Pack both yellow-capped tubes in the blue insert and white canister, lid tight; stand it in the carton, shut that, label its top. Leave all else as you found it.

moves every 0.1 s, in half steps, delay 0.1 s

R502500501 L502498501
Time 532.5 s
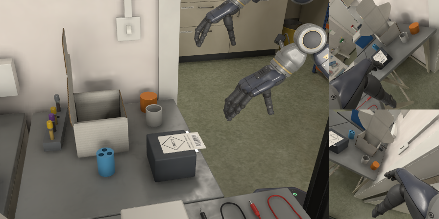C531 R542605533500600500400500492096t515488623i521606624m504606625r487607622l472604602e558560613 L556624453500600500600500508096t515512623i521394624m504394625r487393622l472396602e632624425

L502496501
Re499498502 L502492501e498492499
Re499492502 L502484501e499484502
R503500503e499488502 L503476503e501476502
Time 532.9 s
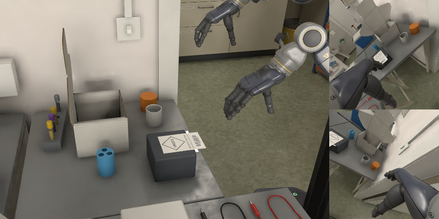C531 R542605533500600500400500492096t515488623i521606624m504606625r487607622l472604602e558560613 L556623452500600500600500508096t515512623i521394624m504394625r487393622l472396602e632624425

Re499486502 L503470503e500470500
Re499484502 L502466501e500466500
Re499482502 L502462501e500464500
Re500482500 L502460501e500462500
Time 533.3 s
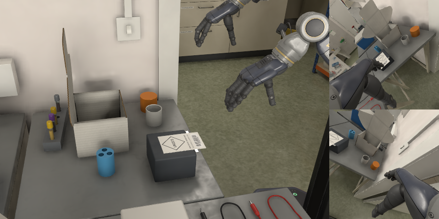C531 R542605534500600500400500492096t515488623i521606624m504606625r487607622l472604602e557557614 L556616452500600500600500508096t515512623i521394624m504394625r487393622l472396602e632617425

Re500482500 L501460502e498460499
Re500482500 L501462502e500462500
Re500482500 L502466501e500466500
Re500486500 L504470501e500472500
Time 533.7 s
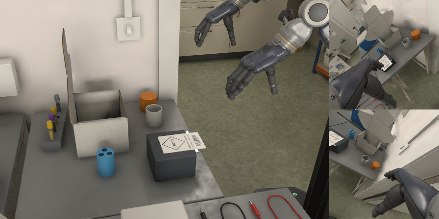C531 R542605534500600500400500492096t515488623i521606624m504606625r487607622l472604602e557551614 L556607453500600500600500508096t515512623i521394624m504394625r487393622l472396602e632607425

R502498501e500488500 L504474501e498476499
Re500492500 L502482501e498482499
L502490501e498490499
hold
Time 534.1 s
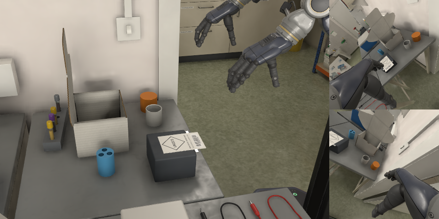C531 R542605534500600500400500492096t515488623i521606624m504606625r487607622l472604602e557550613 L556603452500600500600500508096t515512623i521394624m504394625r487393622l472396602e632604425

hold
L501498502
hold
hold
Re501520502
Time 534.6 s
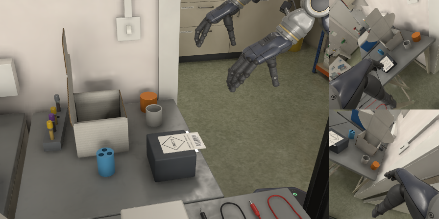C531 R542605534500600500400500492096t515488623i521606624m504606625r487607622l472604602e557550613 L556603453500600500600500508096t515512623i521394624m504394625r487393622l472396602e632603425

R502498501e504558499
Re509584498
Re514590494
Re518588489
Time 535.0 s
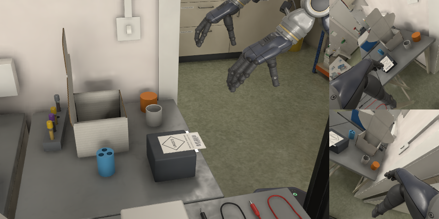C531 R542605533500600500400500492096t515488623i521606624m504606625r487607622l472604602e559565613 L555603453500600500600500508096t515512623i521394624m504394625r487393622l472396602e632603425

Re520582483
Re523580478
Re526578474
Re529574471
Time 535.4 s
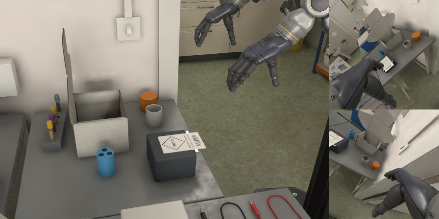C531 R542605533500600500400500492096t515488623i521606624m504606625r487607622l472604602e563579610 L556603453500600500600500508096t515512623i521394624m504394625r487393622l472396602e632603425

Re531568467
Re534564464
Re534558462
R502498501e535554460
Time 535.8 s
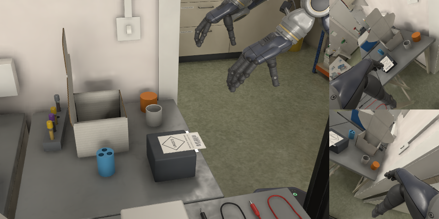C531 R542605533500600500400500492096t515488623i521606624m504606625r487607622l472604602e569594603 L556603453500600500600500508096t515512623i521394624m504394625r487393622l472396602e632603425

Re535548460
Re535544458
Re535540458
Re535536458
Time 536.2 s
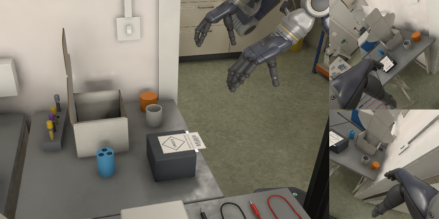C531 R542605533500600500400500492096t515488623i521606624m504606625r487607622l472604602e577605594 L556603453500600500600500508096t515512623i521394624m504394625r487393622l472396602e632603425

Re535530458
Re535526460
Re533524460
R513508506e540526472
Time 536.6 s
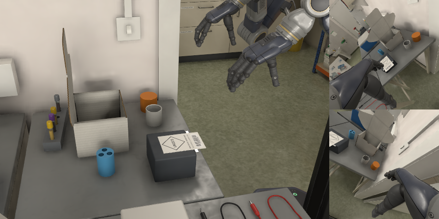C531 R542605533500600500400500492096t515488623i521606624m504606625r487607622l472604602e587613582 L556603452500600500600500508096t515512623i521394624m504394625r487393622l472396602e632603425

R535526517500498500500e561532497
R550542527e585538517
R558548530499496502500
R560548528
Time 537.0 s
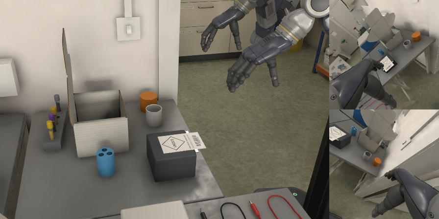C531 R550612537500600500400500491096t515488623i521606624m504606625r487607622l472604602e598618583 L555603452500600500600500508096t515512623i521394624m504394625r487393622l472396602e632603425

R558546528500496500500
R558548528
R559548526500496500500
R558548528
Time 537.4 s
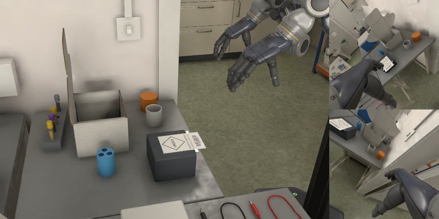C531 R564624544500600500401500487096t515488623i521606624m504606625r487607622l472604602e637622584 L556603453500600500600500508096t515512623i521394624m504394625r487393622l472396602e632603425

R558548530500498500500e654452500
R560548528500498500500e641438511
R560550528500496500500
R558550530
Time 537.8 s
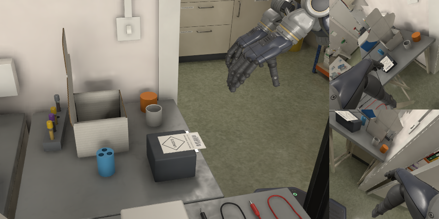C531 R575633549500600500401500486096t515488623i521606624m504606625r487607622l472604602e662614584 L556603452500600500600500508096t515512623i521394624m504394625r487393622l472396602e632603425

R558548528500496500500
R549540523
R527522514
hold
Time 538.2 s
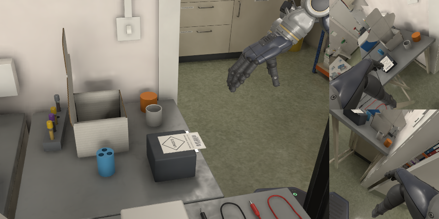C531 R586642554500600500401500484096t515488623i521606624m504606625r487607622l472604602e683595591 L556603453500600500600500508096t515512623i521394624m504394625r487393622l472396602e632603425

hold
hold
B504502501
B513507504
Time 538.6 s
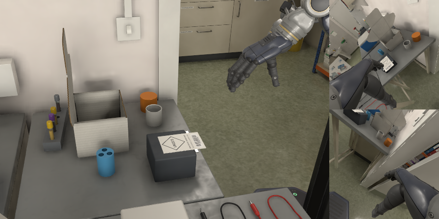C531 R585642554500600500401500484096t515488623i521606624m504606625r487607622l472604602e682595590 L555603452500600500600500508096t515512623i521394624m504394625r487393622l472396602e631603425

B523513508
B533519512
R492502493 B542524515
B549528517
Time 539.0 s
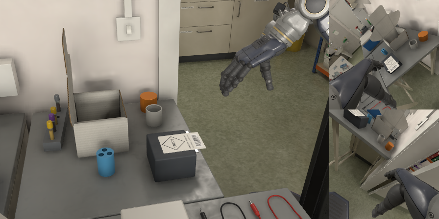C531 R572642543500600500402500480096t515488623i521606624m504606625r487607622l472604602e667595583 L546602441500600500599500511096t515512623i521394624m504394625r487393622l472396602e622603416

B553530518
B555531519
B555532520
B554531520
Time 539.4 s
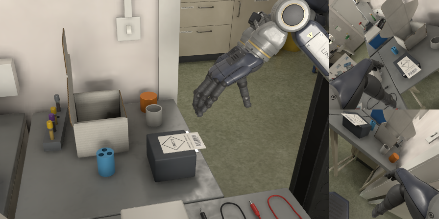C531 R548642523500600500403500475096t515488623i521606624m504606625r487607622l472604602e642595568 L528603419500600500599500517096t515512623i521394624m504394625r487393622l472396602e606603398

B551529518
B545525516
B538522513
B530517510
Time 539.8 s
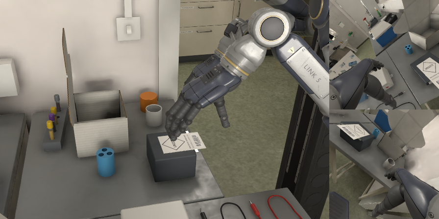C531 R529642504500600500405500470096t515488623i521606624m504606625r487607622l472604602e621595554 L514603399500600501598499522096t515512623i521394624m504394625r487393622l472396602e594603383

B520511507
B509505504
hold
hold
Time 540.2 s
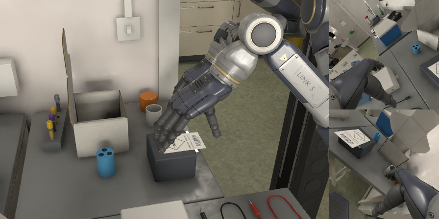C531 R525642499500600500405500468096t515488623i521606624m504606625r487607622l472604602e616594551 L511603394500600500597500523096t515512623i521394624m504394625r487393622l472396602e591603379

hold
hold
hold
hold
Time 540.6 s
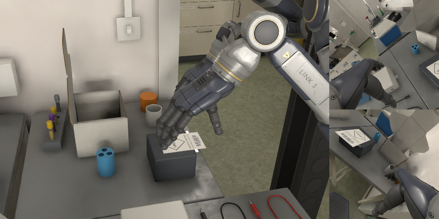C531 R525642499500600500405500468096t515488623i521606624m504606625r487607622l472604602e616595551 L511603394500600500597500523096t515512623i521394624m504394625r487393622l472396602e591603379

hold
hold
hold
E488510
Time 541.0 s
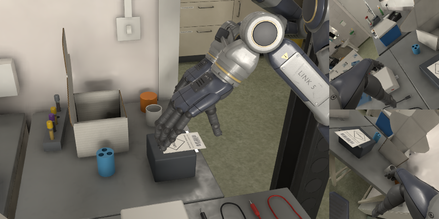C531 R525642499500600500405500468096t515488623i521606624m504606625r487607622l472604602e616595550 L511603394500600500597500523096t515512623i521394624m504394625r487393622l472396602e591603379

E463531
E437554
E425564
E436555
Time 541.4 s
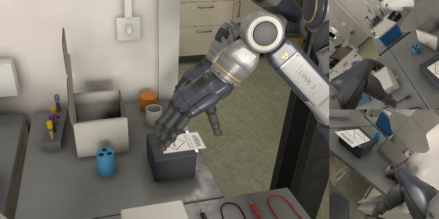C531 R525642499500600500405500468096t515488623i521606624m504606625r487607622l472604602e616595550 L511603394500600500597500523096t515512623i521394624m504394625r487393622l472396602e591603379

hold
hold
hold
hold
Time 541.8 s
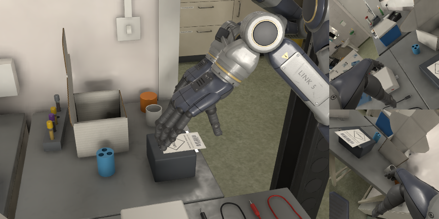C531 R525642499500600500405500468096t515488623i521606624m504606625r487607622l472604602e616595550 L511603394500600500597500523096t515512623i521394624m504394625r487393622l472396602e591603379

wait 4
Li501500500r500507501l500501501
Li502500500m501500500r500533498l502518507
Lm502500500r502562474l505549500
Li502500500r502556453l507563474
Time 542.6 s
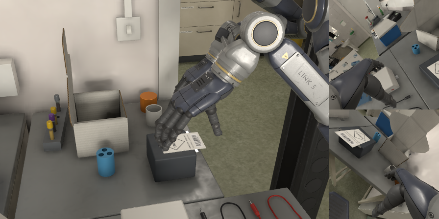C531 R525642499500600500405500468096t515488623i521606624m504606625r487607622l472604602e616595550 L511603394500600500597500523096t515512623i522395624m504394625r487404623l472400604e591603379

Lr503532451l505545454
Ll503517458
Lr500501490
Ll501500496
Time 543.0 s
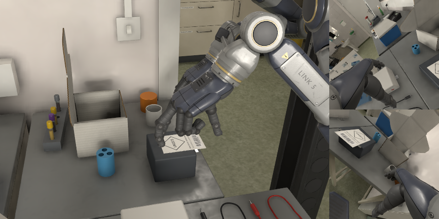C531 R525642499500600500405500468096t515488623i521606624m504606625r487607622l472604602e616595550 L511603394500600500597500523096t515512623i524395624m506394625r490460570l478462564e591603379

Lr500500498l501500498
Ri501500500r500494501l500499500
Ri502500500m501500500r500467498l502482507 Lr500500498
Rm502500500r502438474l505451500 Lr500500498
Ri502500500m502500500r502444453l507437475
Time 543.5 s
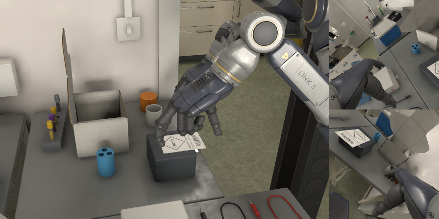C531 R525642499500600500405500468096t515488623i522605624m504606625r487586622l473594607e616595550 L511603394500600500597500523096t515512623i524395624m506394625r490461568l479461560e591603379

Rr503468451l505454452
Rr502492471l503482460 Lr500499499
Rr500499490l501500479
Rl501501496
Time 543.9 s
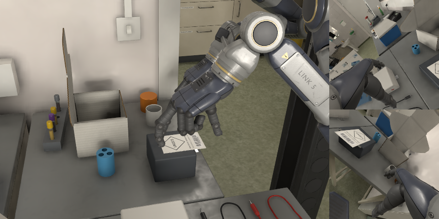C531 R525642499500600500405500469096t515488623i524605624m506606625r490540571l478538564e616595550 L511603394500600500597500523096t515512623i524395624m506394625r490460567l479461560e591603379

Rr500501496l500501497 L492504519t500493501i500510501m500508500
L473514554t500488501i500515501m500512500
Rr500500498 L458520582t500488501i500514500m500512500
Rr500500499 L451522590t500487500i500511500m500512500
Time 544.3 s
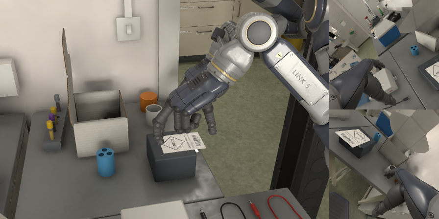C531 R525642499500600500405500468096t515488623i524605624m506606625r490540567l478539560e616595550 L509604399500600500597500523089t515506624i524404626m506401625r490460566l479461560e587604379

L451524590t500487500i500512500m500512500e425498507
L453524590t500487500i500513500m500512500e424496513
L455524590t500487500i500512500m500512500e422496520
L455524590t500489500i500512500m500512500e421496526
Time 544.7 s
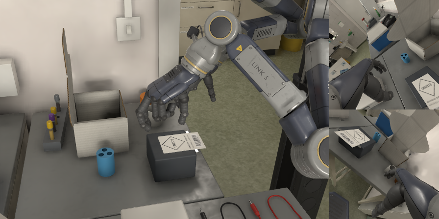C531 R525642499500600500405500468096t515488623i524605624m506606625r490540566l478539560e616595550 L496610421501600500597499523054t515488624i524422625m506417625r490460566l479461560e565603382

L455522588t500490500i500505500m500512500e422496533
L455522588t500492500i500505500m500505500e426494539
L455522588t500498500m500505500e429492543
L455522590t500497500e433488548
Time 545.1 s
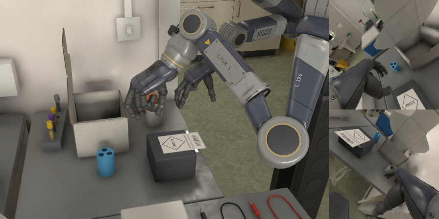C531 R525642499500600500405500469096t515488623i524605624m506606625r490540566l478539560e616595550 L486616440501600500597499523032t515477624i524430625m506429625r490460566l479461560e548602391

L455522588t500497499i500502499m500504499r500500499l500500499e437486552
L455522588t500498500i500501500m501501500r500500499e440486556
L458526582t500497500i500502500m500502500e450488555
L463534571t500500501i500499500m500499500r500500501e465492549
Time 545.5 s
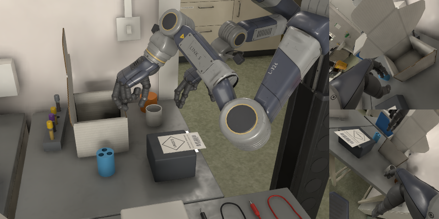C531 R525642499500600500405500469096t515488623i524605624m506606625r490540566l478539560e616595550 L477620457501600500597499523027t515474624i524432625m506432625r490460566l479461559e538599400

L475532550r500500501l500500501
L490516523t500501500i500499500
hold
hold
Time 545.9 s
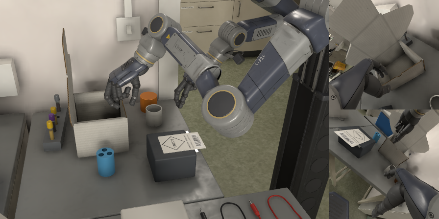C531 R525642500500600500405500468096t515488623i524605624m506606625r490540566l478539560e616595550 L470626468501600500597499523028t515474625i524432625m506431625r490460566l479461560e532598408

L504500498
hold
hold
hold
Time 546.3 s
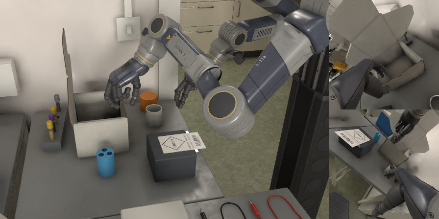C531 R525642500500600500405500468096t515488623i524605624m506606625r490540566l478539560e616595550 L471626468500600500597500523028t515475624i524432625m506431625r490460567l479461560e533598408

hold
L504518496500502502500
L505538494
L502544496500502500500
L502540496
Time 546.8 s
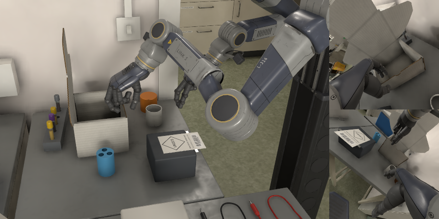C531 R525642499500600500405500468096t515488623i524605624m506606625r490540566l478539560e616595550 L471632467500600500597500522028t515475624i524432625m506431625r490460567l479461560e536601407

L502526496
hold
hold
Lt500495500i500504500m500503500
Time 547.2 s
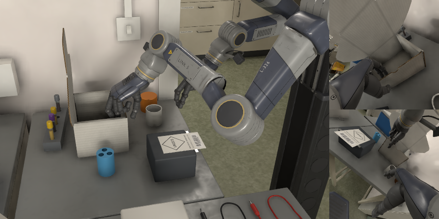C531 R525642499500600500405500468096t515488623i524605624m506606625r490540566l478539560e616595550 L471636467500600500598500522028t515475624i524432625m506431625r490460567l479461560e537602407

Lm500504500
Lt500495500i500505500m500504500
Lt500496500i500505500m500504500
Lt500496500i500505500m500504500
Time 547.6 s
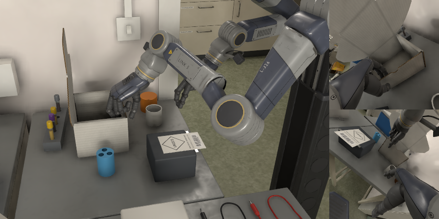C531 R525642499500600500405500468096t515488623i524605624m506606625r490540566l478539560e616595550 L471636467500600500598500522018t515469624i524437625m506436625r490460567l479461560e537602407

Lt500496500i500505500m500504500
Lt500496500i500505500m500504500
Lt500496500i500505500m500504500
Lt500495500i500505500m500504500
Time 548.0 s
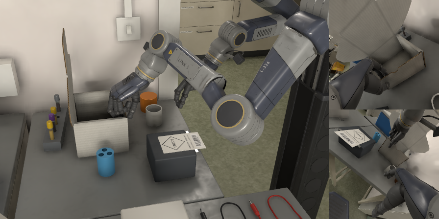C531 R525642499500600500405500468096t515488623i524605624m506606625r490540566l478539560e616595550 L471636467500600500598500522008t515464624i524443625m506441625r490460567l479461560e537602407

Lt500495500i500505500m500504500
Lt500495500i500505500m500504500
Lt500498500i500501500m500504500
Lt500500499m500505500
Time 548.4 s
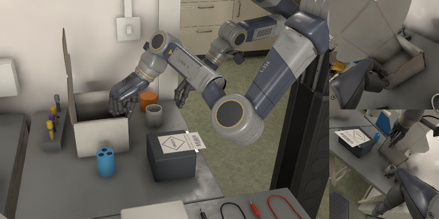C531 R525642499500600500405500468096t515488623i524605624m506606625r490540566l478539560e616595550 L471636467500600500598500522001t515461625i525446626m506445625r490460567l479461560e537602407

Lt500494498i499505498m500501499
Lt501486496i498509498m500503498r500500498l500499498
Lt502479492i497511496m500506496r500500497l501500497
Lt502477491i496512495m499508496l501499497
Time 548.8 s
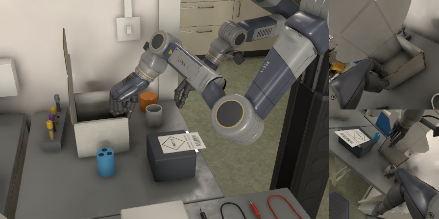C531 R525642499500600500405500468096t515488623i524605624m506606625r490540566l478539560e616595550 L471636467500600500598500522000t515460625i525447626m506446625r490460565l478461558e537602407

Li496513495m499508496r500500497l501499497
Lr500500497
Lr500500497l500500498
Lr500500497l500500498
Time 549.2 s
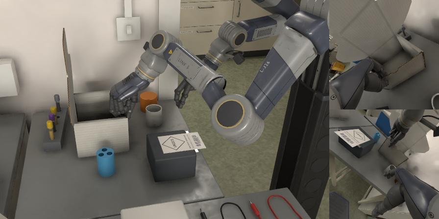C531 R525642499500600500405500468096t515488623i524605624m506606625r490540566l478539560e616595550 L471636467500600500598500522000t515460625i524447626m506447625r490460561l479460555e537602407

L502500498500504500500
L503500490500516500500r500499497l500499498e506498478
L504500482500528500500e516498463
L504500476500534500500e524498460
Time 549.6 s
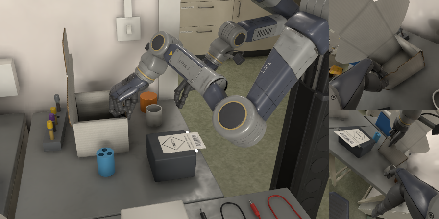C531 R525642500500600500405500469096t515488623i524605624m506606625r490540566l478539560e616595550 L471636466500600500599500514000t515460625i524447626m506447625r490460559l478459553e538602405

L504500476500536500500r500499498l500499498e526498460
L502500478500536500500e522494462
L500500480500536500500
L496500481500534500500m500506497r499499499
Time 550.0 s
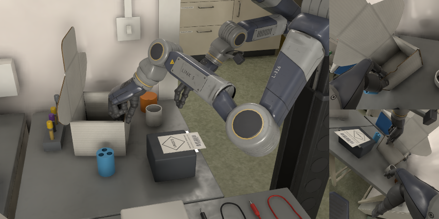C531 R525642499500600500405500468096t515488623i524605624m506606625r490540566l478539560e616595550 L471636461500600500599500487000t515460625i524447627m506448624r490459557l478458551e543601396

L491500485500532500500
L487500487498532500500
L487500489498534500500
L485500488500534500500
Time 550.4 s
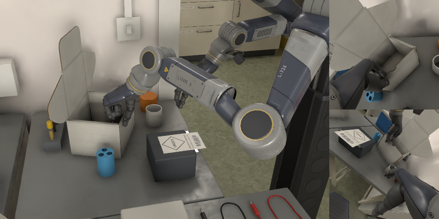C531 R525642499500600500405500468096t515488623i524605624m506606625r490540566l478539560e616595550 L469636458500600500592500460000t516460625i524446627m506449624r489458556l478458551e544597389

L485500490500532500500e490474481
L484500494500532500500t499478491i497515494m500503498r500499500
L482500498500534500500
L477500508500534500500
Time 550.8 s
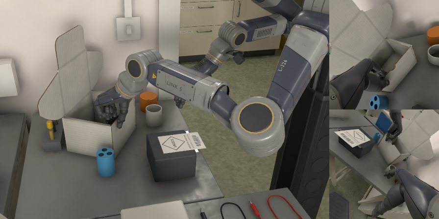C531 R525642499500600500405500468096t515488623i524605624m506606625r490540566l478539560e616595550 L465636456500600500579500439000t517460625i525446627m506449624r490457556l478458551e541592387

L474500518500534500500
L472500523500534502500
L469500527500534502500
L469500529500532500500
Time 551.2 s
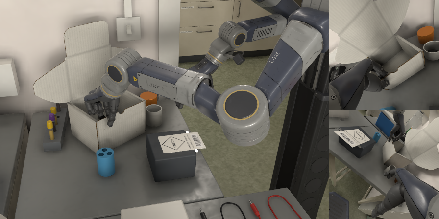C531 R525642499500600500405500468096t515488623i524605624m506606625r490540566l478539560e616595550 L458636460500600500562500421000t516460625i525448626m506447624r490457556l478458551e533588391

L469500529500532500500
L471500531500534500500
L470500535500534502500
L472500539500532502500
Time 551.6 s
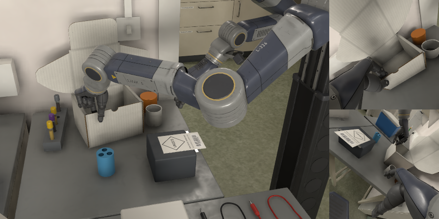C531 R525642499500600500405500468096t515488623i524605624m506606625r490540566l478539560e616595550 L452636466500600500543500410000t515460625i525448626m506447624r490457556l478458551e526585399

L474500540500530500500
L485500527500520500500
hold
hold
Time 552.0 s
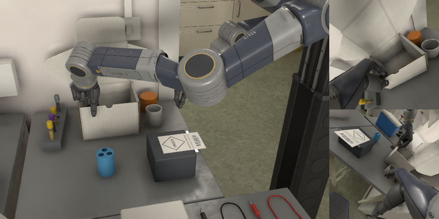C531 R525642500500600500405500468096t515488623i524605624m506606625r490540566l478539560e616595550 L447636473500600500526500404000t515460625i525448626m506447624r490457556l478458551e519580412

hold
hold
hold
hold
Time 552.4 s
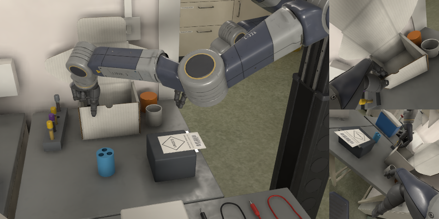C531 R525642500500600500405500469096t515488623i524605624m506606625r490540566l478539560e616595551 L447636473500600500527500404000t515460625i525448626m507446624r490457556l478458551e519580412

L502500498
hold
Lt502478491i496512495m499507497
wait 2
Lt501489497i498506498m500504499
Lt499500500i499500500m501500500
L502500498t500501500i500498500m500499500
L502500498t500502500i500497500m500497500
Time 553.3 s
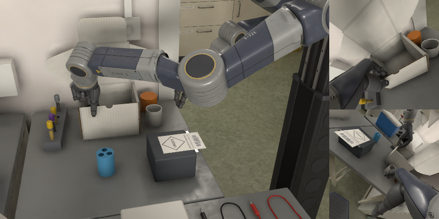C531 R525642500500600500405500468096t515488623i524605624m506606625r490540566l478539560e616595550 L447636473500600500527500404000t515461625i525447626m507445625r490457556l478458551e519580411

Lt500503500i501494501m500496500
Lt500508499i500490500m500492500r500501502l500501501
L502498500t500508499i499489500m500492500r500502504l500500503
Li499493499m500496500r500501503l500501504
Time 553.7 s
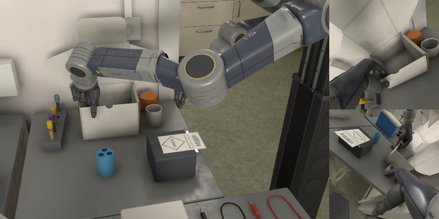C531 R525642499500600500405500468096t515488623i524605624m506606625r490540566l478539560e616595551 L447637472500600500527500404008t515464625i526441627m507441625r490457557l478458551e519580411

Li499499499r500501506l501503504
Ll501502505
Lr500501505
Lr500500502
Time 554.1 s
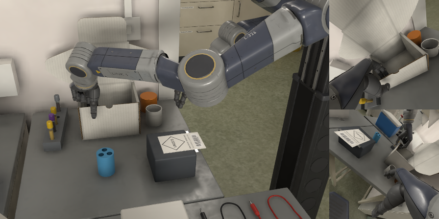C531 R525642499500600500405500468096t515488623i524605624m506606625r490540566l478539560e616595551 L447636473500600500527500404019t515470624i524436626m507437625r490459563l478461556e519580411

Lr500500502l501500502
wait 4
L502498502
hold
hold
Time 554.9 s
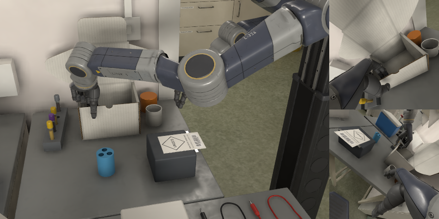C531 R525642499500600500405500468096t515488623i524605624m506606625r490540566l478539560e616595551 L447636473500600500526500404019t515470624i524436626m507437625r490460566l479461560e519580412

hold
L504466498e495482487
L502436498500498500500t500504501i500495500m500495501
L494438495500490500500t500505501i500494500m500494501
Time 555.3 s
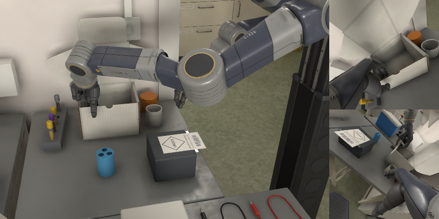C531 R525642500500600500405500468096t515488623i524605624m506606625r490540566l478539560e616595551 L447631473500600500527500404019t515470624i524436626m507437625r490460566l479461560e518577409

L486460495500482500500t500505500
L482478494500480500500
L482492494500478500500
L479500492500474500500
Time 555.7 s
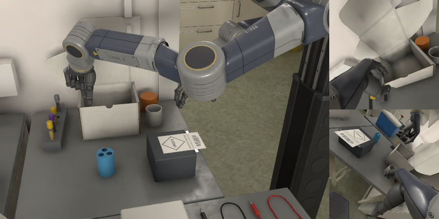C531 R525642499500600500405500468096t515488623i524605624m506606625r490540566l478539560e616595551 L444624472500600500539500408030t515475624i524431626m507431626r490460566l479461560e518575408

L473500489500468502500
L475498489500468502500
L479498490500472500500
L479498490500476500500e496490500
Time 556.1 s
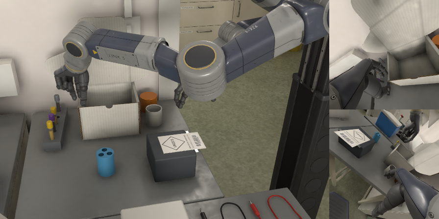C531 R525642499500600500405500468096t515488623i524605624m506606625r490540566l478539560e616595551 L438624470500600500556500417030t515476624i524431626m507431626r490460566l479461560e518574408

L479498492500476500500e494486501
L479498492500474502500
L479500492500472502500
L479500492500472500500
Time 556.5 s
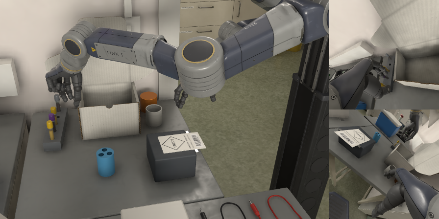C531 R525642499500600500405500468096t515488623i524605624m506606625r490540566l478539560e616595551 L433624468500600500571500430030t515476624i524431626m507431626r490460566l479461560e517572408

L479498492500474500500
L480498494500476500500
L483500492500478500500
L485502492500478502500
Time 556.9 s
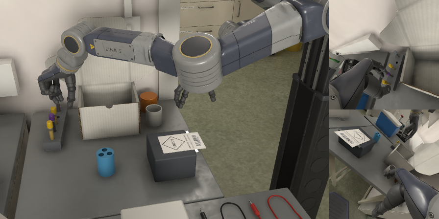C531 R525642499500600500405500468096t515488623i524605624m506606625r490540566l478539560e616595551 L428624466500600500584500446030t515476624i524431626m507431626r490460566l479461560e515571410

L484502494500478502500
L481504492500474500500
L479506490500470500500
L480508494500470500500
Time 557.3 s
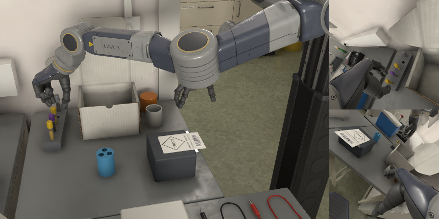C531 R525642499500600500405500468096t515488623i524605624m506606625r490540566l478539560e616595551 L423625464500600500593500464030t515476624i524431626m507431626r490460566l479461560e514569414

L482514494500472502500
L486526495500474502500
L488536495498476500500
L494524495498486500500
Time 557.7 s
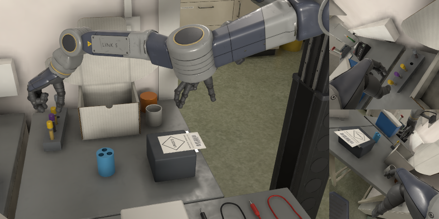C531 R525642500500600500405500468096t515488623i524605624m506606625r490540566l478539560e616595551 L419629463500600500598500482030t515476624i524430626m507431626r490460566l479461560e513570418

hold
hold
hold
L502514498
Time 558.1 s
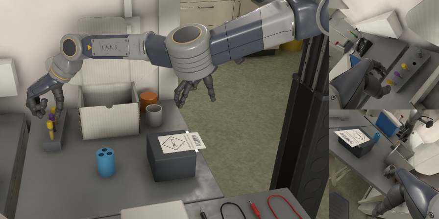C531 R525642500500600500405500468096t515488623i524605624m506606625r490540566l478539560e616595551 L418632462500600500599500489030t515476624i524430626m507431626r490460566l479461560e513570422

L500528498
L502538498
L502538498
L502524500
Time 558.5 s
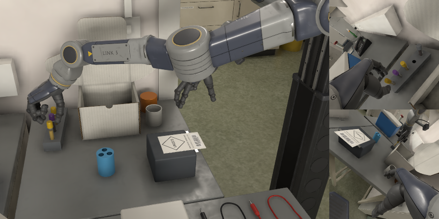C531 R525642500500600500405500468096t515488623i524605624m506606625r490540566l478539560e616595551 L418638462500600499599500488030t515476624i524430626m507431626r490460566l479461560e513572424

hold
L504498500
Lt500496500i500505500m500505499
Lt500495500i500506500m500506499
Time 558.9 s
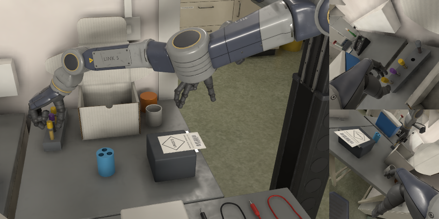C531 R525642500500600500405500468096t515488623i524605624m506606625r490540566l478539560e616595551 L418641462500600500599500488030t515476624i524430626m507431626r490460566l479461560e514574426

Lt500495500i500506500m500506500
Lt500496500i499506500m500505500
Lt500496500i499506500m500505500
Li500506500m500506500
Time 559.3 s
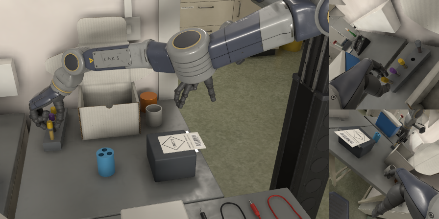C531 R525642500500600500405500468096t515488623i524605624m506606625r490540566l478539560e616595551 L418641462500600499599500488018t515471624i524437626m507437626r490460566l479461560e514574425

Lt500496500i500506500m500505500
Lt500498500i500506500m500501500
Lt500501500i500507500
Lt500496499i500502499m499503499
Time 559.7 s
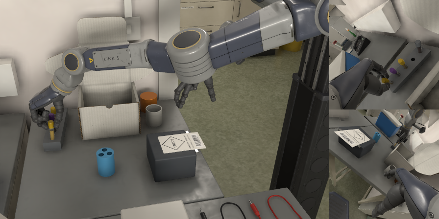C531 R525642500500600500405500468096t515488623i524605624m506606625r490540566l478539560e616595551 L418641462500600500599500488011t515468625i524444626m507441626r490460566l479461560e514574425

Lt501491498i499503498m499506498r500500498l500500498
Lt501490497r500500497
Lt501490497i499503498m500506498l501500497
Lr500500497
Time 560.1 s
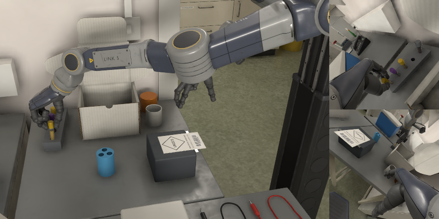C531 R525642500500600500405500468096t515488623i524605624m506606625r490540566l478539560e616595551 L418641462500600499599500488008t515467624i524445626m506443626r490460564l479461558e514574425

Lt500492498i499504499r500500497l501499497
hold
Lt500491498r500500497l500500498
L502492500l500500498
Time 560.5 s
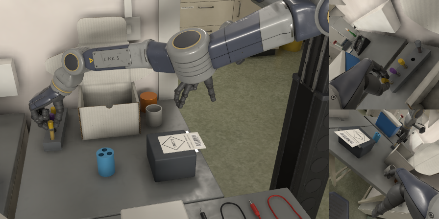C531 R525642500500600500405500468096t515488623i524605624m506606625r490540566l478539560e616595551 L418641462500600499599500488008t515467624i524446626m506443626r490460561l479460555e514574425

L502468500t500490497i499504498r500499497l500500498e495482487
L504444498502498500500l500499498e493472473
L511436493500496500500t500490497r500499498l500499498
L519442486500494500500
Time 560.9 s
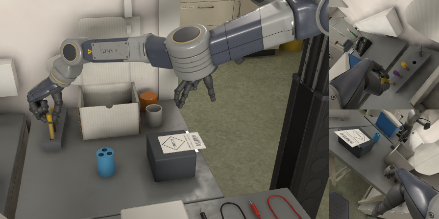C531 R525642500500600500405500468096t515488623i524605624m506606625r490540566l478539560e616595551 L418633462500600500599500489008t515467624i524446625m506443626r490459558l479460552e513570422

L541460470500486500500m500507497r500499498l500499499
L563476454500478500500t500490497l500499499
L576486445500474498500t500489497i499505499e531504413
L578490443500472498500t500488496m499508496r499499499e532502423
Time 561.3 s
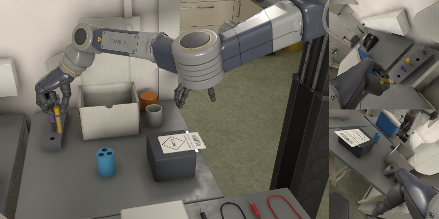C531 R525642500500600500405500468096t515488623i524605624m506606625r490540566l478539560e616595551 L428625455499600500600501502008t515467624i524446625m507443626r490458556l478459551e515568408

L580490444500470500500e535502429
L580490446500470500500e539506435
L578490445500472498500i498505498e538506443
L576492445500472498500e539508450
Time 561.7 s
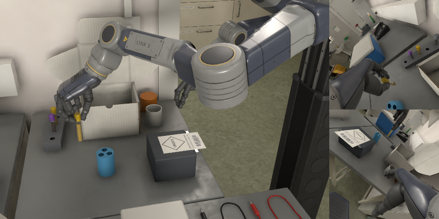C531 R525642499500600500405500468096t515488623i524605624m506606625r490540566l478539560e616595551 L445623442499600500597501523007t515467624i524446626m506443626r489457556l478458551e523569391

L569500451500474498500e536510459
L556508461500480498500
L532508477500488498500
L513504493
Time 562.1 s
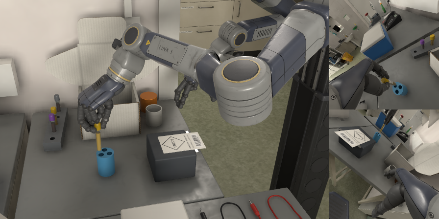C531 R525642499500600500405500468096t515488623i524605624m506606625r490540566l478539560e616595551 L458624432499600500592501540007t515467624i523446626m506443626r489457556l478458551e533572381

hold
hold
hold
hold
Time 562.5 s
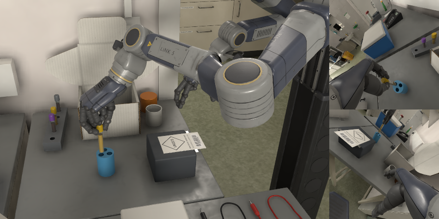C531 R525642499500600500405500468096t515488623i524605624m506606625r490540566l478539560e616595550 L459624432500600500591500540007t515467624i523446626m506443626r489457556l478458551e533572381

L500500500
L498502498
hold
L500502500
L502508502
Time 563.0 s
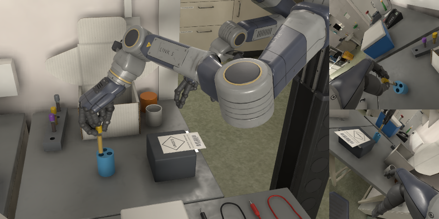C531 R525642499500600500405500468096t515488623i524605624m506606625r490540566l478539560e616595550 L458624432500600500591500540007t515467624i523446626m506443626r489457556l478458551e533572381

L502516502
L502524500
L502532500
L502540500
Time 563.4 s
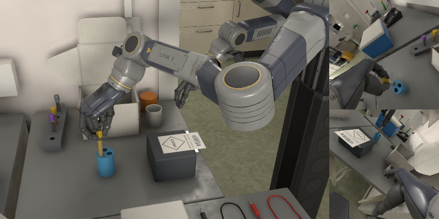C531 R525642499500600500405500468096t515488623i524605624m506606625r490540566l478539560e616595550 L458629432500600500592500540007t515467624i523446626m506443626r489457556l478458551e533574381

L502546502e501514506
L502548502t499489497
L502542500
L504526500
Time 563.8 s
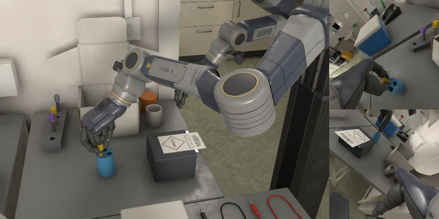C531 R525642499500600500405500468096t515488623i524605624m506606625r490540566l478539560e616595550 L458639432500600500592500540007t515467624i523446626m506443626r489457556l478458551e534578383

hold
hold
hold
Lt500494498i500502499m500504498
Lt500499500i500501500m500501500
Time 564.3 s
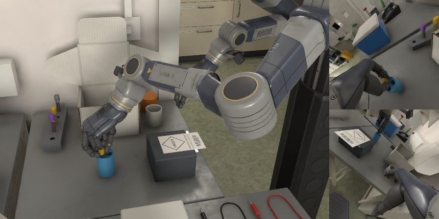C531 R525642499500600500405500468096t515488623i524605624m506606625r490540566l478539560e616595550 L458641432500600500592500540008t514467624i523446625m506443626r489457556l478458551e534580383

Lt500502500i500498500m500498500
Lt500503500i500497500m500497500
Lt500504500i500496500m500496500
Lt500506500i500490500m500492500r500501502l500501501
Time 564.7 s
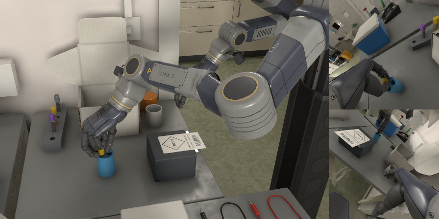C531 R525642499500600500405500468096t515488623i524605624m506606625r490540566l478539560e616595550 L458641432500600500592500540013t514470624i524444625m506440626r489457556l478458551e534580383

Lt501503500i500490500m500494500r500502506l501503503
Lt501500500i500493500r500501504l501502505
Lr500501503
Lr500501505l500500502
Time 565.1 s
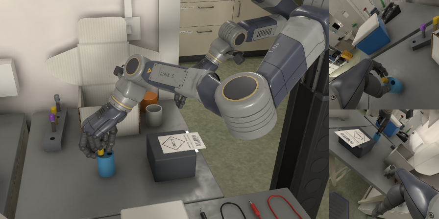C531 R525642499500600500405500468096t515488623i524605624m506606625r490540566l478539560e616595550 L458641432500600500592500540024t515473624i524434626m506434626r490459560l478461555e534580383

Ll500499503
Lr500500504
Ll500500503
Lr500500501
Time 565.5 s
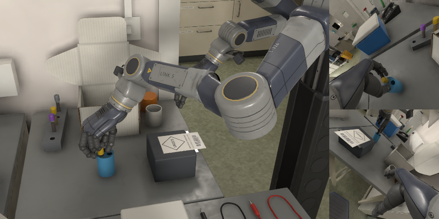C531 R525642499500600500405500468096t515488623i524605624m506606625r490540566l478539560e616595550 L458641432500600500592500540023t515472624i524434626m506434626r490460565l478460558e534580383

hold
Ll501500501e505516507
L500498502e519544514
Le528562523
Le531568529
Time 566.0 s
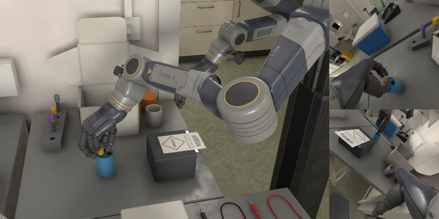C531 R525642499500600500405500468096t515488623i524605624m506606625r490540566l478539560e616595550 L458641432500600500592500540023t515472624i524434626m506434626r490460566l479461559e538588386

Le531564535
Le528560539
Le526556543
Le526550547
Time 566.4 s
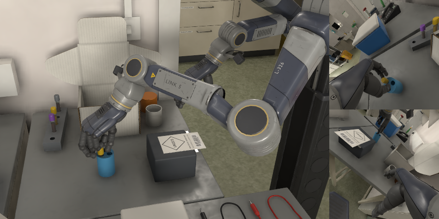C531 R525642499500600500405500469096t515488623i524605624m506606625r490540566l478539560e616595550 L458641432500600500592500540023t515472624i524434626m506434626r490460566l479461559e544601394

Le523544549
Le521540550
Le519536552
Le519530552
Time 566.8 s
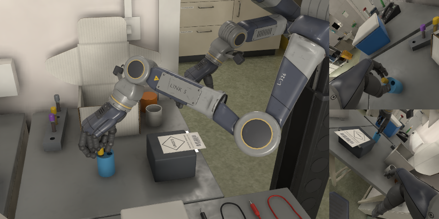C531 R525642499500600500405500469096t515488623i524605624m506606625r490540566l478539560e616595550 L458641432500600500592500540023t515472624i524434626m506434626r490460566l479461559e549610405

Le515524550
Le513522548
Le512516543
hold
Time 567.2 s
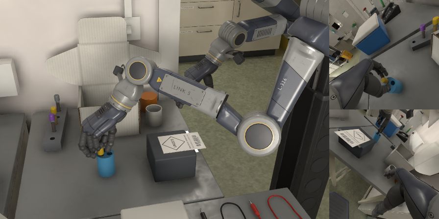C531 R525642499500600500405500469096t515488623i524605624m506606625r490540566l478539560e616595550 L458641432500600500592500540023t515472624i524434626m506434626r490460566l479461559e552615416

hold
L502500498
hold
hold
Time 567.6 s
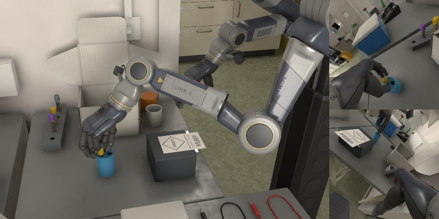C531 R525642499500600500405500468096t515488623i524605624m506606625r490540566l478539560e616595550 L458641432500600500592500540023t515472624i524434626m506434626r490460566l479461559e553615416

L502468502
L499442506500502500500t500504500i500497500m500497500
L484442523500508502500
L468456541500516502500t500503500i500497500
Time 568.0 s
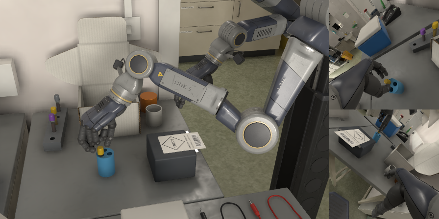C531 R525642499500600500405500468096t515488623i524605624m506606625r490540566l478539560e616595550 L457634433499600500592501539026t515474624i524433626m506433626r490460566l479461559e548612416

L454466558500524504500
L445472569499528506500
L443478573499528506500
L443482573499528506500m500500499
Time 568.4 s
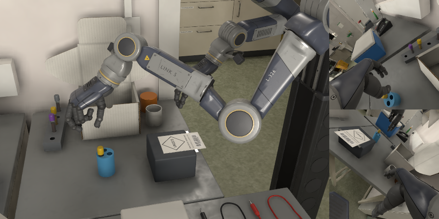C531 R525642499500600500405500469096t515488623i524605624m506606625r490540566l478539560e616595550 L446627446497600500598503522030t515476624i524431626m506431626r490460566l479461559e537605418

L443488571499530506500
L443494571501530506500
L443500571501528506500
L443506571499528506500
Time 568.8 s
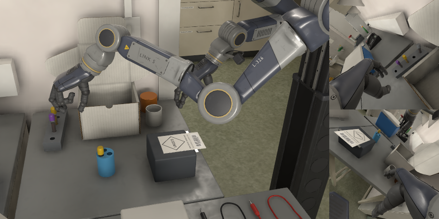C531 R525642499500600500405500468096t515488623i524605624m506606625r490540566l478539560e616595550 L433625462493600501600507500030t515476624i524431626m506431625r490460566l479461559e527597425

L443514573499530506500
L443518571501528508500
L450526561501524506500
L461532548501520506500
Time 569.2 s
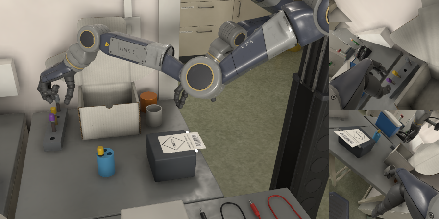C531 R525642500500600500405500469096t515488623i524605624m506606625r490540566l478539560e616595550 L421628476490600502598510481030t515476624i524431626m506431625r490460566l479461559e521588432

L479522526
L495508506500504502500
hold
hold
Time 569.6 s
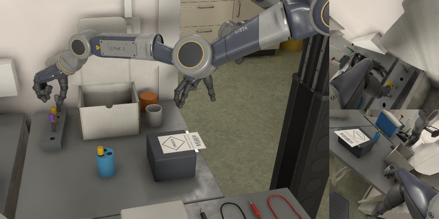C531 R525642500500600500405500468096t515488623i524605624m506606625r490540566l478539560e616595551 L415632483489599503595512472030t515476624i524431626m506431625r490460566l479461559e517581440

hold
hold
L502514496
L503528494
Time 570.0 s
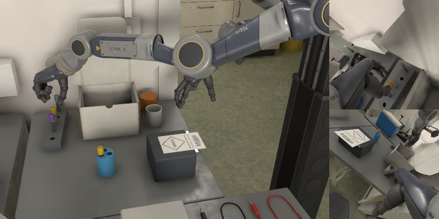C531 R525642500500600500405500468096t515488623i524605624m506606625r490540566l478539560e616595551 L415632482488599503595512472030t515476624i524431626m506431625r490460566l479461559e517581440

L503536494
L502538496
L502524498
hold
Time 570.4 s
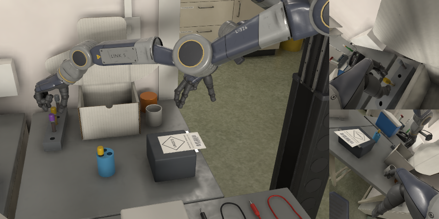C531 R525642500500600500405500468096t515488623i524605624m506606625r490540566l478539560e616595551 L415641481489599503595512472030t515476624i524431626m506431625r490460566l479461559e517580443

hold
L504498498t500495500i500505500m500503500
Li500506500m500504500
Lt500495500i500506500m500504500
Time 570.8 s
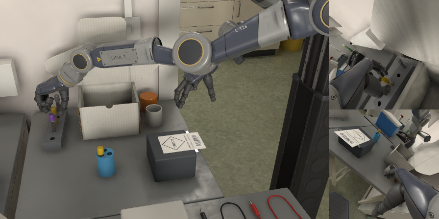C531 R525642500500600500405500468096t515488623i524605624m506606625r490540566l478539560e616595551 L415641482488599503595512472024t515472624i524434626m506433625r490460566l479461559e517580443

Lt500495500i500506500m500504500
Lt500496500i500506500m500504500
Lt500496500i500506500m500504500
Lt500495500i500506500m500504501
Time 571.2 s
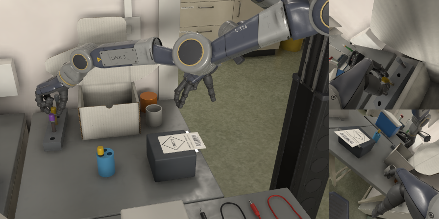C531 R525642500500600500405500468096t515488623i524605624m506606625r490540566l478539560e616595551 L415641482488599503595512472014t515468624i524441626m506437625r490460566l479461559e517580443

Li500506500m500504501
Lt500500499m500505500
Lt500496499i499503499m500502499
Lt501490497i499504498m500503498r500499498l500500498
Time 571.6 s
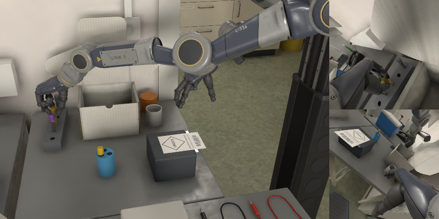C531 R525642500500600500405500468096t515488623i524605624m506606625r490540566l478539560e616595551 L415641482488599503595512472009t515468625i524446626m506441626r490460566l479461559e517580443

Lt502485495i499504497m500503497r500500497
Lt502487496l501500497
Lt501487496i498506497m500506497r500500497
Lt501489497i498507498r500500497l501499498
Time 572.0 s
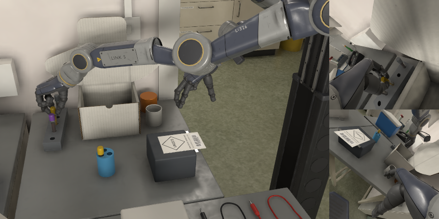C531 R525642500500600500405500468096t515488623i524605624m506606625r490540566l478539560e616595551 L415641482488599503595512472007t515464624i524444625m506440625r490460563l479460557e517580443

Ll500500498
Lr500500497l500500498
L502492500
L502466500r500499497l500499498
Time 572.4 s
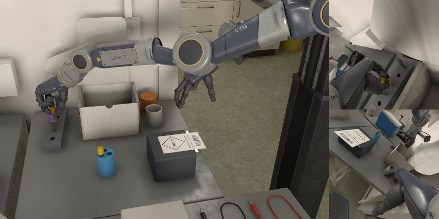C531 R525642500500600500405500468096t515488623i524605624m506606625r490540566l478539560e616595551 L415641482488599503595512472007t515465624i524445626m506440625r490460560l479460554e517580443

L502434498
L504416496
L504410498500502500500r500499498l500499498
L506410497500504500500
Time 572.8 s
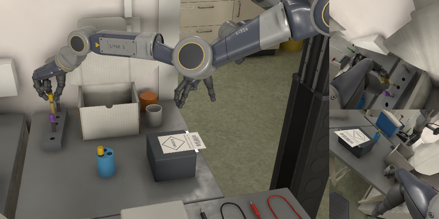C531 R525642500500600500405500468096t515488623i524605624m506606625r490540566l478539560e616595551 L415624482488599503595512471007t515465624i524445626m506440625r490459557l478459552e517580438

L509412493500506500500e490484477
L522434478500506500500t502488496r500498499e498504464
L540458462500506500500e511528453
L558486443500506500500e530554439
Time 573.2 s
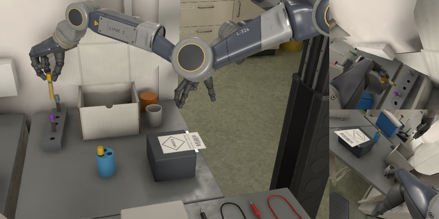C531 R525642500500600500405500468096t515488623i524605624m506606625r490540566l478539560e616595551 L420610477488599504594513467007t515465624i524445626m506440625r490457556l478458551e517582431

L571506429500508500500
L580520421500508498500
L580524421500506498500
L578526423500506498500
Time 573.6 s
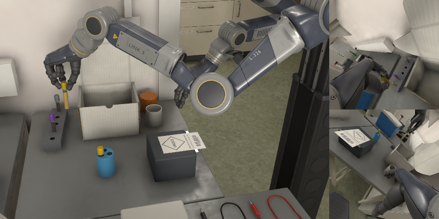C531 R525642499500600500405500468096t515488623i524605624m506606625r490540566l478539560e616595551 L436613461488599504592513463007t515465624i524445626m506440625r490457556l478458551e529597417

L576528425500508498500
L576528425500508498500
L576528425500506498500
L569534430500506500500
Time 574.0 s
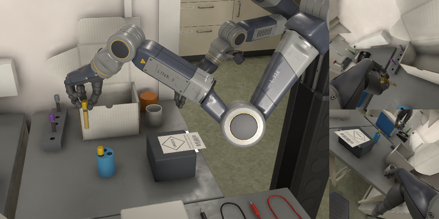C531 R525642499500600500405500468096t515488623i524605624m506606625r490540566l478539560e616595551 L452618445488599505590513458007t515465624i524445626m506440625r490457556l478458551e545609410

L558538443
L533524467500502498500
L511508491
hold
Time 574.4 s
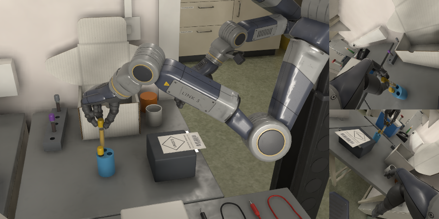C531 R525642499500600500405500468096t515488623i524605624m506606625r490540566l478539560e616595550 L460623437488599506589513456007t515465624i524445626m506440625r490457556l478458551e554614409

L502500502
hold
L504500500498500496500
L502502500499500494500
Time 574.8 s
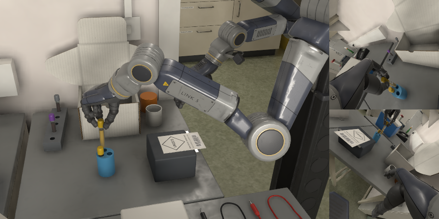C531 R525642499500600500405500468096t515488623i524605624m506606625r490540566l478539560e616595550 L460624437489599505589512456007t515465624i524445626m506440625r490457556l478458551e554614409

hold
L500500500
L502508500
L502516500t503488497
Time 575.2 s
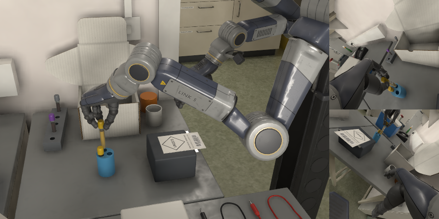C531 R525642499500600500405500468096t515488623i524605624m506606625r490540566l478539560e616595550 L460624437492600505589509456007t515465624i524445626m506440625r490457556l478458551e552613409

L502524500
L502532500
L502540500
L502544500
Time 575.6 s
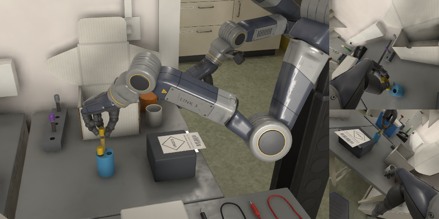C531 R525642499500600500405500468096t515488623i524605624m506606625r490540566l478539560e616595550 L460631437492600505589509456007t515465625i524445626m506440625r490457556l478458551e555614410

L502548500
L502544500
L502528500
hold
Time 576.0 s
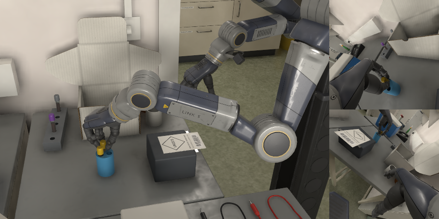C531 R525642499500600500405500468096t515488623i524605624m506606625r490540566l478539560e616595550 L460641437492600505589509456007t515465625i524445626m506440625r490457556l478458551e558616412

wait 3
Lt501494498i499503499m500503499
Lt501500500i500501500m500501500
Lt500502500i500498500m500498500
Lt500503500i500497500m500497500
Lt500503500i500496500m500496500
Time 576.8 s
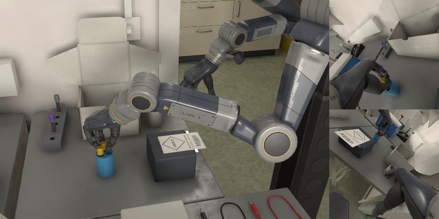C531 R525642499500600500405500468096t515488623i524605624m506606625r490540566l478539560e616595550 L460641437492600505589509456011t515467625i524444626m506439625r490457556l478458551e559617412

Lt500506500i500490500m500493500r500501502l500501501
Li500492500m500496500r500503503l500500503
Lt500503500m500499500r500501505l500501503
Lr500501503l501502506
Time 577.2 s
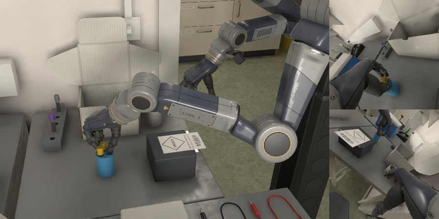C531 R525642499500600500405500468096t515488623i524605624m506606625r490540566l478539560e616595550 L460641437492600505589509456023t515472625i524435626m506433625r490459558l478459553e559617412

Lm500501500r499499505
Lr500501505l500500503
Lr500501505l500500502
hold
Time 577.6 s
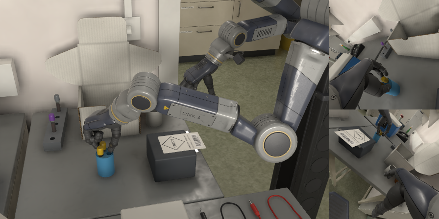C531 R525642499500600500405500468096t515488623i524605624m506606625r490540566l478539560e616595550 L460641437492600505589509456024t515473625i524434626m506434625r490459563l478461558e559617412

hold
Ll501500501
L502484502
L502456502
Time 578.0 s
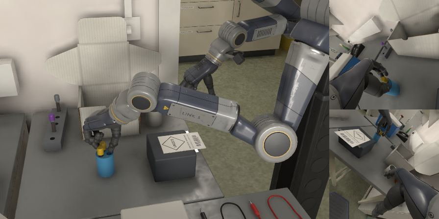C531 R525642499500600500405500468096t515488623i524605624m506606625r490540566l478539560e616595550 L460641437492600505589509456023t515473625i524434626m506434625r490460566l478461559e559617412

L502444498498506498500t500507500i500493500m500492500
L502458496496516496500t500515500i500485500m500484500e470480475
L502476496496522496500t500519500i500481500m500481500
L502488496496524496500i500486499
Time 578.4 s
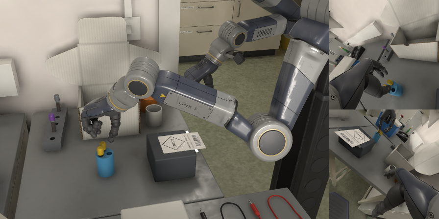C531 R525642499500600500405500468096t515488623i524605624m506606625r490540566l478539560e616595550 L460632437494600504587507451036t515478625i524427626m506427625r490460566l479461560e554614409

L502492496496526496500
L502494496496526496500
L502500496496524496500
L504512496496520496500
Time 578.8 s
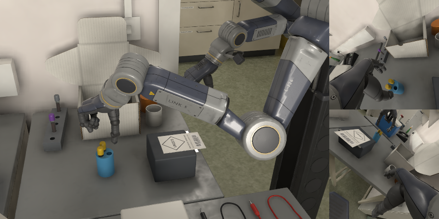C531 R525642499500600500405500468096t515488623i524605624m506606625r490540566l478539560e616595550 L460630435498600501575503434064t515492625i524414625m506414625r490460566l479461560e548609405

L504514498498514498500
L502506498
hold
hold
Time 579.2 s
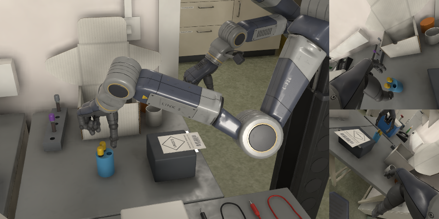C531 R525642499500600500405500468096t515488623i524605624m506606625r490540566l478539560e616595550 L461632435500600500569501427064t515493625i524414625m506414625r490460566l479461560e547608405

L502500502
L500508500
L498520498498500500500
L498530498
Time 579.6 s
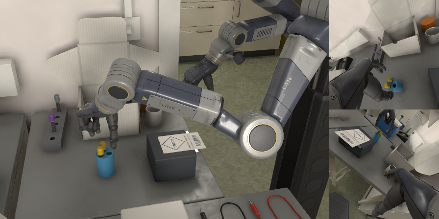C531 R525642499500600500405500468096t515488623i524605624m506606625r490540566l478539560e616595550 L460634434500600500569500428064t515493625i524414625m506414625r490460566l479461560e548609405

L500538500
L502542500
L502544500
L502534500
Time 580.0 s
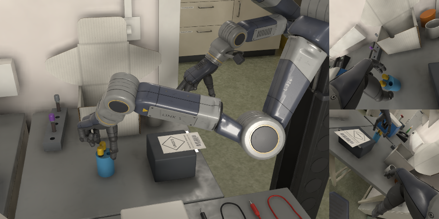C531 R525642499500600500405500468096t515488623i524605624m506606625r490540566l478539560e616595550 L460644434500600500569500428064t515493625i524414625m506414625r490460566l479461560e550611406

L502514500
hold
hold
Lt500496499i500506500m500505500
hold
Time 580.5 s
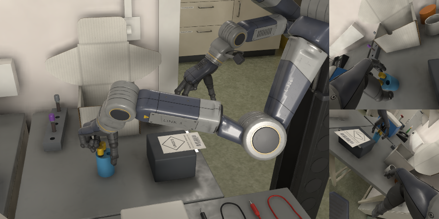C531 R525642499500600500405500468096t515488623i524605624m506606625r490540566l478539560e616595550 L460646434500600500569500428062t515492625i524415625m506415625r490460566l479461560e550611407

Lt500496500i500506500m500505500
Lt500495500i500505500m500505500
Lt500495500i500505500m500505500
Li500505500m500505500
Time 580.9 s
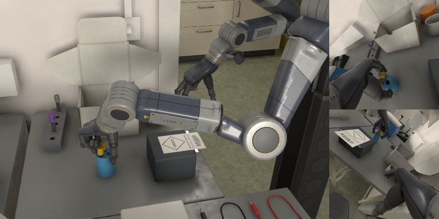C531 R525642499500600500405500468096t515488623i524605624m506606625r490540566l478539560e616595550 L460646434500600500569500428049t515486624i524422625m506422625r490460566l479461560e550611407

Lt500496500i500505500m500505500
Lt500496500i500505500m500505500
Lt500496500i500504500m500505500
Lt500501500i500501500m500501500
Lt500495499i499501500m500502499r500500499
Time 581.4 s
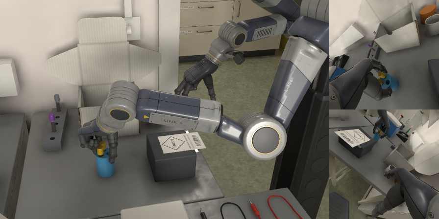C531 R525642499500600500405500468096t515488623i524605624m506606625r490540566l478539560e616595550 L460646434500600500569500428042t515484624i524427625m506427626r490460566l479461560e550611407

Lt500489498i499503499m500504498r500500497l500500497
Lt501484498i499506499m500506498
Lr500500497
Lt501486498i499507499m500508498r500500497l501499498
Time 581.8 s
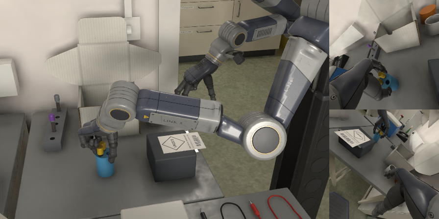C531 R525642499500600500405500468096t515488623i524605624m506606625r490540566l478539560e616595550 L460646434500600500569500428040t515482624i524427625m506427625r490460564l479461557e550611407

Lr500500497l501499498
Lr500500497l501499498
Lr500500497l500500498
hold
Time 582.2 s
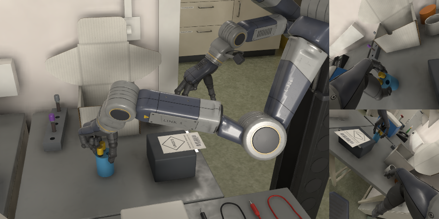C531 R525642499500600500405500468096t515488623i524605624m506606625r490540566l478539560e616595550 L460646434500600500569500428039t515481624i523428625m506427625r490460560l479460554e550611407

L504482502r500499497l500500498
L505452507500502500500
L518434520500508500500
L540436544500520500500i500507499r499499499l500499499
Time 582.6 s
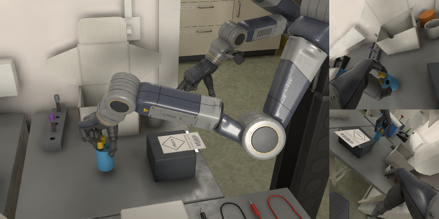C531 R525642499500600500405500468096t515488623i524605624m506606625r490540566l478539560e616595550 L461639435500600500568500427039t515481624i523428625m506427625r490459557l479460552e549610406

L556442560500526500500
L562442566500530500500
L562442566500530498500r500498499l500499499e492494499
L562442566500530498500e486492499
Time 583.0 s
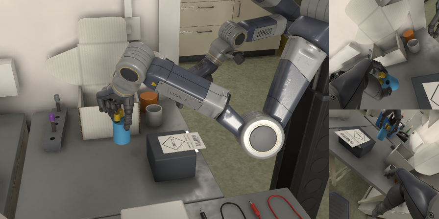C531 R525642499500600500405500468096t515488623i524605624m506606625r490540566l478539560e616595550 L474625450499600500550500413039t515481624i524428625m506427625r490458556l478458552e549610407

L560444564500530500500e481492504
L560448566500530500500e477490508
L553458570500528498500
L545474573500528498500
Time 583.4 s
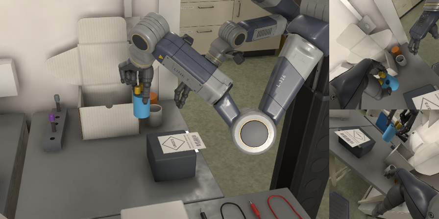C531 R525642499500600500405500468096t515488623i524605624m506606625r490540566l478539560e616595550 L486614464499600499529500404039t515481624i524428625m506427625r490457556l478458551e544608408

L533494574500530498500
L523514577502530500500
L512532580502528500500
L504548581500528500500
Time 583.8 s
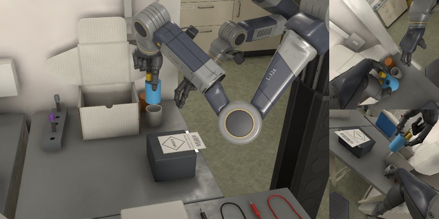C531 R525642499500600500405500468096t515488623i524605624m506606625r490540566l478539560e616595550 L491615479500600500510500401039t515481624i524428625m506427625r490457556l478458551e540606412

L498558578500528500500
L497562570502524500500
L499550548502516500500
L500524520
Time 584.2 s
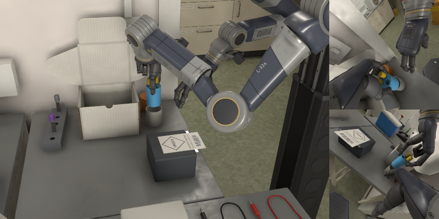C531 R525642500500600500405500469096t515488623i524605624m506606625r490540566l478539560e616595550 L491628495501600500491500400039t515481624i524428625m506427625r490457556l478458551e536605420

L502504504502502502500
hold
hold
L503500494
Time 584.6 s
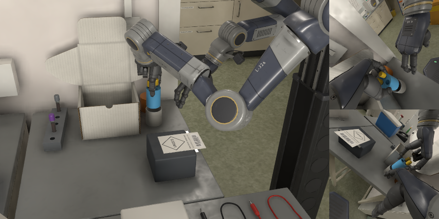C531 R525642499500600500405500468096t515488623i524605624m506606625r490540566l478539560e616595550 L491629497500600500489500401039t515481624i524428625m506427625r490457556l478458551e536605422

L503502492
hold
L502502498
L502506500
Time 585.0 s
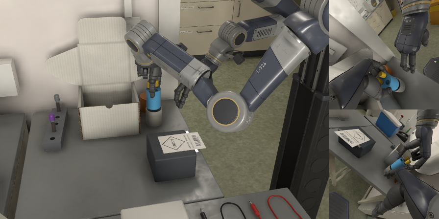C531 R525642500500600500405500468096t515488623i524605624m506606625r490540566l478539560e616595550 L491630496500600500489500401039t515481624i524428625m506427625r490457556l478458551e537606421

L502514500
L502520498
L502526498
L502532500
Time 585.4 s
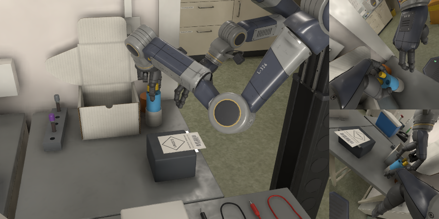C531 R525642500500600500405500468096t515488623i524605624m506606625r490540566l478539560e616595550 L491634496500600500489500401039t515481624i524428625m506427625r490457556l478458551e538606421

L502538500
L502542500
L502540500
L502524500
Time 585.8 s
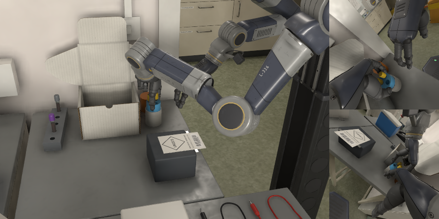C531 R525642500500600500405500468096t515488623i524605624m506606625r490540566l478539560e616595550 L491644496500600500489500401039t515481624i524428625m506427625r490457556l478458551e541609422

hold
hold
L502504498m500506499
Lt501489498i499505499m500505499
Lt500496500i500502500m500502500
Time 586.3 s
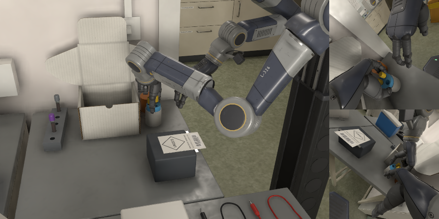C531 R525642499500600500405500468096t515488623i524605624m506606625r490540566l478539560e616595550 L491644496499600501489501401039t515482624i524428625m506428625r490457556l478458551e541609422

Lt500501500i500499500m500499500
Lt500502500i500498500m500498500
Lt500502500i500496500m500496500
Lt500503500i500495500m500495501
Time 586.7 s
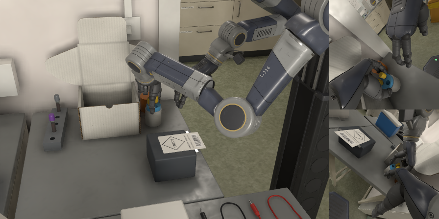C531 R525642499500600500405500468096t515488623i524605624m506606625r490540566l478539560e616595550 L491644496499600501489501401043t516485624i524426625m506427624r490457556l478458551e541609422

Lt500506500i500492500m500490501r500502504l501502503
Lt500504500m500489502r500501503l500501503
Lt500502500m500489502r500502507l500501504
Lm500498501r500500504l500501502
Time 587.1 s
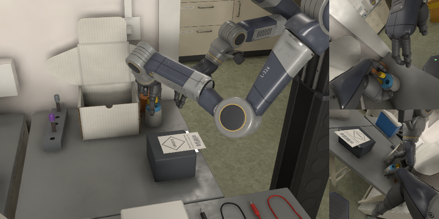C531 R525642500500600500405500468096t515488623i524605624m506606625r490540566l478539560e616595550 L491645496500600500489500401057t515489624i524419625m506415625r490459560l478459554e541609422

Lm500502500r500500504l501503504
Lr500500502l501502503
Lr500500502l501501503
Lr500500502
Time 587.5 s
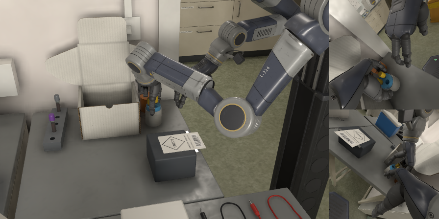C531 R525642500500600500405500468096t515488623i524605624m506606625r490540566l478539560e616595550 L491645496500600500489500401057t515489624i524418625m506417626r490459564l479462558e541609422

Lr500500502
Lr500501501l500500501
Lr500501501
L502494498
L502468498
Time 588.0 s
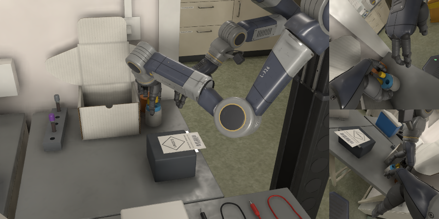C531 R525642500500600500405500468096t515488623i524605624m506606625r490540566l478539560e616595550 L491644496500600500489500401056t515489624i524418625m506417626r490460566l479462559e541609421

L502440500t500496500i499504500m500504500
L502424500500498500500t500488500i499512500m500512500e473478493
L502420500498496500500i500512500m500512500
L500422498500490500500t500489500i500505500m500507500
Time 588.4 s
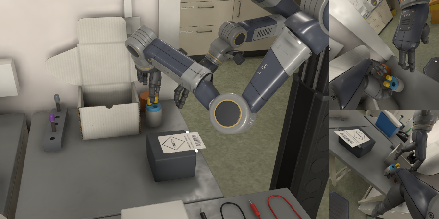C531 R525642500500600500405500468096t515488623i524605624m506606625r490540566l478539560e616595550 L491629496500600500491500400038t515480625i523428625m506427626r490460566l479462559e536605420

L495430493500486500500t500497500i500504500m500505500
L476452476500482500500t500497500
L456478459500480500500t500498499m500503499r500500499l500499500
L437502444500478500500t500498500m500501500r499500500
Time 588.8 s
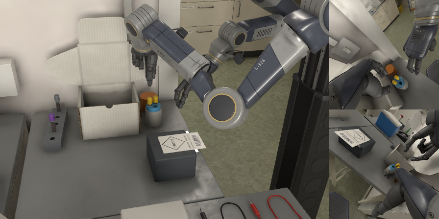C531 R525642500500600500405500468096t515488623i524605624m506606625r490540566l478539560e616595550 L485619491499600500503500400029t515475624i523432625m506432625r490460566l479461559e533602419

L430520435500478500500r499500500
L435532441500480500500r500500501
L450538455500484500500
L474524473r501500500
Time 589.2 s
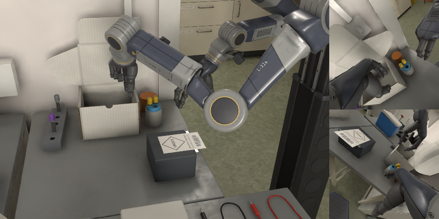C531 R525642499500600500405500468096t515488623i524605624m506606625r490540566l478539560e616595550 L472624480500600500517500401028t515474625i523432625m506432626r490460566l479461559e533602416

L495508491
hold
hold
hold
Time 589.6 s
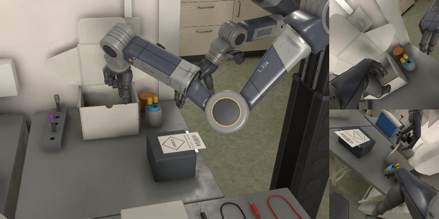C531 R525642500500600500405500468096t515488623i524605624m506606625r490540566l478539560e616595550 L470626477500600500519500402028t516474625i523432625m506432626r491460566l479461559e534602415

L502518500
L502538500
L504546498
L504540498
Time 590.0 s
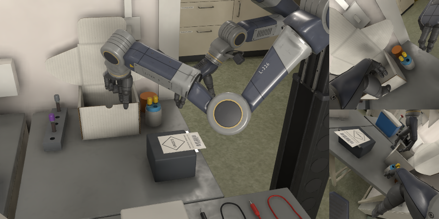C531 R525642499500600500405500468096t515488623i524605624m506606625r490540566l478539560e616595550 L470632477500600500519500402028t516474625i523432625m506432626r491460566l479461559e535603416

L504524498
L502508500
hold
Lt499495500i500504500m500505500
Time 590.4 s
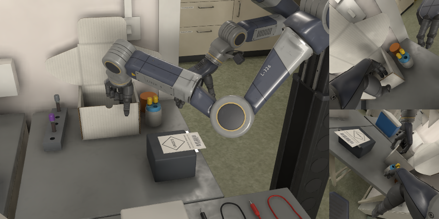C531 R525642499500600500405500468096t515488623i524605624m506606625r490540566l478539560e616595550 L470636477500600500519500402028t516474625i523432625m506432626r491460566l479461559e537605416

Li500505500m500506500
Lt500494500i500505500m500506500
Lt500495500i500505500m500506500
Lt500495500i500505500m500506500
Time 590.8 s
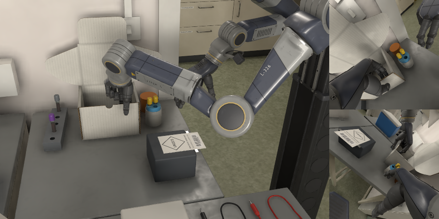C531 R525642499500600500405500468096t515488623i524605624m506606625r490540566l478539560e616595550 L470636477500600500519500402015t515468625i523437626m506439626r491460566l479461559e537605416

Lt500495500i500506500m500506500
Lt500495500i500506500m500506500
Lt500495500i500506500m500506500
Lt500495500i500506500m500505500
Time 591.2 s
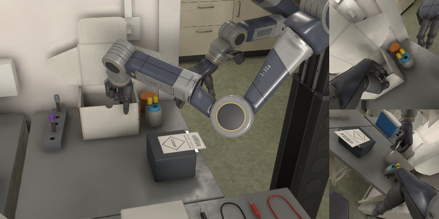C531 R525642499500600500405500468096t515488623i524605624m506606625r490540566l478539560e616595550 L470636477500600500519500402004t515463625i524444626m506445626r491460566l479461559e537605416

Lt500498499i500503499m500502499
Lt501492497i499503498m499504497r500500499l500500499
Lt502484494i498506497m499508495r500500497l500500497
Lt502479492i498508497m499510495l501500497
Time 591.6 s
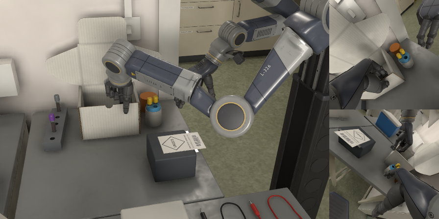C531 R525642499500600500405500468096t515488623i524605624m506606625r490540566l478539560e616595550 L470636477500600500519500402000t515461624i523447625m506447625r491460565l479461558e537605416

Lt502481492i498508497r500500497
Lt502481492r500500497l501499498
Li498509496m499511494l500500498
Lr499500497l500500498
L502498498500498500500r499500497l500500498
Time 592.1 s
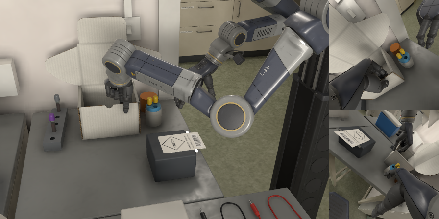C531 R525642499500600500405500468096t515488623i524605624m506606625r490540566l478539560e616595550 L470636477500600500519500402000t515460624i523447625m506447626r491460561l479460555e537605416

L507498491500490500500
L510498481500480500500i499508497m499510495r500499497l500499498
L512498477500476500500
L512498479500476500500
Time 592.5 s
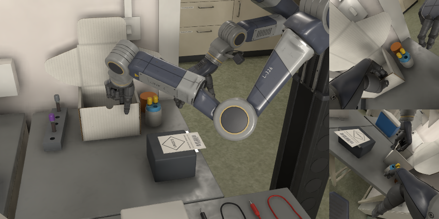C531 R525642500500600500405500468096t515488623i524605624m506606625r490540566l478539560e616595550 L471636475500600500528500404000t515460624i523448625m506447626r490460558l479459553e541608415

L512500481500476500500i498507497m500511494r500499499l500499499
L512500485500476500500
L509498487500476500500e525514492
L509498487500476500500r500499499
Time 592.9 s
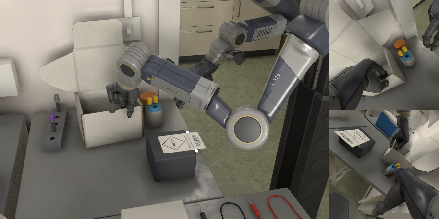C531 R525642499500600500405500468096t515488623i524605624m506606625r490540566l478539560e616595550 L473636471500600500543500410000t515460624i523448625m507447626r490459557l478458551e546611414

L511500489498476500500
L511500495498474500500
L510498499500474502500
L510498499500474500500
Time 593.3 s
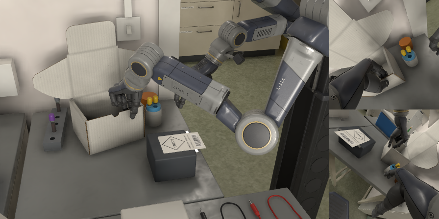C531 R525642499500600500405500468096t515488623i524605624m506606625r490540566l478539560e616595550 L475636469500600500561500421000t515460624i523448625m507447625r490458556l478458551e553615414

L512500497500472500500
L514500499500470500500
L514498499500468500500
L512498499500466500500
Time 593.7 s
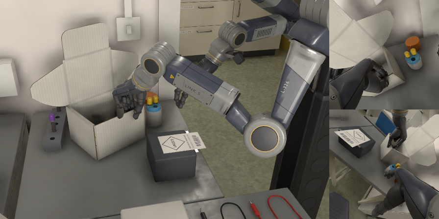C531 R525642499500600500405500468096t515488623i524605624m506606625r490540566l478539560e616595550 L477636469500600500575500434000t515460624i523448625m507447625r490458556l478458551e557617416

L510498501500466500500
L508500503500466500500
L506500505500466500500
L503498506498468500500
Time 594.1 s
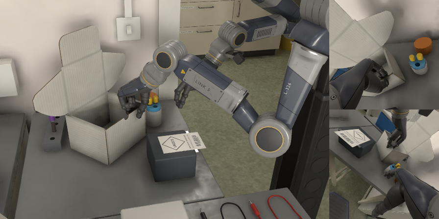C531 R525642499500600500405500468096t515488623i524605624m506606625r490540566l478539560e616595550 L479636469500600500590500455000t515460624i523448625m507447625r490458556l478458551e561619419

L501498506498468500500
L499498506500466500500
L499500506500466500500
L497498508500466500500
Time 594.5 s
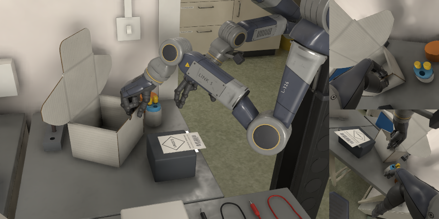C531 R525642499500600500405500468096t515488623i524605624m506606625r490540566l478539560e616595550 L479636470500600500598500479000t515460624i523448625m507447625r490458556l478458551e560619422

L495498506500466500500
L493498505500468500500
L493500505500468500500
L494498503500468500500
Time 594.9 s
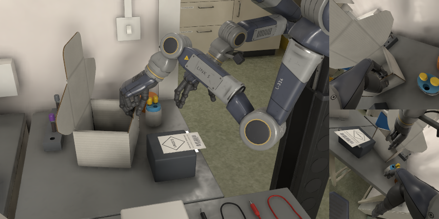C531 R525642500500600500405500468096t515488623i524605624m506606625r490540566l478539560e616595550 L477636472500600500600500507000t515460624i523448625m507447625r490458556l478458551e555618425

L496498502500480500500t503481492i499506497m498512493r499499500
hold
hold
hold
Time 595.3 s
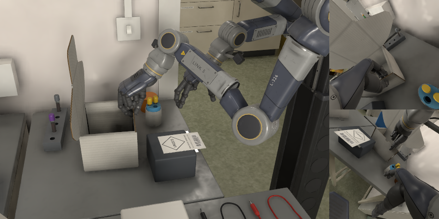C531 R525642500500600500405500468096t515488623i524605624m506606625r490540566l478539560e616595550 L476636472500600500598500519000t515460624i524448625m506447625r490457556l478458551e553617426

Lt501490497i499503499m499506497
Lt499500500i500501500m501500500
Lt500502500i500499500m500498500
Lt500502500i500497500m500497500
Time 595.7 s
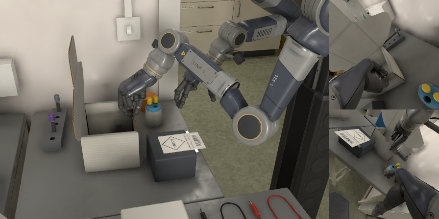C531 R525642500500600500405500468096t515488623i524605624m506606625r490540566l478539560e616595550 L476636472500600500598500519000t515462624i524447625m507446626r489457556l478458551e553617426

Lt500503500i500496500m500496500
Lt500507500i500492500m500492500r500501502l500501501
Lm500493500r500500504l500500503
Li500494501r500501504l501502505
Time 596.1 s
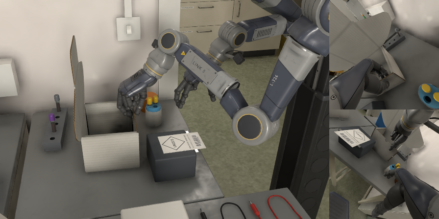C531 R525642500500600500405500468096t515488623i524605624m506606625r490540566l478539560e616595550 L476636472500600500598500519011t515467624i524441625m507440625r490458557l478459552e553617426

Ll500501503
Lr501503504l501502504
Lr501502504
Lr500501505l501501503
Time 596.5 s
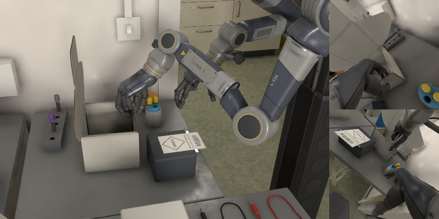C531 R525642500500600500405500468096t515488623i524605624m506606625r490540566l478539560e616595550 L476636472500600500598500519018t515469624i524437626m506437625r490459561l478460556e553617426

Lr500500502
Lr500500502l500500502
hold
R506500519 L504484500
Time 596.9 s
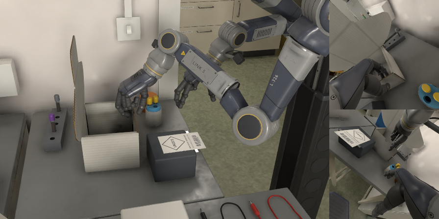C531 R525642500500600500405500468096t515488623i524605624m506606625r490540566l478539560e616595550 L476636472500600500598500519018t515470624i524437626m506437625r490460566l479461560e553617426

R517500554 L504456500
R518500560e531440529 L502452500
R511498533e527462489 L502474500
Re525484452
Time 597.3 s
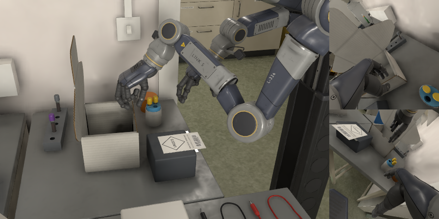C531 R527642509500600500405500468096t515488623i524605624m506606625r490540566l478539560e620587555 L476629472500600500598500519018t515470624i524437626m506437625r490460566l478461560e550615427

Re524490440
Re520490440
Re516488441
R505500515e514482463 L504492504500502500500t500506500i499494500m500493500
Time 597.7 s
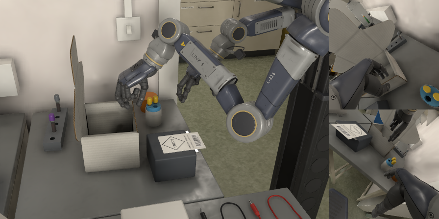C531 R527642509500600500405500469096t515488623i524605624m506606625r490540566l478539560e626583541 L476629472500600500598500519018t515470624i524437626m506437625r490460566l478461560e550615427

R513500550e512466521 L505476515500508500500t500515500i499485500m500485500
R519500570 L508468525500512502500t500522500i499481500m500478500
R516500564e510458541 L509480531500514500500t500524500i500477500m500477500
R513500550e519474452 L509494531500516500500
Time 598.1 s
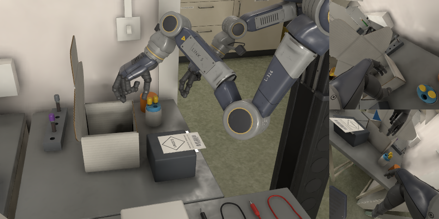C531 R530643521500600500405500468096t515488623i524605624m506606625r490540566l478539560e628575548 L477624477500600500599500511059t515490625i523417626m506416626r490460566l478461560e547613428

R512500539e518492379 L507498527500516500500
R512498539e507500392 L509498527500518500500
R517498556e498502441 L512500543500524500500
R519498570e496506476 L514502564500530500500
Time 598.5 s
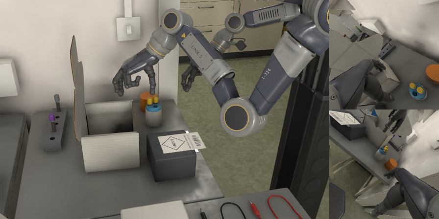C531 R533642531500600500405500469096t515488623i524605624m506606625r490540566l478539560e630574528 L479624484500600500600500496076t515499624i524408626m506408625r490460566l478461560e545613429

R513500548e497506492 L515508572500530500500
R504500517 L515514574502526500500
L515522570502518500500e488490517
L518528566500514500500
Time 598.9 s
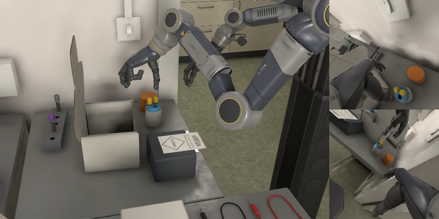C531 R534643538500600500405500468096t515488623i524605624m506606625r490540566l478539560e630574527 L481627498500600500598500479076t515499624i524408626m506408625r490460566l478461560e543612432

L517538570500508500500
L517544572502504502500
L516550566502504502500
L513552552
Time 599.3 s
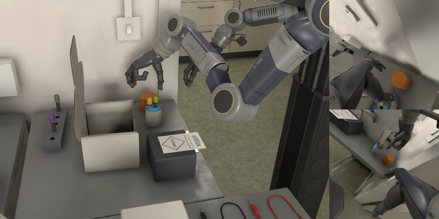C531 R534642538500600500405500469096t515488623i524605624m506606625r490540566l478539560e630574527 L485635514500600500596500473076t515499624i524408626m506408625r490460566l478461560e542610438

L507532527
hold
L502498496
hold
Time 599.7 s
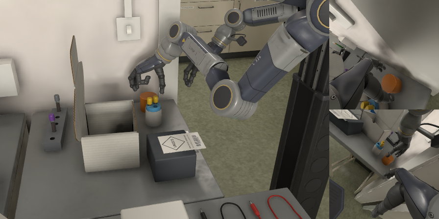C531 R534642538500600500405500469096t515488623i524605624m506606625r490540566l478539560e630574527 L486641519500600500596500472076t515499624i524408626m506408625r490460566l478461560e542609441

hold
hold
R504498498
hold
hold
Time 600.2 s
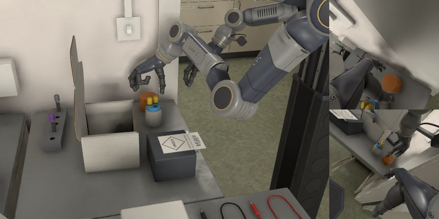C531 R534642538500600500405500469096t515488623i524605624m506606625r490540566l478539560e630574527 L486641519500600500596500472076t515499624i524408626m506408625r490460566l478461560e542609441

L502500498
L500512498
L498526496
L500536496
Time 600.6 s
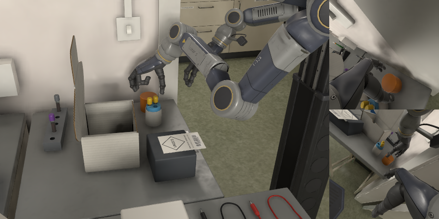C531 R535642538500600500405500469096t515488623i524605624m506606625r490540566l478539560e630574527 L486643519500600500596500472076t515499624i524408626m506408625r490460566l478461560e543610441

L500540496
L502526498
hold
hold
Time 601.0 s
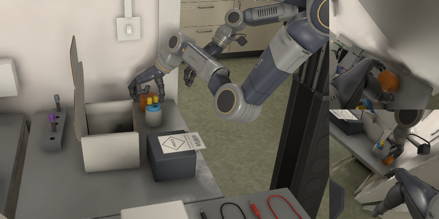C531 R534642538500600500405500469096t515488623i524605624m506606625r490540566l478539560e630574527 L485650518500600500596500472076t515499624i524408626m506408625r490460566l478461560e544611440

Lt500496500i500502500m500504500
Lt500495500m500505500
Li500503500m500505500
Lt500495500m500505500
Lt500496500i500502500m500505500
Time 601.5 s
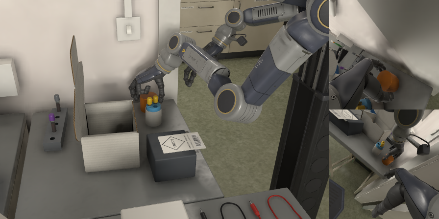C531 R535642538500600500405500469096t515488623i524605624m506606625r490540566l478539560e630574527 L486650518500600500596500472069t515495624i524410626m506412625r490460566l478461560e545611440

Lt500496500i500503500m500505500
Lt500496500m500505500
Lt500496500m500505500
Lt500496500i500503500m500505500
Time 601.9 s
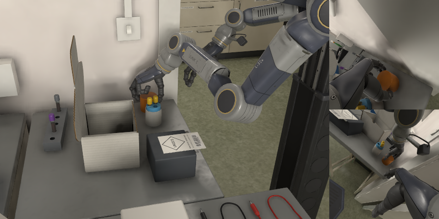C531 R535642538500600500405500469096t515488623i524605624m506606625r490540566l478539560e630574527 L486650518500600500596500472060t515491624i524413626m506418626r490460566l478461560e545611440

Lt500501500m500500499
Li500503500
Li500503500
Li500504499
Lm500500501
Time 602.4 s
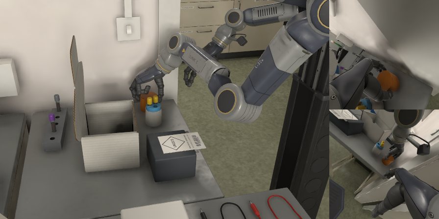C531 R535642538500600500405500469096t515488623i524605624m506606625r490540566l478539560e630574527 L485650518500600500596500472058t515491624i524417626m506419625r490460566l478461560e545611440

Li500505500
Li500505500
Lt500499500i500501500
Lt501487499i500504499m500506498r500499498l500500499
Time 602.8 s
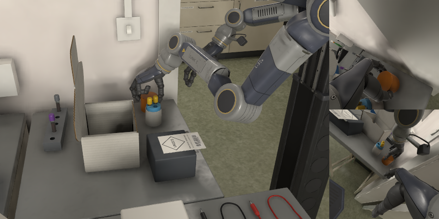C531 R535642538500600500405500469096t515488623i524605624m506606625r490540566l478539560e630574527 L485650518500600500596500472057t515492624i524422625m506419626r490460566l478461560e545611440

Lt501475497i499508499m500511497r500500497l501500497
Lt502469495i499514498m500514497
Lt502472495r500500497l501499497
Lt502471494i498517497m499515496r500500497l501499497
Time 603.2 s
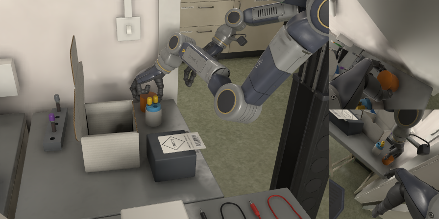C531 R535642538500600500405500469096t515488623i524605624m506606625r490540566l478539560e630574527 L485650518500600500596500472052t515488624i524421625m506421625r491460564l479461557e545611440

hold
Lt502471494r500500497l500500498
Ll500500498
R500500496498502500500t500504501i500493501m500496500 L502494498m501514497r500500497l500500498
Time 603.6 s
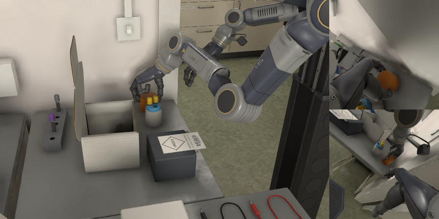C531 R535642538500600500405500469096t515488623i524605624m506606625r490540566l478539560e630574527 L485650518500600500596500472051t515488624i524421625m505421625r491460560l479460554e545611440

R490500477488508501500t500512501i500485501m500488500 L502468496500498500500
R478502458476514500500t500511501m500488500e490526501 L501440492500492500500r499499498l500499498
R473502449472516499500t500511500i500496500m500489500e486532503 L504426480500482500500
R473504447470516499500t500505500i500498500m500495500e486530497 L509426473500472500500
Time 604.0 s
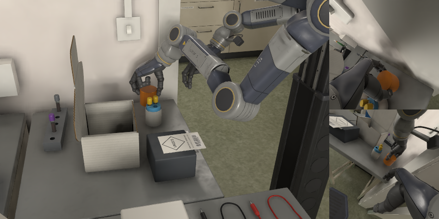C531 R530643530500599485403496477077t515500624i524591625m506594625r490540566l478539560e628579527 L486639516500600500598500479052t515488624i524421625m506421625r490459557l479459552e543610441

R473504445468518501500i500498500m500499500e488524499 L509430469500468500500r500499499l500499499
R471502447468518501500t500508501i500494500m500497500r500500498l501500498 L509436469500468500500
R469504451468518501500t500501500i500499500m500499500r500500499l501500500e484530496 L509446473500468500500
R466504454468518499500i500501500r500500501e482532500 L507456473498468500500r500498499
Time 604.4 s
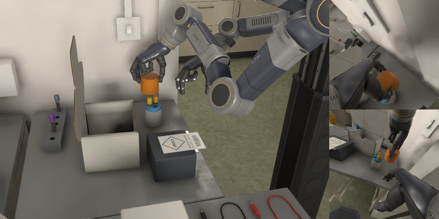C531 R523644517496592462401493492068t515506625i524588626m506590625r490540565l479539559e625585526 L487625510499600501600501503052t515488624i524421625m506421625r490459556l478458551e540608444

R464504460470518499500r500500501l500500501e480532500 L507466473498466500500
R461504468470518501500e479532506 L507474475500466500500
R460506478470516501500e475536506 L507484475500464500500
R459506486472516499500e472538499 L507492473500462500500
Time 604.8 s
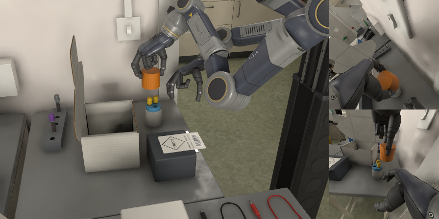C531 R514645509490581442400493507071t515504624i524590626m506591625r490540566l479539560e620592527 L488620504499600500596501529052t515488624i524421625m506421625r490457556l478458551e539606447

R454506493474516499500 L509500475500462498500
R454506499474516499500 L506502477500464500500
R453504505476514500500 L506504480500468500500e533512535
R453504507476514502500 L506504480500470500500e557522552
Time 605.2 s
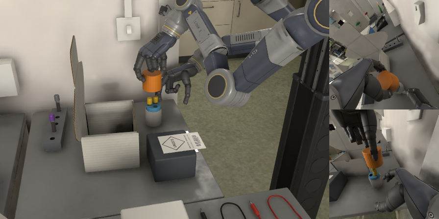C531 R503645509484569429402497519071t515504624i524590626m506591625r490540566l479539560e613601526 L489620499499600501584500554052t515488624i524421625m506421625r490457556l478458551e542606452

R456508502478514502500 L510514481498472500500e554518544
R459516490482512500500 L508522483498474500500e536510524
R469516485488508499500 L504520484498482500500e519506512
R487508491494504499500 L503510490500492500500
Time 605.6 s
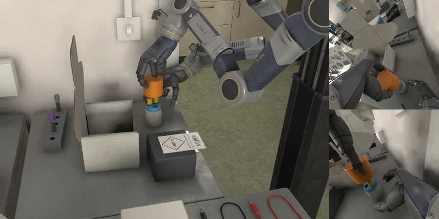C531 R494648507478558422404500527071t515504624i524590626m506591625r490540566l479539560e606607526 L490624496500600500573500568052t515488624i524421625m506421625r490457556l478458551e550609458

L502502496500498502500
hold
hold
hold
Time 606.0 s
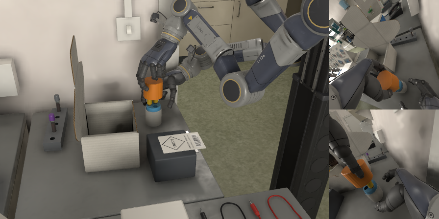C531 R493648507477557421404500528071t515504624i524590626m506591625r490540566l479539560e606607526 L490624495499600500572501569052t515488624i524421625m506421625r490457556l478458551e551609458

R496512480 L502500500
R490524461 L502504502t502469493i498517497m500515496
R490528457 L504510500
R492526461t500505500i500496500m500496500 L504516498
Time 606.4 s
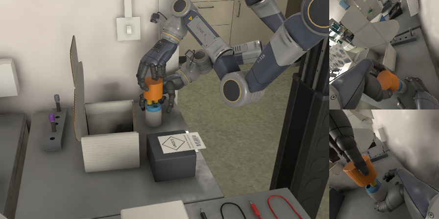C531 R492652502477557421404500528072t515504624i524590626m506591625r490540566l479539560e605608526 L490625496499600500572501569051t515487624i524421625m506421625r490457556l478458551e551609458

R496516476m500495500 L504518498
R501504490t500505500i500495500m500495500 L502518500
Rt500505500i500495500m500495500 L502518500
Rt500505500i500495500m500495500 L502518498
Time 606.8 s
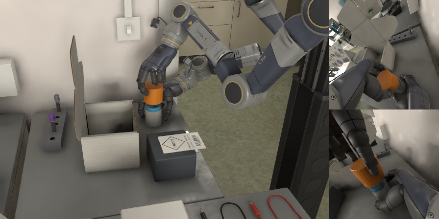C531 R491655498477557421404500528061t515509624i524585625m506585625r490540566l479539560e603609527 L490630496499600500572501569051t515487624i524421625m506421625r490457556l478458551e552611457

Ri500495500m500495500 L502510498
Rt500504500i500495500m500495500 L502502498
Rt500504500i500495500m500495500
Rt500504500i500495500m500495500
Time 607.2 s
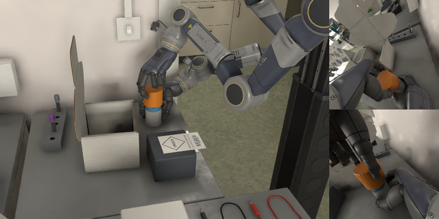C531 R491655498477557421404500528050t515514624i524579626m506579625r490540566l479539560e603609527 L490631496500600500572501569051t515487624i524421625m506421625r490457556l478458551e553611456

Rt500499500i500499500m500495500
Rt500504500i500498500m500498500
Rt501517498i499493499m500494498r500500498l500500498
Rt502529494i499487497m500489496r500500497l501500497
Rt502531493i498485497m500487496
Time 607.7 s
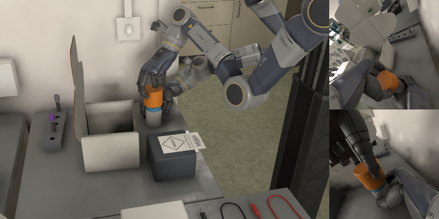C531 R491655498477557421404500528046t515516624i524577625m506576625r490540565l479539558e603609527 L490631496499600500572501569051t515487624i524421625m506421625r490457556l478458551e553611456

Rt502531492i499483497m500485496r500500497l501501497
Rr500500497
Rl500500498 L504500498
Rr500500497l500500498 L506504499
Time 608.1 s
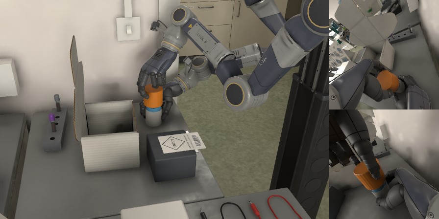C531 R491655498477557421404500528045t515516624i524577625m506576625r490540562l479540555e603609527 L490631496499600500572501569051t515487624i524421625m506421625r490457556l478458551e553611456

L506510499
Rm499484495r500501497l500501498 L504514498
L502520498
L502524500
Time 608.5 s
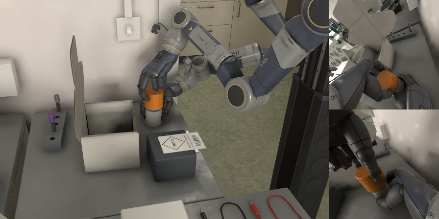C531 R491655498477557421404500528045t515516624i525577626m506576625r490541558l479540553e603609527 L491635496500600500572501569051t515487624i524421625m506421625r490457556l478458551e554612456

Rt503530492r500501498l500501498 L502516500
hold
hold
Rr499501499 L502500498500544500500
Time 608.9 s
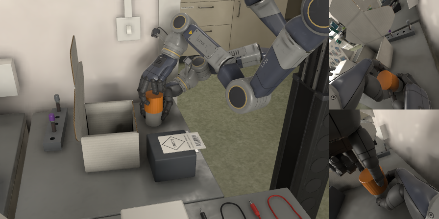C531 R491655498477557421404500528045t515516624i525576626m506576625r490541556l478541551e603609527 L490637496499600500572501569051t515487624i524421625m506421625r490457556l478458551e554612455

L502500500500590498500
L504500498500606500500
L504500498500608500500
L504500500500606500500
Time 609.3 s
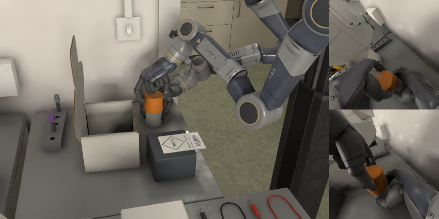C531 R491655498477557421404500528045t515516624i524576626m506576625r490542556l478541551e603609527 L490637496501600499600499503051t515487624i524421625m506421625r490457556l478458551e562619442

L502500502502606500500
L502500502502608500500
L502500500500608502500
L502500500500606502500
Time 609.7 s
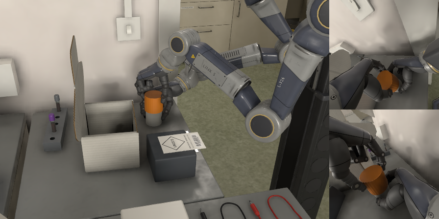C531 R491655498477557421404500528045t515516624i524576626m506576625r490542556l478541551e603609527 L491637496501600499578499438051t515487624i524421625m506421625r490457556l478458551e564620436

L504498500502600500500
L504498500502564500500
hold
hold
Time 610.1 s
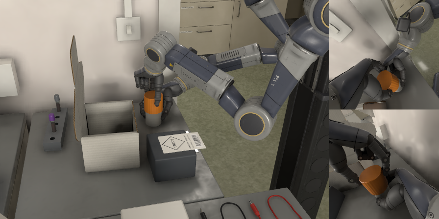C531 R491655498477557421404500528045t515516624i524576626m506576625r490542556l478541551e603609526 L490637496500600500532500405051t515488624i524421625m506421625r490457556l478458551e555618434

hold
hold
hold
Lt501484498i499509499m500508499
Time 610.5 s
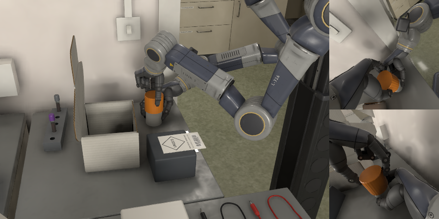C531 R491655498477557421404500528045t515516624i524576626m506576625r490542556l478541551e604609526 L491637496500600500532500405051t515488624i524421625m506421625r490457556l478458551e555618434

Lt501500500i500501500m500501500
Lt500501500i500498500m500498500
Lt500502500i500497500m500497500
L502498500t500502500i500496500m500496500
Lt500503500i500496500m500496500r500501502l500501501
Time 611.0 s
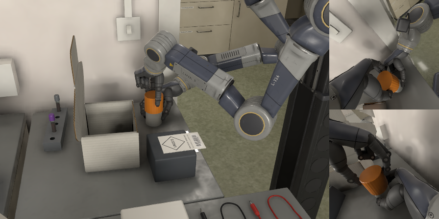C531 R491655498477557421404500528045t515516624i524576626m506576625r490542556l478541551e603609527 L491637496500600500532500405056t515490624i524419625m506419625r490457556l478458551e555618434

Rt503531492i497483496m500485496r500501500 Lt500502500m500498500r500503503l501503503
Lt500499500i500499500r500502506l500502505
L502502498r500501504
L502506498r500500503l500500502
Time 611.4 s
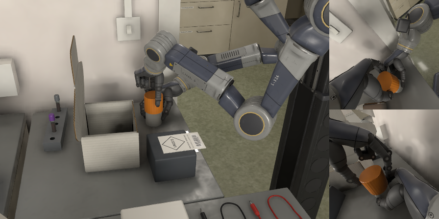C531 R491655498477557421404500528045t515516624i523576625m506576625r490543556l478541551e603609527 L491637496500600500532500405062t515493624i524416625m506416625r490460559l479461554e555617434

L502508498500476500500r500500502l501500502
L502504500500434500500r500500502
L504500500500404500500r500500502
L502498498500394500500r500500502l500500502
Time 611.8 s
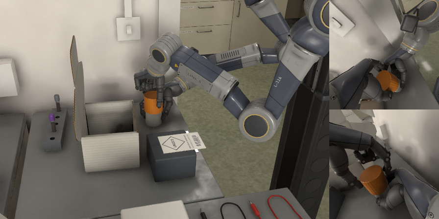C531 R491655498477557421404500528045t515516624i523576625m506576625r490543556l478541551e603609527 L490638496500600500552500415061t515491624i524416625m506416625r490460563l479461557e560619434

L500498498500394502500r500500502
R500500500 L500498500500394502500r500500502l500500502
L502498500500392502500
L502498498500392500500
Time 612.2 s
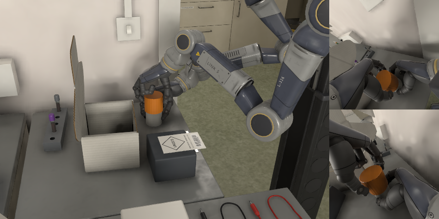C531 R491655498477557421404500528045t515516624i523576625m506576625r490543556l478541551e603609527 L491638496500600500599500487061t515491624i524416625m506416625r490460565l479461559e563620440

L502498498500392500500t500497500i500501500m500501500
L502498498498392500500t500492500i500504500m500504500r500500499l500500499
L502498500498416500500t500497500i500502500m500501500r499500500l501500500
L502498500498460500500t500492499i500504500m500504499r500500499l500500499
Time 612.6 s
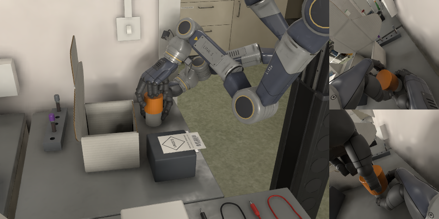C531 R491655498477557421404500528045t516516624i523576625m506576625r490543556l478541551e603609527 L491638496500600501583500555057t515489624i524417625m506417625r490460566l479461559e556615451

Lt500501500i500501500m500501500r500500501l500500501
Lt500501500
Lt501490500i499505500m500505500r499500500l501500500
Lt502476497i499511499m500510498r500500497l501500497
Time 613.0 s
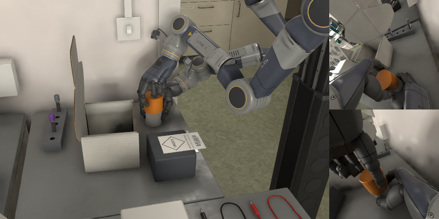C531 R491655498477557421404500528045t516516624i523576625m506576625r490543556l478541551e603609527 L491638496500600500572500569056t515489624i524418625m506418625r490460566l478461560e554613455

Lt503467493i498515498m500514497
Lt502469493r500500497
L502498498500524500500t502469492i498517497m500515496r500500497l501500497
L502498498500566500500m500516496
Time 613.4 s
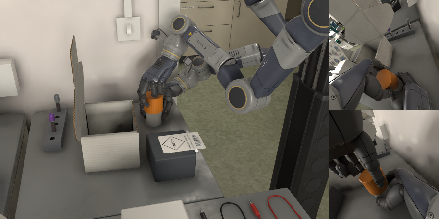C531 R491655498477557421404500528045t516516624i523576625m506576625r490543556l478541551e603609527 L491638496500600500574500567051t515485624i524419625m506419625r490460563l479461557e555613453

Rt501531492i499484497m500486496 L502500498500596500500r500500497
L502498498502606500500r500499497l500500498
L504498500502606500500
L504498502500606502500
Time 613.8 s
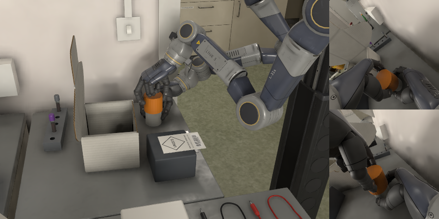C531 R491655498477557421404500528045t516516624i524576625m506576625r490543556l478541551e603609527 L490638496501600500600499503051t515486624i524419625m506419625r490459559l479461554e563620440

L502498502500608502500i498516498r500499498l500499498
L502498502500608500500
L502498500500606500500
L504498500502608500500r499499499l500499499
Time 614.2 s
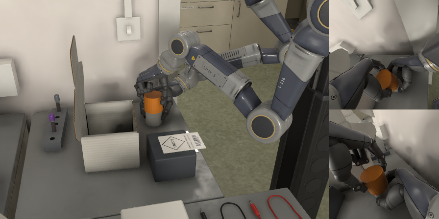C531 R491655498477557421404500528045t516516624i524576625m506576625r490543556l478541551e603609526 L491638496501600499572499430051t515486624i524419625m506419625r490458557l479460552e562620434

L504498502502584500500t501484498i499508500m500508499r500499500
L504496502502540502500t500501500i500501500m500501500r500500501l500500501
Lt500501500i500498500m500499500r500501501l500501501
L504498500502502500500t500502500i500497500m500497500
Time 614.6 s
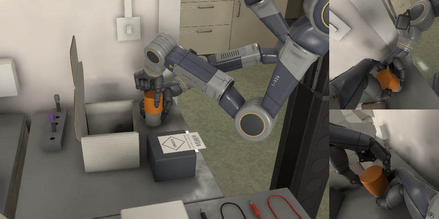C531 R490655498477557421404500528045t516516624i524576625m506576625r490543556l478541551e603609526 L490638496500600500532500405053t515487624i524419626m506419626r490458557l478459551e556618434

L504498500t500502500i500496500m500496500
Lt500503500i500496500m500496500
Li500499500m500499500
hold
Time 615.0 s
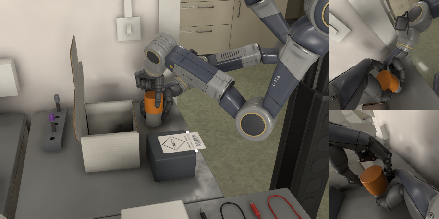C531 R491655498477557421404500528045t515516624i524576625m506576625r490543556l478541551e603609527 L491638496500600500531501405061t515491624i524415626m506415626r490459558l478460552e556618434

L502500498498476500500
L502500498498432500500
L502500500500404500500t500501500r500500502l501500502
L502498500500394500500t501500500r500501504
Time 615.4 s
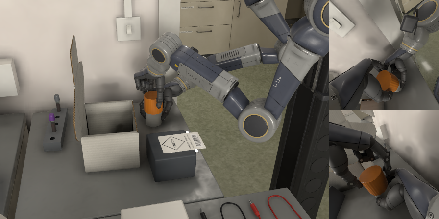C531 R491655498477557421404500528045t515516624i524576625m506576625r490543556l478541551e603609527 L491638496500600499560499420062t515492624i524415626m506415626r490459558l478460552e562620434

L502498498500394502500t500499500l501501505
L500500498500394502500l500501503
L500500498500392502500t500499500r500500502l500501503
L500498500500392502500r500500502
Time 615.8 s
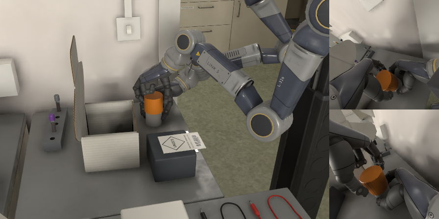C531 R491655498477557421404500528045t515516624i524576625m506576625r490543556l478541551e603609527 L491638496500600500599500488061t515492624i524415626m506415626r490460562l479461556e563620440

L502498500500392500500t500498500m500501500r500500504l500500503
L502498498498392500500t501491500i499504500m500505499r500500502l501499501
L504496498498418500500t500497500i499501500m500501500r500500502l501499502
L504496500498460500500t500490499i499505499m500505499r500500499l501499499
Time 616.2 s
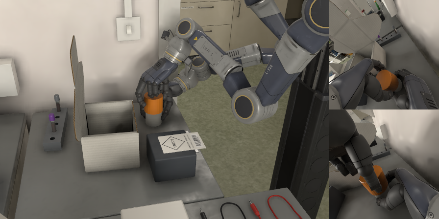C531 R491655498477557421404500528045t515516624i524576625m506576625r490543556l478541551e603609527 L490638496500600500583500555058t515489624i524416626m506417625r490460565l478461559e556615451

Lr500500497l500500497
Li500505499m500506499l500500497
Lt502485499i500508500m500509499r500500497
Lt503475495i499513499m500514497r500500497l501499498
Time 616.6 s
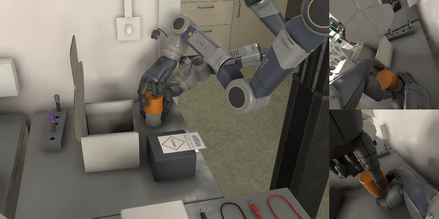C531 R491655498477557421404500528045t515516624i524576625m506576625r490543556l478541551e603609527 L491638496500600499572500569054t515487624i524418625m506418625r490460563l479461557e554612455

L500498498502524500500t503470494i499515499m500515497l501499498
L500500500502566500500t503469493i498516498m500516496r500500497l500499498
L502500498500596500500t502469493r500499497l500500498
L504500498500606500500l500500498
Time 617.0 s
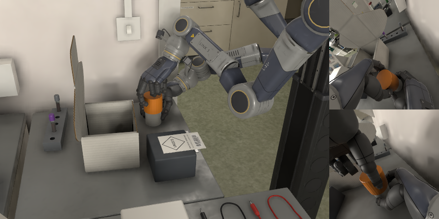C531 R491655498477557421404500528045t516516624i524576625m506576625r490543556l478541551e603609527 L490638496500600500586500551051t516486624i524419625m506420625r490460560l479460554e556615450

L504500500500608500500l500499498
L504500502500608502500
L502500502500606502500r499499499l500499499
L502500500500606500500
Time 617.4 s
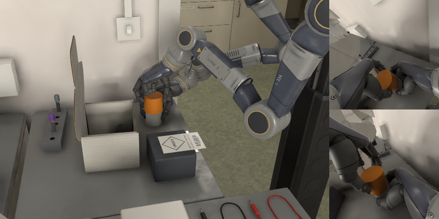C531 R491655498477557421404500528045t516516624i524576625m506576625r490543556l478541551e603609526 L491638496500600500593500464051t515486624i524419625m506420625r490459557l478459552e564621436

L502500500500608500500
L504500502502608500500r500499499
L504498502502584500500
L504498502502542500500
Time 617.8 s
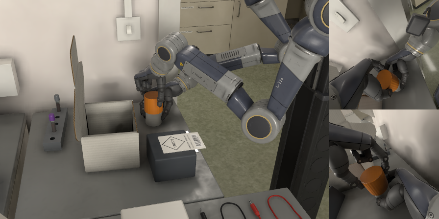C531 R491655498477557421404500528045t515516624i524576625m506576625r490543556l478541551e603609527 L490638496500600499541500409051t515486624i524419625m506420625r490458556l478458551e556618434

hold
hold
hold
Lt501484498i499508500m500508499
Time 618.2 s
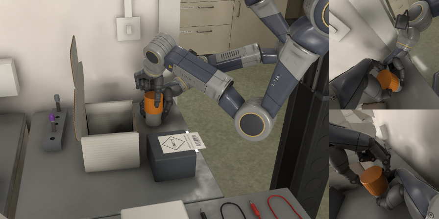C531 R491655498477557421404500528045t515516624i524576625m506576625r490543556l478541551e603609527 L491638496500600500531500405051t515486624i524420625m506420625r490458556l478458551e555618434

Lt500499500i500501500m500501500
Lt500501500i500498500m500499500
Lt500502500i500497500m500497500
L504498500t500502500i500496500m500496500
Lt500502500m500496500
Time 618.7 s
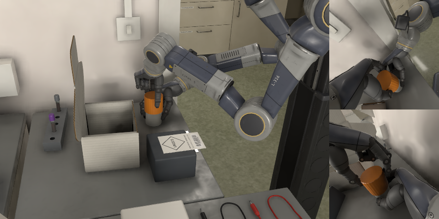C531 R491655498477557421404500528045t515516624i524576625m506576625r490543556l478541551e603609527 L491638496500600500531500405057t515490625i524417626m506418625r490458556l478458551e555618434

Lt501502500i500499500m500499500
hold
L502500498500476500500
L500500498500432500500
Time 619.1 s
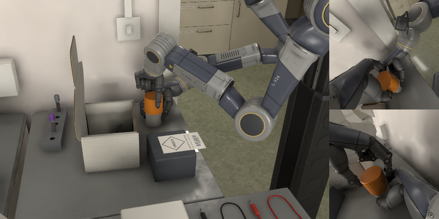C531 R491655498477557421404500528045t515516624i524576625m506576625r490543556l478541551e603609527 L491638496500600500538500407061t516492625i524415626m506416625r490458556l478458551e557618434

L502500498500404500500r500500503l500501502
L502498500500394502500t499500500r500501504l501502505
L502498500500392502500t499499500m501500500r500500505
L500498498500394502500r500500504l500501502
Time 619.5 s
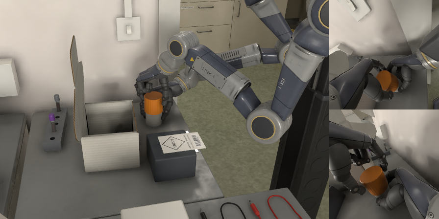C531 R491655498477557421404500528045t515516624i524576625m506576625r490543556l478541551e603609527 L491638496500600500587500450061t515492625i524415626m506416625r490458559l479460554e564621435

L500498498498394500500t500499500r500500503l500500502
L500498498498392500500
L500498500500392502500t500498500m500501500r500502504l501500504
L502498498500392502500t500491500i500504500m500505500r500501502l501500502
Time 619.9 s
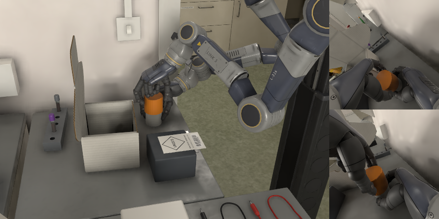C531 R491655498477557421404500528045t515516624i524576625m506576625r490543556l478541551e603609527 L490638496500600500596500528061t515491625i524415626m507416625r490458563l478460557e560618443

L504498498498416500500t500498500i500501500m500501500r500501502l500500502
L502496500498460500500t501491499i500504499m500505499r500500499l500500499
L502498498500490500500t501493499r500500497l500500497
Lt501492499i500504500m499506499
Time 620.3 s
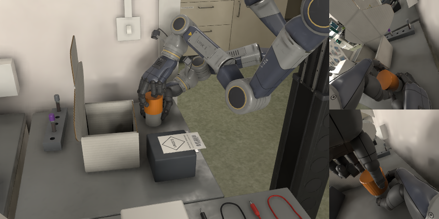C531 R491655498477557421404500528045t515516624i524576625m506576625r490543556l478541551e603609527 L490638496500600500572501569055t515488624i524418625m507418625r490460565l479461559e554613454

Lt501485499i499507500m499509499r500500497
Lt502475496i499513499m499514497r500500497l501499498
L502498500500524500500t502470494i499514498m500515496l501499498
L502500500500566500500t503468493i499516498m500517496r500500497l501499498
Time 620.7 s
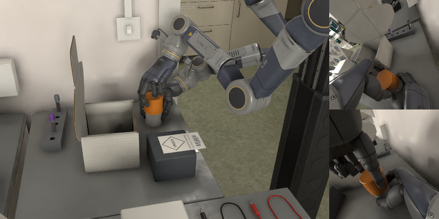C531 R491655498477557421404500528045t515516624i524576625m506576625r490543556l478541551e603609527 L491638496500600500574500567052t515487624i524419625m506419625r490460561l479460555e554613454

L502498500500596500500t502468493r500499497l500500498
L502498498500606500500l500500498
L502500500500608500500r500499498l500500498
L504500500500608500500
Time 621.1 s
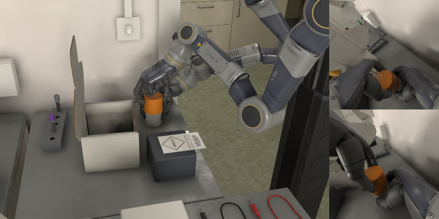C531 R491655498477557421404500528045t515516624i524576625m506576625r490543556l478541551e603609527 L490638496501600500600500503052t515487625i524420625m506420625r490459558l479460553e561619442

L504498502500606500500
L504498502500606500500r499499499l500499499
L504500500500608500500
L502500500502608500500
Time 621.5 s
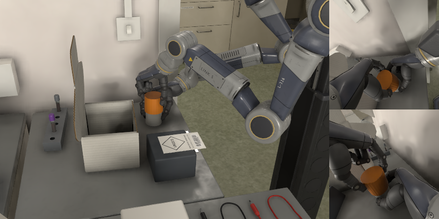C531 R491655498477557421404500528045t515516624i524576625m506576625r490543556l478541551e603609527 L491638496500600499572499431052t515487625i524420625m506420625r490458557l478459552e563620435

L502498500502584500500t501483497i499507499m500508498
L504496502502540502500t500499500i500499500m500500501r501501500l500501500
Lt500501500i500498500m500498500
L506496501502502500500t500502500i500497500m500497500
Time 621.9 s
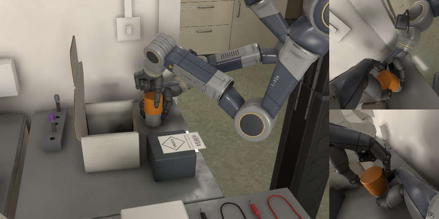C531 R491655498477557421404500528045t515516624i524576625m506576625r490543556l478541551e603609527 L490638496499600500532500405054t515488624i524419625m506419626r490458556l478459551e555618433

Lt500503500i500496500m500496499
Li500497500
Lt500502500m500499500
hold
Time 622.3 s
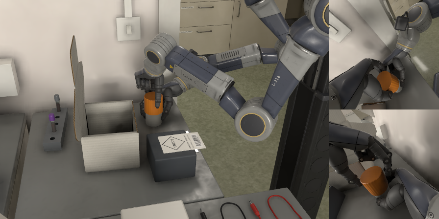C531 R491655498477557421404500528045t515516624i524576625m506576625r490543556l478541551e603609527 L491638496500600501531501405061t514492625i524416625m506415625r491459556l478459551e556618433

L502500500498476500500r500500502l501500502
L502500500498432500500r499501504
L502500500500404500500t501499500l501501505
L502498498500394500500r499501506l500501503
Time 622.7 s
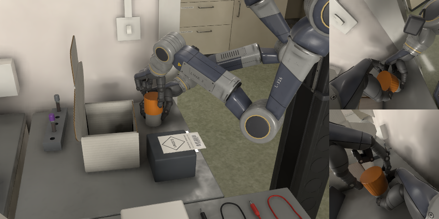C531 R491655498477557421404500528045t515516624i524576625m506576625r490543556l478541551e603609527 L491638496500600499560499420062t514492625i524415625m506416625r490460559l479460553e559619434

L502498498500392502500
L500500500500392502500t500499500r500500504l500500502
L500500500500394502500
L500498498500394502500r500500502
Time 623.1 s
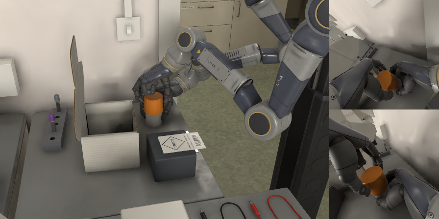C531 R491655498477557421404500528045t515516624i524576625m506576625r490543556l478541551e603609527 L491638496500600500600500498061t515491625i524415625m506416625r490460565l478461557e562620440

L502498498500392500500t500498500i499501500m500501500r500500501l501500502
L502498498498392500500t500491500i499504500m500504500r500499499l501500501
L504496498498416500500t500497500i500502500m500501500r500499500l500500502
L504496500500460500500t501491499i500505500m500505499r500499499l500500499
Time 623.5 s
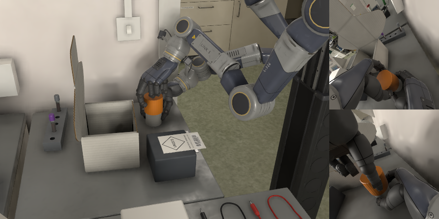C531 R491655498477557421404500528045t515516624i524576625m506576625r490543556l478541551e603609527 L491638496500600500575500566056t514488625i524417625m506417625r490460565l479461559e554613453

L502498498500490500500t501500500i500501500m500501500r500500501l500500501
hold
Lt501490499i499505499m500505499r500501500
Lt501477496i499510499m500510498r500500497l500500498
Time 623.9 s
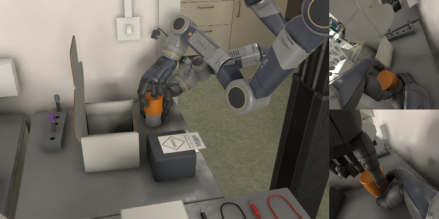C531 R491655498477557421404500528045t515516624i524576625m506576625r490543556l478541551e603609527 L491638496500600500572500569056t515489625i524418626m506418625r490460566l479461559e554613454

Lt502467493i499515498m500514497l501500497
Lt502469493m500514497r500500497
L502498498500524500500t502469493i499516498m500516497r500500497l501499498
L500500500500566500500l500500498
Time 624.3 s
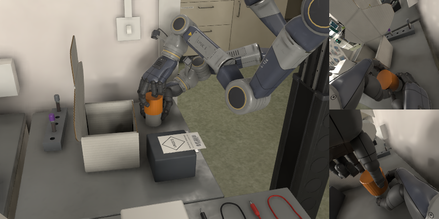C531 R491655498477557421404500528045t515516624i524576625m506576625r490543556l478541551e603609527 L491638496500600500574500567052t515486624i524419625m506419625r490460562l479461557e554613454

L502500498500596500500r500500497l500500498
L504500498500606500500r500500497l500500498
L502500500500608500500
L502500502500608500500m500515496r500499497l500499498
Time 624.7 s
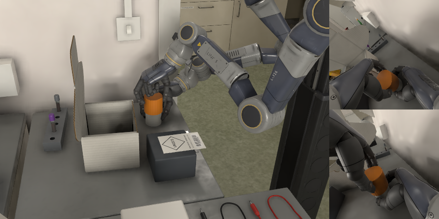C531 R491655498477557421404500528045t516516624i524576625m506576625r490543556l478541551e603609527 L490638496501600500600499493052t515486624i524420625m506419625r490460559l479460554e562620439

L504500502500606500500
L504500500500606500500
L504500500502608500500t503468492r500499499l500499498
L502498502502608500500
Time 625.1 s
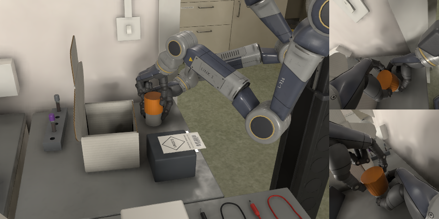C531 R491655498477557421404500528045t515516624i524576625m506576625r490543556l478541551e603609526 L491638496500600499572499431052t515486624i524420625m506419625r490459557l478459552e563620434

L502498502502584500500
L504498502502540500500r499498499
hold
hold
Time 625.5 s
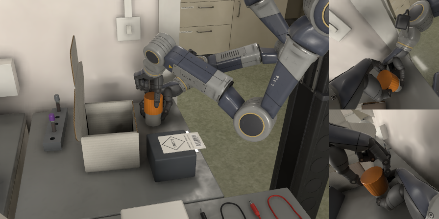C531 R491655498477557421404500528045t515516624i524576625m506576625r490543556l478541551e603609526 L490638496500600500532500405052t515486624i524420625m506419625r490457556l478458551e555617433

hold
Lt501484498i499508500m500508499
Lt501500500i500501500m500501500
Lt500501500i500498500m500498500
Rt503531492i500484497m499485496 Lt500502500i500497500m500497500
L502498500500502502500t500502500i500496500m500496500
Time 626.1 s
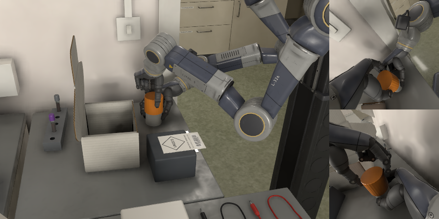C531 R491655498477557421404500528045t515516624i524576625m506576625r490543556l478541551e603609527 L491638496500600500532500405056t515489624i524419625m506418625r490457556l478458551e555618433

Lt500503500
L502498498500500500500i500499500m500499500
hold
L502500498500476500500
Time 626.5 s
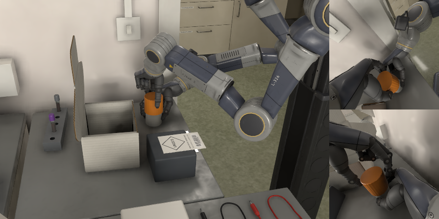C531 R491655498477557421404500528045t515516624i526576626m506576625r490543556l478541551e603609527 L491638496500600500531500405062t514492624i524415626m506415625r490457556l478458551e555617433

L502500498500432500500
L502500500500404500500r500501502l500501501
L502498500500394500500t501499500r500502506l501502505
L500498498500392502500r500502504l500502504
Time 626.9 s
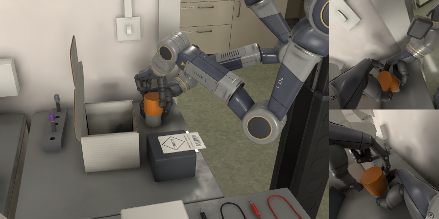C531 R491655498477557421404500528045t515516624i526576626m506576625r490543556l478541551e603609527 L491638496501600500568499426062t514492624i524416626m506415625r490457556l478458551e562620434

L500500498500392502500r500501507l501501506
L500500498500394502500t500499500r500501505
L502498498498394502500i499500500r500501505l501500504
L502498498498392500500t500497500i499501500m500501500
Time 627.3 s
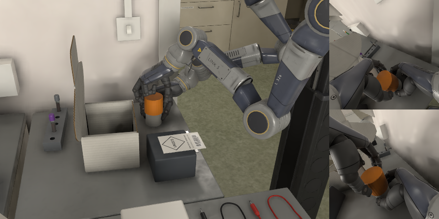C531 R491655498477557421404500528045t515516624i526576626m506576625r490543556l478541551e603609527 L491638496500600501600500498061t515492624i524416626m506415625r490459564l478461557e562620439

L502498500500392500500t500491500i499504500m500505500r500500499l501500500
L502496500500416500500t500497500i500501500m500502500r501500500l500500501
L504496500498460500500t500491499i500504499m500505499r500500499l500500499
Rt504531492i497484497 L502498498t501495500i500502500m500502500r500500497l500500497
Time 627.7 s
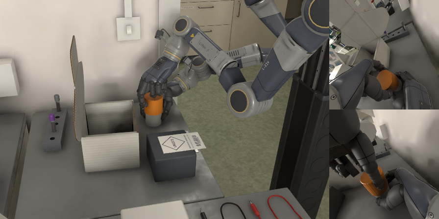C531 R491655498477557421404500528045t515516624i526576626m506576625r490543556l478541551e603609527 L491638496500600501575500566055t515488624i523417626m506417626r490460565l479461559e554613453

Lt501494500i500504500m500504500l501500497
Lt502487499i499507500m500507499r500500497
L502498498t502477496i499512499m500512497r500500497l500499498
Lt503469493i499515498m499515496l500500498
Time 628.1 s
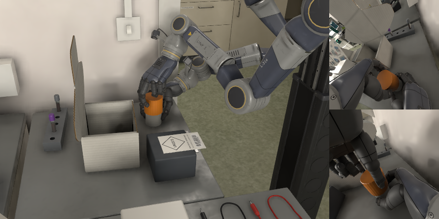C531 R491655498477557421404500528045t516516624i525576626m506576625r490543556l478541551e603609527 L491638496500600500572500569053t515487624i524418626m506418626r490460562l479461556e553612454

Li499515498r500500497l500500498
L502498498500524500500t503469493i498517497m499516496r500499497l500499498
L502500498500566500500l500499498
L502500498500596500500m500516496r500499498l500499498
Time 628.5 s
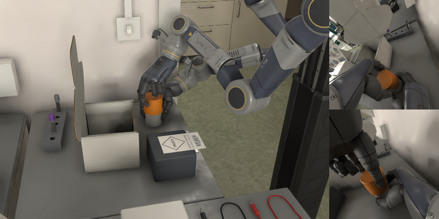C531 R491655498477557421404500528045t517516624i524577626m505575625r490543556l478541551e603609527 L490638496500600500577500564052t516486624i524419625m506419625r490460559l479460554e554613453

L504500498500606500500
L502500500502606500500
Rt501531491m500486496 L502500502502606500500t500469493r500499499l500499499
L504500502500608502500
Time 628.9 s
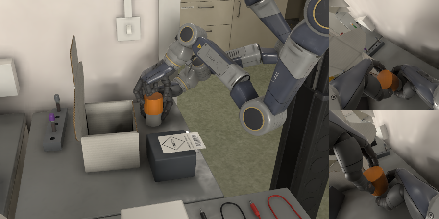C531 R491655498477557421404500528045t517516624i524576626m505576625r490543556l478541551e603609527 L490638496501600500600499493052t516486625i523419625m506420625r490459557l478459552e562620439

L504500500500608502500
L502498500500606502500r499498499
L502498502502606500500e456484498
L502498502502584500500
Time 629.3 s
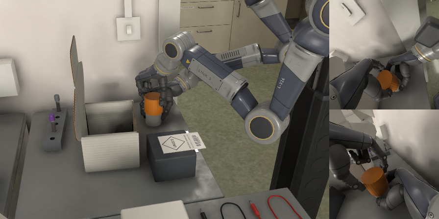C531 R491655498477557421404500528045t516516624i524576626m506576625r490543556l478541551e603609527 L491638496500600499565499424052t515486624i523419625m506420625r490458556l478458551e561620434

L504496502502542502500
hold
L506496503502502500500
hold
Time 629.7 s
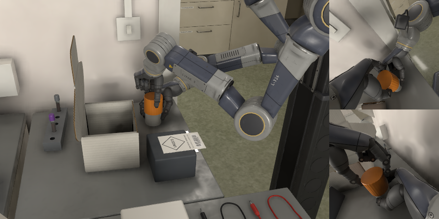C531 R491655498477557421404500528045t515516624i525576626m506576625r490543556l478541551e603609527 L490638496500600499531499405052t515486624i523419625m506420625r490457556l478458551e556617434

hold
Lt500484498i500508500m500508499
Lt500501500i500501500m500501500
Lt500501500i500498500m500499500
L502498500t500502500i500497500m500497500
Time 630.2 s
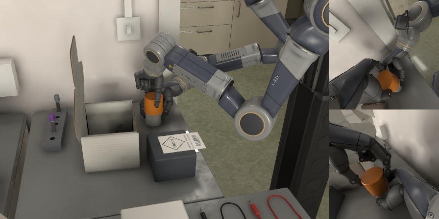C531 R491655498477557421404500528045t515516624i525576626m506576625r490543556l478541551e603609527 L491638496500600500531500405055t514489625i523419625m505419626r490457556l478458551e555617434

Lt500502500i500496500m500496500
Lt500502500m500496500
L502500498500476500500t501502500i500499500m500499500
L502500498500432500500
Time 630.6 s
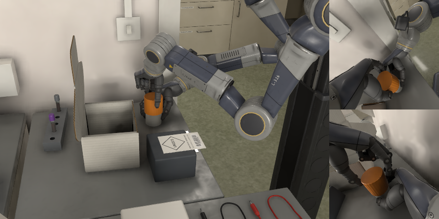C531 R491655498477557421404500528045t515516624i525577626m506576625r490543556l478541551e603609527 L490638496500600500533500406061t514492625i523415625m505415625r490457556l478458551e555617434

L504500498500402500500i500501500
L502498498500394502500r500501502l500500502
Rt504530492i498483496 L500498500500394502500m501500500r500502506l501502505
L500498500500394500500t500499500r500502504l501503505
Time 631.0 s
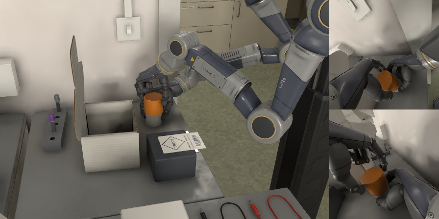C531 R491655498477557421404500528045t515516624i525577626m506576625r490543556l478541551e603609527 L491638496500600500587500450061t515492625i523416626m505416625r490457557l478458552e564620435

L500500498500392500500r500501507l501502505
L502498498498392502500r500501505l500500503
L502498498498392502500t500498500m500501500r500501505l500500503
L502498498498392500500t500491500i500504500m500505499r500500501l501500501
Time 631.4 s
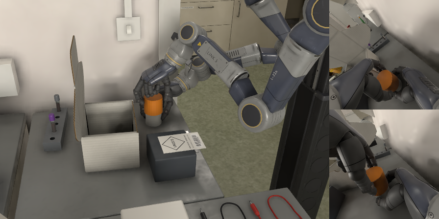C531 R491655498477557421404500528045t516516624i525576626m506576625r490543556l478541551e603609527 L490638496500600500593500537060t515491625i523416626m506416625r490460565l478460558e559617446

L502498500498416500500t500498500i500501500m500501500r500500501l501501501
L504496500500460500500t500491499i500505499m500505499r500500499l501500499
Lt501494500i500504500r500500497l500500497
L502498496500500500500t501493500i500505500l501500497
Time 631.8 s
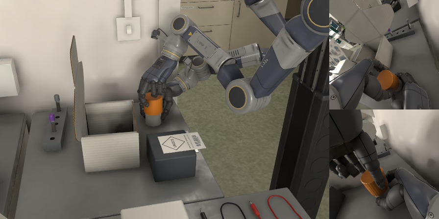C531 R491655498477557421404500528045t517516624i525576625m506576625r490543556l478541551e603609527 L491638496500600500572500569054t515487624i524418625m506419625r490460565l479461558e554613454

Lt502486499i499508500m500508499r500500497
Lt502475496i499513499m499512498r500500497l501499498
Rt501531492 Lt503470493i499515498m499514497l500500498
Lt503468492i499516497m499515496r500500497l500500498
L502498500500520500500i499517497r500499497l500500498
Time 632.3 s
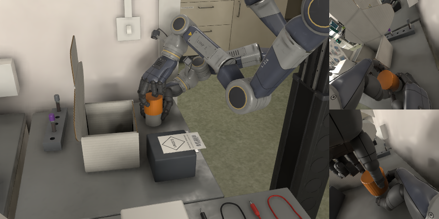C531 R491655498477557421404500528045t516516624i525576625m506576625r490543556l478541551e603609527 L491638496500600500572500569052t515486625i524419626m506420625r490460561l479460555e554612454

L502498500500556500500m500516496l500499498
L502500498500580500500r500499498
L502500498500588500500
L502498500500590500500m500515497r500499498l500499499
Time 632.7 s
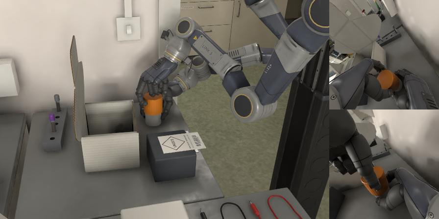C531 R491655498477557421404500528045t516516624i524577625m506576625r490543556l478541551e603609527 L490638496500600500595500532051t515486624i524420625m506421625r490459558l478460552e560618444

L504498500500590500500
L504498500500590500500
L504500502502590500500
L502498502502570502500t498469493r499498499
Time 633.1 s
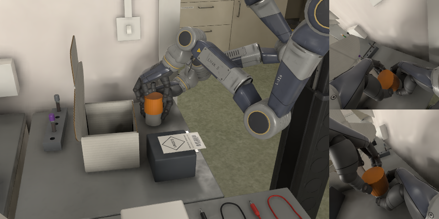C531 R491655498477557421404500529045t516516624i524576625m506575625r490543556l478541551e603609526 L490638496501600499596499474051t519486624i524419625m506421625r490458556l478459551e564620437

L502498500500536502500
Lt494469493m501513497
Rt499532492i498485498m500488498 Lt492469493
hold
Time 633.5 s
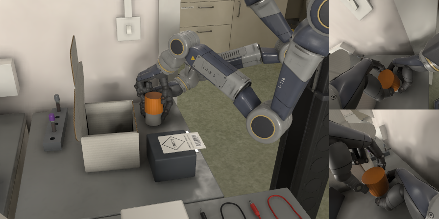C531 R491655498476557422404500529045t518515624i524575625m505574624r490543556l478541551e604609526 L490638496500600499583500445051t521486624i523419625m505422625r489457556l478459551e564620435

L504500500502516500500
L504500500502542500500
L504500500500546500500
L504500500500526500500t493469492
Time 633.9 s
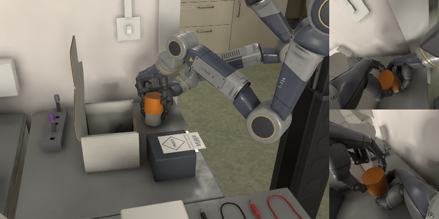C531 R491654498476557422404500530043t517516624i524576626m505574625r490543556l478541551e604609526 L490638496500600500576500434051t519487624i523419625m506422625r489457556l478459551e563620435

Rt498531491i499484496m501489497 L504500502502510500500
hold
Lt490469492
Rt498516497i499492499m500495499
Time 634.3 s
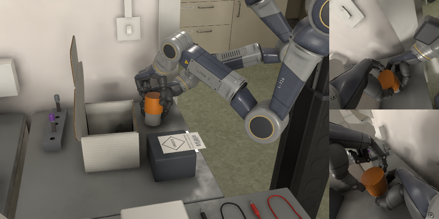C531 R491655498475557422405500530044t518516624i524576625m505574624r490543556l478541551e604609526 L490638496500600500568500427051t520487624i523419625m505422625r489457556l478459551e562620434

Rt501500500i500500501m499500500
Rt501497500i500501500m500502500
Rt502495500i500502500m500504500 Lt500468493i499514498m501514496
Rt500495500i500503500m500505500 Lt505469494
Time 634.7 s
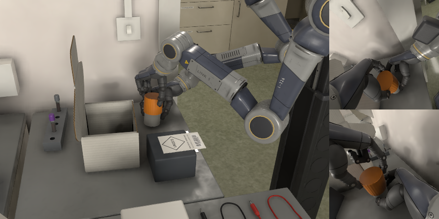C531 R491655498476557422404500529046t518515624i524578625m505575624r490543556l478541551e603609526 L491638496500600500568500426050t506487623i524422625m507421625r489457556l478459551e562620434

Rt499492500i500507500m500508501r500499502l500499501 Lt509469494
Rt498494500i500509500m501510501r500498504l501497503
Rt498497500i500505500r500499503l501498505 L502498498t509468494
Ri500501500m501503500r500499506
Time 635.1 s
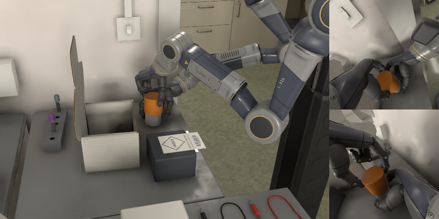C531 R491655497477557421404500528060t517508624i524585625m505583625r490542558l478540552e603609527 L491638496500600500567500426051t509487624i525421625m508421625r489457556l478459551e562620434

hold
Rt499501500r500499505l500501503 Lt506468493i497515497m499515496
Ri500499500m500499500r500500502l500500503
Rr500500502l500500502
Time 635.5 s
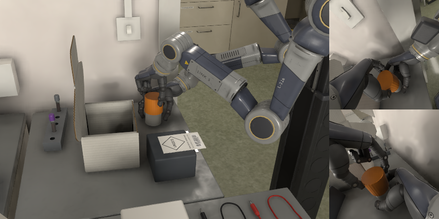C531 R491655498477557421404500528063t516508624i524586625m506586625r490540564l479539557e603609527 L491638496500600500567500426051t512487624i524421625m507421625r489457556l478459551e563620434

Rl500500502 Lt506468493m499515496
hold
R507488513 L502480498
R512472537 L500446496500498500500
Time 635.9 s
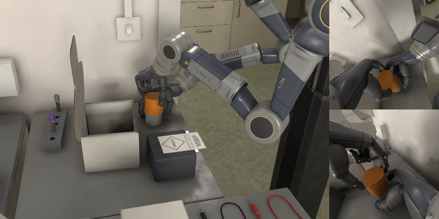C531 R491655498477557421404500528062t515508624i524585625m506585625r490541566l478539559e604609526 L491638496500600500567500426051t515487624i524420625m506421625r489457556l478459551e562620434

R527464551 L495414491500492500500
R547470549 L489398485500488500500
R571480539 L484400478500486500500
R590492527e564438500 L479408472500484500500
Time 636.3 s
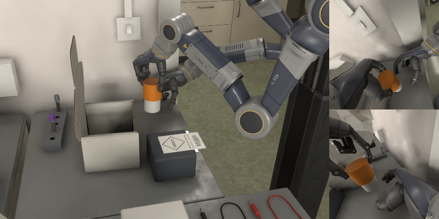C531 R496649507477557421404500528062t515508624i524585625m506585625r490541566l478539560e608605525 L489622494500600500571500430051t516487624i524420625m506421625r489457556l478459551e555617436

R579498518e553444509 L471424463500484500500
R539500508e525472509 L463440452500484500500
Re506494505 L457462446498484500500
L457482448498488500500
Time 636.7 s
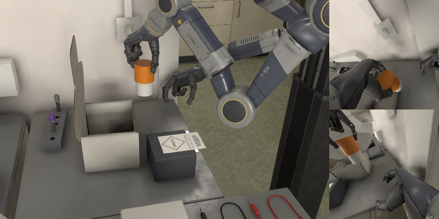C531 R511647512477557422404500528062t515508624i524585625m506585625r490541566l478539560e618595526 L483605487500600500579501439051t516487624i524420625m506421625r489457556l478459551e543611438

L461492452500490500500
L465494452500490500500
R504498500 L467494452500490502500
L466496454500492502500
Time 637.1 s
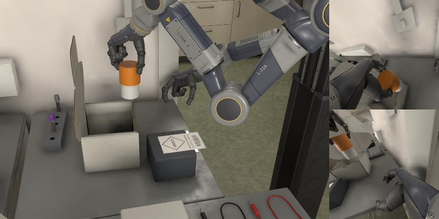C531 R510648511477557421404500528062t515508624i524585625m506585625r490541566l478539560e618595526 L472603474500600500585500447051t516487624i524420625m506421625r489457556l478459551e539608435

L464498456500492500500
L464498456500490500500t501468493
L466502456500490502500
L466512454500492502500
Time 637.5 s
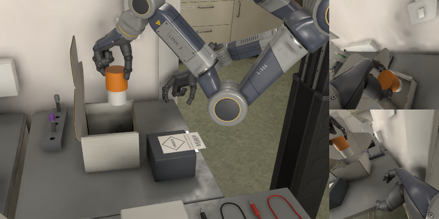C531 R511648511477557421404500528062t515508624i524585625m506585625r490541566l478539560e618595526 L465603466500600500588500452051t516487624i524420625m506421625r489457556l478459551e537606433

L475514465500494500500
L490506483
hold
hold
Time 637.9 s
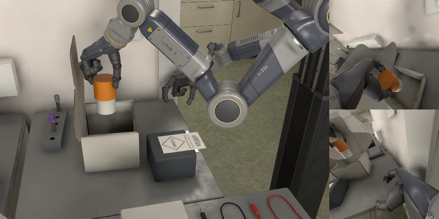C531 R511648511477557421404500528062t515508624i524585625m506585625r490541566l478539560e618595526 L459605459500600500590500456051t515487624i524420625m506421625r489457556l478459551e536606431

hold
hold
hold
L504526500
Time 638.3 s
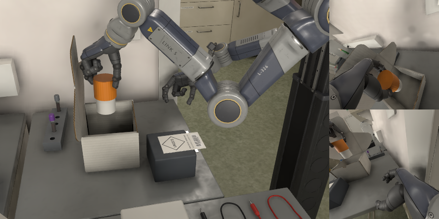C531 R511648511477557421404500528062t515508624i524585625m506585625r490541566l478539560e618595526 L459605459500600500590500456051t515487624i524420625m506421625r489457556l478459551e536606431

L504554502
L504572502
L504576500
L504578498
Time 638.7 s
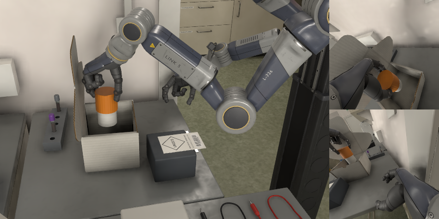C531 R511648511477557421404500528062t515508624i524585625m506585625r490541566l478539560e618595526 L460617459500600500590500456051t515487624i524420625m506421625r489457556l478459551e541610431

L502576498t504468493
L502568500
L502556500
L502540500
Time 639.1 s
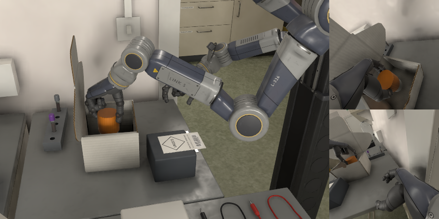C531 R511648511477557421404500528062t515508624i524585625m506585625r490541566l478539560e618595526 L460635459500600500590500456051t516487624i524420625m506421625r489457556l478459551e550615430

L502524500
L502510500
Lt501476496i499512499m500511498
L504504500t500492499i499504499m500504499
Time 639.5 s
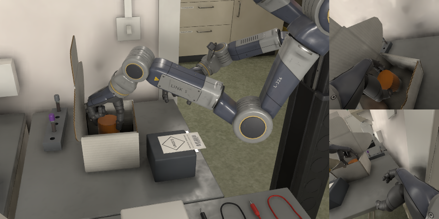C531 R511648511477557421404500528062t515508624i524585625m506585625r490541566l478539560e618595526 L459638459500600500590500456051t516487624i524420625m506421625r489457556l478459551e552616430

Lt500501500i500499500m500499500
Lt500502500i500498500m500498500
Lt501503500i500497500m500497500
Lt501503500i500496500m500496500
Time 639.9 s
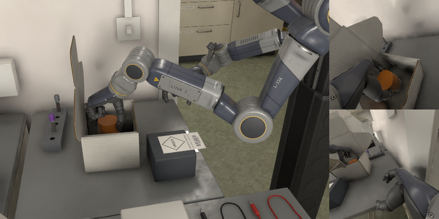C531 R511648511477557421404500528062t515508624i524585625m506585625r490541566l478539560e618595526 L459638459500600500590500456056t515489624i523418625m506419625r489457556l478459551e552616430

Lt500506500i500494500m500493500r500502504l500501502
Lt499503500i500497500m500495500r500501503l501502505
Lm500498500r500502507l500501504
Li500501500r500501504
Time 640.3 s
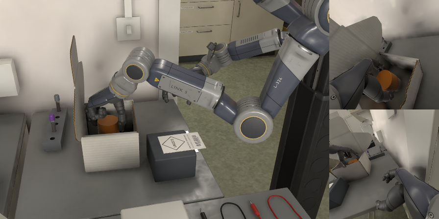C531 R511648511477557421404500528062t515508624i524585625m506585625r490541566l478539560e618595526 L460638459500600500590500456066t515494624i523413625m506413625r490458560l478460555e552616430

Lt500499500l500500502
Lr500500502
Ll501500502
Lr500500502
Lr500500502l501500502
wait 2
R477468484508496505500t500503500i500499500m500499500 L504468500t500508500i500492500m500492500r500501501l500501501
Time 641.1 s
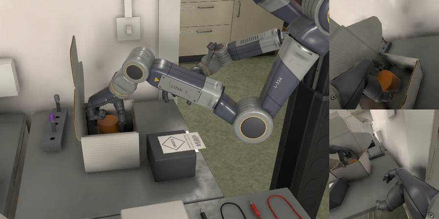C531 R511648511477557421404500528062t515508624i524585625m506585625r490541566l478539560e618595526 L460638459500600500590500456065t515493624i523414625m506413625r490459565l479460559e552616430

R453434467517492510500t500509500i499496500m500496500r500500499l501500499 L508438501502500504500
R443420462521490510500t500503500i500499500m500499500r500499500l501500500 L523430506507500515500
R443422462521490510500t500509500i500495500m500495500r500500498l501500499 L541438510514500525500
R446422460521490512500t500497500i500499500m500499500r500500501l500500501 L551440513515500532500
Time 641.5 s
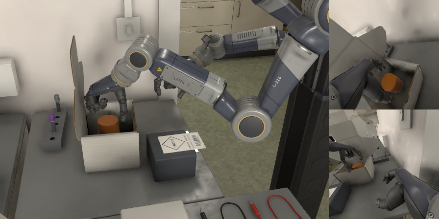C531 R502637506478564426403493523054t515514624i523583625m506583625r490540565l479539559e615598529 L461628460495600502590505456079t515500624i524406625m506406625r490460566l478461560e552616430

R445422462521492512500t500497500 L553442513515498532500
R445422464519492510500i500501500 L541456510513498527500
R445424464519492510500 L525470507512500521500
R443424466521492510500 L518476506510500517500
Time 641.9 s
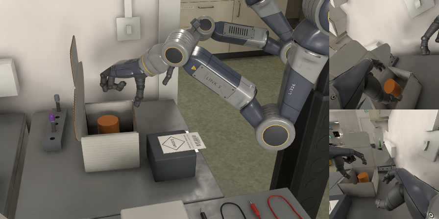C531 R490620498477573435403482514054t515512624i523582625m506582625r490540566l479539560e601611528 L471616463472595513586531459080t515501624i524406625m506406625r490460566l478461560e567621430

R443424466521492510500 L516478506510500519500
R443424464521490510500 L510484505512500523500
R445424462521490510500 L500488502513500527500
R445422462521490512500 L480500500513500529500
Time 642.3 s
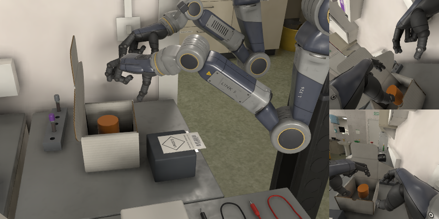C531 R475602489475581447404472502055t515511624i524582625m506582625r490540566l479539560e561623534 L473611464456587521578549462080t515501624i524406625m506406625r490460566l478461560e579623429

R445422462519490512500 L462516496513500529500
R446422460519492512500 L447532491513500527500
R446422460521492512500 L443536488512500523500
R445420462521490510500e367436487 L465522492507498513500
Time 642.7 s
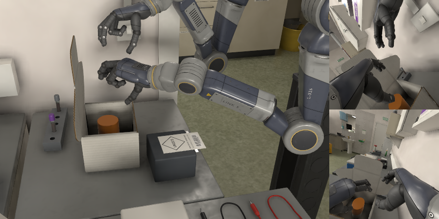C531 R463586481472586458407465491055t515511624i524582625m506582625r490540566l479539560e528616532 L462615464439573529566568468080t515501624i524406625m506405625r490460566l478461560e581623429

R445420462519490510500e383428484
R504498502500500500500 L502498502
R497506508 L501500508
R499502506498500500500
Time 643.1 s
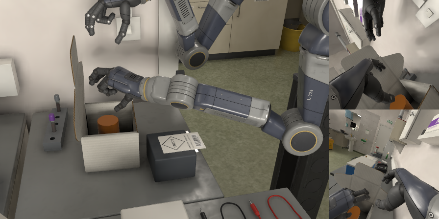C531 R459581478472589463407465486055t515511624i524582625m506582625r490540566l479539560e522613531 L459617462436571530564571470080t515501624i524406625m506405625r490460566l478461560e581623429

hold
hold
hold
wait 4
R509498489512504505500
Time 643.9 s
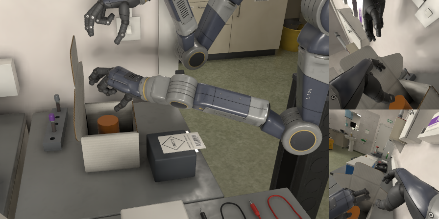C531 R459581479472588462407465487055t515511624i524582625m506582625r490540566l479539560e522613532 L459617463436571530564571470080t515501624i524406625m506405625r490460566l478461560e581623429

R516496477523510508500
R519492470527510511500
R519492468525510511500
R521494470525512511500
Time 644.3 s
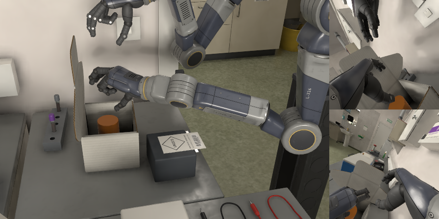C531 R461580475465591476409462487055t515511624i524582625m506582625r490540566l479539560e518611528 L459617463436571530564571470080t515501624i524406625m506405625r490460566l478461560e581623429

R519496474525510511500
R512496483515506508500
hold
hold
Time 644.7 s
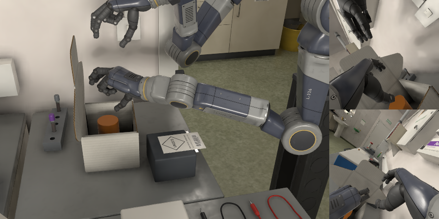C531 R464579470458590493411457486055t515511624i524582625m506582625r490540566l479539560e514607523 L459617463436571530564571470080t515501624i524406625m506405625r490460566l478461560e581623429

hold
hold
R470476497
R436456494
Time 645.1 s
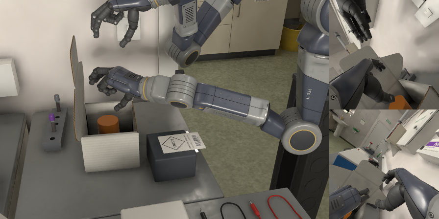C531 R464579470458590493411457487055t515511624i524582625m506582625r490540566l479539560e514607523 L459617463436571530564571470080t515501624i524406625m506405625r490460566l478461560e581623429

R418462492
R419482490500500500500
R444514493
R476542498
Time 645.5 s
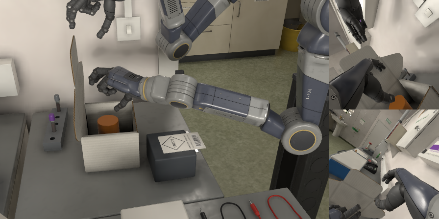C531 R447573468458591494410458486055t515511624i524582625m506582625r490540566l479539560e506600520 L459617463436571530564571470080t515501624i524406625m506405625r490460566l478461560e581623429

R496560500
R504560500
R504538500
R502512500
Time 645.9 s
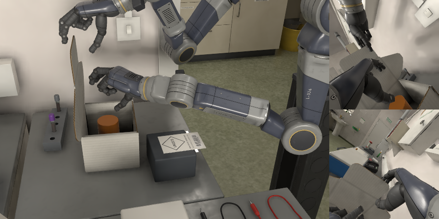C531 R444584468458591494410458486055t515511624i524582625m506582625r490540566l479539560e512606524 L460617463436571530564571470080t515501624i524406625m506405625r490460566l478461560e581623429

hold
hold
hold
Re505504492
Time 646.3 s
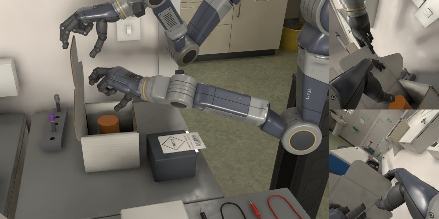C531 R444586468458591494410458487055t515511624i524582625m506582625r490540566l479539560e513607524 L459617463436571530564571470080t515501624i524406625m506405625r490460566l478461560e581623429

Re516508479
Re523512470
Re525512468
Re521508474
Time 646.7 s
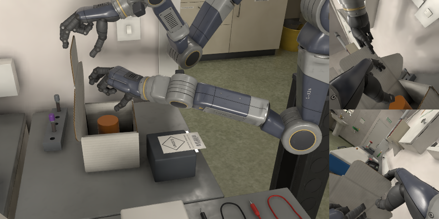C531 R444586468458591494410458486055t515511624i524582625m506582625r490540566l479539560e518609518 L459617463436571530564571470080t515501624i524406625m506405625r490460566l478461560e581623429

hold
R502500502
hold
hold
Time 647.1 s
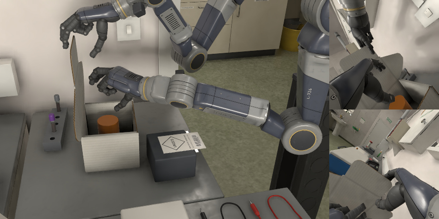C531 R444586468458591494410458486055t515511624i524582625m506582625r490540566l479539560e519609517 L459617463436571530564571470080t515501624i524406625m506405625r490460566l478461560e581623429

hold
R500498498 L488514499
R498498496 L474528495
L472532495500502500500
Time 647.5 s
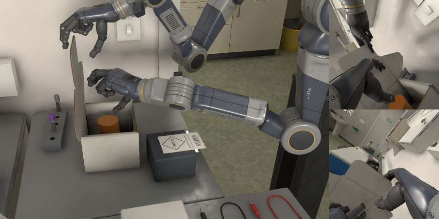C531 R443586468458591494411457486055t515511624i524582625m506582625r490540566l479539560e519609517 L457620462436571530564571470080t515501624i524406625m506405625r490460566l478461560e579623429

L478530498
L490526499
R510498503 L500524500
R532498505 L502520500
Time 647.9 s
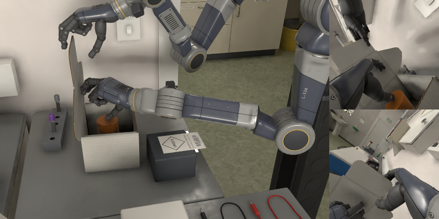C531 R443586467458591494411457487055t515511624i524582625m506582625r490540566l479539560e519609517 L453624462436570531563571469077t516497625i524406625m506405625r490460566l478461560e577623429

R552498507
R559504510 Lt498510499
R557512510 Lt498512499
R553526509 Lt498513498
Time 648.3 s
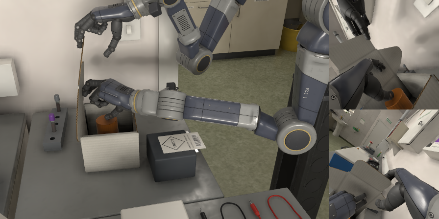C531 R454586469458590493411457487057t515511624i524583626m506583625r490540566l479539560e523612518 L454625462436570531563571469071t516493625i524406625m507407625r490460566l478461560e577623429

R548538507 Lt499514498
R538550506 Lt499515498
R528556505i500497500 L498512502t499516498m498496500
R514558503m501497500 Lt500517498m498495500
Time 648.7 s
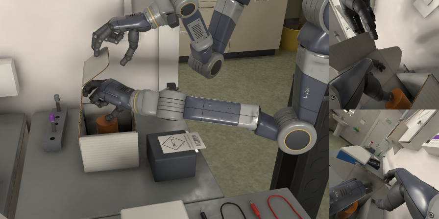C531 R465595471457590493411456487057t515511624i524584625m506584625r490540566l479539560e536619523 L454625462436570531563571469073t514495625i524406625m507408625r490460566l478461560e577623429

R504554502i500497500m501496500 Lt500518497
R500536500 Lt500519497m498494500
Ri500499500m500495500 Lt500520496
Ri500501500m499495500 Lt500520496
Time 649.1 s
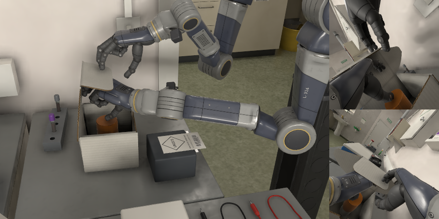C531 R465602471457590493411456487056t515511624i524582625m507584625r490540566l479539560e542621526 L454625462436571531563571469075t515496625i524406625m506407625r490460566l478461560e577623429

Lt500521496m499494500
hold
Rm500494500 Lt500521495
Lt501522495
Lt501522494m499493500
hold
Rm500494499
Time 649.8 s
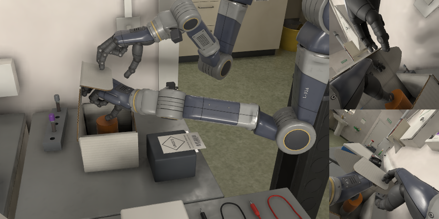C531 R465602471457590493411456487056t515511624i524582625m506583625r490540566l479539560e542621526 L453625462436571531563571469075t515497624i524406625m506407626r490460566l478461560e576623429

Lt501519495
Lt501517496m499493499
Lt501515496
Rm500498500 Lt501516497
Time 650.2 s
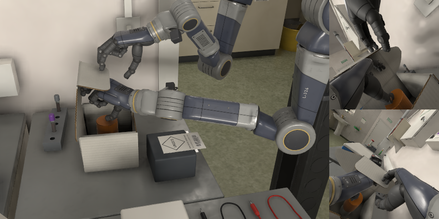C531 R465602471457590494411457487055t515511624i524582625m506580625r490540566l479539560e542621526 L453625462436571531564571469077t516497623i524406625m506404625r490460566l478461560e576623429

Rm500499500 Lm500496499
Rm499500501 Lm500498500
hold
Rm499501501 Lt501516497m500499500
Lm500500501
Rm500502500
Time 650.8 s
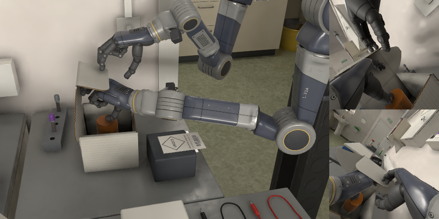C531 R465602470457590494411457486055t515511624i524582625m506580625r490540566l479539560e542621526 L453625462436571531564571469078t516497623i524406625m506402625r490460566l478461560e576623429

Lm500501500
R498498502 L504510504t499504500i500505500m500503500
R492468501 L504500504t499498501i500506500m500510499
R482436498m500501501 L504486504t499497502i500506500m500505500
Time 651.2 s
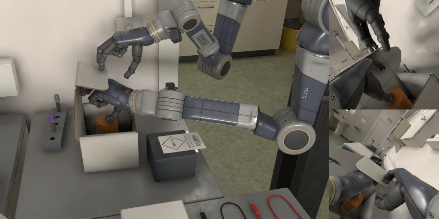C531 R465600471458590494411457486056t515511624i524582625m506582625r490540566l479539560e539620525 L453625462437571531564570469073t515496623i523410625m506406625r490460566l478461560e576623429

R466426495 L502470502m500505500
R458434494 L502464500t500498501i500502500m500501500
R472458497 L504476500t500493500i500504500m500504500r500500498l501499499
Rm500500499 Lt500499500i500501500m500501500r501500500l501500500
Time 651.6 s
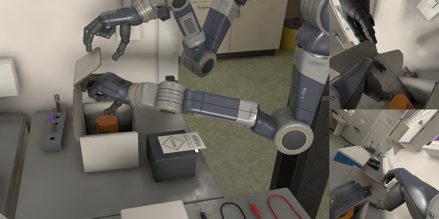C531 R457587469458591494410458486056t515511624i524582625m506583626r490540566l479539560e525613518 L453620462437571531564571469066t515493625i523414625m506411625r490460566l478461559e576623429

Li500499500m500501500
Lr500500501
hold
hold
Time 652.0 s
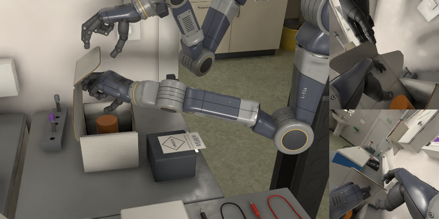C531 R457586470458591494410458486056t515511624i524582625m506583625r490540566l479539560e525613518 L454620462436571531564571469066t515493625i523413625m506412625r490460566l479461560e576623429

L500500502
L500500502
hold
hold
R497480506501502494500 L526496503500498498500t500496500i500505500m500504500
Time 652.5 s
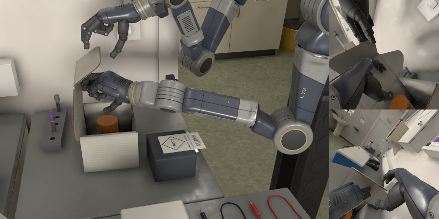C531 R457587470458591494410458487056t515511624i524582625m506583625r490540566l479539560e525613518 L453620462436571531564571469066t515493625i523413625m506412625r490460566l479461560e575623429

R488470515501504486500 L548494505502498496500t500488500i500513500m500512500
R471502533502504480500 L546496501507492487500m500512500
R457540552502504476500 L535502493512488479500t500489500i500512500m500512500
R457550552502504480500 L527506491513486475500t500490500m500511500
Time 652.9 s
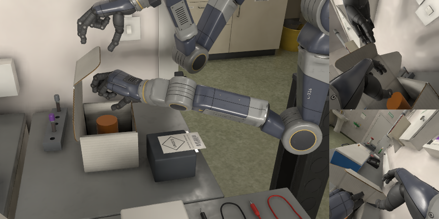C531 R453586475469595496406468488056t515511624i524582625m506583625r490540566l479539560e519610517 L461619462440574531570567475044t515483625i523424625m506423625r490460566l479461560e583623429

R466544541501504486500 L525508488513484473500t500492500i500505500m500505500
R473538533501504488500 L523506488515484473500t500497500i500504500m500505500
R475538534501504488500 L525508486515484473500i500501500m500501500
R470550539501504486500 L525508486515484473500t500495499i500503500m500504499r500500499l500500499
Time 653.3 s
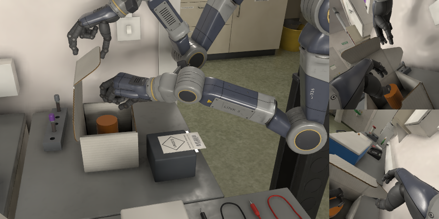C531 R446595483479598497403479491056t515511624i524582625m506583625r490540566l479539560e519610520 L466621460450581532582556488030t515475625i523431625m506431625r490460566l479461560e584623429

R465566545502504484500 L523506486515484473500t500498500i500501500m500501500r500499500l500499500
R479578534501502490500 L523506488515484473500t500495499i500502500m500502500r500500499
R496578518500500496500 L523506488515484473500t500501500i501500500m500499500r500500501
R507548507 L525508488513484473500i501500500
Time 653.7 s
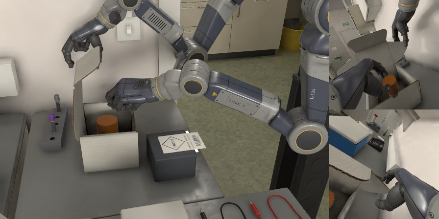C531 R439609491489599499401489493056t515511624i524582625m506583625r490540566l479539560e522612523 L471623457463585536592538504025t515473624i523433625m506433625r490460566l479461559e585623430

L525508486513484473500i500499500
L523512486513486475500l500501500
L519516488512488479500i499500500
R500500500 L511510495507494489500
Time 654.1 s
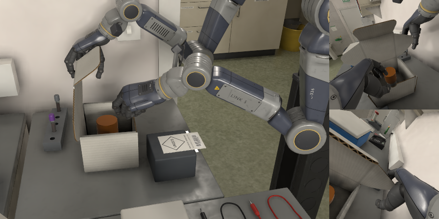C531 R440615492489599499401489493056t515511624i524582625m506583625r490540566l479539560e526615525 L478626454477588542597516520026t515474624i524432625m506433625r490460566l479461560e584623430

L504504500502498496500
L502500500
hold
hold
hold
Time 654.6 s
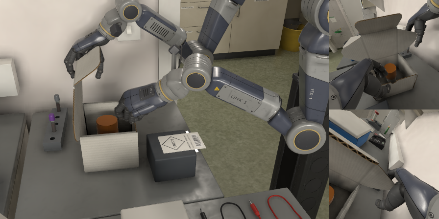C531 R440615492489599499401489493056t515511624i524582625m506583625r490540566l479539560e526615525 L478627454479587544597512522026t515474624i523433625m506433625r490460567l478461560e584623430

L502498500
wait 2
L502508504488500499500t500501500i500499500m500499500
R500498502 L499520506478500496500
R500498502 L500534504484502496500
L500542500
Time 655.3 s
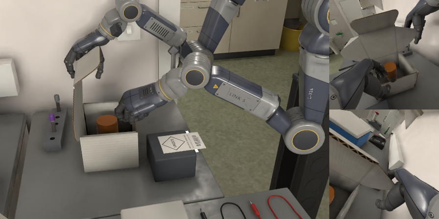C531 R440615492489599499401489493056t515511624i524582625m506583625r490540566l479539560e526615525 L478629454480591537597513521027t515474624i523432625m506432625r490460567l478461560e582623430

L502530500
hold
L504500500
Lt500496500i500504500m500503500
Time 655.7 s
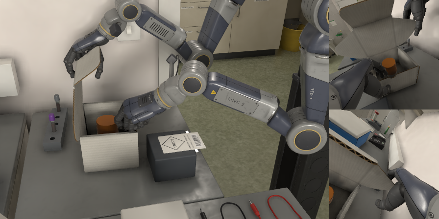C531 R440615492489599499401489493056t515511624i524582625m506583625r490540566l479539560e526615525 L478635454481592535597512520028t515475624i523432625m506432625r490460567l478461560e585623429

Li500505500m500504500
Lt500496500
Lt500496500i500505500m500504500
Li500505500m500504500
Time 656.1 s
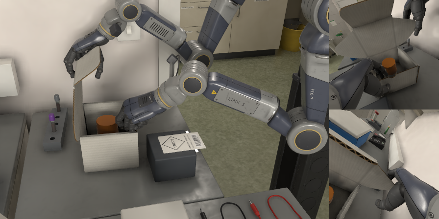C531 R440615492489599499401489493056t515511624i524582625m506583625r490540566l479539560e526615525 L478636454481592535597512520020t515471624i523436625m506435625r490460567l478461560e585623429

Lt500497500i500505500m500504500
Lt500496500i500505500m500504500
Li500505500m500504500
Lt500496500i500505500m500504500
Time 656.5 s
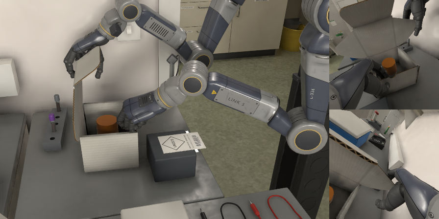C531 R440615492489599499401489493056t515511624i524582625m506583625r490540566l479539560e526615525 L478636454481592535597512520010t515466624i523442626m506440625r490460567l478461560e585623429

Lt500496500i500506500m500504500
Lt500496500i500505500m500504500
Lt500501500m500504500
Lm500504500
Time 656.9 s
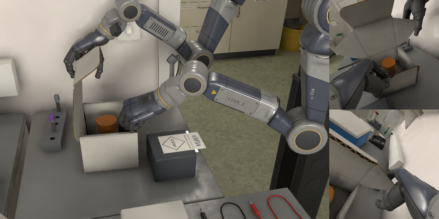C531 R440615492489599499401489493056t515511624i524582625m506583625r490540566l479539560e526615525 L478635454481592535597512520002t515464625i524448626m506445625r490460567l478461560e585623429

Lt500495498i499504498m500501499r500500499
R506498501 L502500500t501483495i498509497m500505497r500500497l501499498
R524498504500496504500 L502506500t502474489i496513494m499509494
R542500506499490508500 L502512500t503472488i496515493m499510494r500500497l501500497
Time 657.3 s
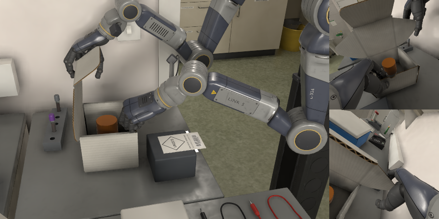C531 R440615492489599499401489492056t515511624i524582625m506583625r490540566l479539560e527615525 L478636454481592535597512520000t515462624i524449626m506448624r490460565l479461559e585623429

R553502509499482514500 L504512498i496516492r500500497l501500497
R556502507498474518500 L504512498m500510495r500500497
R552502499496470520500 Lr500500497l500500498
R549502489494470520500i500498500 Li497516493r500500497l500500498
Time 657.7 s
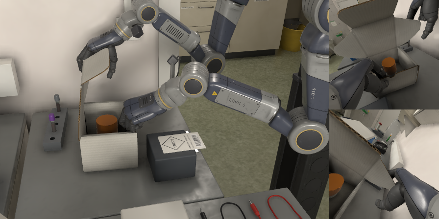C531 R450615494480598496404480480057t515511624i524584625m506583625r490540566l479539560e538620529 L478636454480592535597513520000t515461624i522449626m505448623r490460562l479461556e585623429

R546502480492470519500i500497500
R541502470492470519500 Lr500499497l500499498
R534502459492472519500i501497500
R525502452490472519500
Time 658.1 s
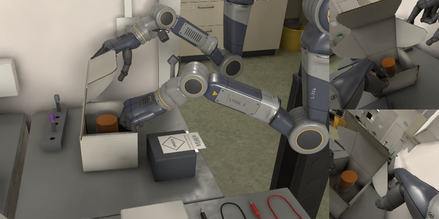C531 R460616489466593484417463459056t515511624i523583625m506583625r490540566l479539560e558623533 L478636454480592535597513520000t515461624i521449626m506449624r490460558l479460553e585623429

R513502445488470519500i501498500 Lr499499499l500499499
R502504442488470517500
R488506443488474515500i501500500
R475504447491478513500 Lr500499499l500499499
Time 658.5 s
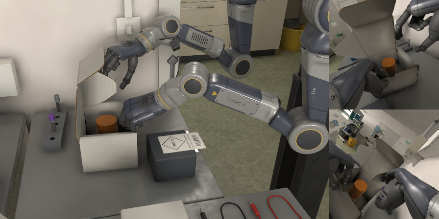C531 R462616478460587470431450448055t515511624i523580625m506583625r490540566l479539560e561623533 L478636454480592535597513520000t515461624i521449626m506448624r490459557l478459552e585623429

R466502454493486507500i501502500
R464500460496492504500i500502500
R461500468m501501501
R462500476 Lt502475489r500499499
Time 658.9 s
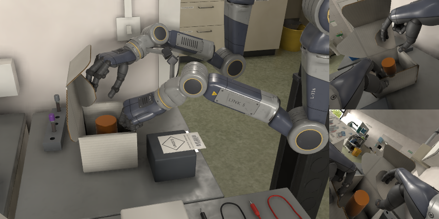C531 R455617467459582460440443443055t515511624i524581625m506582625r490540566l479539560e553623532 L478636454480592535597513520000t515461624i521449626m506448624r490458556l478458551e585623429

R477500486
hold
hold
R502498500
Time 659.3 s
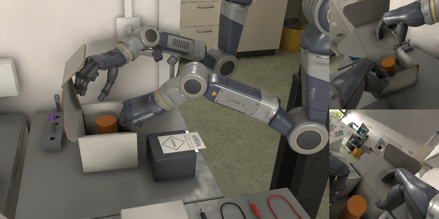C531 R449617464459582460441443443055t515511624i524582625m507582626r490540566l479539560e547622531 L478636454480592535597513520000t515460624i521449626m506448624r490457556l478458551e585623429

hold
hold
Rm500502500
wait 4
Rm500502499
hold
Rm499502500
hold
hold
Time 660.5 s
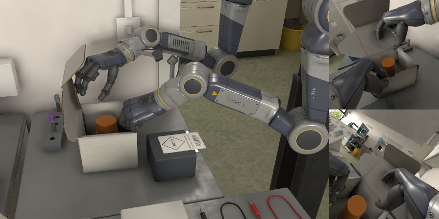C531 R449617464459582460441443443056t515511624i524582625m507583625r490540566l479539560e548622531 L478636454480592535597513520000t515460624i521449626m506448624r490457556l478458551e585623429

hold
Lt501476489m499511494
hold
Rm500500501
Rm500500501
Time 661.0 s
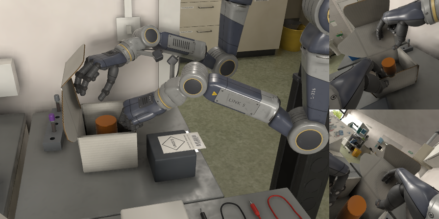C531 R449617464459582460441443443056t515511624i524582625m506583625r490540566l479539560e548622531 L478636454480592535597513520000t515461624i521449626m508448624r490457556l478458551e585623429

Rm500499500
Lm497512493
Rm500500499
hold
Rm500501500 Lm501509495
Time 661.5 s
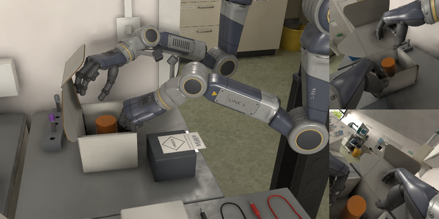C531 R449617464459582460441443443056t515511624i524582625m506582625r490540566l479539560e548622531 L478636454480592535597513520000t515460624i521449626m504448624r490457556l478458551e585623429

hold
hold
hold
Lm499511494
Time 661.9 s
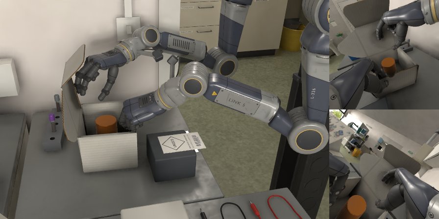C531 R449617464459582460441443443056t515511624i524582625m506582625r490540566l479539560e548622531 L478636454480592535597513520000t515460623i521448626m506448624r490457556l478458551e585623429

hold
hold
Lt501476490m503508496
hold
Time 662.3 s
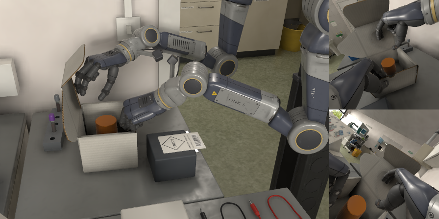C531 R449617464459582460441443443056t515511624i524582625m506582625r490540566l479539560e548622531 L478636454480592535597513520000t514460623i521449626m503448624r490457556l478458551e585623429

hold
Lm500511494
hold
Lt500477489m498512493
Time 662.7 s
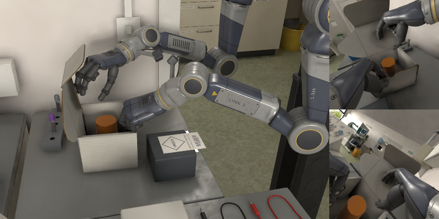C531 R449617464459582460441443443056t515511624i524582625m506582625r490540566l479539560e548622531 L478636454480592535597513520000t515460624i521448626m508448624r490457556l478458551e585623429

Rm500501501
R506500503
R530500521
R556498544502504498500
R558496560507514493500
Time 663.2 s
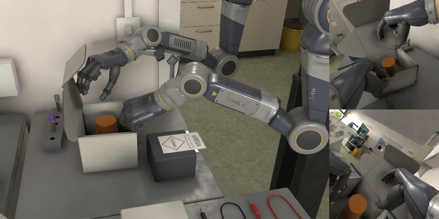C531 R452617466459582460441443443056t515511624i524582625m506583626r490540566l479539560e551623532 L478636454480592535597513520000t515461623i521449626m507448624r490457556l478458551e585623429

R545496571511522487500m500500499 L504510498
R526494579512526485500 L502502498
R512494580512526485500m500499499 L502496498t499482493i499514494m498509495
R505496551507516489500 L502496500t500494498i500504498m499503498
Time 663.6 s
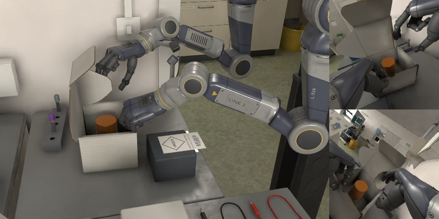C531 R462616481460587471429451449056t515511624i524582625m506583625r490540566l479539560e562623533 L478636454481592535597513520000t515461623i521449626m507448624r490457556l478458551e585623429

R504498519 Lt500501500i499499500m500499500
Lt500501500i498497500m501498500
Lt500503500i499497500m501497500
R502500500 Lt500503499i500495500m501496499
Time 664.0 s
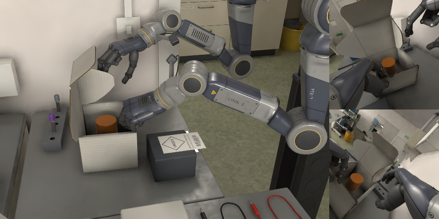C531 R462616488463590477423456453056t515511624i524582625m506582625r490540566l479539560e562623533 L478636454481592535597512520001t515463624i522447626m507447624r490457556l478458551e584623429

Lt500508500i500489500m500492500r500501504l501502503
Lt500505500i501490500m500493501l500501503
Lt500503501i502494500m499495502r500502507l501502505
Li501498500m499498501r500501504l500501503
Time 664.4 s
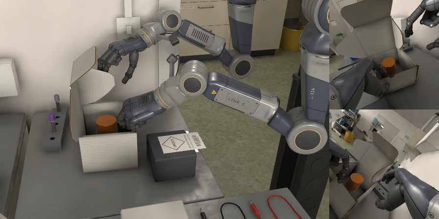C531 R462616488463590477423456453056t515511624i524582625m506582625r490540566l479539560e562623533 L478635454481592535597512520017t515469624i522437626m508438624r490458559l478459554e584623429

Li501500500
Lm499499500r500500502l500500502
Lr500500502
Lr500500502
Lt500501500r500500502l500500502
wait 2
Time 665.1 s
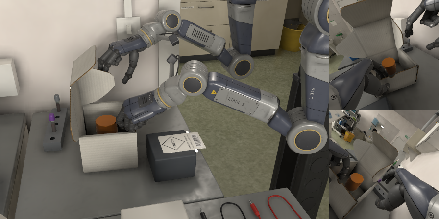C531 R462616488463590477423456453056t515511624i524582625m506582625r490540566l479539560e562623533 L478635454481592535597512520018t515470624i523436626m506436625r490459565l478460559e584623429

R546498503497508492500t500509500i500491500m500492500 L502466496r500500501l501501501
R588498501496516483500t500512500i500488500m500488500 L499432490498502502500t500504500i500496500m500496500
R600498488494520479500t500512500i500488500m500488500 L493424465493508505500t500512500i500488500m500488500
R589500473494520479500t500509500i500494500m500496500 L488430437489514509500t500518500i500482500m500482500
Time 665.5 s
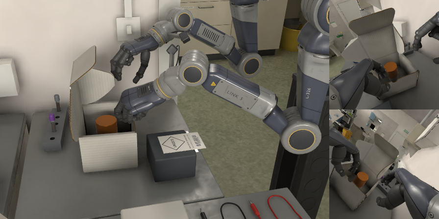C531 R477616487470593477415463462035t515521624i524571626m506572625r490540566l479539560e573622535 L477624451480592533597515517027t515474625i523432626m506432625r490460566l479461560e579623430

R567502450494518479500t500503500i500496500m500496500 L482432422487516511500
R543506434494518479500t500503500 L478434417487518511500
R504518434494518479500t500503499i499496499r500500499l500500499 L478434417487518511500
R471530443494518479500t500501500i500499500 L478434417487518511500
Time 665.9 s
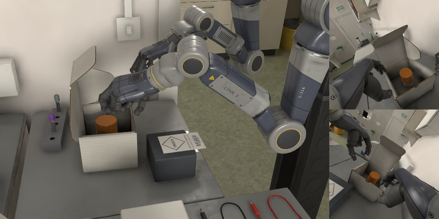C531 R486618475481595476406475476026t515526624i524567625m506568625r490540566l479539560e567623536 L472610433477593527597524503055t515488624i523418626m506418625r490460566l479461560e566621427

R448542455494518479500 L476436419485518511500
R441548466494516483500 L473440423485518511500
R462532482495510489500i500501500r500500501l501500500 L466460432485518511500
L457484446487518513500
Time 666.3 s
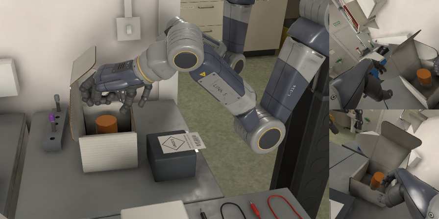C531 R475627467490596474402487488026t515526624i524567625m506568625r490540566l478539559e553623532 L465598415473594520594530486056t515489624i523418626m506418625r490460566l479461560e551615419

L447510463487516513500
L440532476487516511500
L435552488487516509500
L438564498489512509500
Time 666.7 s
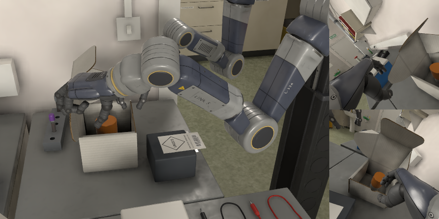C531 R476627467490596474402487488026t515526624i524568625m506568625r490540566l479540559e553623532 L452604409468593515589535471056t515489624i523418626m506418625r490460566l479461560e547612416

L462572518493508507500
L489572533
L503546526
L505516513
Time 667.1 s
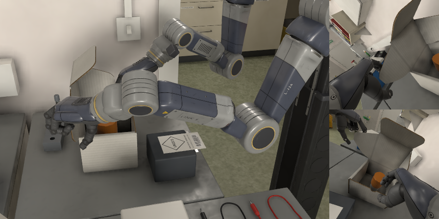C531 R476627467490596474402487488026t515526624i524568625m506568625r490540566l479540559e553623532 L447618412465593514587537467056t515489624i523418626m506418625r490460566l479461560e550614418

hold
hold
hold
hold
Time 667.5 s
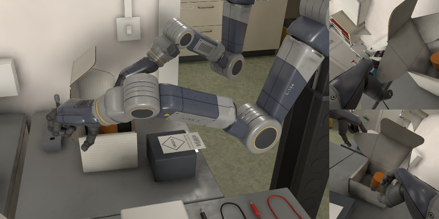C531 R476627467490596474402487488026t515526624i524568625m506568625r490540566l479540559e553623532 L447618413465593514587537467056t515489624i523418626m506418625r490460566l479461560e551614419

R502512502t500499500i500501500m500501500
R502528502 L504496502
R502538502
R502540502 L504498500
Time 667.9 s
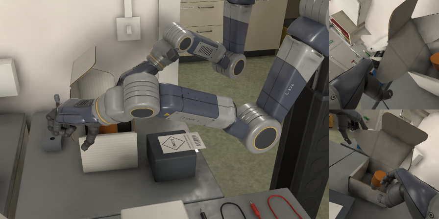C531 R476632467490596474402487488028t515525625i524568625m506569625r490540566l479540559e556623533 L447618413465593514587537467056t515489624i523418626m506418625r490460566l479461560e551614419

R502524502
hold
hold
Rt500505500i500496500m500496500
Rt500506500i500495500
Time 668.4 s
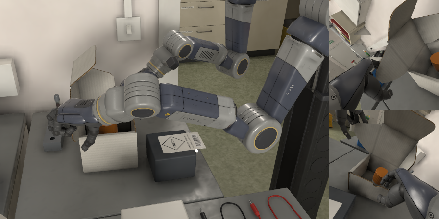C531 R476636467490596474402487488027t515526625i524568625m506568625r490540566l479540559e558623534 L447618413465593514587537467056t515489624i523418626m506418625r490460566l479461560e551614419

Ri500495500m500496500
Rt500505500i500495500m500495500
R502500500t500505500i500495500
Ri500495500m500495500
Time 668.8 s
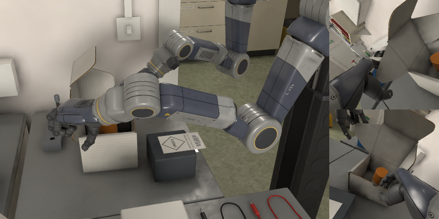C531 R476636467490596474402487488015t515532625i524562626m506563625r490540566l479540559e558623534 L447618413465593514587537467056t515489624i523418626m506418625r490460566l479461560e551614419

Rt500505500i500494500m500495500
Rt500505500i500494500m500495500
Rt500505500i500494500m500495500
Rt500500499i500494500m500495500
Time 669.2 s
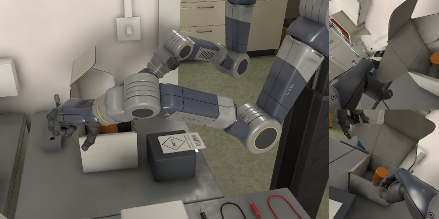C531 R476636467490596474402487488004t515537625i524555626m506557625r490540566l479540559e558623534 L447618413465593514587537467056t515489624i523418626m506418625r490460566l479461560e551614419

Rt500499500m500495500
Rt500503499i499498499m500500499
Rt501514496i498494497m500496497r500500498l500500499 L506498503
R502506502t502524491i497490495m499493495r500500497l500500497 L526496505
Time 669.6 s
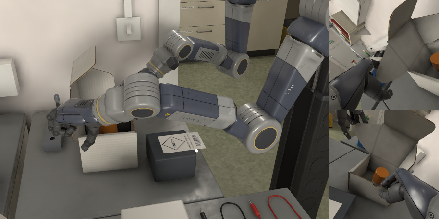C531 R476636467490596474402487488000t515538624i524552626m506553624r490540566l479540559e558623534 L447618413465593514587537467056t515489624i523418626m506418625r490460566l479461560e551615419

R502512502t504529487i496486493m499489494 L547494509
R502512502t503527487r500500497 L563494516500502502500
Rt503526488r500500497l501500498 L568494523502504504500
R502510502i496485493m499489494l501501498 L563494534503510506500
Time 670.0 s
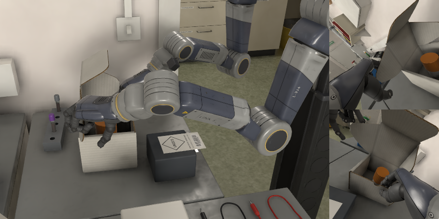C531 R476636467489596474402486488000t515541624i524552625m506553624r490540562l479540556e559623534 L460617416463592514585539466056t515489624i523418626m506418625r490460566l479461560e560619422

Rr500500497l501501498 L552496547505514509500i501500500
Rl500500498 L536498560505516511500
Ri496486494r500501497l500500498 L523498569507518513500
L505498573507518513500
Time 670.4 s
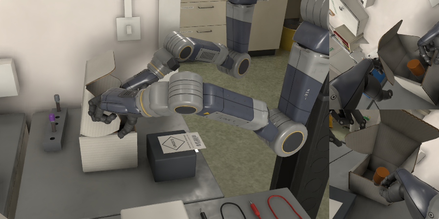C531 R476636467489596474402486488000t515540624i523552625m507553624r490540559l479540553e559623534 L468616428458588522578547459056t515489624i523418626m506418625r490460566l479461560e570622426

Rr500501498l500501498 L489500569507516513500i502500499
L474502564507516511500
Ri498485493r499501498 L462504557507514509500
L453502544503508506500i500499500
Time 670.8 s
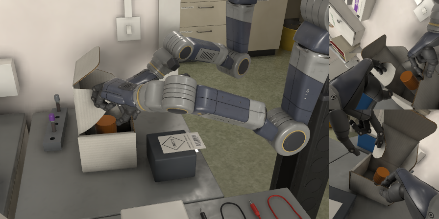C531 R475636467489596474402486488000t515541624i522553626m507553624r490541557l479541552e559623534 L464616441455584531569555453055t515489624i525419625m506419625r490460566l479461560e571622426

L453502531502504504500
L452502521i499500501
Rr500502499l500501499 L454500514m500498500
L471500507
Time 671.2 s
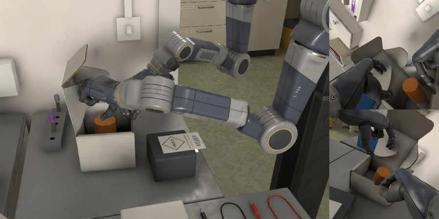C531 R475636467489596474402486488000t515541624i523553626m507553624r490542556l478541551e559623534 L453617447454582533567557452056t515489624i524418625m506419625r490460566l479461560e563620425

hold
hold
L502498500
hold
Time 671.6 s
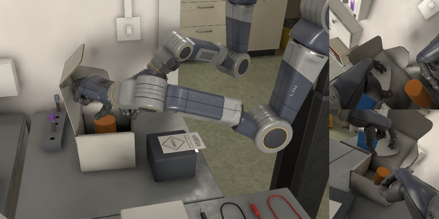C531 R475636467489596474402486488000t515541624i523553626m507553624r490543556l478542550e559623534 L451617447454582533567557452056t515489624i524418626m506418625r490460566l479461560e560619425

Lm500498501
hold
hold
hold
Rt502525488i497485494
Lm500498500
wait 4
Lm500499500
hold
Lm500499499
hold
hold
Rt501525488m498488494 Lm500498500
hold
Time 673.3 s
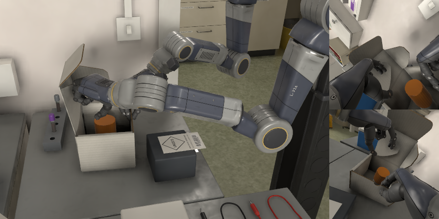C531 R475636467489596474402486488000t515541624i522553626m506553624r490543556l478542550e559623534 L451617447454582533567557452056t515489624i524418626m506418625r490460566l479461560e560619425

hold
Rt502524489m502490495 Lm500499501
hold
hold
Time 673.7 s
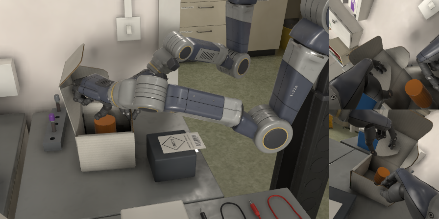C531 R475636467489596474402486488000t514541623i522553626m504553624r490543556l478542550e559623534 L451617447454582533567557452056t515489624i524418626m507417625r490460566l479461560e560619425

hold
Rt501524489m500488494
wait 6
Lm499500500
hold
hold
hold
hold
Rt500524489 L506500499
L535498489
L565496476498498498500
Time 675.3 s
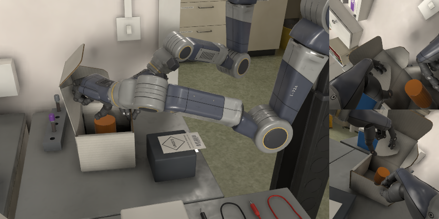C531 R475636467489596473402486488000t514541624i522553626m505553624r490543556l478542550e559623534 L452617447454582533567557452056t515489624i524418626m506417625r490460566l479461560e563620425

L572496459496494496500
L562496446495490491500m501500500
R504502502 L549496432495488489500
R502496502t499518492i498489495m500491495 L535496429495488489500
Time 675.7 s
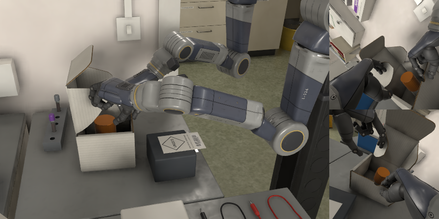C531 R475636467489596474402486488000t514541624i522553626m505553624r490543556l478542550e559623534 L465616439455584529570554454056t515489624i524418626m506417625r490460566l479461560e571622426

R502496500t500506498i500496499m500497499 L521498454
Rt500499500i500501500m500501500
Rt500498500i500502500m500502500
Rt500498499i500505500m500503499 L502498502
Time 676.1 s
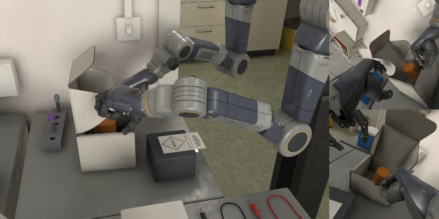C531 R476636467490596474402487488000t514539624i523554626m505554625r490543556l478542550e558623534 L469616428457587525575550457056t515489624i524418626m507417625r490460566l479461560e572622426

R502498502t500497500i500505500m500504500
Rt501493500i500510499m500508500r500498504l500498503
Ri500507500m501506501l500499503
Ri501504500m501504501r500498507l501498506
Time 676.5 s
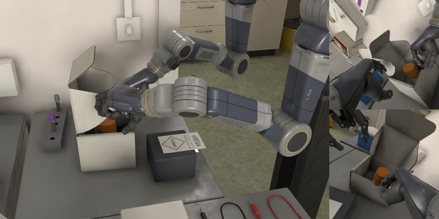C531 R476636467490596474402487488008t514535624i523560626m505559624r490543556l478542551e558623534 L469616428457587525575550457056t515489624i524418626m507417625r490460566l479461560e572622426

Rr500500504l501499503
Rm500501500r500500503l501498504
Rr500500502l501499503
Rt500499501r500500502
Rr500500502l500500502
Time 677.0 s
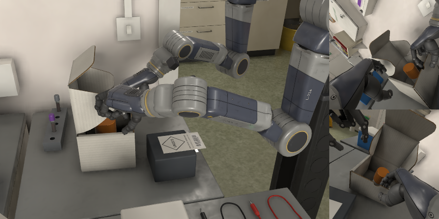C531 R476636467490596474402487488017t515531624i523564626m506563625r490541563l479539558e558623534 L469616428457587525575550457056t515489624i524418626m507417625r490460566l479461560e572622426

Rr500500502
hold
Rr500499501
hold
hold
R502498502
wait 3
R502468500 L460484494497504490500t500508500i500491500m500492500
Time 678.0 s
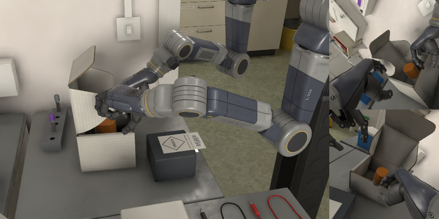C531 R476636467490596474402487488018t515530625i523564626m506563625r490540566l479539559e558623534 L469616428457587525575550457056t515489624i524418626m507417625r490460566l479461560e572622426

R502434500t500497500i500503500m500504501 L419472490496508480500t500512500i500488500m500488500
R496416498t500488500i500512500m500512501 L407476489494510477500
R492410497502500502500t500481500i500517500m500519501 L418494492494510477500
R494402495i500516500m500516500e412484475 L442520494494510477500
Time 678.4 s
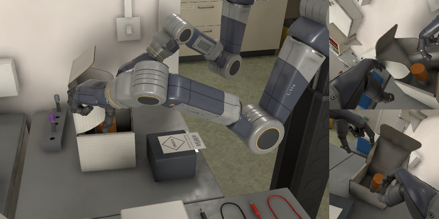C531 R475622467490596474402486488031t515524625i524570626m506571626r490540566l479539559e551623531 L453613426472593524579537450078t515500625i524407626m507406625r490460566l479461560e553615419

R496398496502500502500 L466546497494510477500
R496398496502500502500i500504499 L484574498494508477500
R495398493502500502500 L494590503494508479500
R491398493502502502500 L498592516495506485500
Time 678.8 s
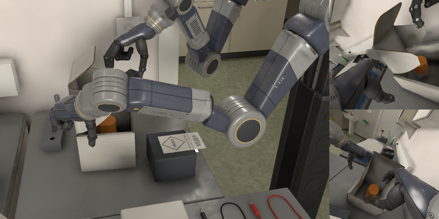C531 R473600466487596476402484488057t515511625i524583625m506583626r490540566l479539559e532617525 L447625425491597522580520444080t515501624i524406626m507406625r490460566l479461560e541608415

R489400493502502502500 L497578526497504492500
R483408490502502502500 L500546520498502496500
R475420486502500502500
R462438478502500502500
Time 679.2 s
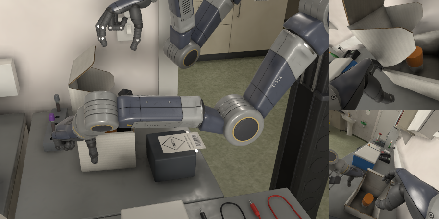C531 R468577463485596477402483489057t515511625i524583625m506583626r490540566l479539559e510601512 L446639429498598520579514441080t515501624i524406626m507406625r490460566l479461560e540608417

R451456469502500502500
R431476461502502504500
R416492454502502504500
R416508454502502504500
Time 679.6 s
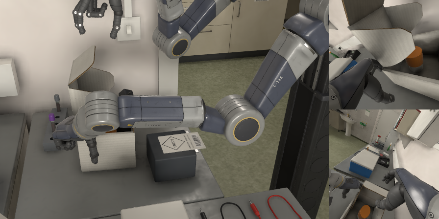C531 R454571454484597479402481489057t515511625i524583625m506583626r490540566l479539559e504592507 L446639429497598520579514441080t515501624i524406626m507406625r490460566l479461560e540608417

R426520457
R445540466500502504500
R462554478
R483540490
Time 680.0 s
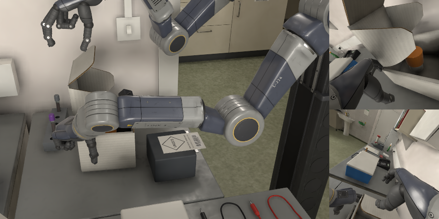C531 R440579447482596480402480490057t515511625i524583625m506583626r490540566l479539559e504591506 L446639429497598520579515441080t515501624i524406626m507406625r490460566l479461560e540608417

R496514500500500502500
hold
hold
R506514503
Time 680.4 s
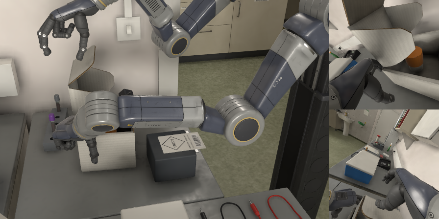C531 R439580446482596480403480490057t515511625i524583625m506583626r490540566l479539559e504592506 L446639429497598520579515441080t515501624i524406626m507406625r490460566l479461560e540608417

R512530503e509518515
R523534506500500496500
R537530508501500494500
R548528507501498492500
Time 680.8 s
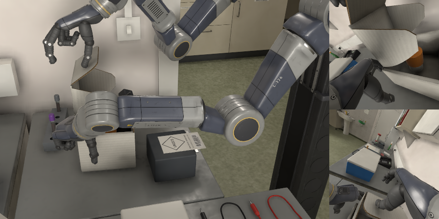C531 R443586447483597481402481490057t515511625i524583625m506583626r490540566l479539559e506595509 L446639429497598520579515441080t515501624i524406626m507406625r490460566l479461560e540608417

R552528507501498490500
R550528507501498490500t500499499
R546530505501498492500 L502500502
R544532504501498492500 L505498513
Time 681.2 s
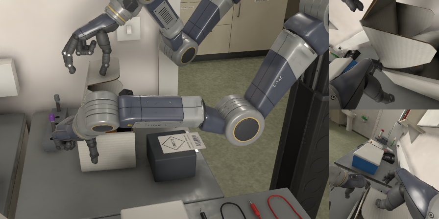C531 R453593448490598481401488489056t515512624i524583625m506583626r490540566l479539559e511601510 L446639429497598520579515441080t515501624i524406626m507406625r490460566l479461560e540608417

R544536506503498490500t500497500 L508498523
R541538508503498490500 L507498527
R538540506501498490500 L507498527
R534542505501498490500t500498500 L507498527
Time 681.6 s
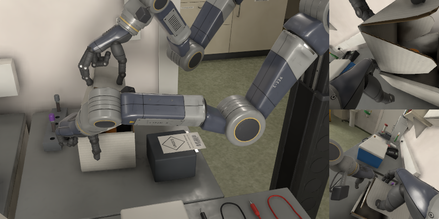C531 R463602449498598482401496487059t515510624i524583625m506584626r490540566l479539559e517607512 L448639434497598520579514441080t515501624i524406626m507406625r490460566l479461560e542609418

R530542505501498492500 L508500525
R520526502501500494500m500499499 L504498517
Rt501501500
R502500500t501502501m501498500
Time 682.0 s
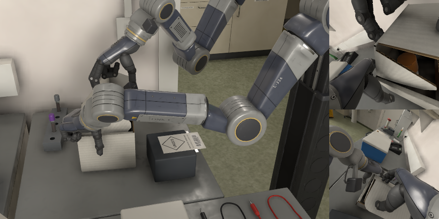C531 R467608450502598483401500487061t515508624i524583625m506584625r490540566l479539559e521610514 L448639437497598520579514441080t515501624i524406626m507406625r490460566l479461560e543610420

Rt501503501
R504502502500500504500
R516508504498502518500t500502500i500499500m500499500
R526516505497506530500t500506500i500497501m499497500r500500499l500500499
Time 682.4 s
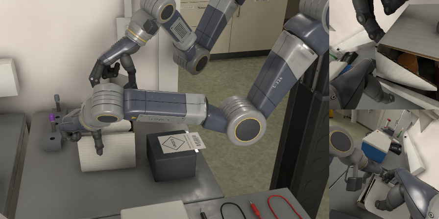C531 R468608450497598482401495487060t515508625i524583625m507584625r490540566l479539559e523612515 L448639437497598520579514441080t515501624i524406626m507406625r490460566l479461560e543610420

R526514505495506530500t500508499i500496500m499496499r500500497l501500498
R520512504496504524500i500496500l501500497
R514510505496504522500t500507499i500496499m500495499r500500497
R508512505498504522500t500504500i500496500r500500497l500500497 L502500502
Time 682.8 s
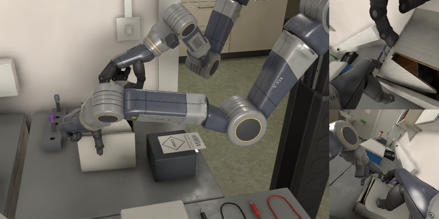C531 R472611451479596480403477491052t515514624i524580625m506582625r490540563l479539557e531616520 L448639437497598520579515441080t515501624i524406626m507406625r490460566l479461560e543610420

R498512502497504526500t500502500i500497500l500501498
R488514501495506530500m500497500r500501498
R476516500496504524500r500501500l500501500
R470514497498502516500t500497500i500506500m500504500r500501501l500500501
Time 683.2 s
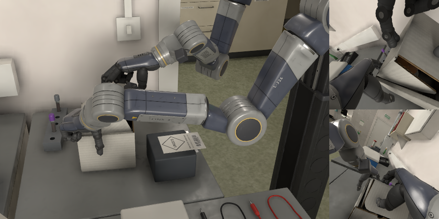C531 R469614451459589478410457495047t515515624i524577625m506578625r490541561l479540555e541620526 L448639437497598520579515441080t515501624i524406626m507406625r490460566l479461560e543610420

R478508498499502510500t500501500i500499500m500500501r500500502l500500502
R490504501t500495500i500506500m500505500r500499505l500499504
R498502502m500503500
Rt499497501r500500502 L504498500500502500500i501501500
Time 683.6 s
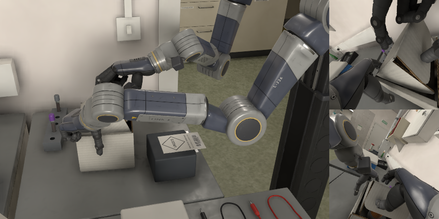C531 R466615450456587478411454496055t516510624i524580625m506581625r490540564l478539558e541621526 L448639437497598520580515441081t515501624i523405625m507406625r490460566l479461560e543610420

Rr500500501
Li501502500
R502502502t499502500
R504514502500500498500
R504526502501500492500t499503500 Li501503500
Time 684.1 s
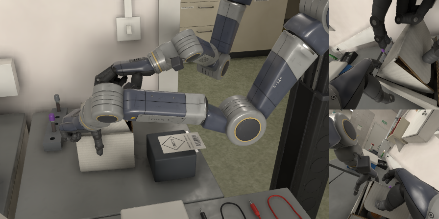C531 R466615450455587478411454496060t515507625i524583625m506583625r490540566l478539559e541621526 L448639437498598520579514441081t515501624i523404625m507406625r490460566l479461560e543610420

R504534502501498486500t500503500
R500536500502498482500t500505500r499501503
R502534500502498480500 Li502504501
R508528501502496478500t500507499
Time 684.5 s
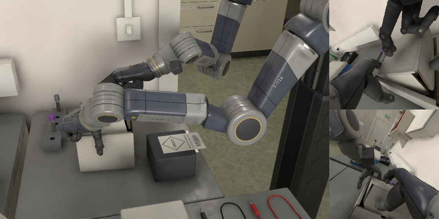C531 R467621450464591479408462495062t514506625i524583625m506583625r490540564l478539559e541621526 L448639437498598520579514441081t515501624i523404625m507406625r490460566l479461560e542610420

R520520502502496480500r500500502 L504498502
R530518501502496482500t501507500m500499501 Li501504501
R532522501502496484500m500497501r500500499
R528524501501498488500t501503500m500495500 Li499500500
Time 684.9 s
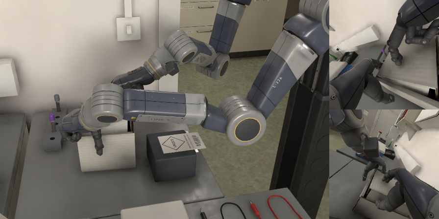C531 R471626450477595480403475492058t515511624i524583625m506587625r490540568l478539559e540620525 L448639437498598521579514441079t515501624i525407626m507406625r490460566l479461560e543610420

R522524502501500492500t500498500r500500499 Li499498500
R518524504501500494500t500496500 Li499497499
R512514503m500497500
R508504503
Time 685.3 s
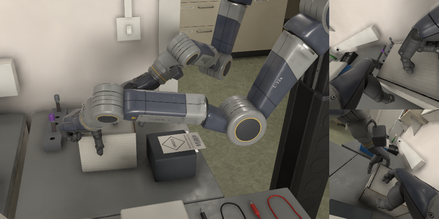C531 R476631451483597480402481491057t515512624i524583625m507585625r490541567l478539559e543621527 L448639437498598521579514441080t515501624i524406625m507406625r490460566l479461560e543610420

R504476500
R502450500m499494500
R500454500m499500500
Rm500502500
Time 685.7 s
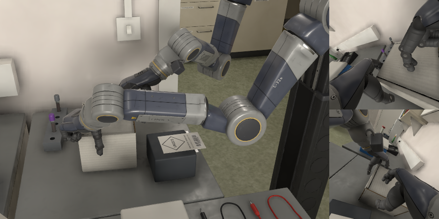C531 R476625451484597481402482491056t515511624i524583625m506581625r490541567l478539559e539620524 L448639437498598521579514441080t515501624i524405625m507406625r490460566l479461560e543610420

hold
hold
L495470491
L488440483502498502500t500496500i500506500m500504500
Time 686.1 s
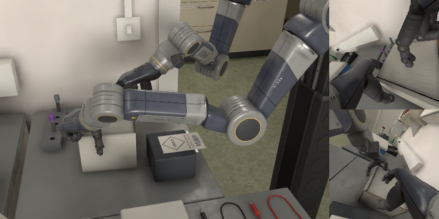C531 R476624451484597481402482491057t515511624i524583625m506583625r490541567l478539559e539620524 L448638437498598521579514440080t515501624i524405625m507406625r490460566l479461560e542609419

L499434486505494507500t500488500i500514500m500512500
L520446496509492511500i500514500m500512500
R504498502500498500500 L560466506513488515500t500489500i500513500m500512500
L591480511516486520500t500490500i500513500m500512500
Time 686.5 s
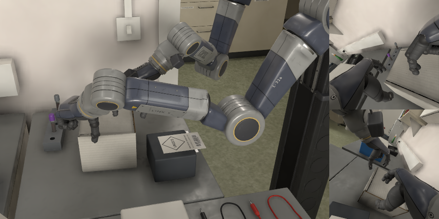C531 R476624451485597481402483491057t515511624i524583625m506583625r490541567l478539559e539620524 L450625435490596525581522445058t515491624i524419625m507417625r490460566l479461560e547613420

R504498502500500500500 L591490513514486517500t500490500i500512500m500512500
L573496511511490511500t500490500i500504500m500511500
R500500500 L561502510509492509500t500490500i500504500m500505500
L562504508509492511500t500499499i500501500
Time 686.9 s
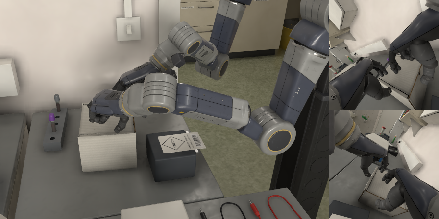C531 R476624451485597481402483490057t515511624i524583625m506583625r490541567l478539559e539620524 L467623438477592532582537456034t515479625i524430625m507431625r490460566l479461560e567621425

L579502510513490513500t501491498i499508499m499506498r500500498l500499498
L601500514514488517500t500498499i500501500m500502499r500501500l500499500
L611500517516486520500t501489498i500503499m500505498r500500498l500500498
L609502517516486518500t500501501i501498501m500498501r500500501l500500501
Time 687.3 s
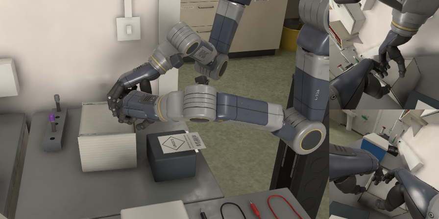C531 R476624451485597481402483490057t515511624i524583625m506583625r490541567l478539559e539620524 L482624440465586537581548465023t515473623i523435625m506435624r490460565l479461559e587623431

L607504517516486518500t500498500i500501500m500501500r500499500
L607506515516486518500t499505502i500498501m500497502r500500501
L609506515516486520500t500503501m500498501
L613506517518486520500
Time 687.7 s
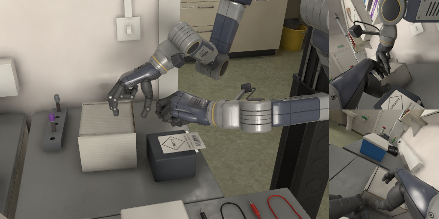C531 R476624451485597481402483490057t515511624i524583625m506583625r490541567l478539559e539620524 L508624443447573543575564483023t515472624i524434625m506434625r490460566l479461560e626608447

L611514519518484520500
L601522518518484520500
L573536513516486520500
L543550508514488517500e493488525
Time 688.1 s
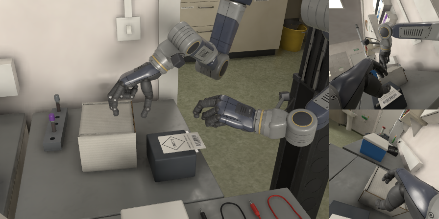C531 R476624451485597481402483490057t515511624i524583625m506583625r490541567l478539559e539620524 L528626446433560544567575499026t515474624i524433626m506432626r490460566l479461560e638591461

L514568503513492515500e482526496
L492576497511494511500e474548479
L490552497505496507500e479536484
L498518500502498502500
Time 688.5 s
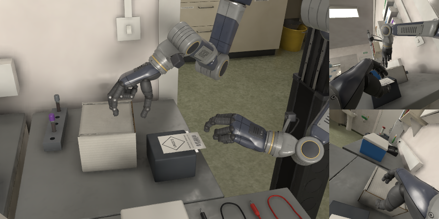C531 R476624451485597481402483490057t515511624i524583625m506583625r490541567l478539559e539620524 L531639447423548543557581511026t515474624i524433626m506432626r490460566l479461560e634594463

hold
hold
hold
hold
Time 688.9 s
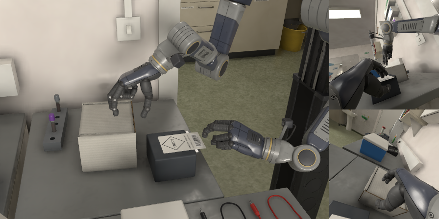C531 R476624451485597481402483490057t515511624i524583625m506583625r490541567l478539559e539620524 L531641447422547542556582513026t515474624i524433626m506432626r490460566l479461560e633596462

L490500499
L478500496
L472500495
L472500495
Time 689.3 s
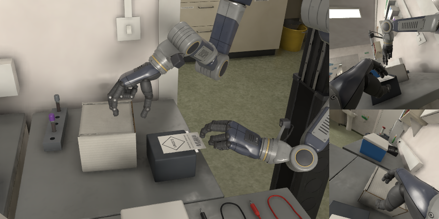C531 R476624451485597481402483490057t515511624i524583625m506583625r490541567l478539559e539620524 L528641446422547543556582513026t515474624i524433626m506432626r490460566l479461560e631598461

L474502495
L478500496
L488500499
hold
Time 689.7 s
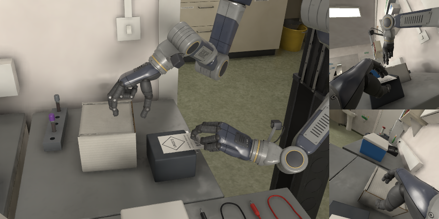C531 R476624451485597481402483490057t515511624i524583625m506583625r490541567l478539559e539620524 L523641445423547543556582513026t515474624i524433626m506432626r490460566l479461560e629601460

hold
L502498500t500495500i500505500m500505500
Lt500494500
Li500506500m500506500
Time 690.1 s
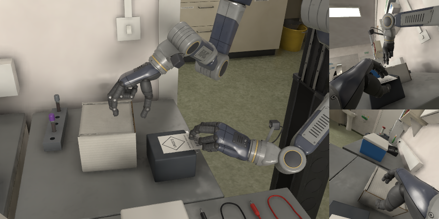C531 R476624451485597481402483490057t515511624i524583625m506583625r490541567l478539559e539620524 L522641445422547543556582513019t515470624i524436626m506436626r490460566l479461560e629601460

Lt500495500i500506500m500506500
Lt500496500i500506500m500506500
Lt500496500i500506500m500506500
Lt500495500i500506500m500506500
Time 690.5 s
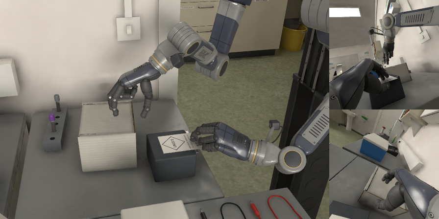C531 R476624451485597481402483490057t515511624i524583625m506583625r490541567l478539559e539620524 L522641445422547543556582513009t515466625i524442626m506442626r490460566l479461560e629601460

Lt500495500i500506500m500501500
Lt500498499i500502499m500503498
Lt500493497i499503498m499506497r500500499l500500499
Lt501490495i499504497m499509495r500500497l501500497
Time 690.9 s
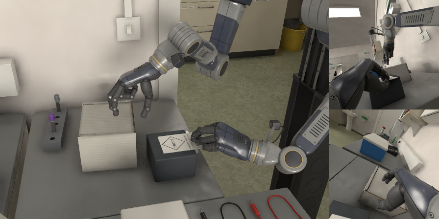C531 R476624451485597481402483490057t515511624i524583625m506583625r490541567l478539559e539620524 L522641445422547543556582513002t516462624i524448625m507442626r490460566l479461560e629601460

Lt501488496i499504498m499509496
Lt500490497i499505498m499510496r500500497
Lt500491497r500500497l501500498
Ll500500498
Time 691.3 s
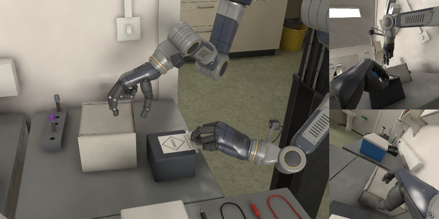C531 R476624451485597481402483490057t515511624i524583625m506583625r490541567l478539559e539620524 L522641445422546543556582512000t516459623i523448624m506443626r490460563l479461557e629601460

Lm500510495r500500497l500500498
L502504500r500500497l500500498
R496496502498498500500t500505500i500496500m500496500 L502500500l500499498
R467486507490490503500t500512500i500488500m500488500 L498480500r500499497l500499498
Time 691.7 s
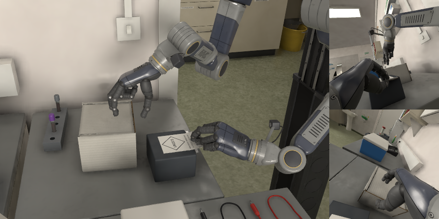C531 R476624451485597481402483490057t515511624i524583625m506583625r490541567l478539559e539620524 L522641445422546543556582513000t516459623i523449624m507443626r491460559l479460554e629601460

R436474514481482504500t500512500i500488500m500488500 L494458499
R424470517478478504500t500511500i500488500m500488500e482496520 L492448499i498506498m499505498l500499498e517486496
R422470516475478506500t500510500i500488500m500488500 L492446499t500495499i499504499m500501500r499499499
R420470516475478506500t500509500i500488500m500489500 L492444497
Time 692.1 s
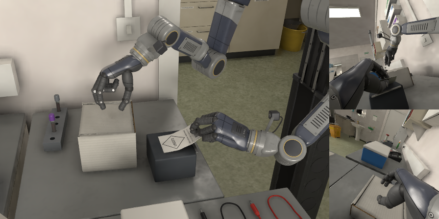C531 R460618453487592463405477478027t515525624i524568625m506567625r490541567l478539559e536619528 L520631444423547543556582512000t515459623i523449625m506447624r490459557l478459551e632598459

R420468514475478506500t500509500i500495500m500495500 L490444497i499504498r499498499l500499499
R422468516475478506500t500504500i500496500m500496500 L490444499t500495498
R428472515477480506500t500503500 L485442505t500494498i499505498m500504499
R455482510486488503500t500502499i500497499m500497499r500500499 L476442518
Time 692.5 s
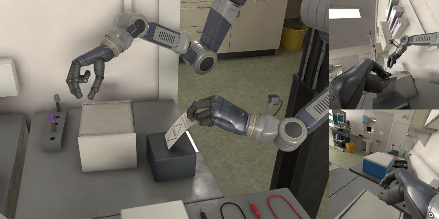C531 R445612455490585448410470468013t515532625i524561626m506560626r490541567l478539559e529617530 L517620444423547543556582512000t515460623i523449624m507446625r490457556l478458551e634597459

R487492505494496501500t500507498i499495499m500496498r500500497l501500499 L465444531500502502500e504508476
Rt500501500i499500500m500501500r500500499l501500500 L454450538500504502500e493524465
Ri500501501m500501501 L446458537t500492497i499505498e478540460
R502500498m500502501r500500501l500500501 L431468531500502500500t501491497i498506498m499504498e457558452
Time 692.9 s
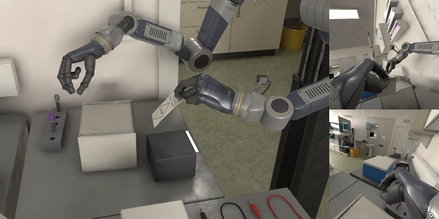C531 R441610456491582444411468467007t515536624i523558625m506558625r490540565l479539559e526615531 L508609451423547544556582511000t515460624i523449624m507447625r490457556l478458551e634599455

L417480526500504500500t501489497
L422492516t501489496i498507497
L437498508500502500500m499505498
L445500505500502500500t501489496i498508497
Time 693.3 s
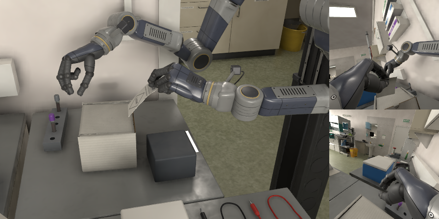C531 R440610456491582444411468467010t515534624i524559626m507559625r490540566l479539559e526615531 L490605456425547546557582510000t515459624i523449625m506447625r490457556l478458551e618614442

L445502505500502500500
L427504505500502500500t501491497i499507497m500504498
L407506505500504500500t501492497i499506497m500503498
L397506506500504500500
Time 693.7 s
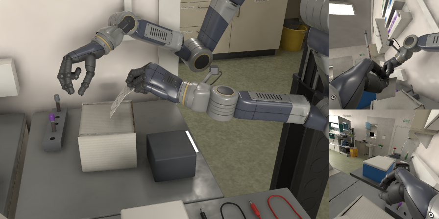C531 R441610456491582444411468467010t515534624i524559626m507559625r490540566l479539559e526615531 L477606457425547547557582509000t515460624i523450625m506448625r490457556l478458551e607620437

L405506505500502500500t501490497i498506498
L443502504t501489496i498507497m500504498
Lt501488496i498508497m500505498
L504498500t501491497i499507497m500504499
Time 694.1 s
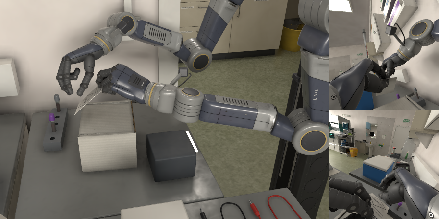C531 R440611456491582444411468467010t515534624i524559626m507559625r490540566l479539559e526615531 L460607458426547549557582508000t515460624i522449625m506447625r490457556l478458551e587623429

Lt501493498m500503499
hold
Li499506498
L500502500
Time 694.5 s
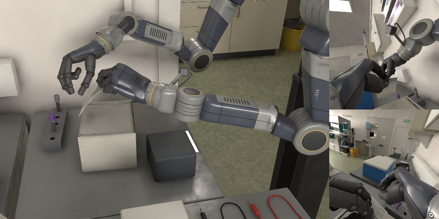C531 R441610456491582444411468467010t515534624i524559626m507559625r490540566l479539559e526615531 L460607458426547549557582508000t515460624i523450625m506447626r490457556l478458551e587623429

R500500500
hold
hold
hold
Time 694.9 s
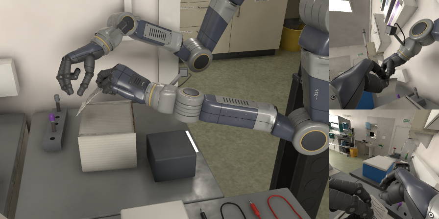C531 R440610456491582444411468467010t515534624i524559626m507559625r490540566l479539559e526615531 L460607458426547549557582508000t515460624i524450625m506447626r490457556l478458551e587623429

hold
L510510501500502500500
L520522504
L524530504
R506502501 L524532504
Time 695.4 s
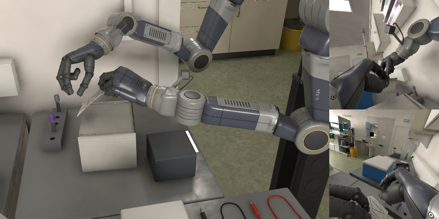C531 R440611456491582444411468467010t515534624i524559626m507559625r490540566l479539559e526615531 L462610458427547549557582508000t515460624i524450625m506447626r490457556l478458551e589623430

R518520502 L522532502
R532540503 L520534502
R538546504500502500500 L520536502
R538544506 L520536504
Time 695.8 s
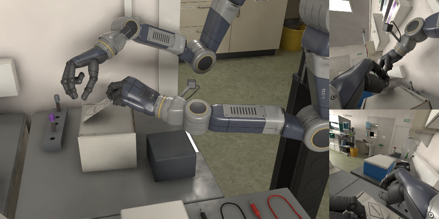C531 R445617456491582444411468467010t515534624i524559626m507559625r490540566l479539559e533618532 L467618459427547549557582508000t515460624i524450625m506447626r490457556l478458551e596622432

R540540506 L518534502m500502499
R540536506 L516532502
R528532503 L510520501
R516528502 Lt500494498i499504498m500502499
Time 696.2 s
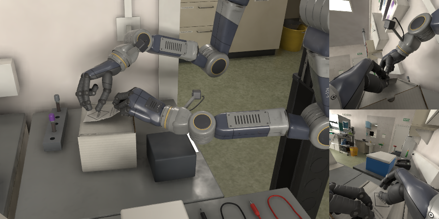C531 R452624457491582444411468468010t515534624i524559626m507559625r490540566l479539559e541621532 L470625459427547549557582508000t515460624i524450625m507447626r490457556l478458551e598622434

R510526501 Lt500498500i500501500m500501500
R506524501 Lt500501500i500499500m500499500
R504520500 L502498502t500502500i500498500m500497500
Rt497494502 Lt500503499i500495500m500495500
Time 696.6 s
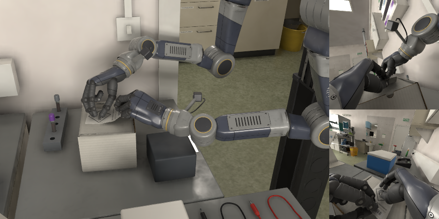C531 R454629458490582443411467468004t517540623i524559626m507559625r490540566l479539559e545622533 L470626459427547549557582508000t515462625i524449625m507447626r490457556l478458551e598622434

Rt496492502 Lt500504500m500495500
Rt496491503 L502500500t500509500i500491500m500492500r500502504l500502504
Rt495490503 L516498502t500509500i500493500r500501504l500501503
Rt495489503 L530498503t501508500i500494500r500502507l501502506
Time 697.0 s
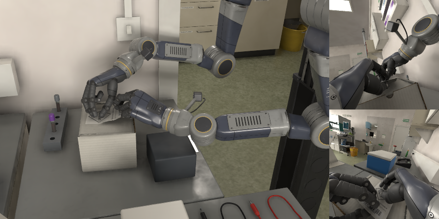C531 R454629458490582443411467468004t518540623i524559626m507559625r490540566l479539559e545622533 L470626459427547549557582508008t514466624i524444625m507441626r490458556l478458551e598622434

Rt493489502 L540496506t503505500l501500503
Rt490491501 L541496508500502500500r500500504l500500503
Rt487494500 L543494508t507503500r500500502l500500502
Rt487498500 L543494508t509503500r500500502
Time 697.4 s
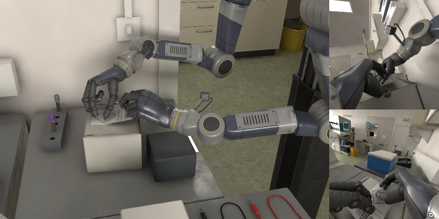C531 R455628458491582443411467468015t524529626i524559626m507559625r490540566l479539559e545622533 L476626460426547549557582507019t509472624i524438625m507437626r490460563l478460557e604620436

Rt483504499 L531496509t511503501r500500502
Rt482510498 L519496508t512502501r500500502l500500501
Rt483505498 Lt500496500
Rt481503498 Lt497495500
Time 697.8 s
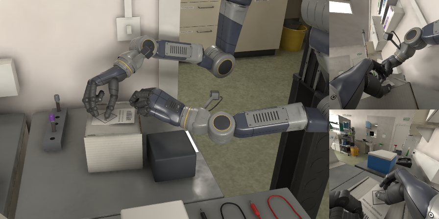C531 R455628457492582443411468468012t522532625i524559626m507559625r490540566l479539559e545622533 L482625461427547549557582507022t519474624i524438625m507437626r490459566l478460558e609619439

Rt482500499 Lt496496500l501501501
Rt483497499 Lt498498500
Rt486494500 L498500502
Rt488491501
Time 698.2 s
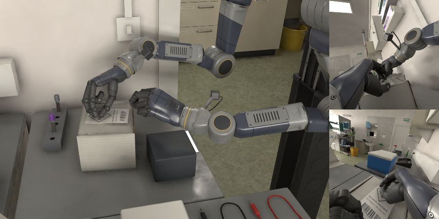C531 R455629457491582443411467468002t512542622i524559626m507559625r490540566l479539559e545622533 L482625461427547549557582507017t516469624i524438625m507437626r490460566l479461560e609619438

Rt489489502 L498500502
Rt490487502
Rt490486503
Rt491484503
R500508504t491483503 L504502502501500492500
R500496504t492482503 L514506501502500480500
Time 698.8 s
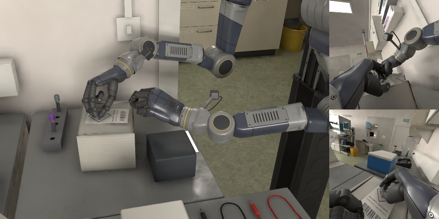C531 R454629457490582443411467468003t513541623i524559626m507559625r490540566l479539559e545622533 L482625461427547550558581507017t515469624i524438625m507437626r490460566l479461560e609619438

R490488501t493481503 L522508498503500470500
R474490497t495484502 L524510498505500466500
R462494496t498489501 L518518498505500468500
R456500498t498496500 L504536496503500468500
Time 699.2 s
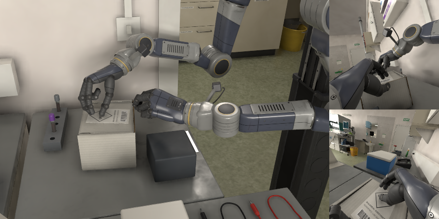C531 R450626457491582444411468467020t509524626i524559626m507559625r490540566l479539559e539621532 L486628461439560551574567509017t515469624i524438625m507437626r490460566l479461560e613618434

R462508498t500501500 L490544497503500472500
R480518500t501505499 L482538496502498480500
R504522500t501508499 L486522497501498488500
R528520503t499507499 L496510500
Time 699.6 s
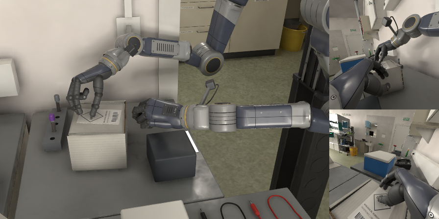C531 R444626457491582444411468468019t513525626i524559626m507559625r490540566l479539559e535619532 L485636460450569552584553511017t515469624i524438625m507437626r490460566l479461560e609619434

R544516502t499505499 L500502500
R550510501
R552506503
R552504505t499492502
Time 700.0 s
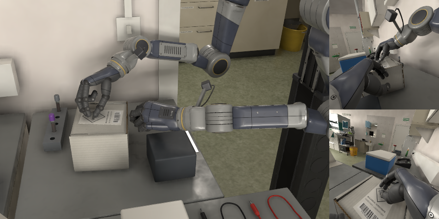C531 R453629457490582444411468468005t514539623i524559626m507559625r490540566l479539559e545622533 L484637460451570552585551511017t515469624i524438625m507437626r490460566l479461560e608619434

R552504505t499492502
R550504505t500492502
R550506505t500492502
R550506505t499492502
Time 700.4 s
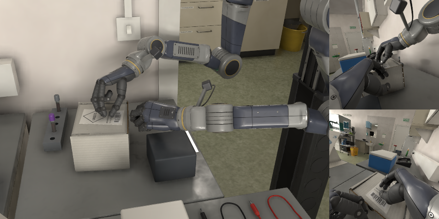C531 R463629459490582444411467468007t515537624i524559626m507559625r490540566l479539559e555623534 L484637460451570552585551511017t515469624i524438625m507437626r490460566l479461560e608619434

R540494504t499491502 L508496499t500507500i500493500m499494500
R520470502t498491502 L520490496
R503446506t499489501i500508500m500508500 L531484495
R500436518t500494499i500510499m500510500 L535482493t500502500m500498500
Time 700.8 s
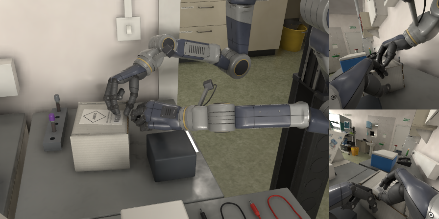C531 R469625460491582444411468467016t514528626i524559626m507559625r490540566l479539559e557623534 L487636460451570552585551511028t515475624i524432625m506432626r490460566l479461560e612618435

R503432528t501497499i500509500 L535482493
R505426535 L535482495
R507438531 L529486495
R504468517
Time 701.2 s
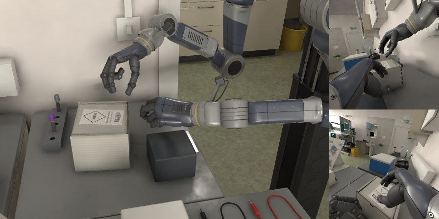C531 R469610466491582444411468468030t515524625i524569626m507569625r490540566l479539559e552623533 L494632458451570552585551511030t515476624i524431625m506431626r490460566l479461560e618615437

R502492504 L504498500
hold
hold
hold
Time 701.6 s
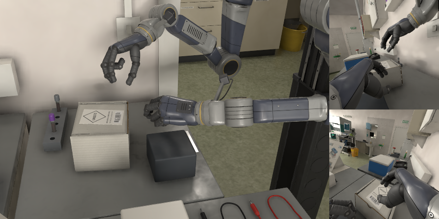C531 R469608467491582444411468468030t515524625i524569626m507569625r490540566l479539559e551623533 L494631458451570552585551511030t515476624i524431625m506431626r490460566l479461560e618615437

hold
R506498501 L506498501
L508498501
hold
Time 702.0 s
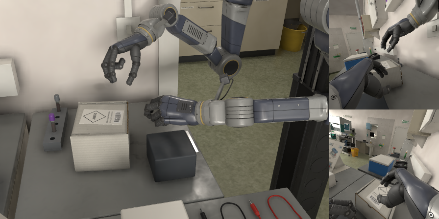C531 R470607467491582444411468467030t515524625i524569626m507569625r490540566l479539559e551623533 L495631458451570552585551511030t515476624i524431625m506431626r490460566l479461560e619614437

hold
hold
hold
hold
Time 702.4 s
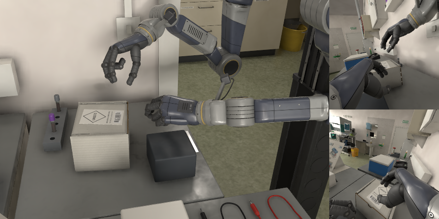C531 R470608467491582444411468467030t515524625i524569626m507569625r490540566l479539559e551623533 L495631458451570552585551511030t515476624i524431625m506431626r490460566l479461560e619614437

hold
hold
hold
hold
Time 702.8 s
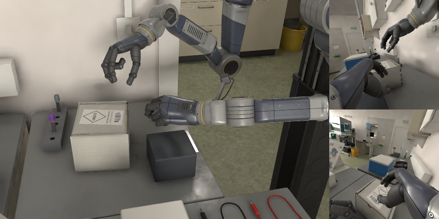C531 R470608467491582444411468467030t515524625i524569626m507569625r490540566l479539559e551623533 L495631458451570552585551511030t515476624i524431625m506431626r490460566l479461560e619614437

done
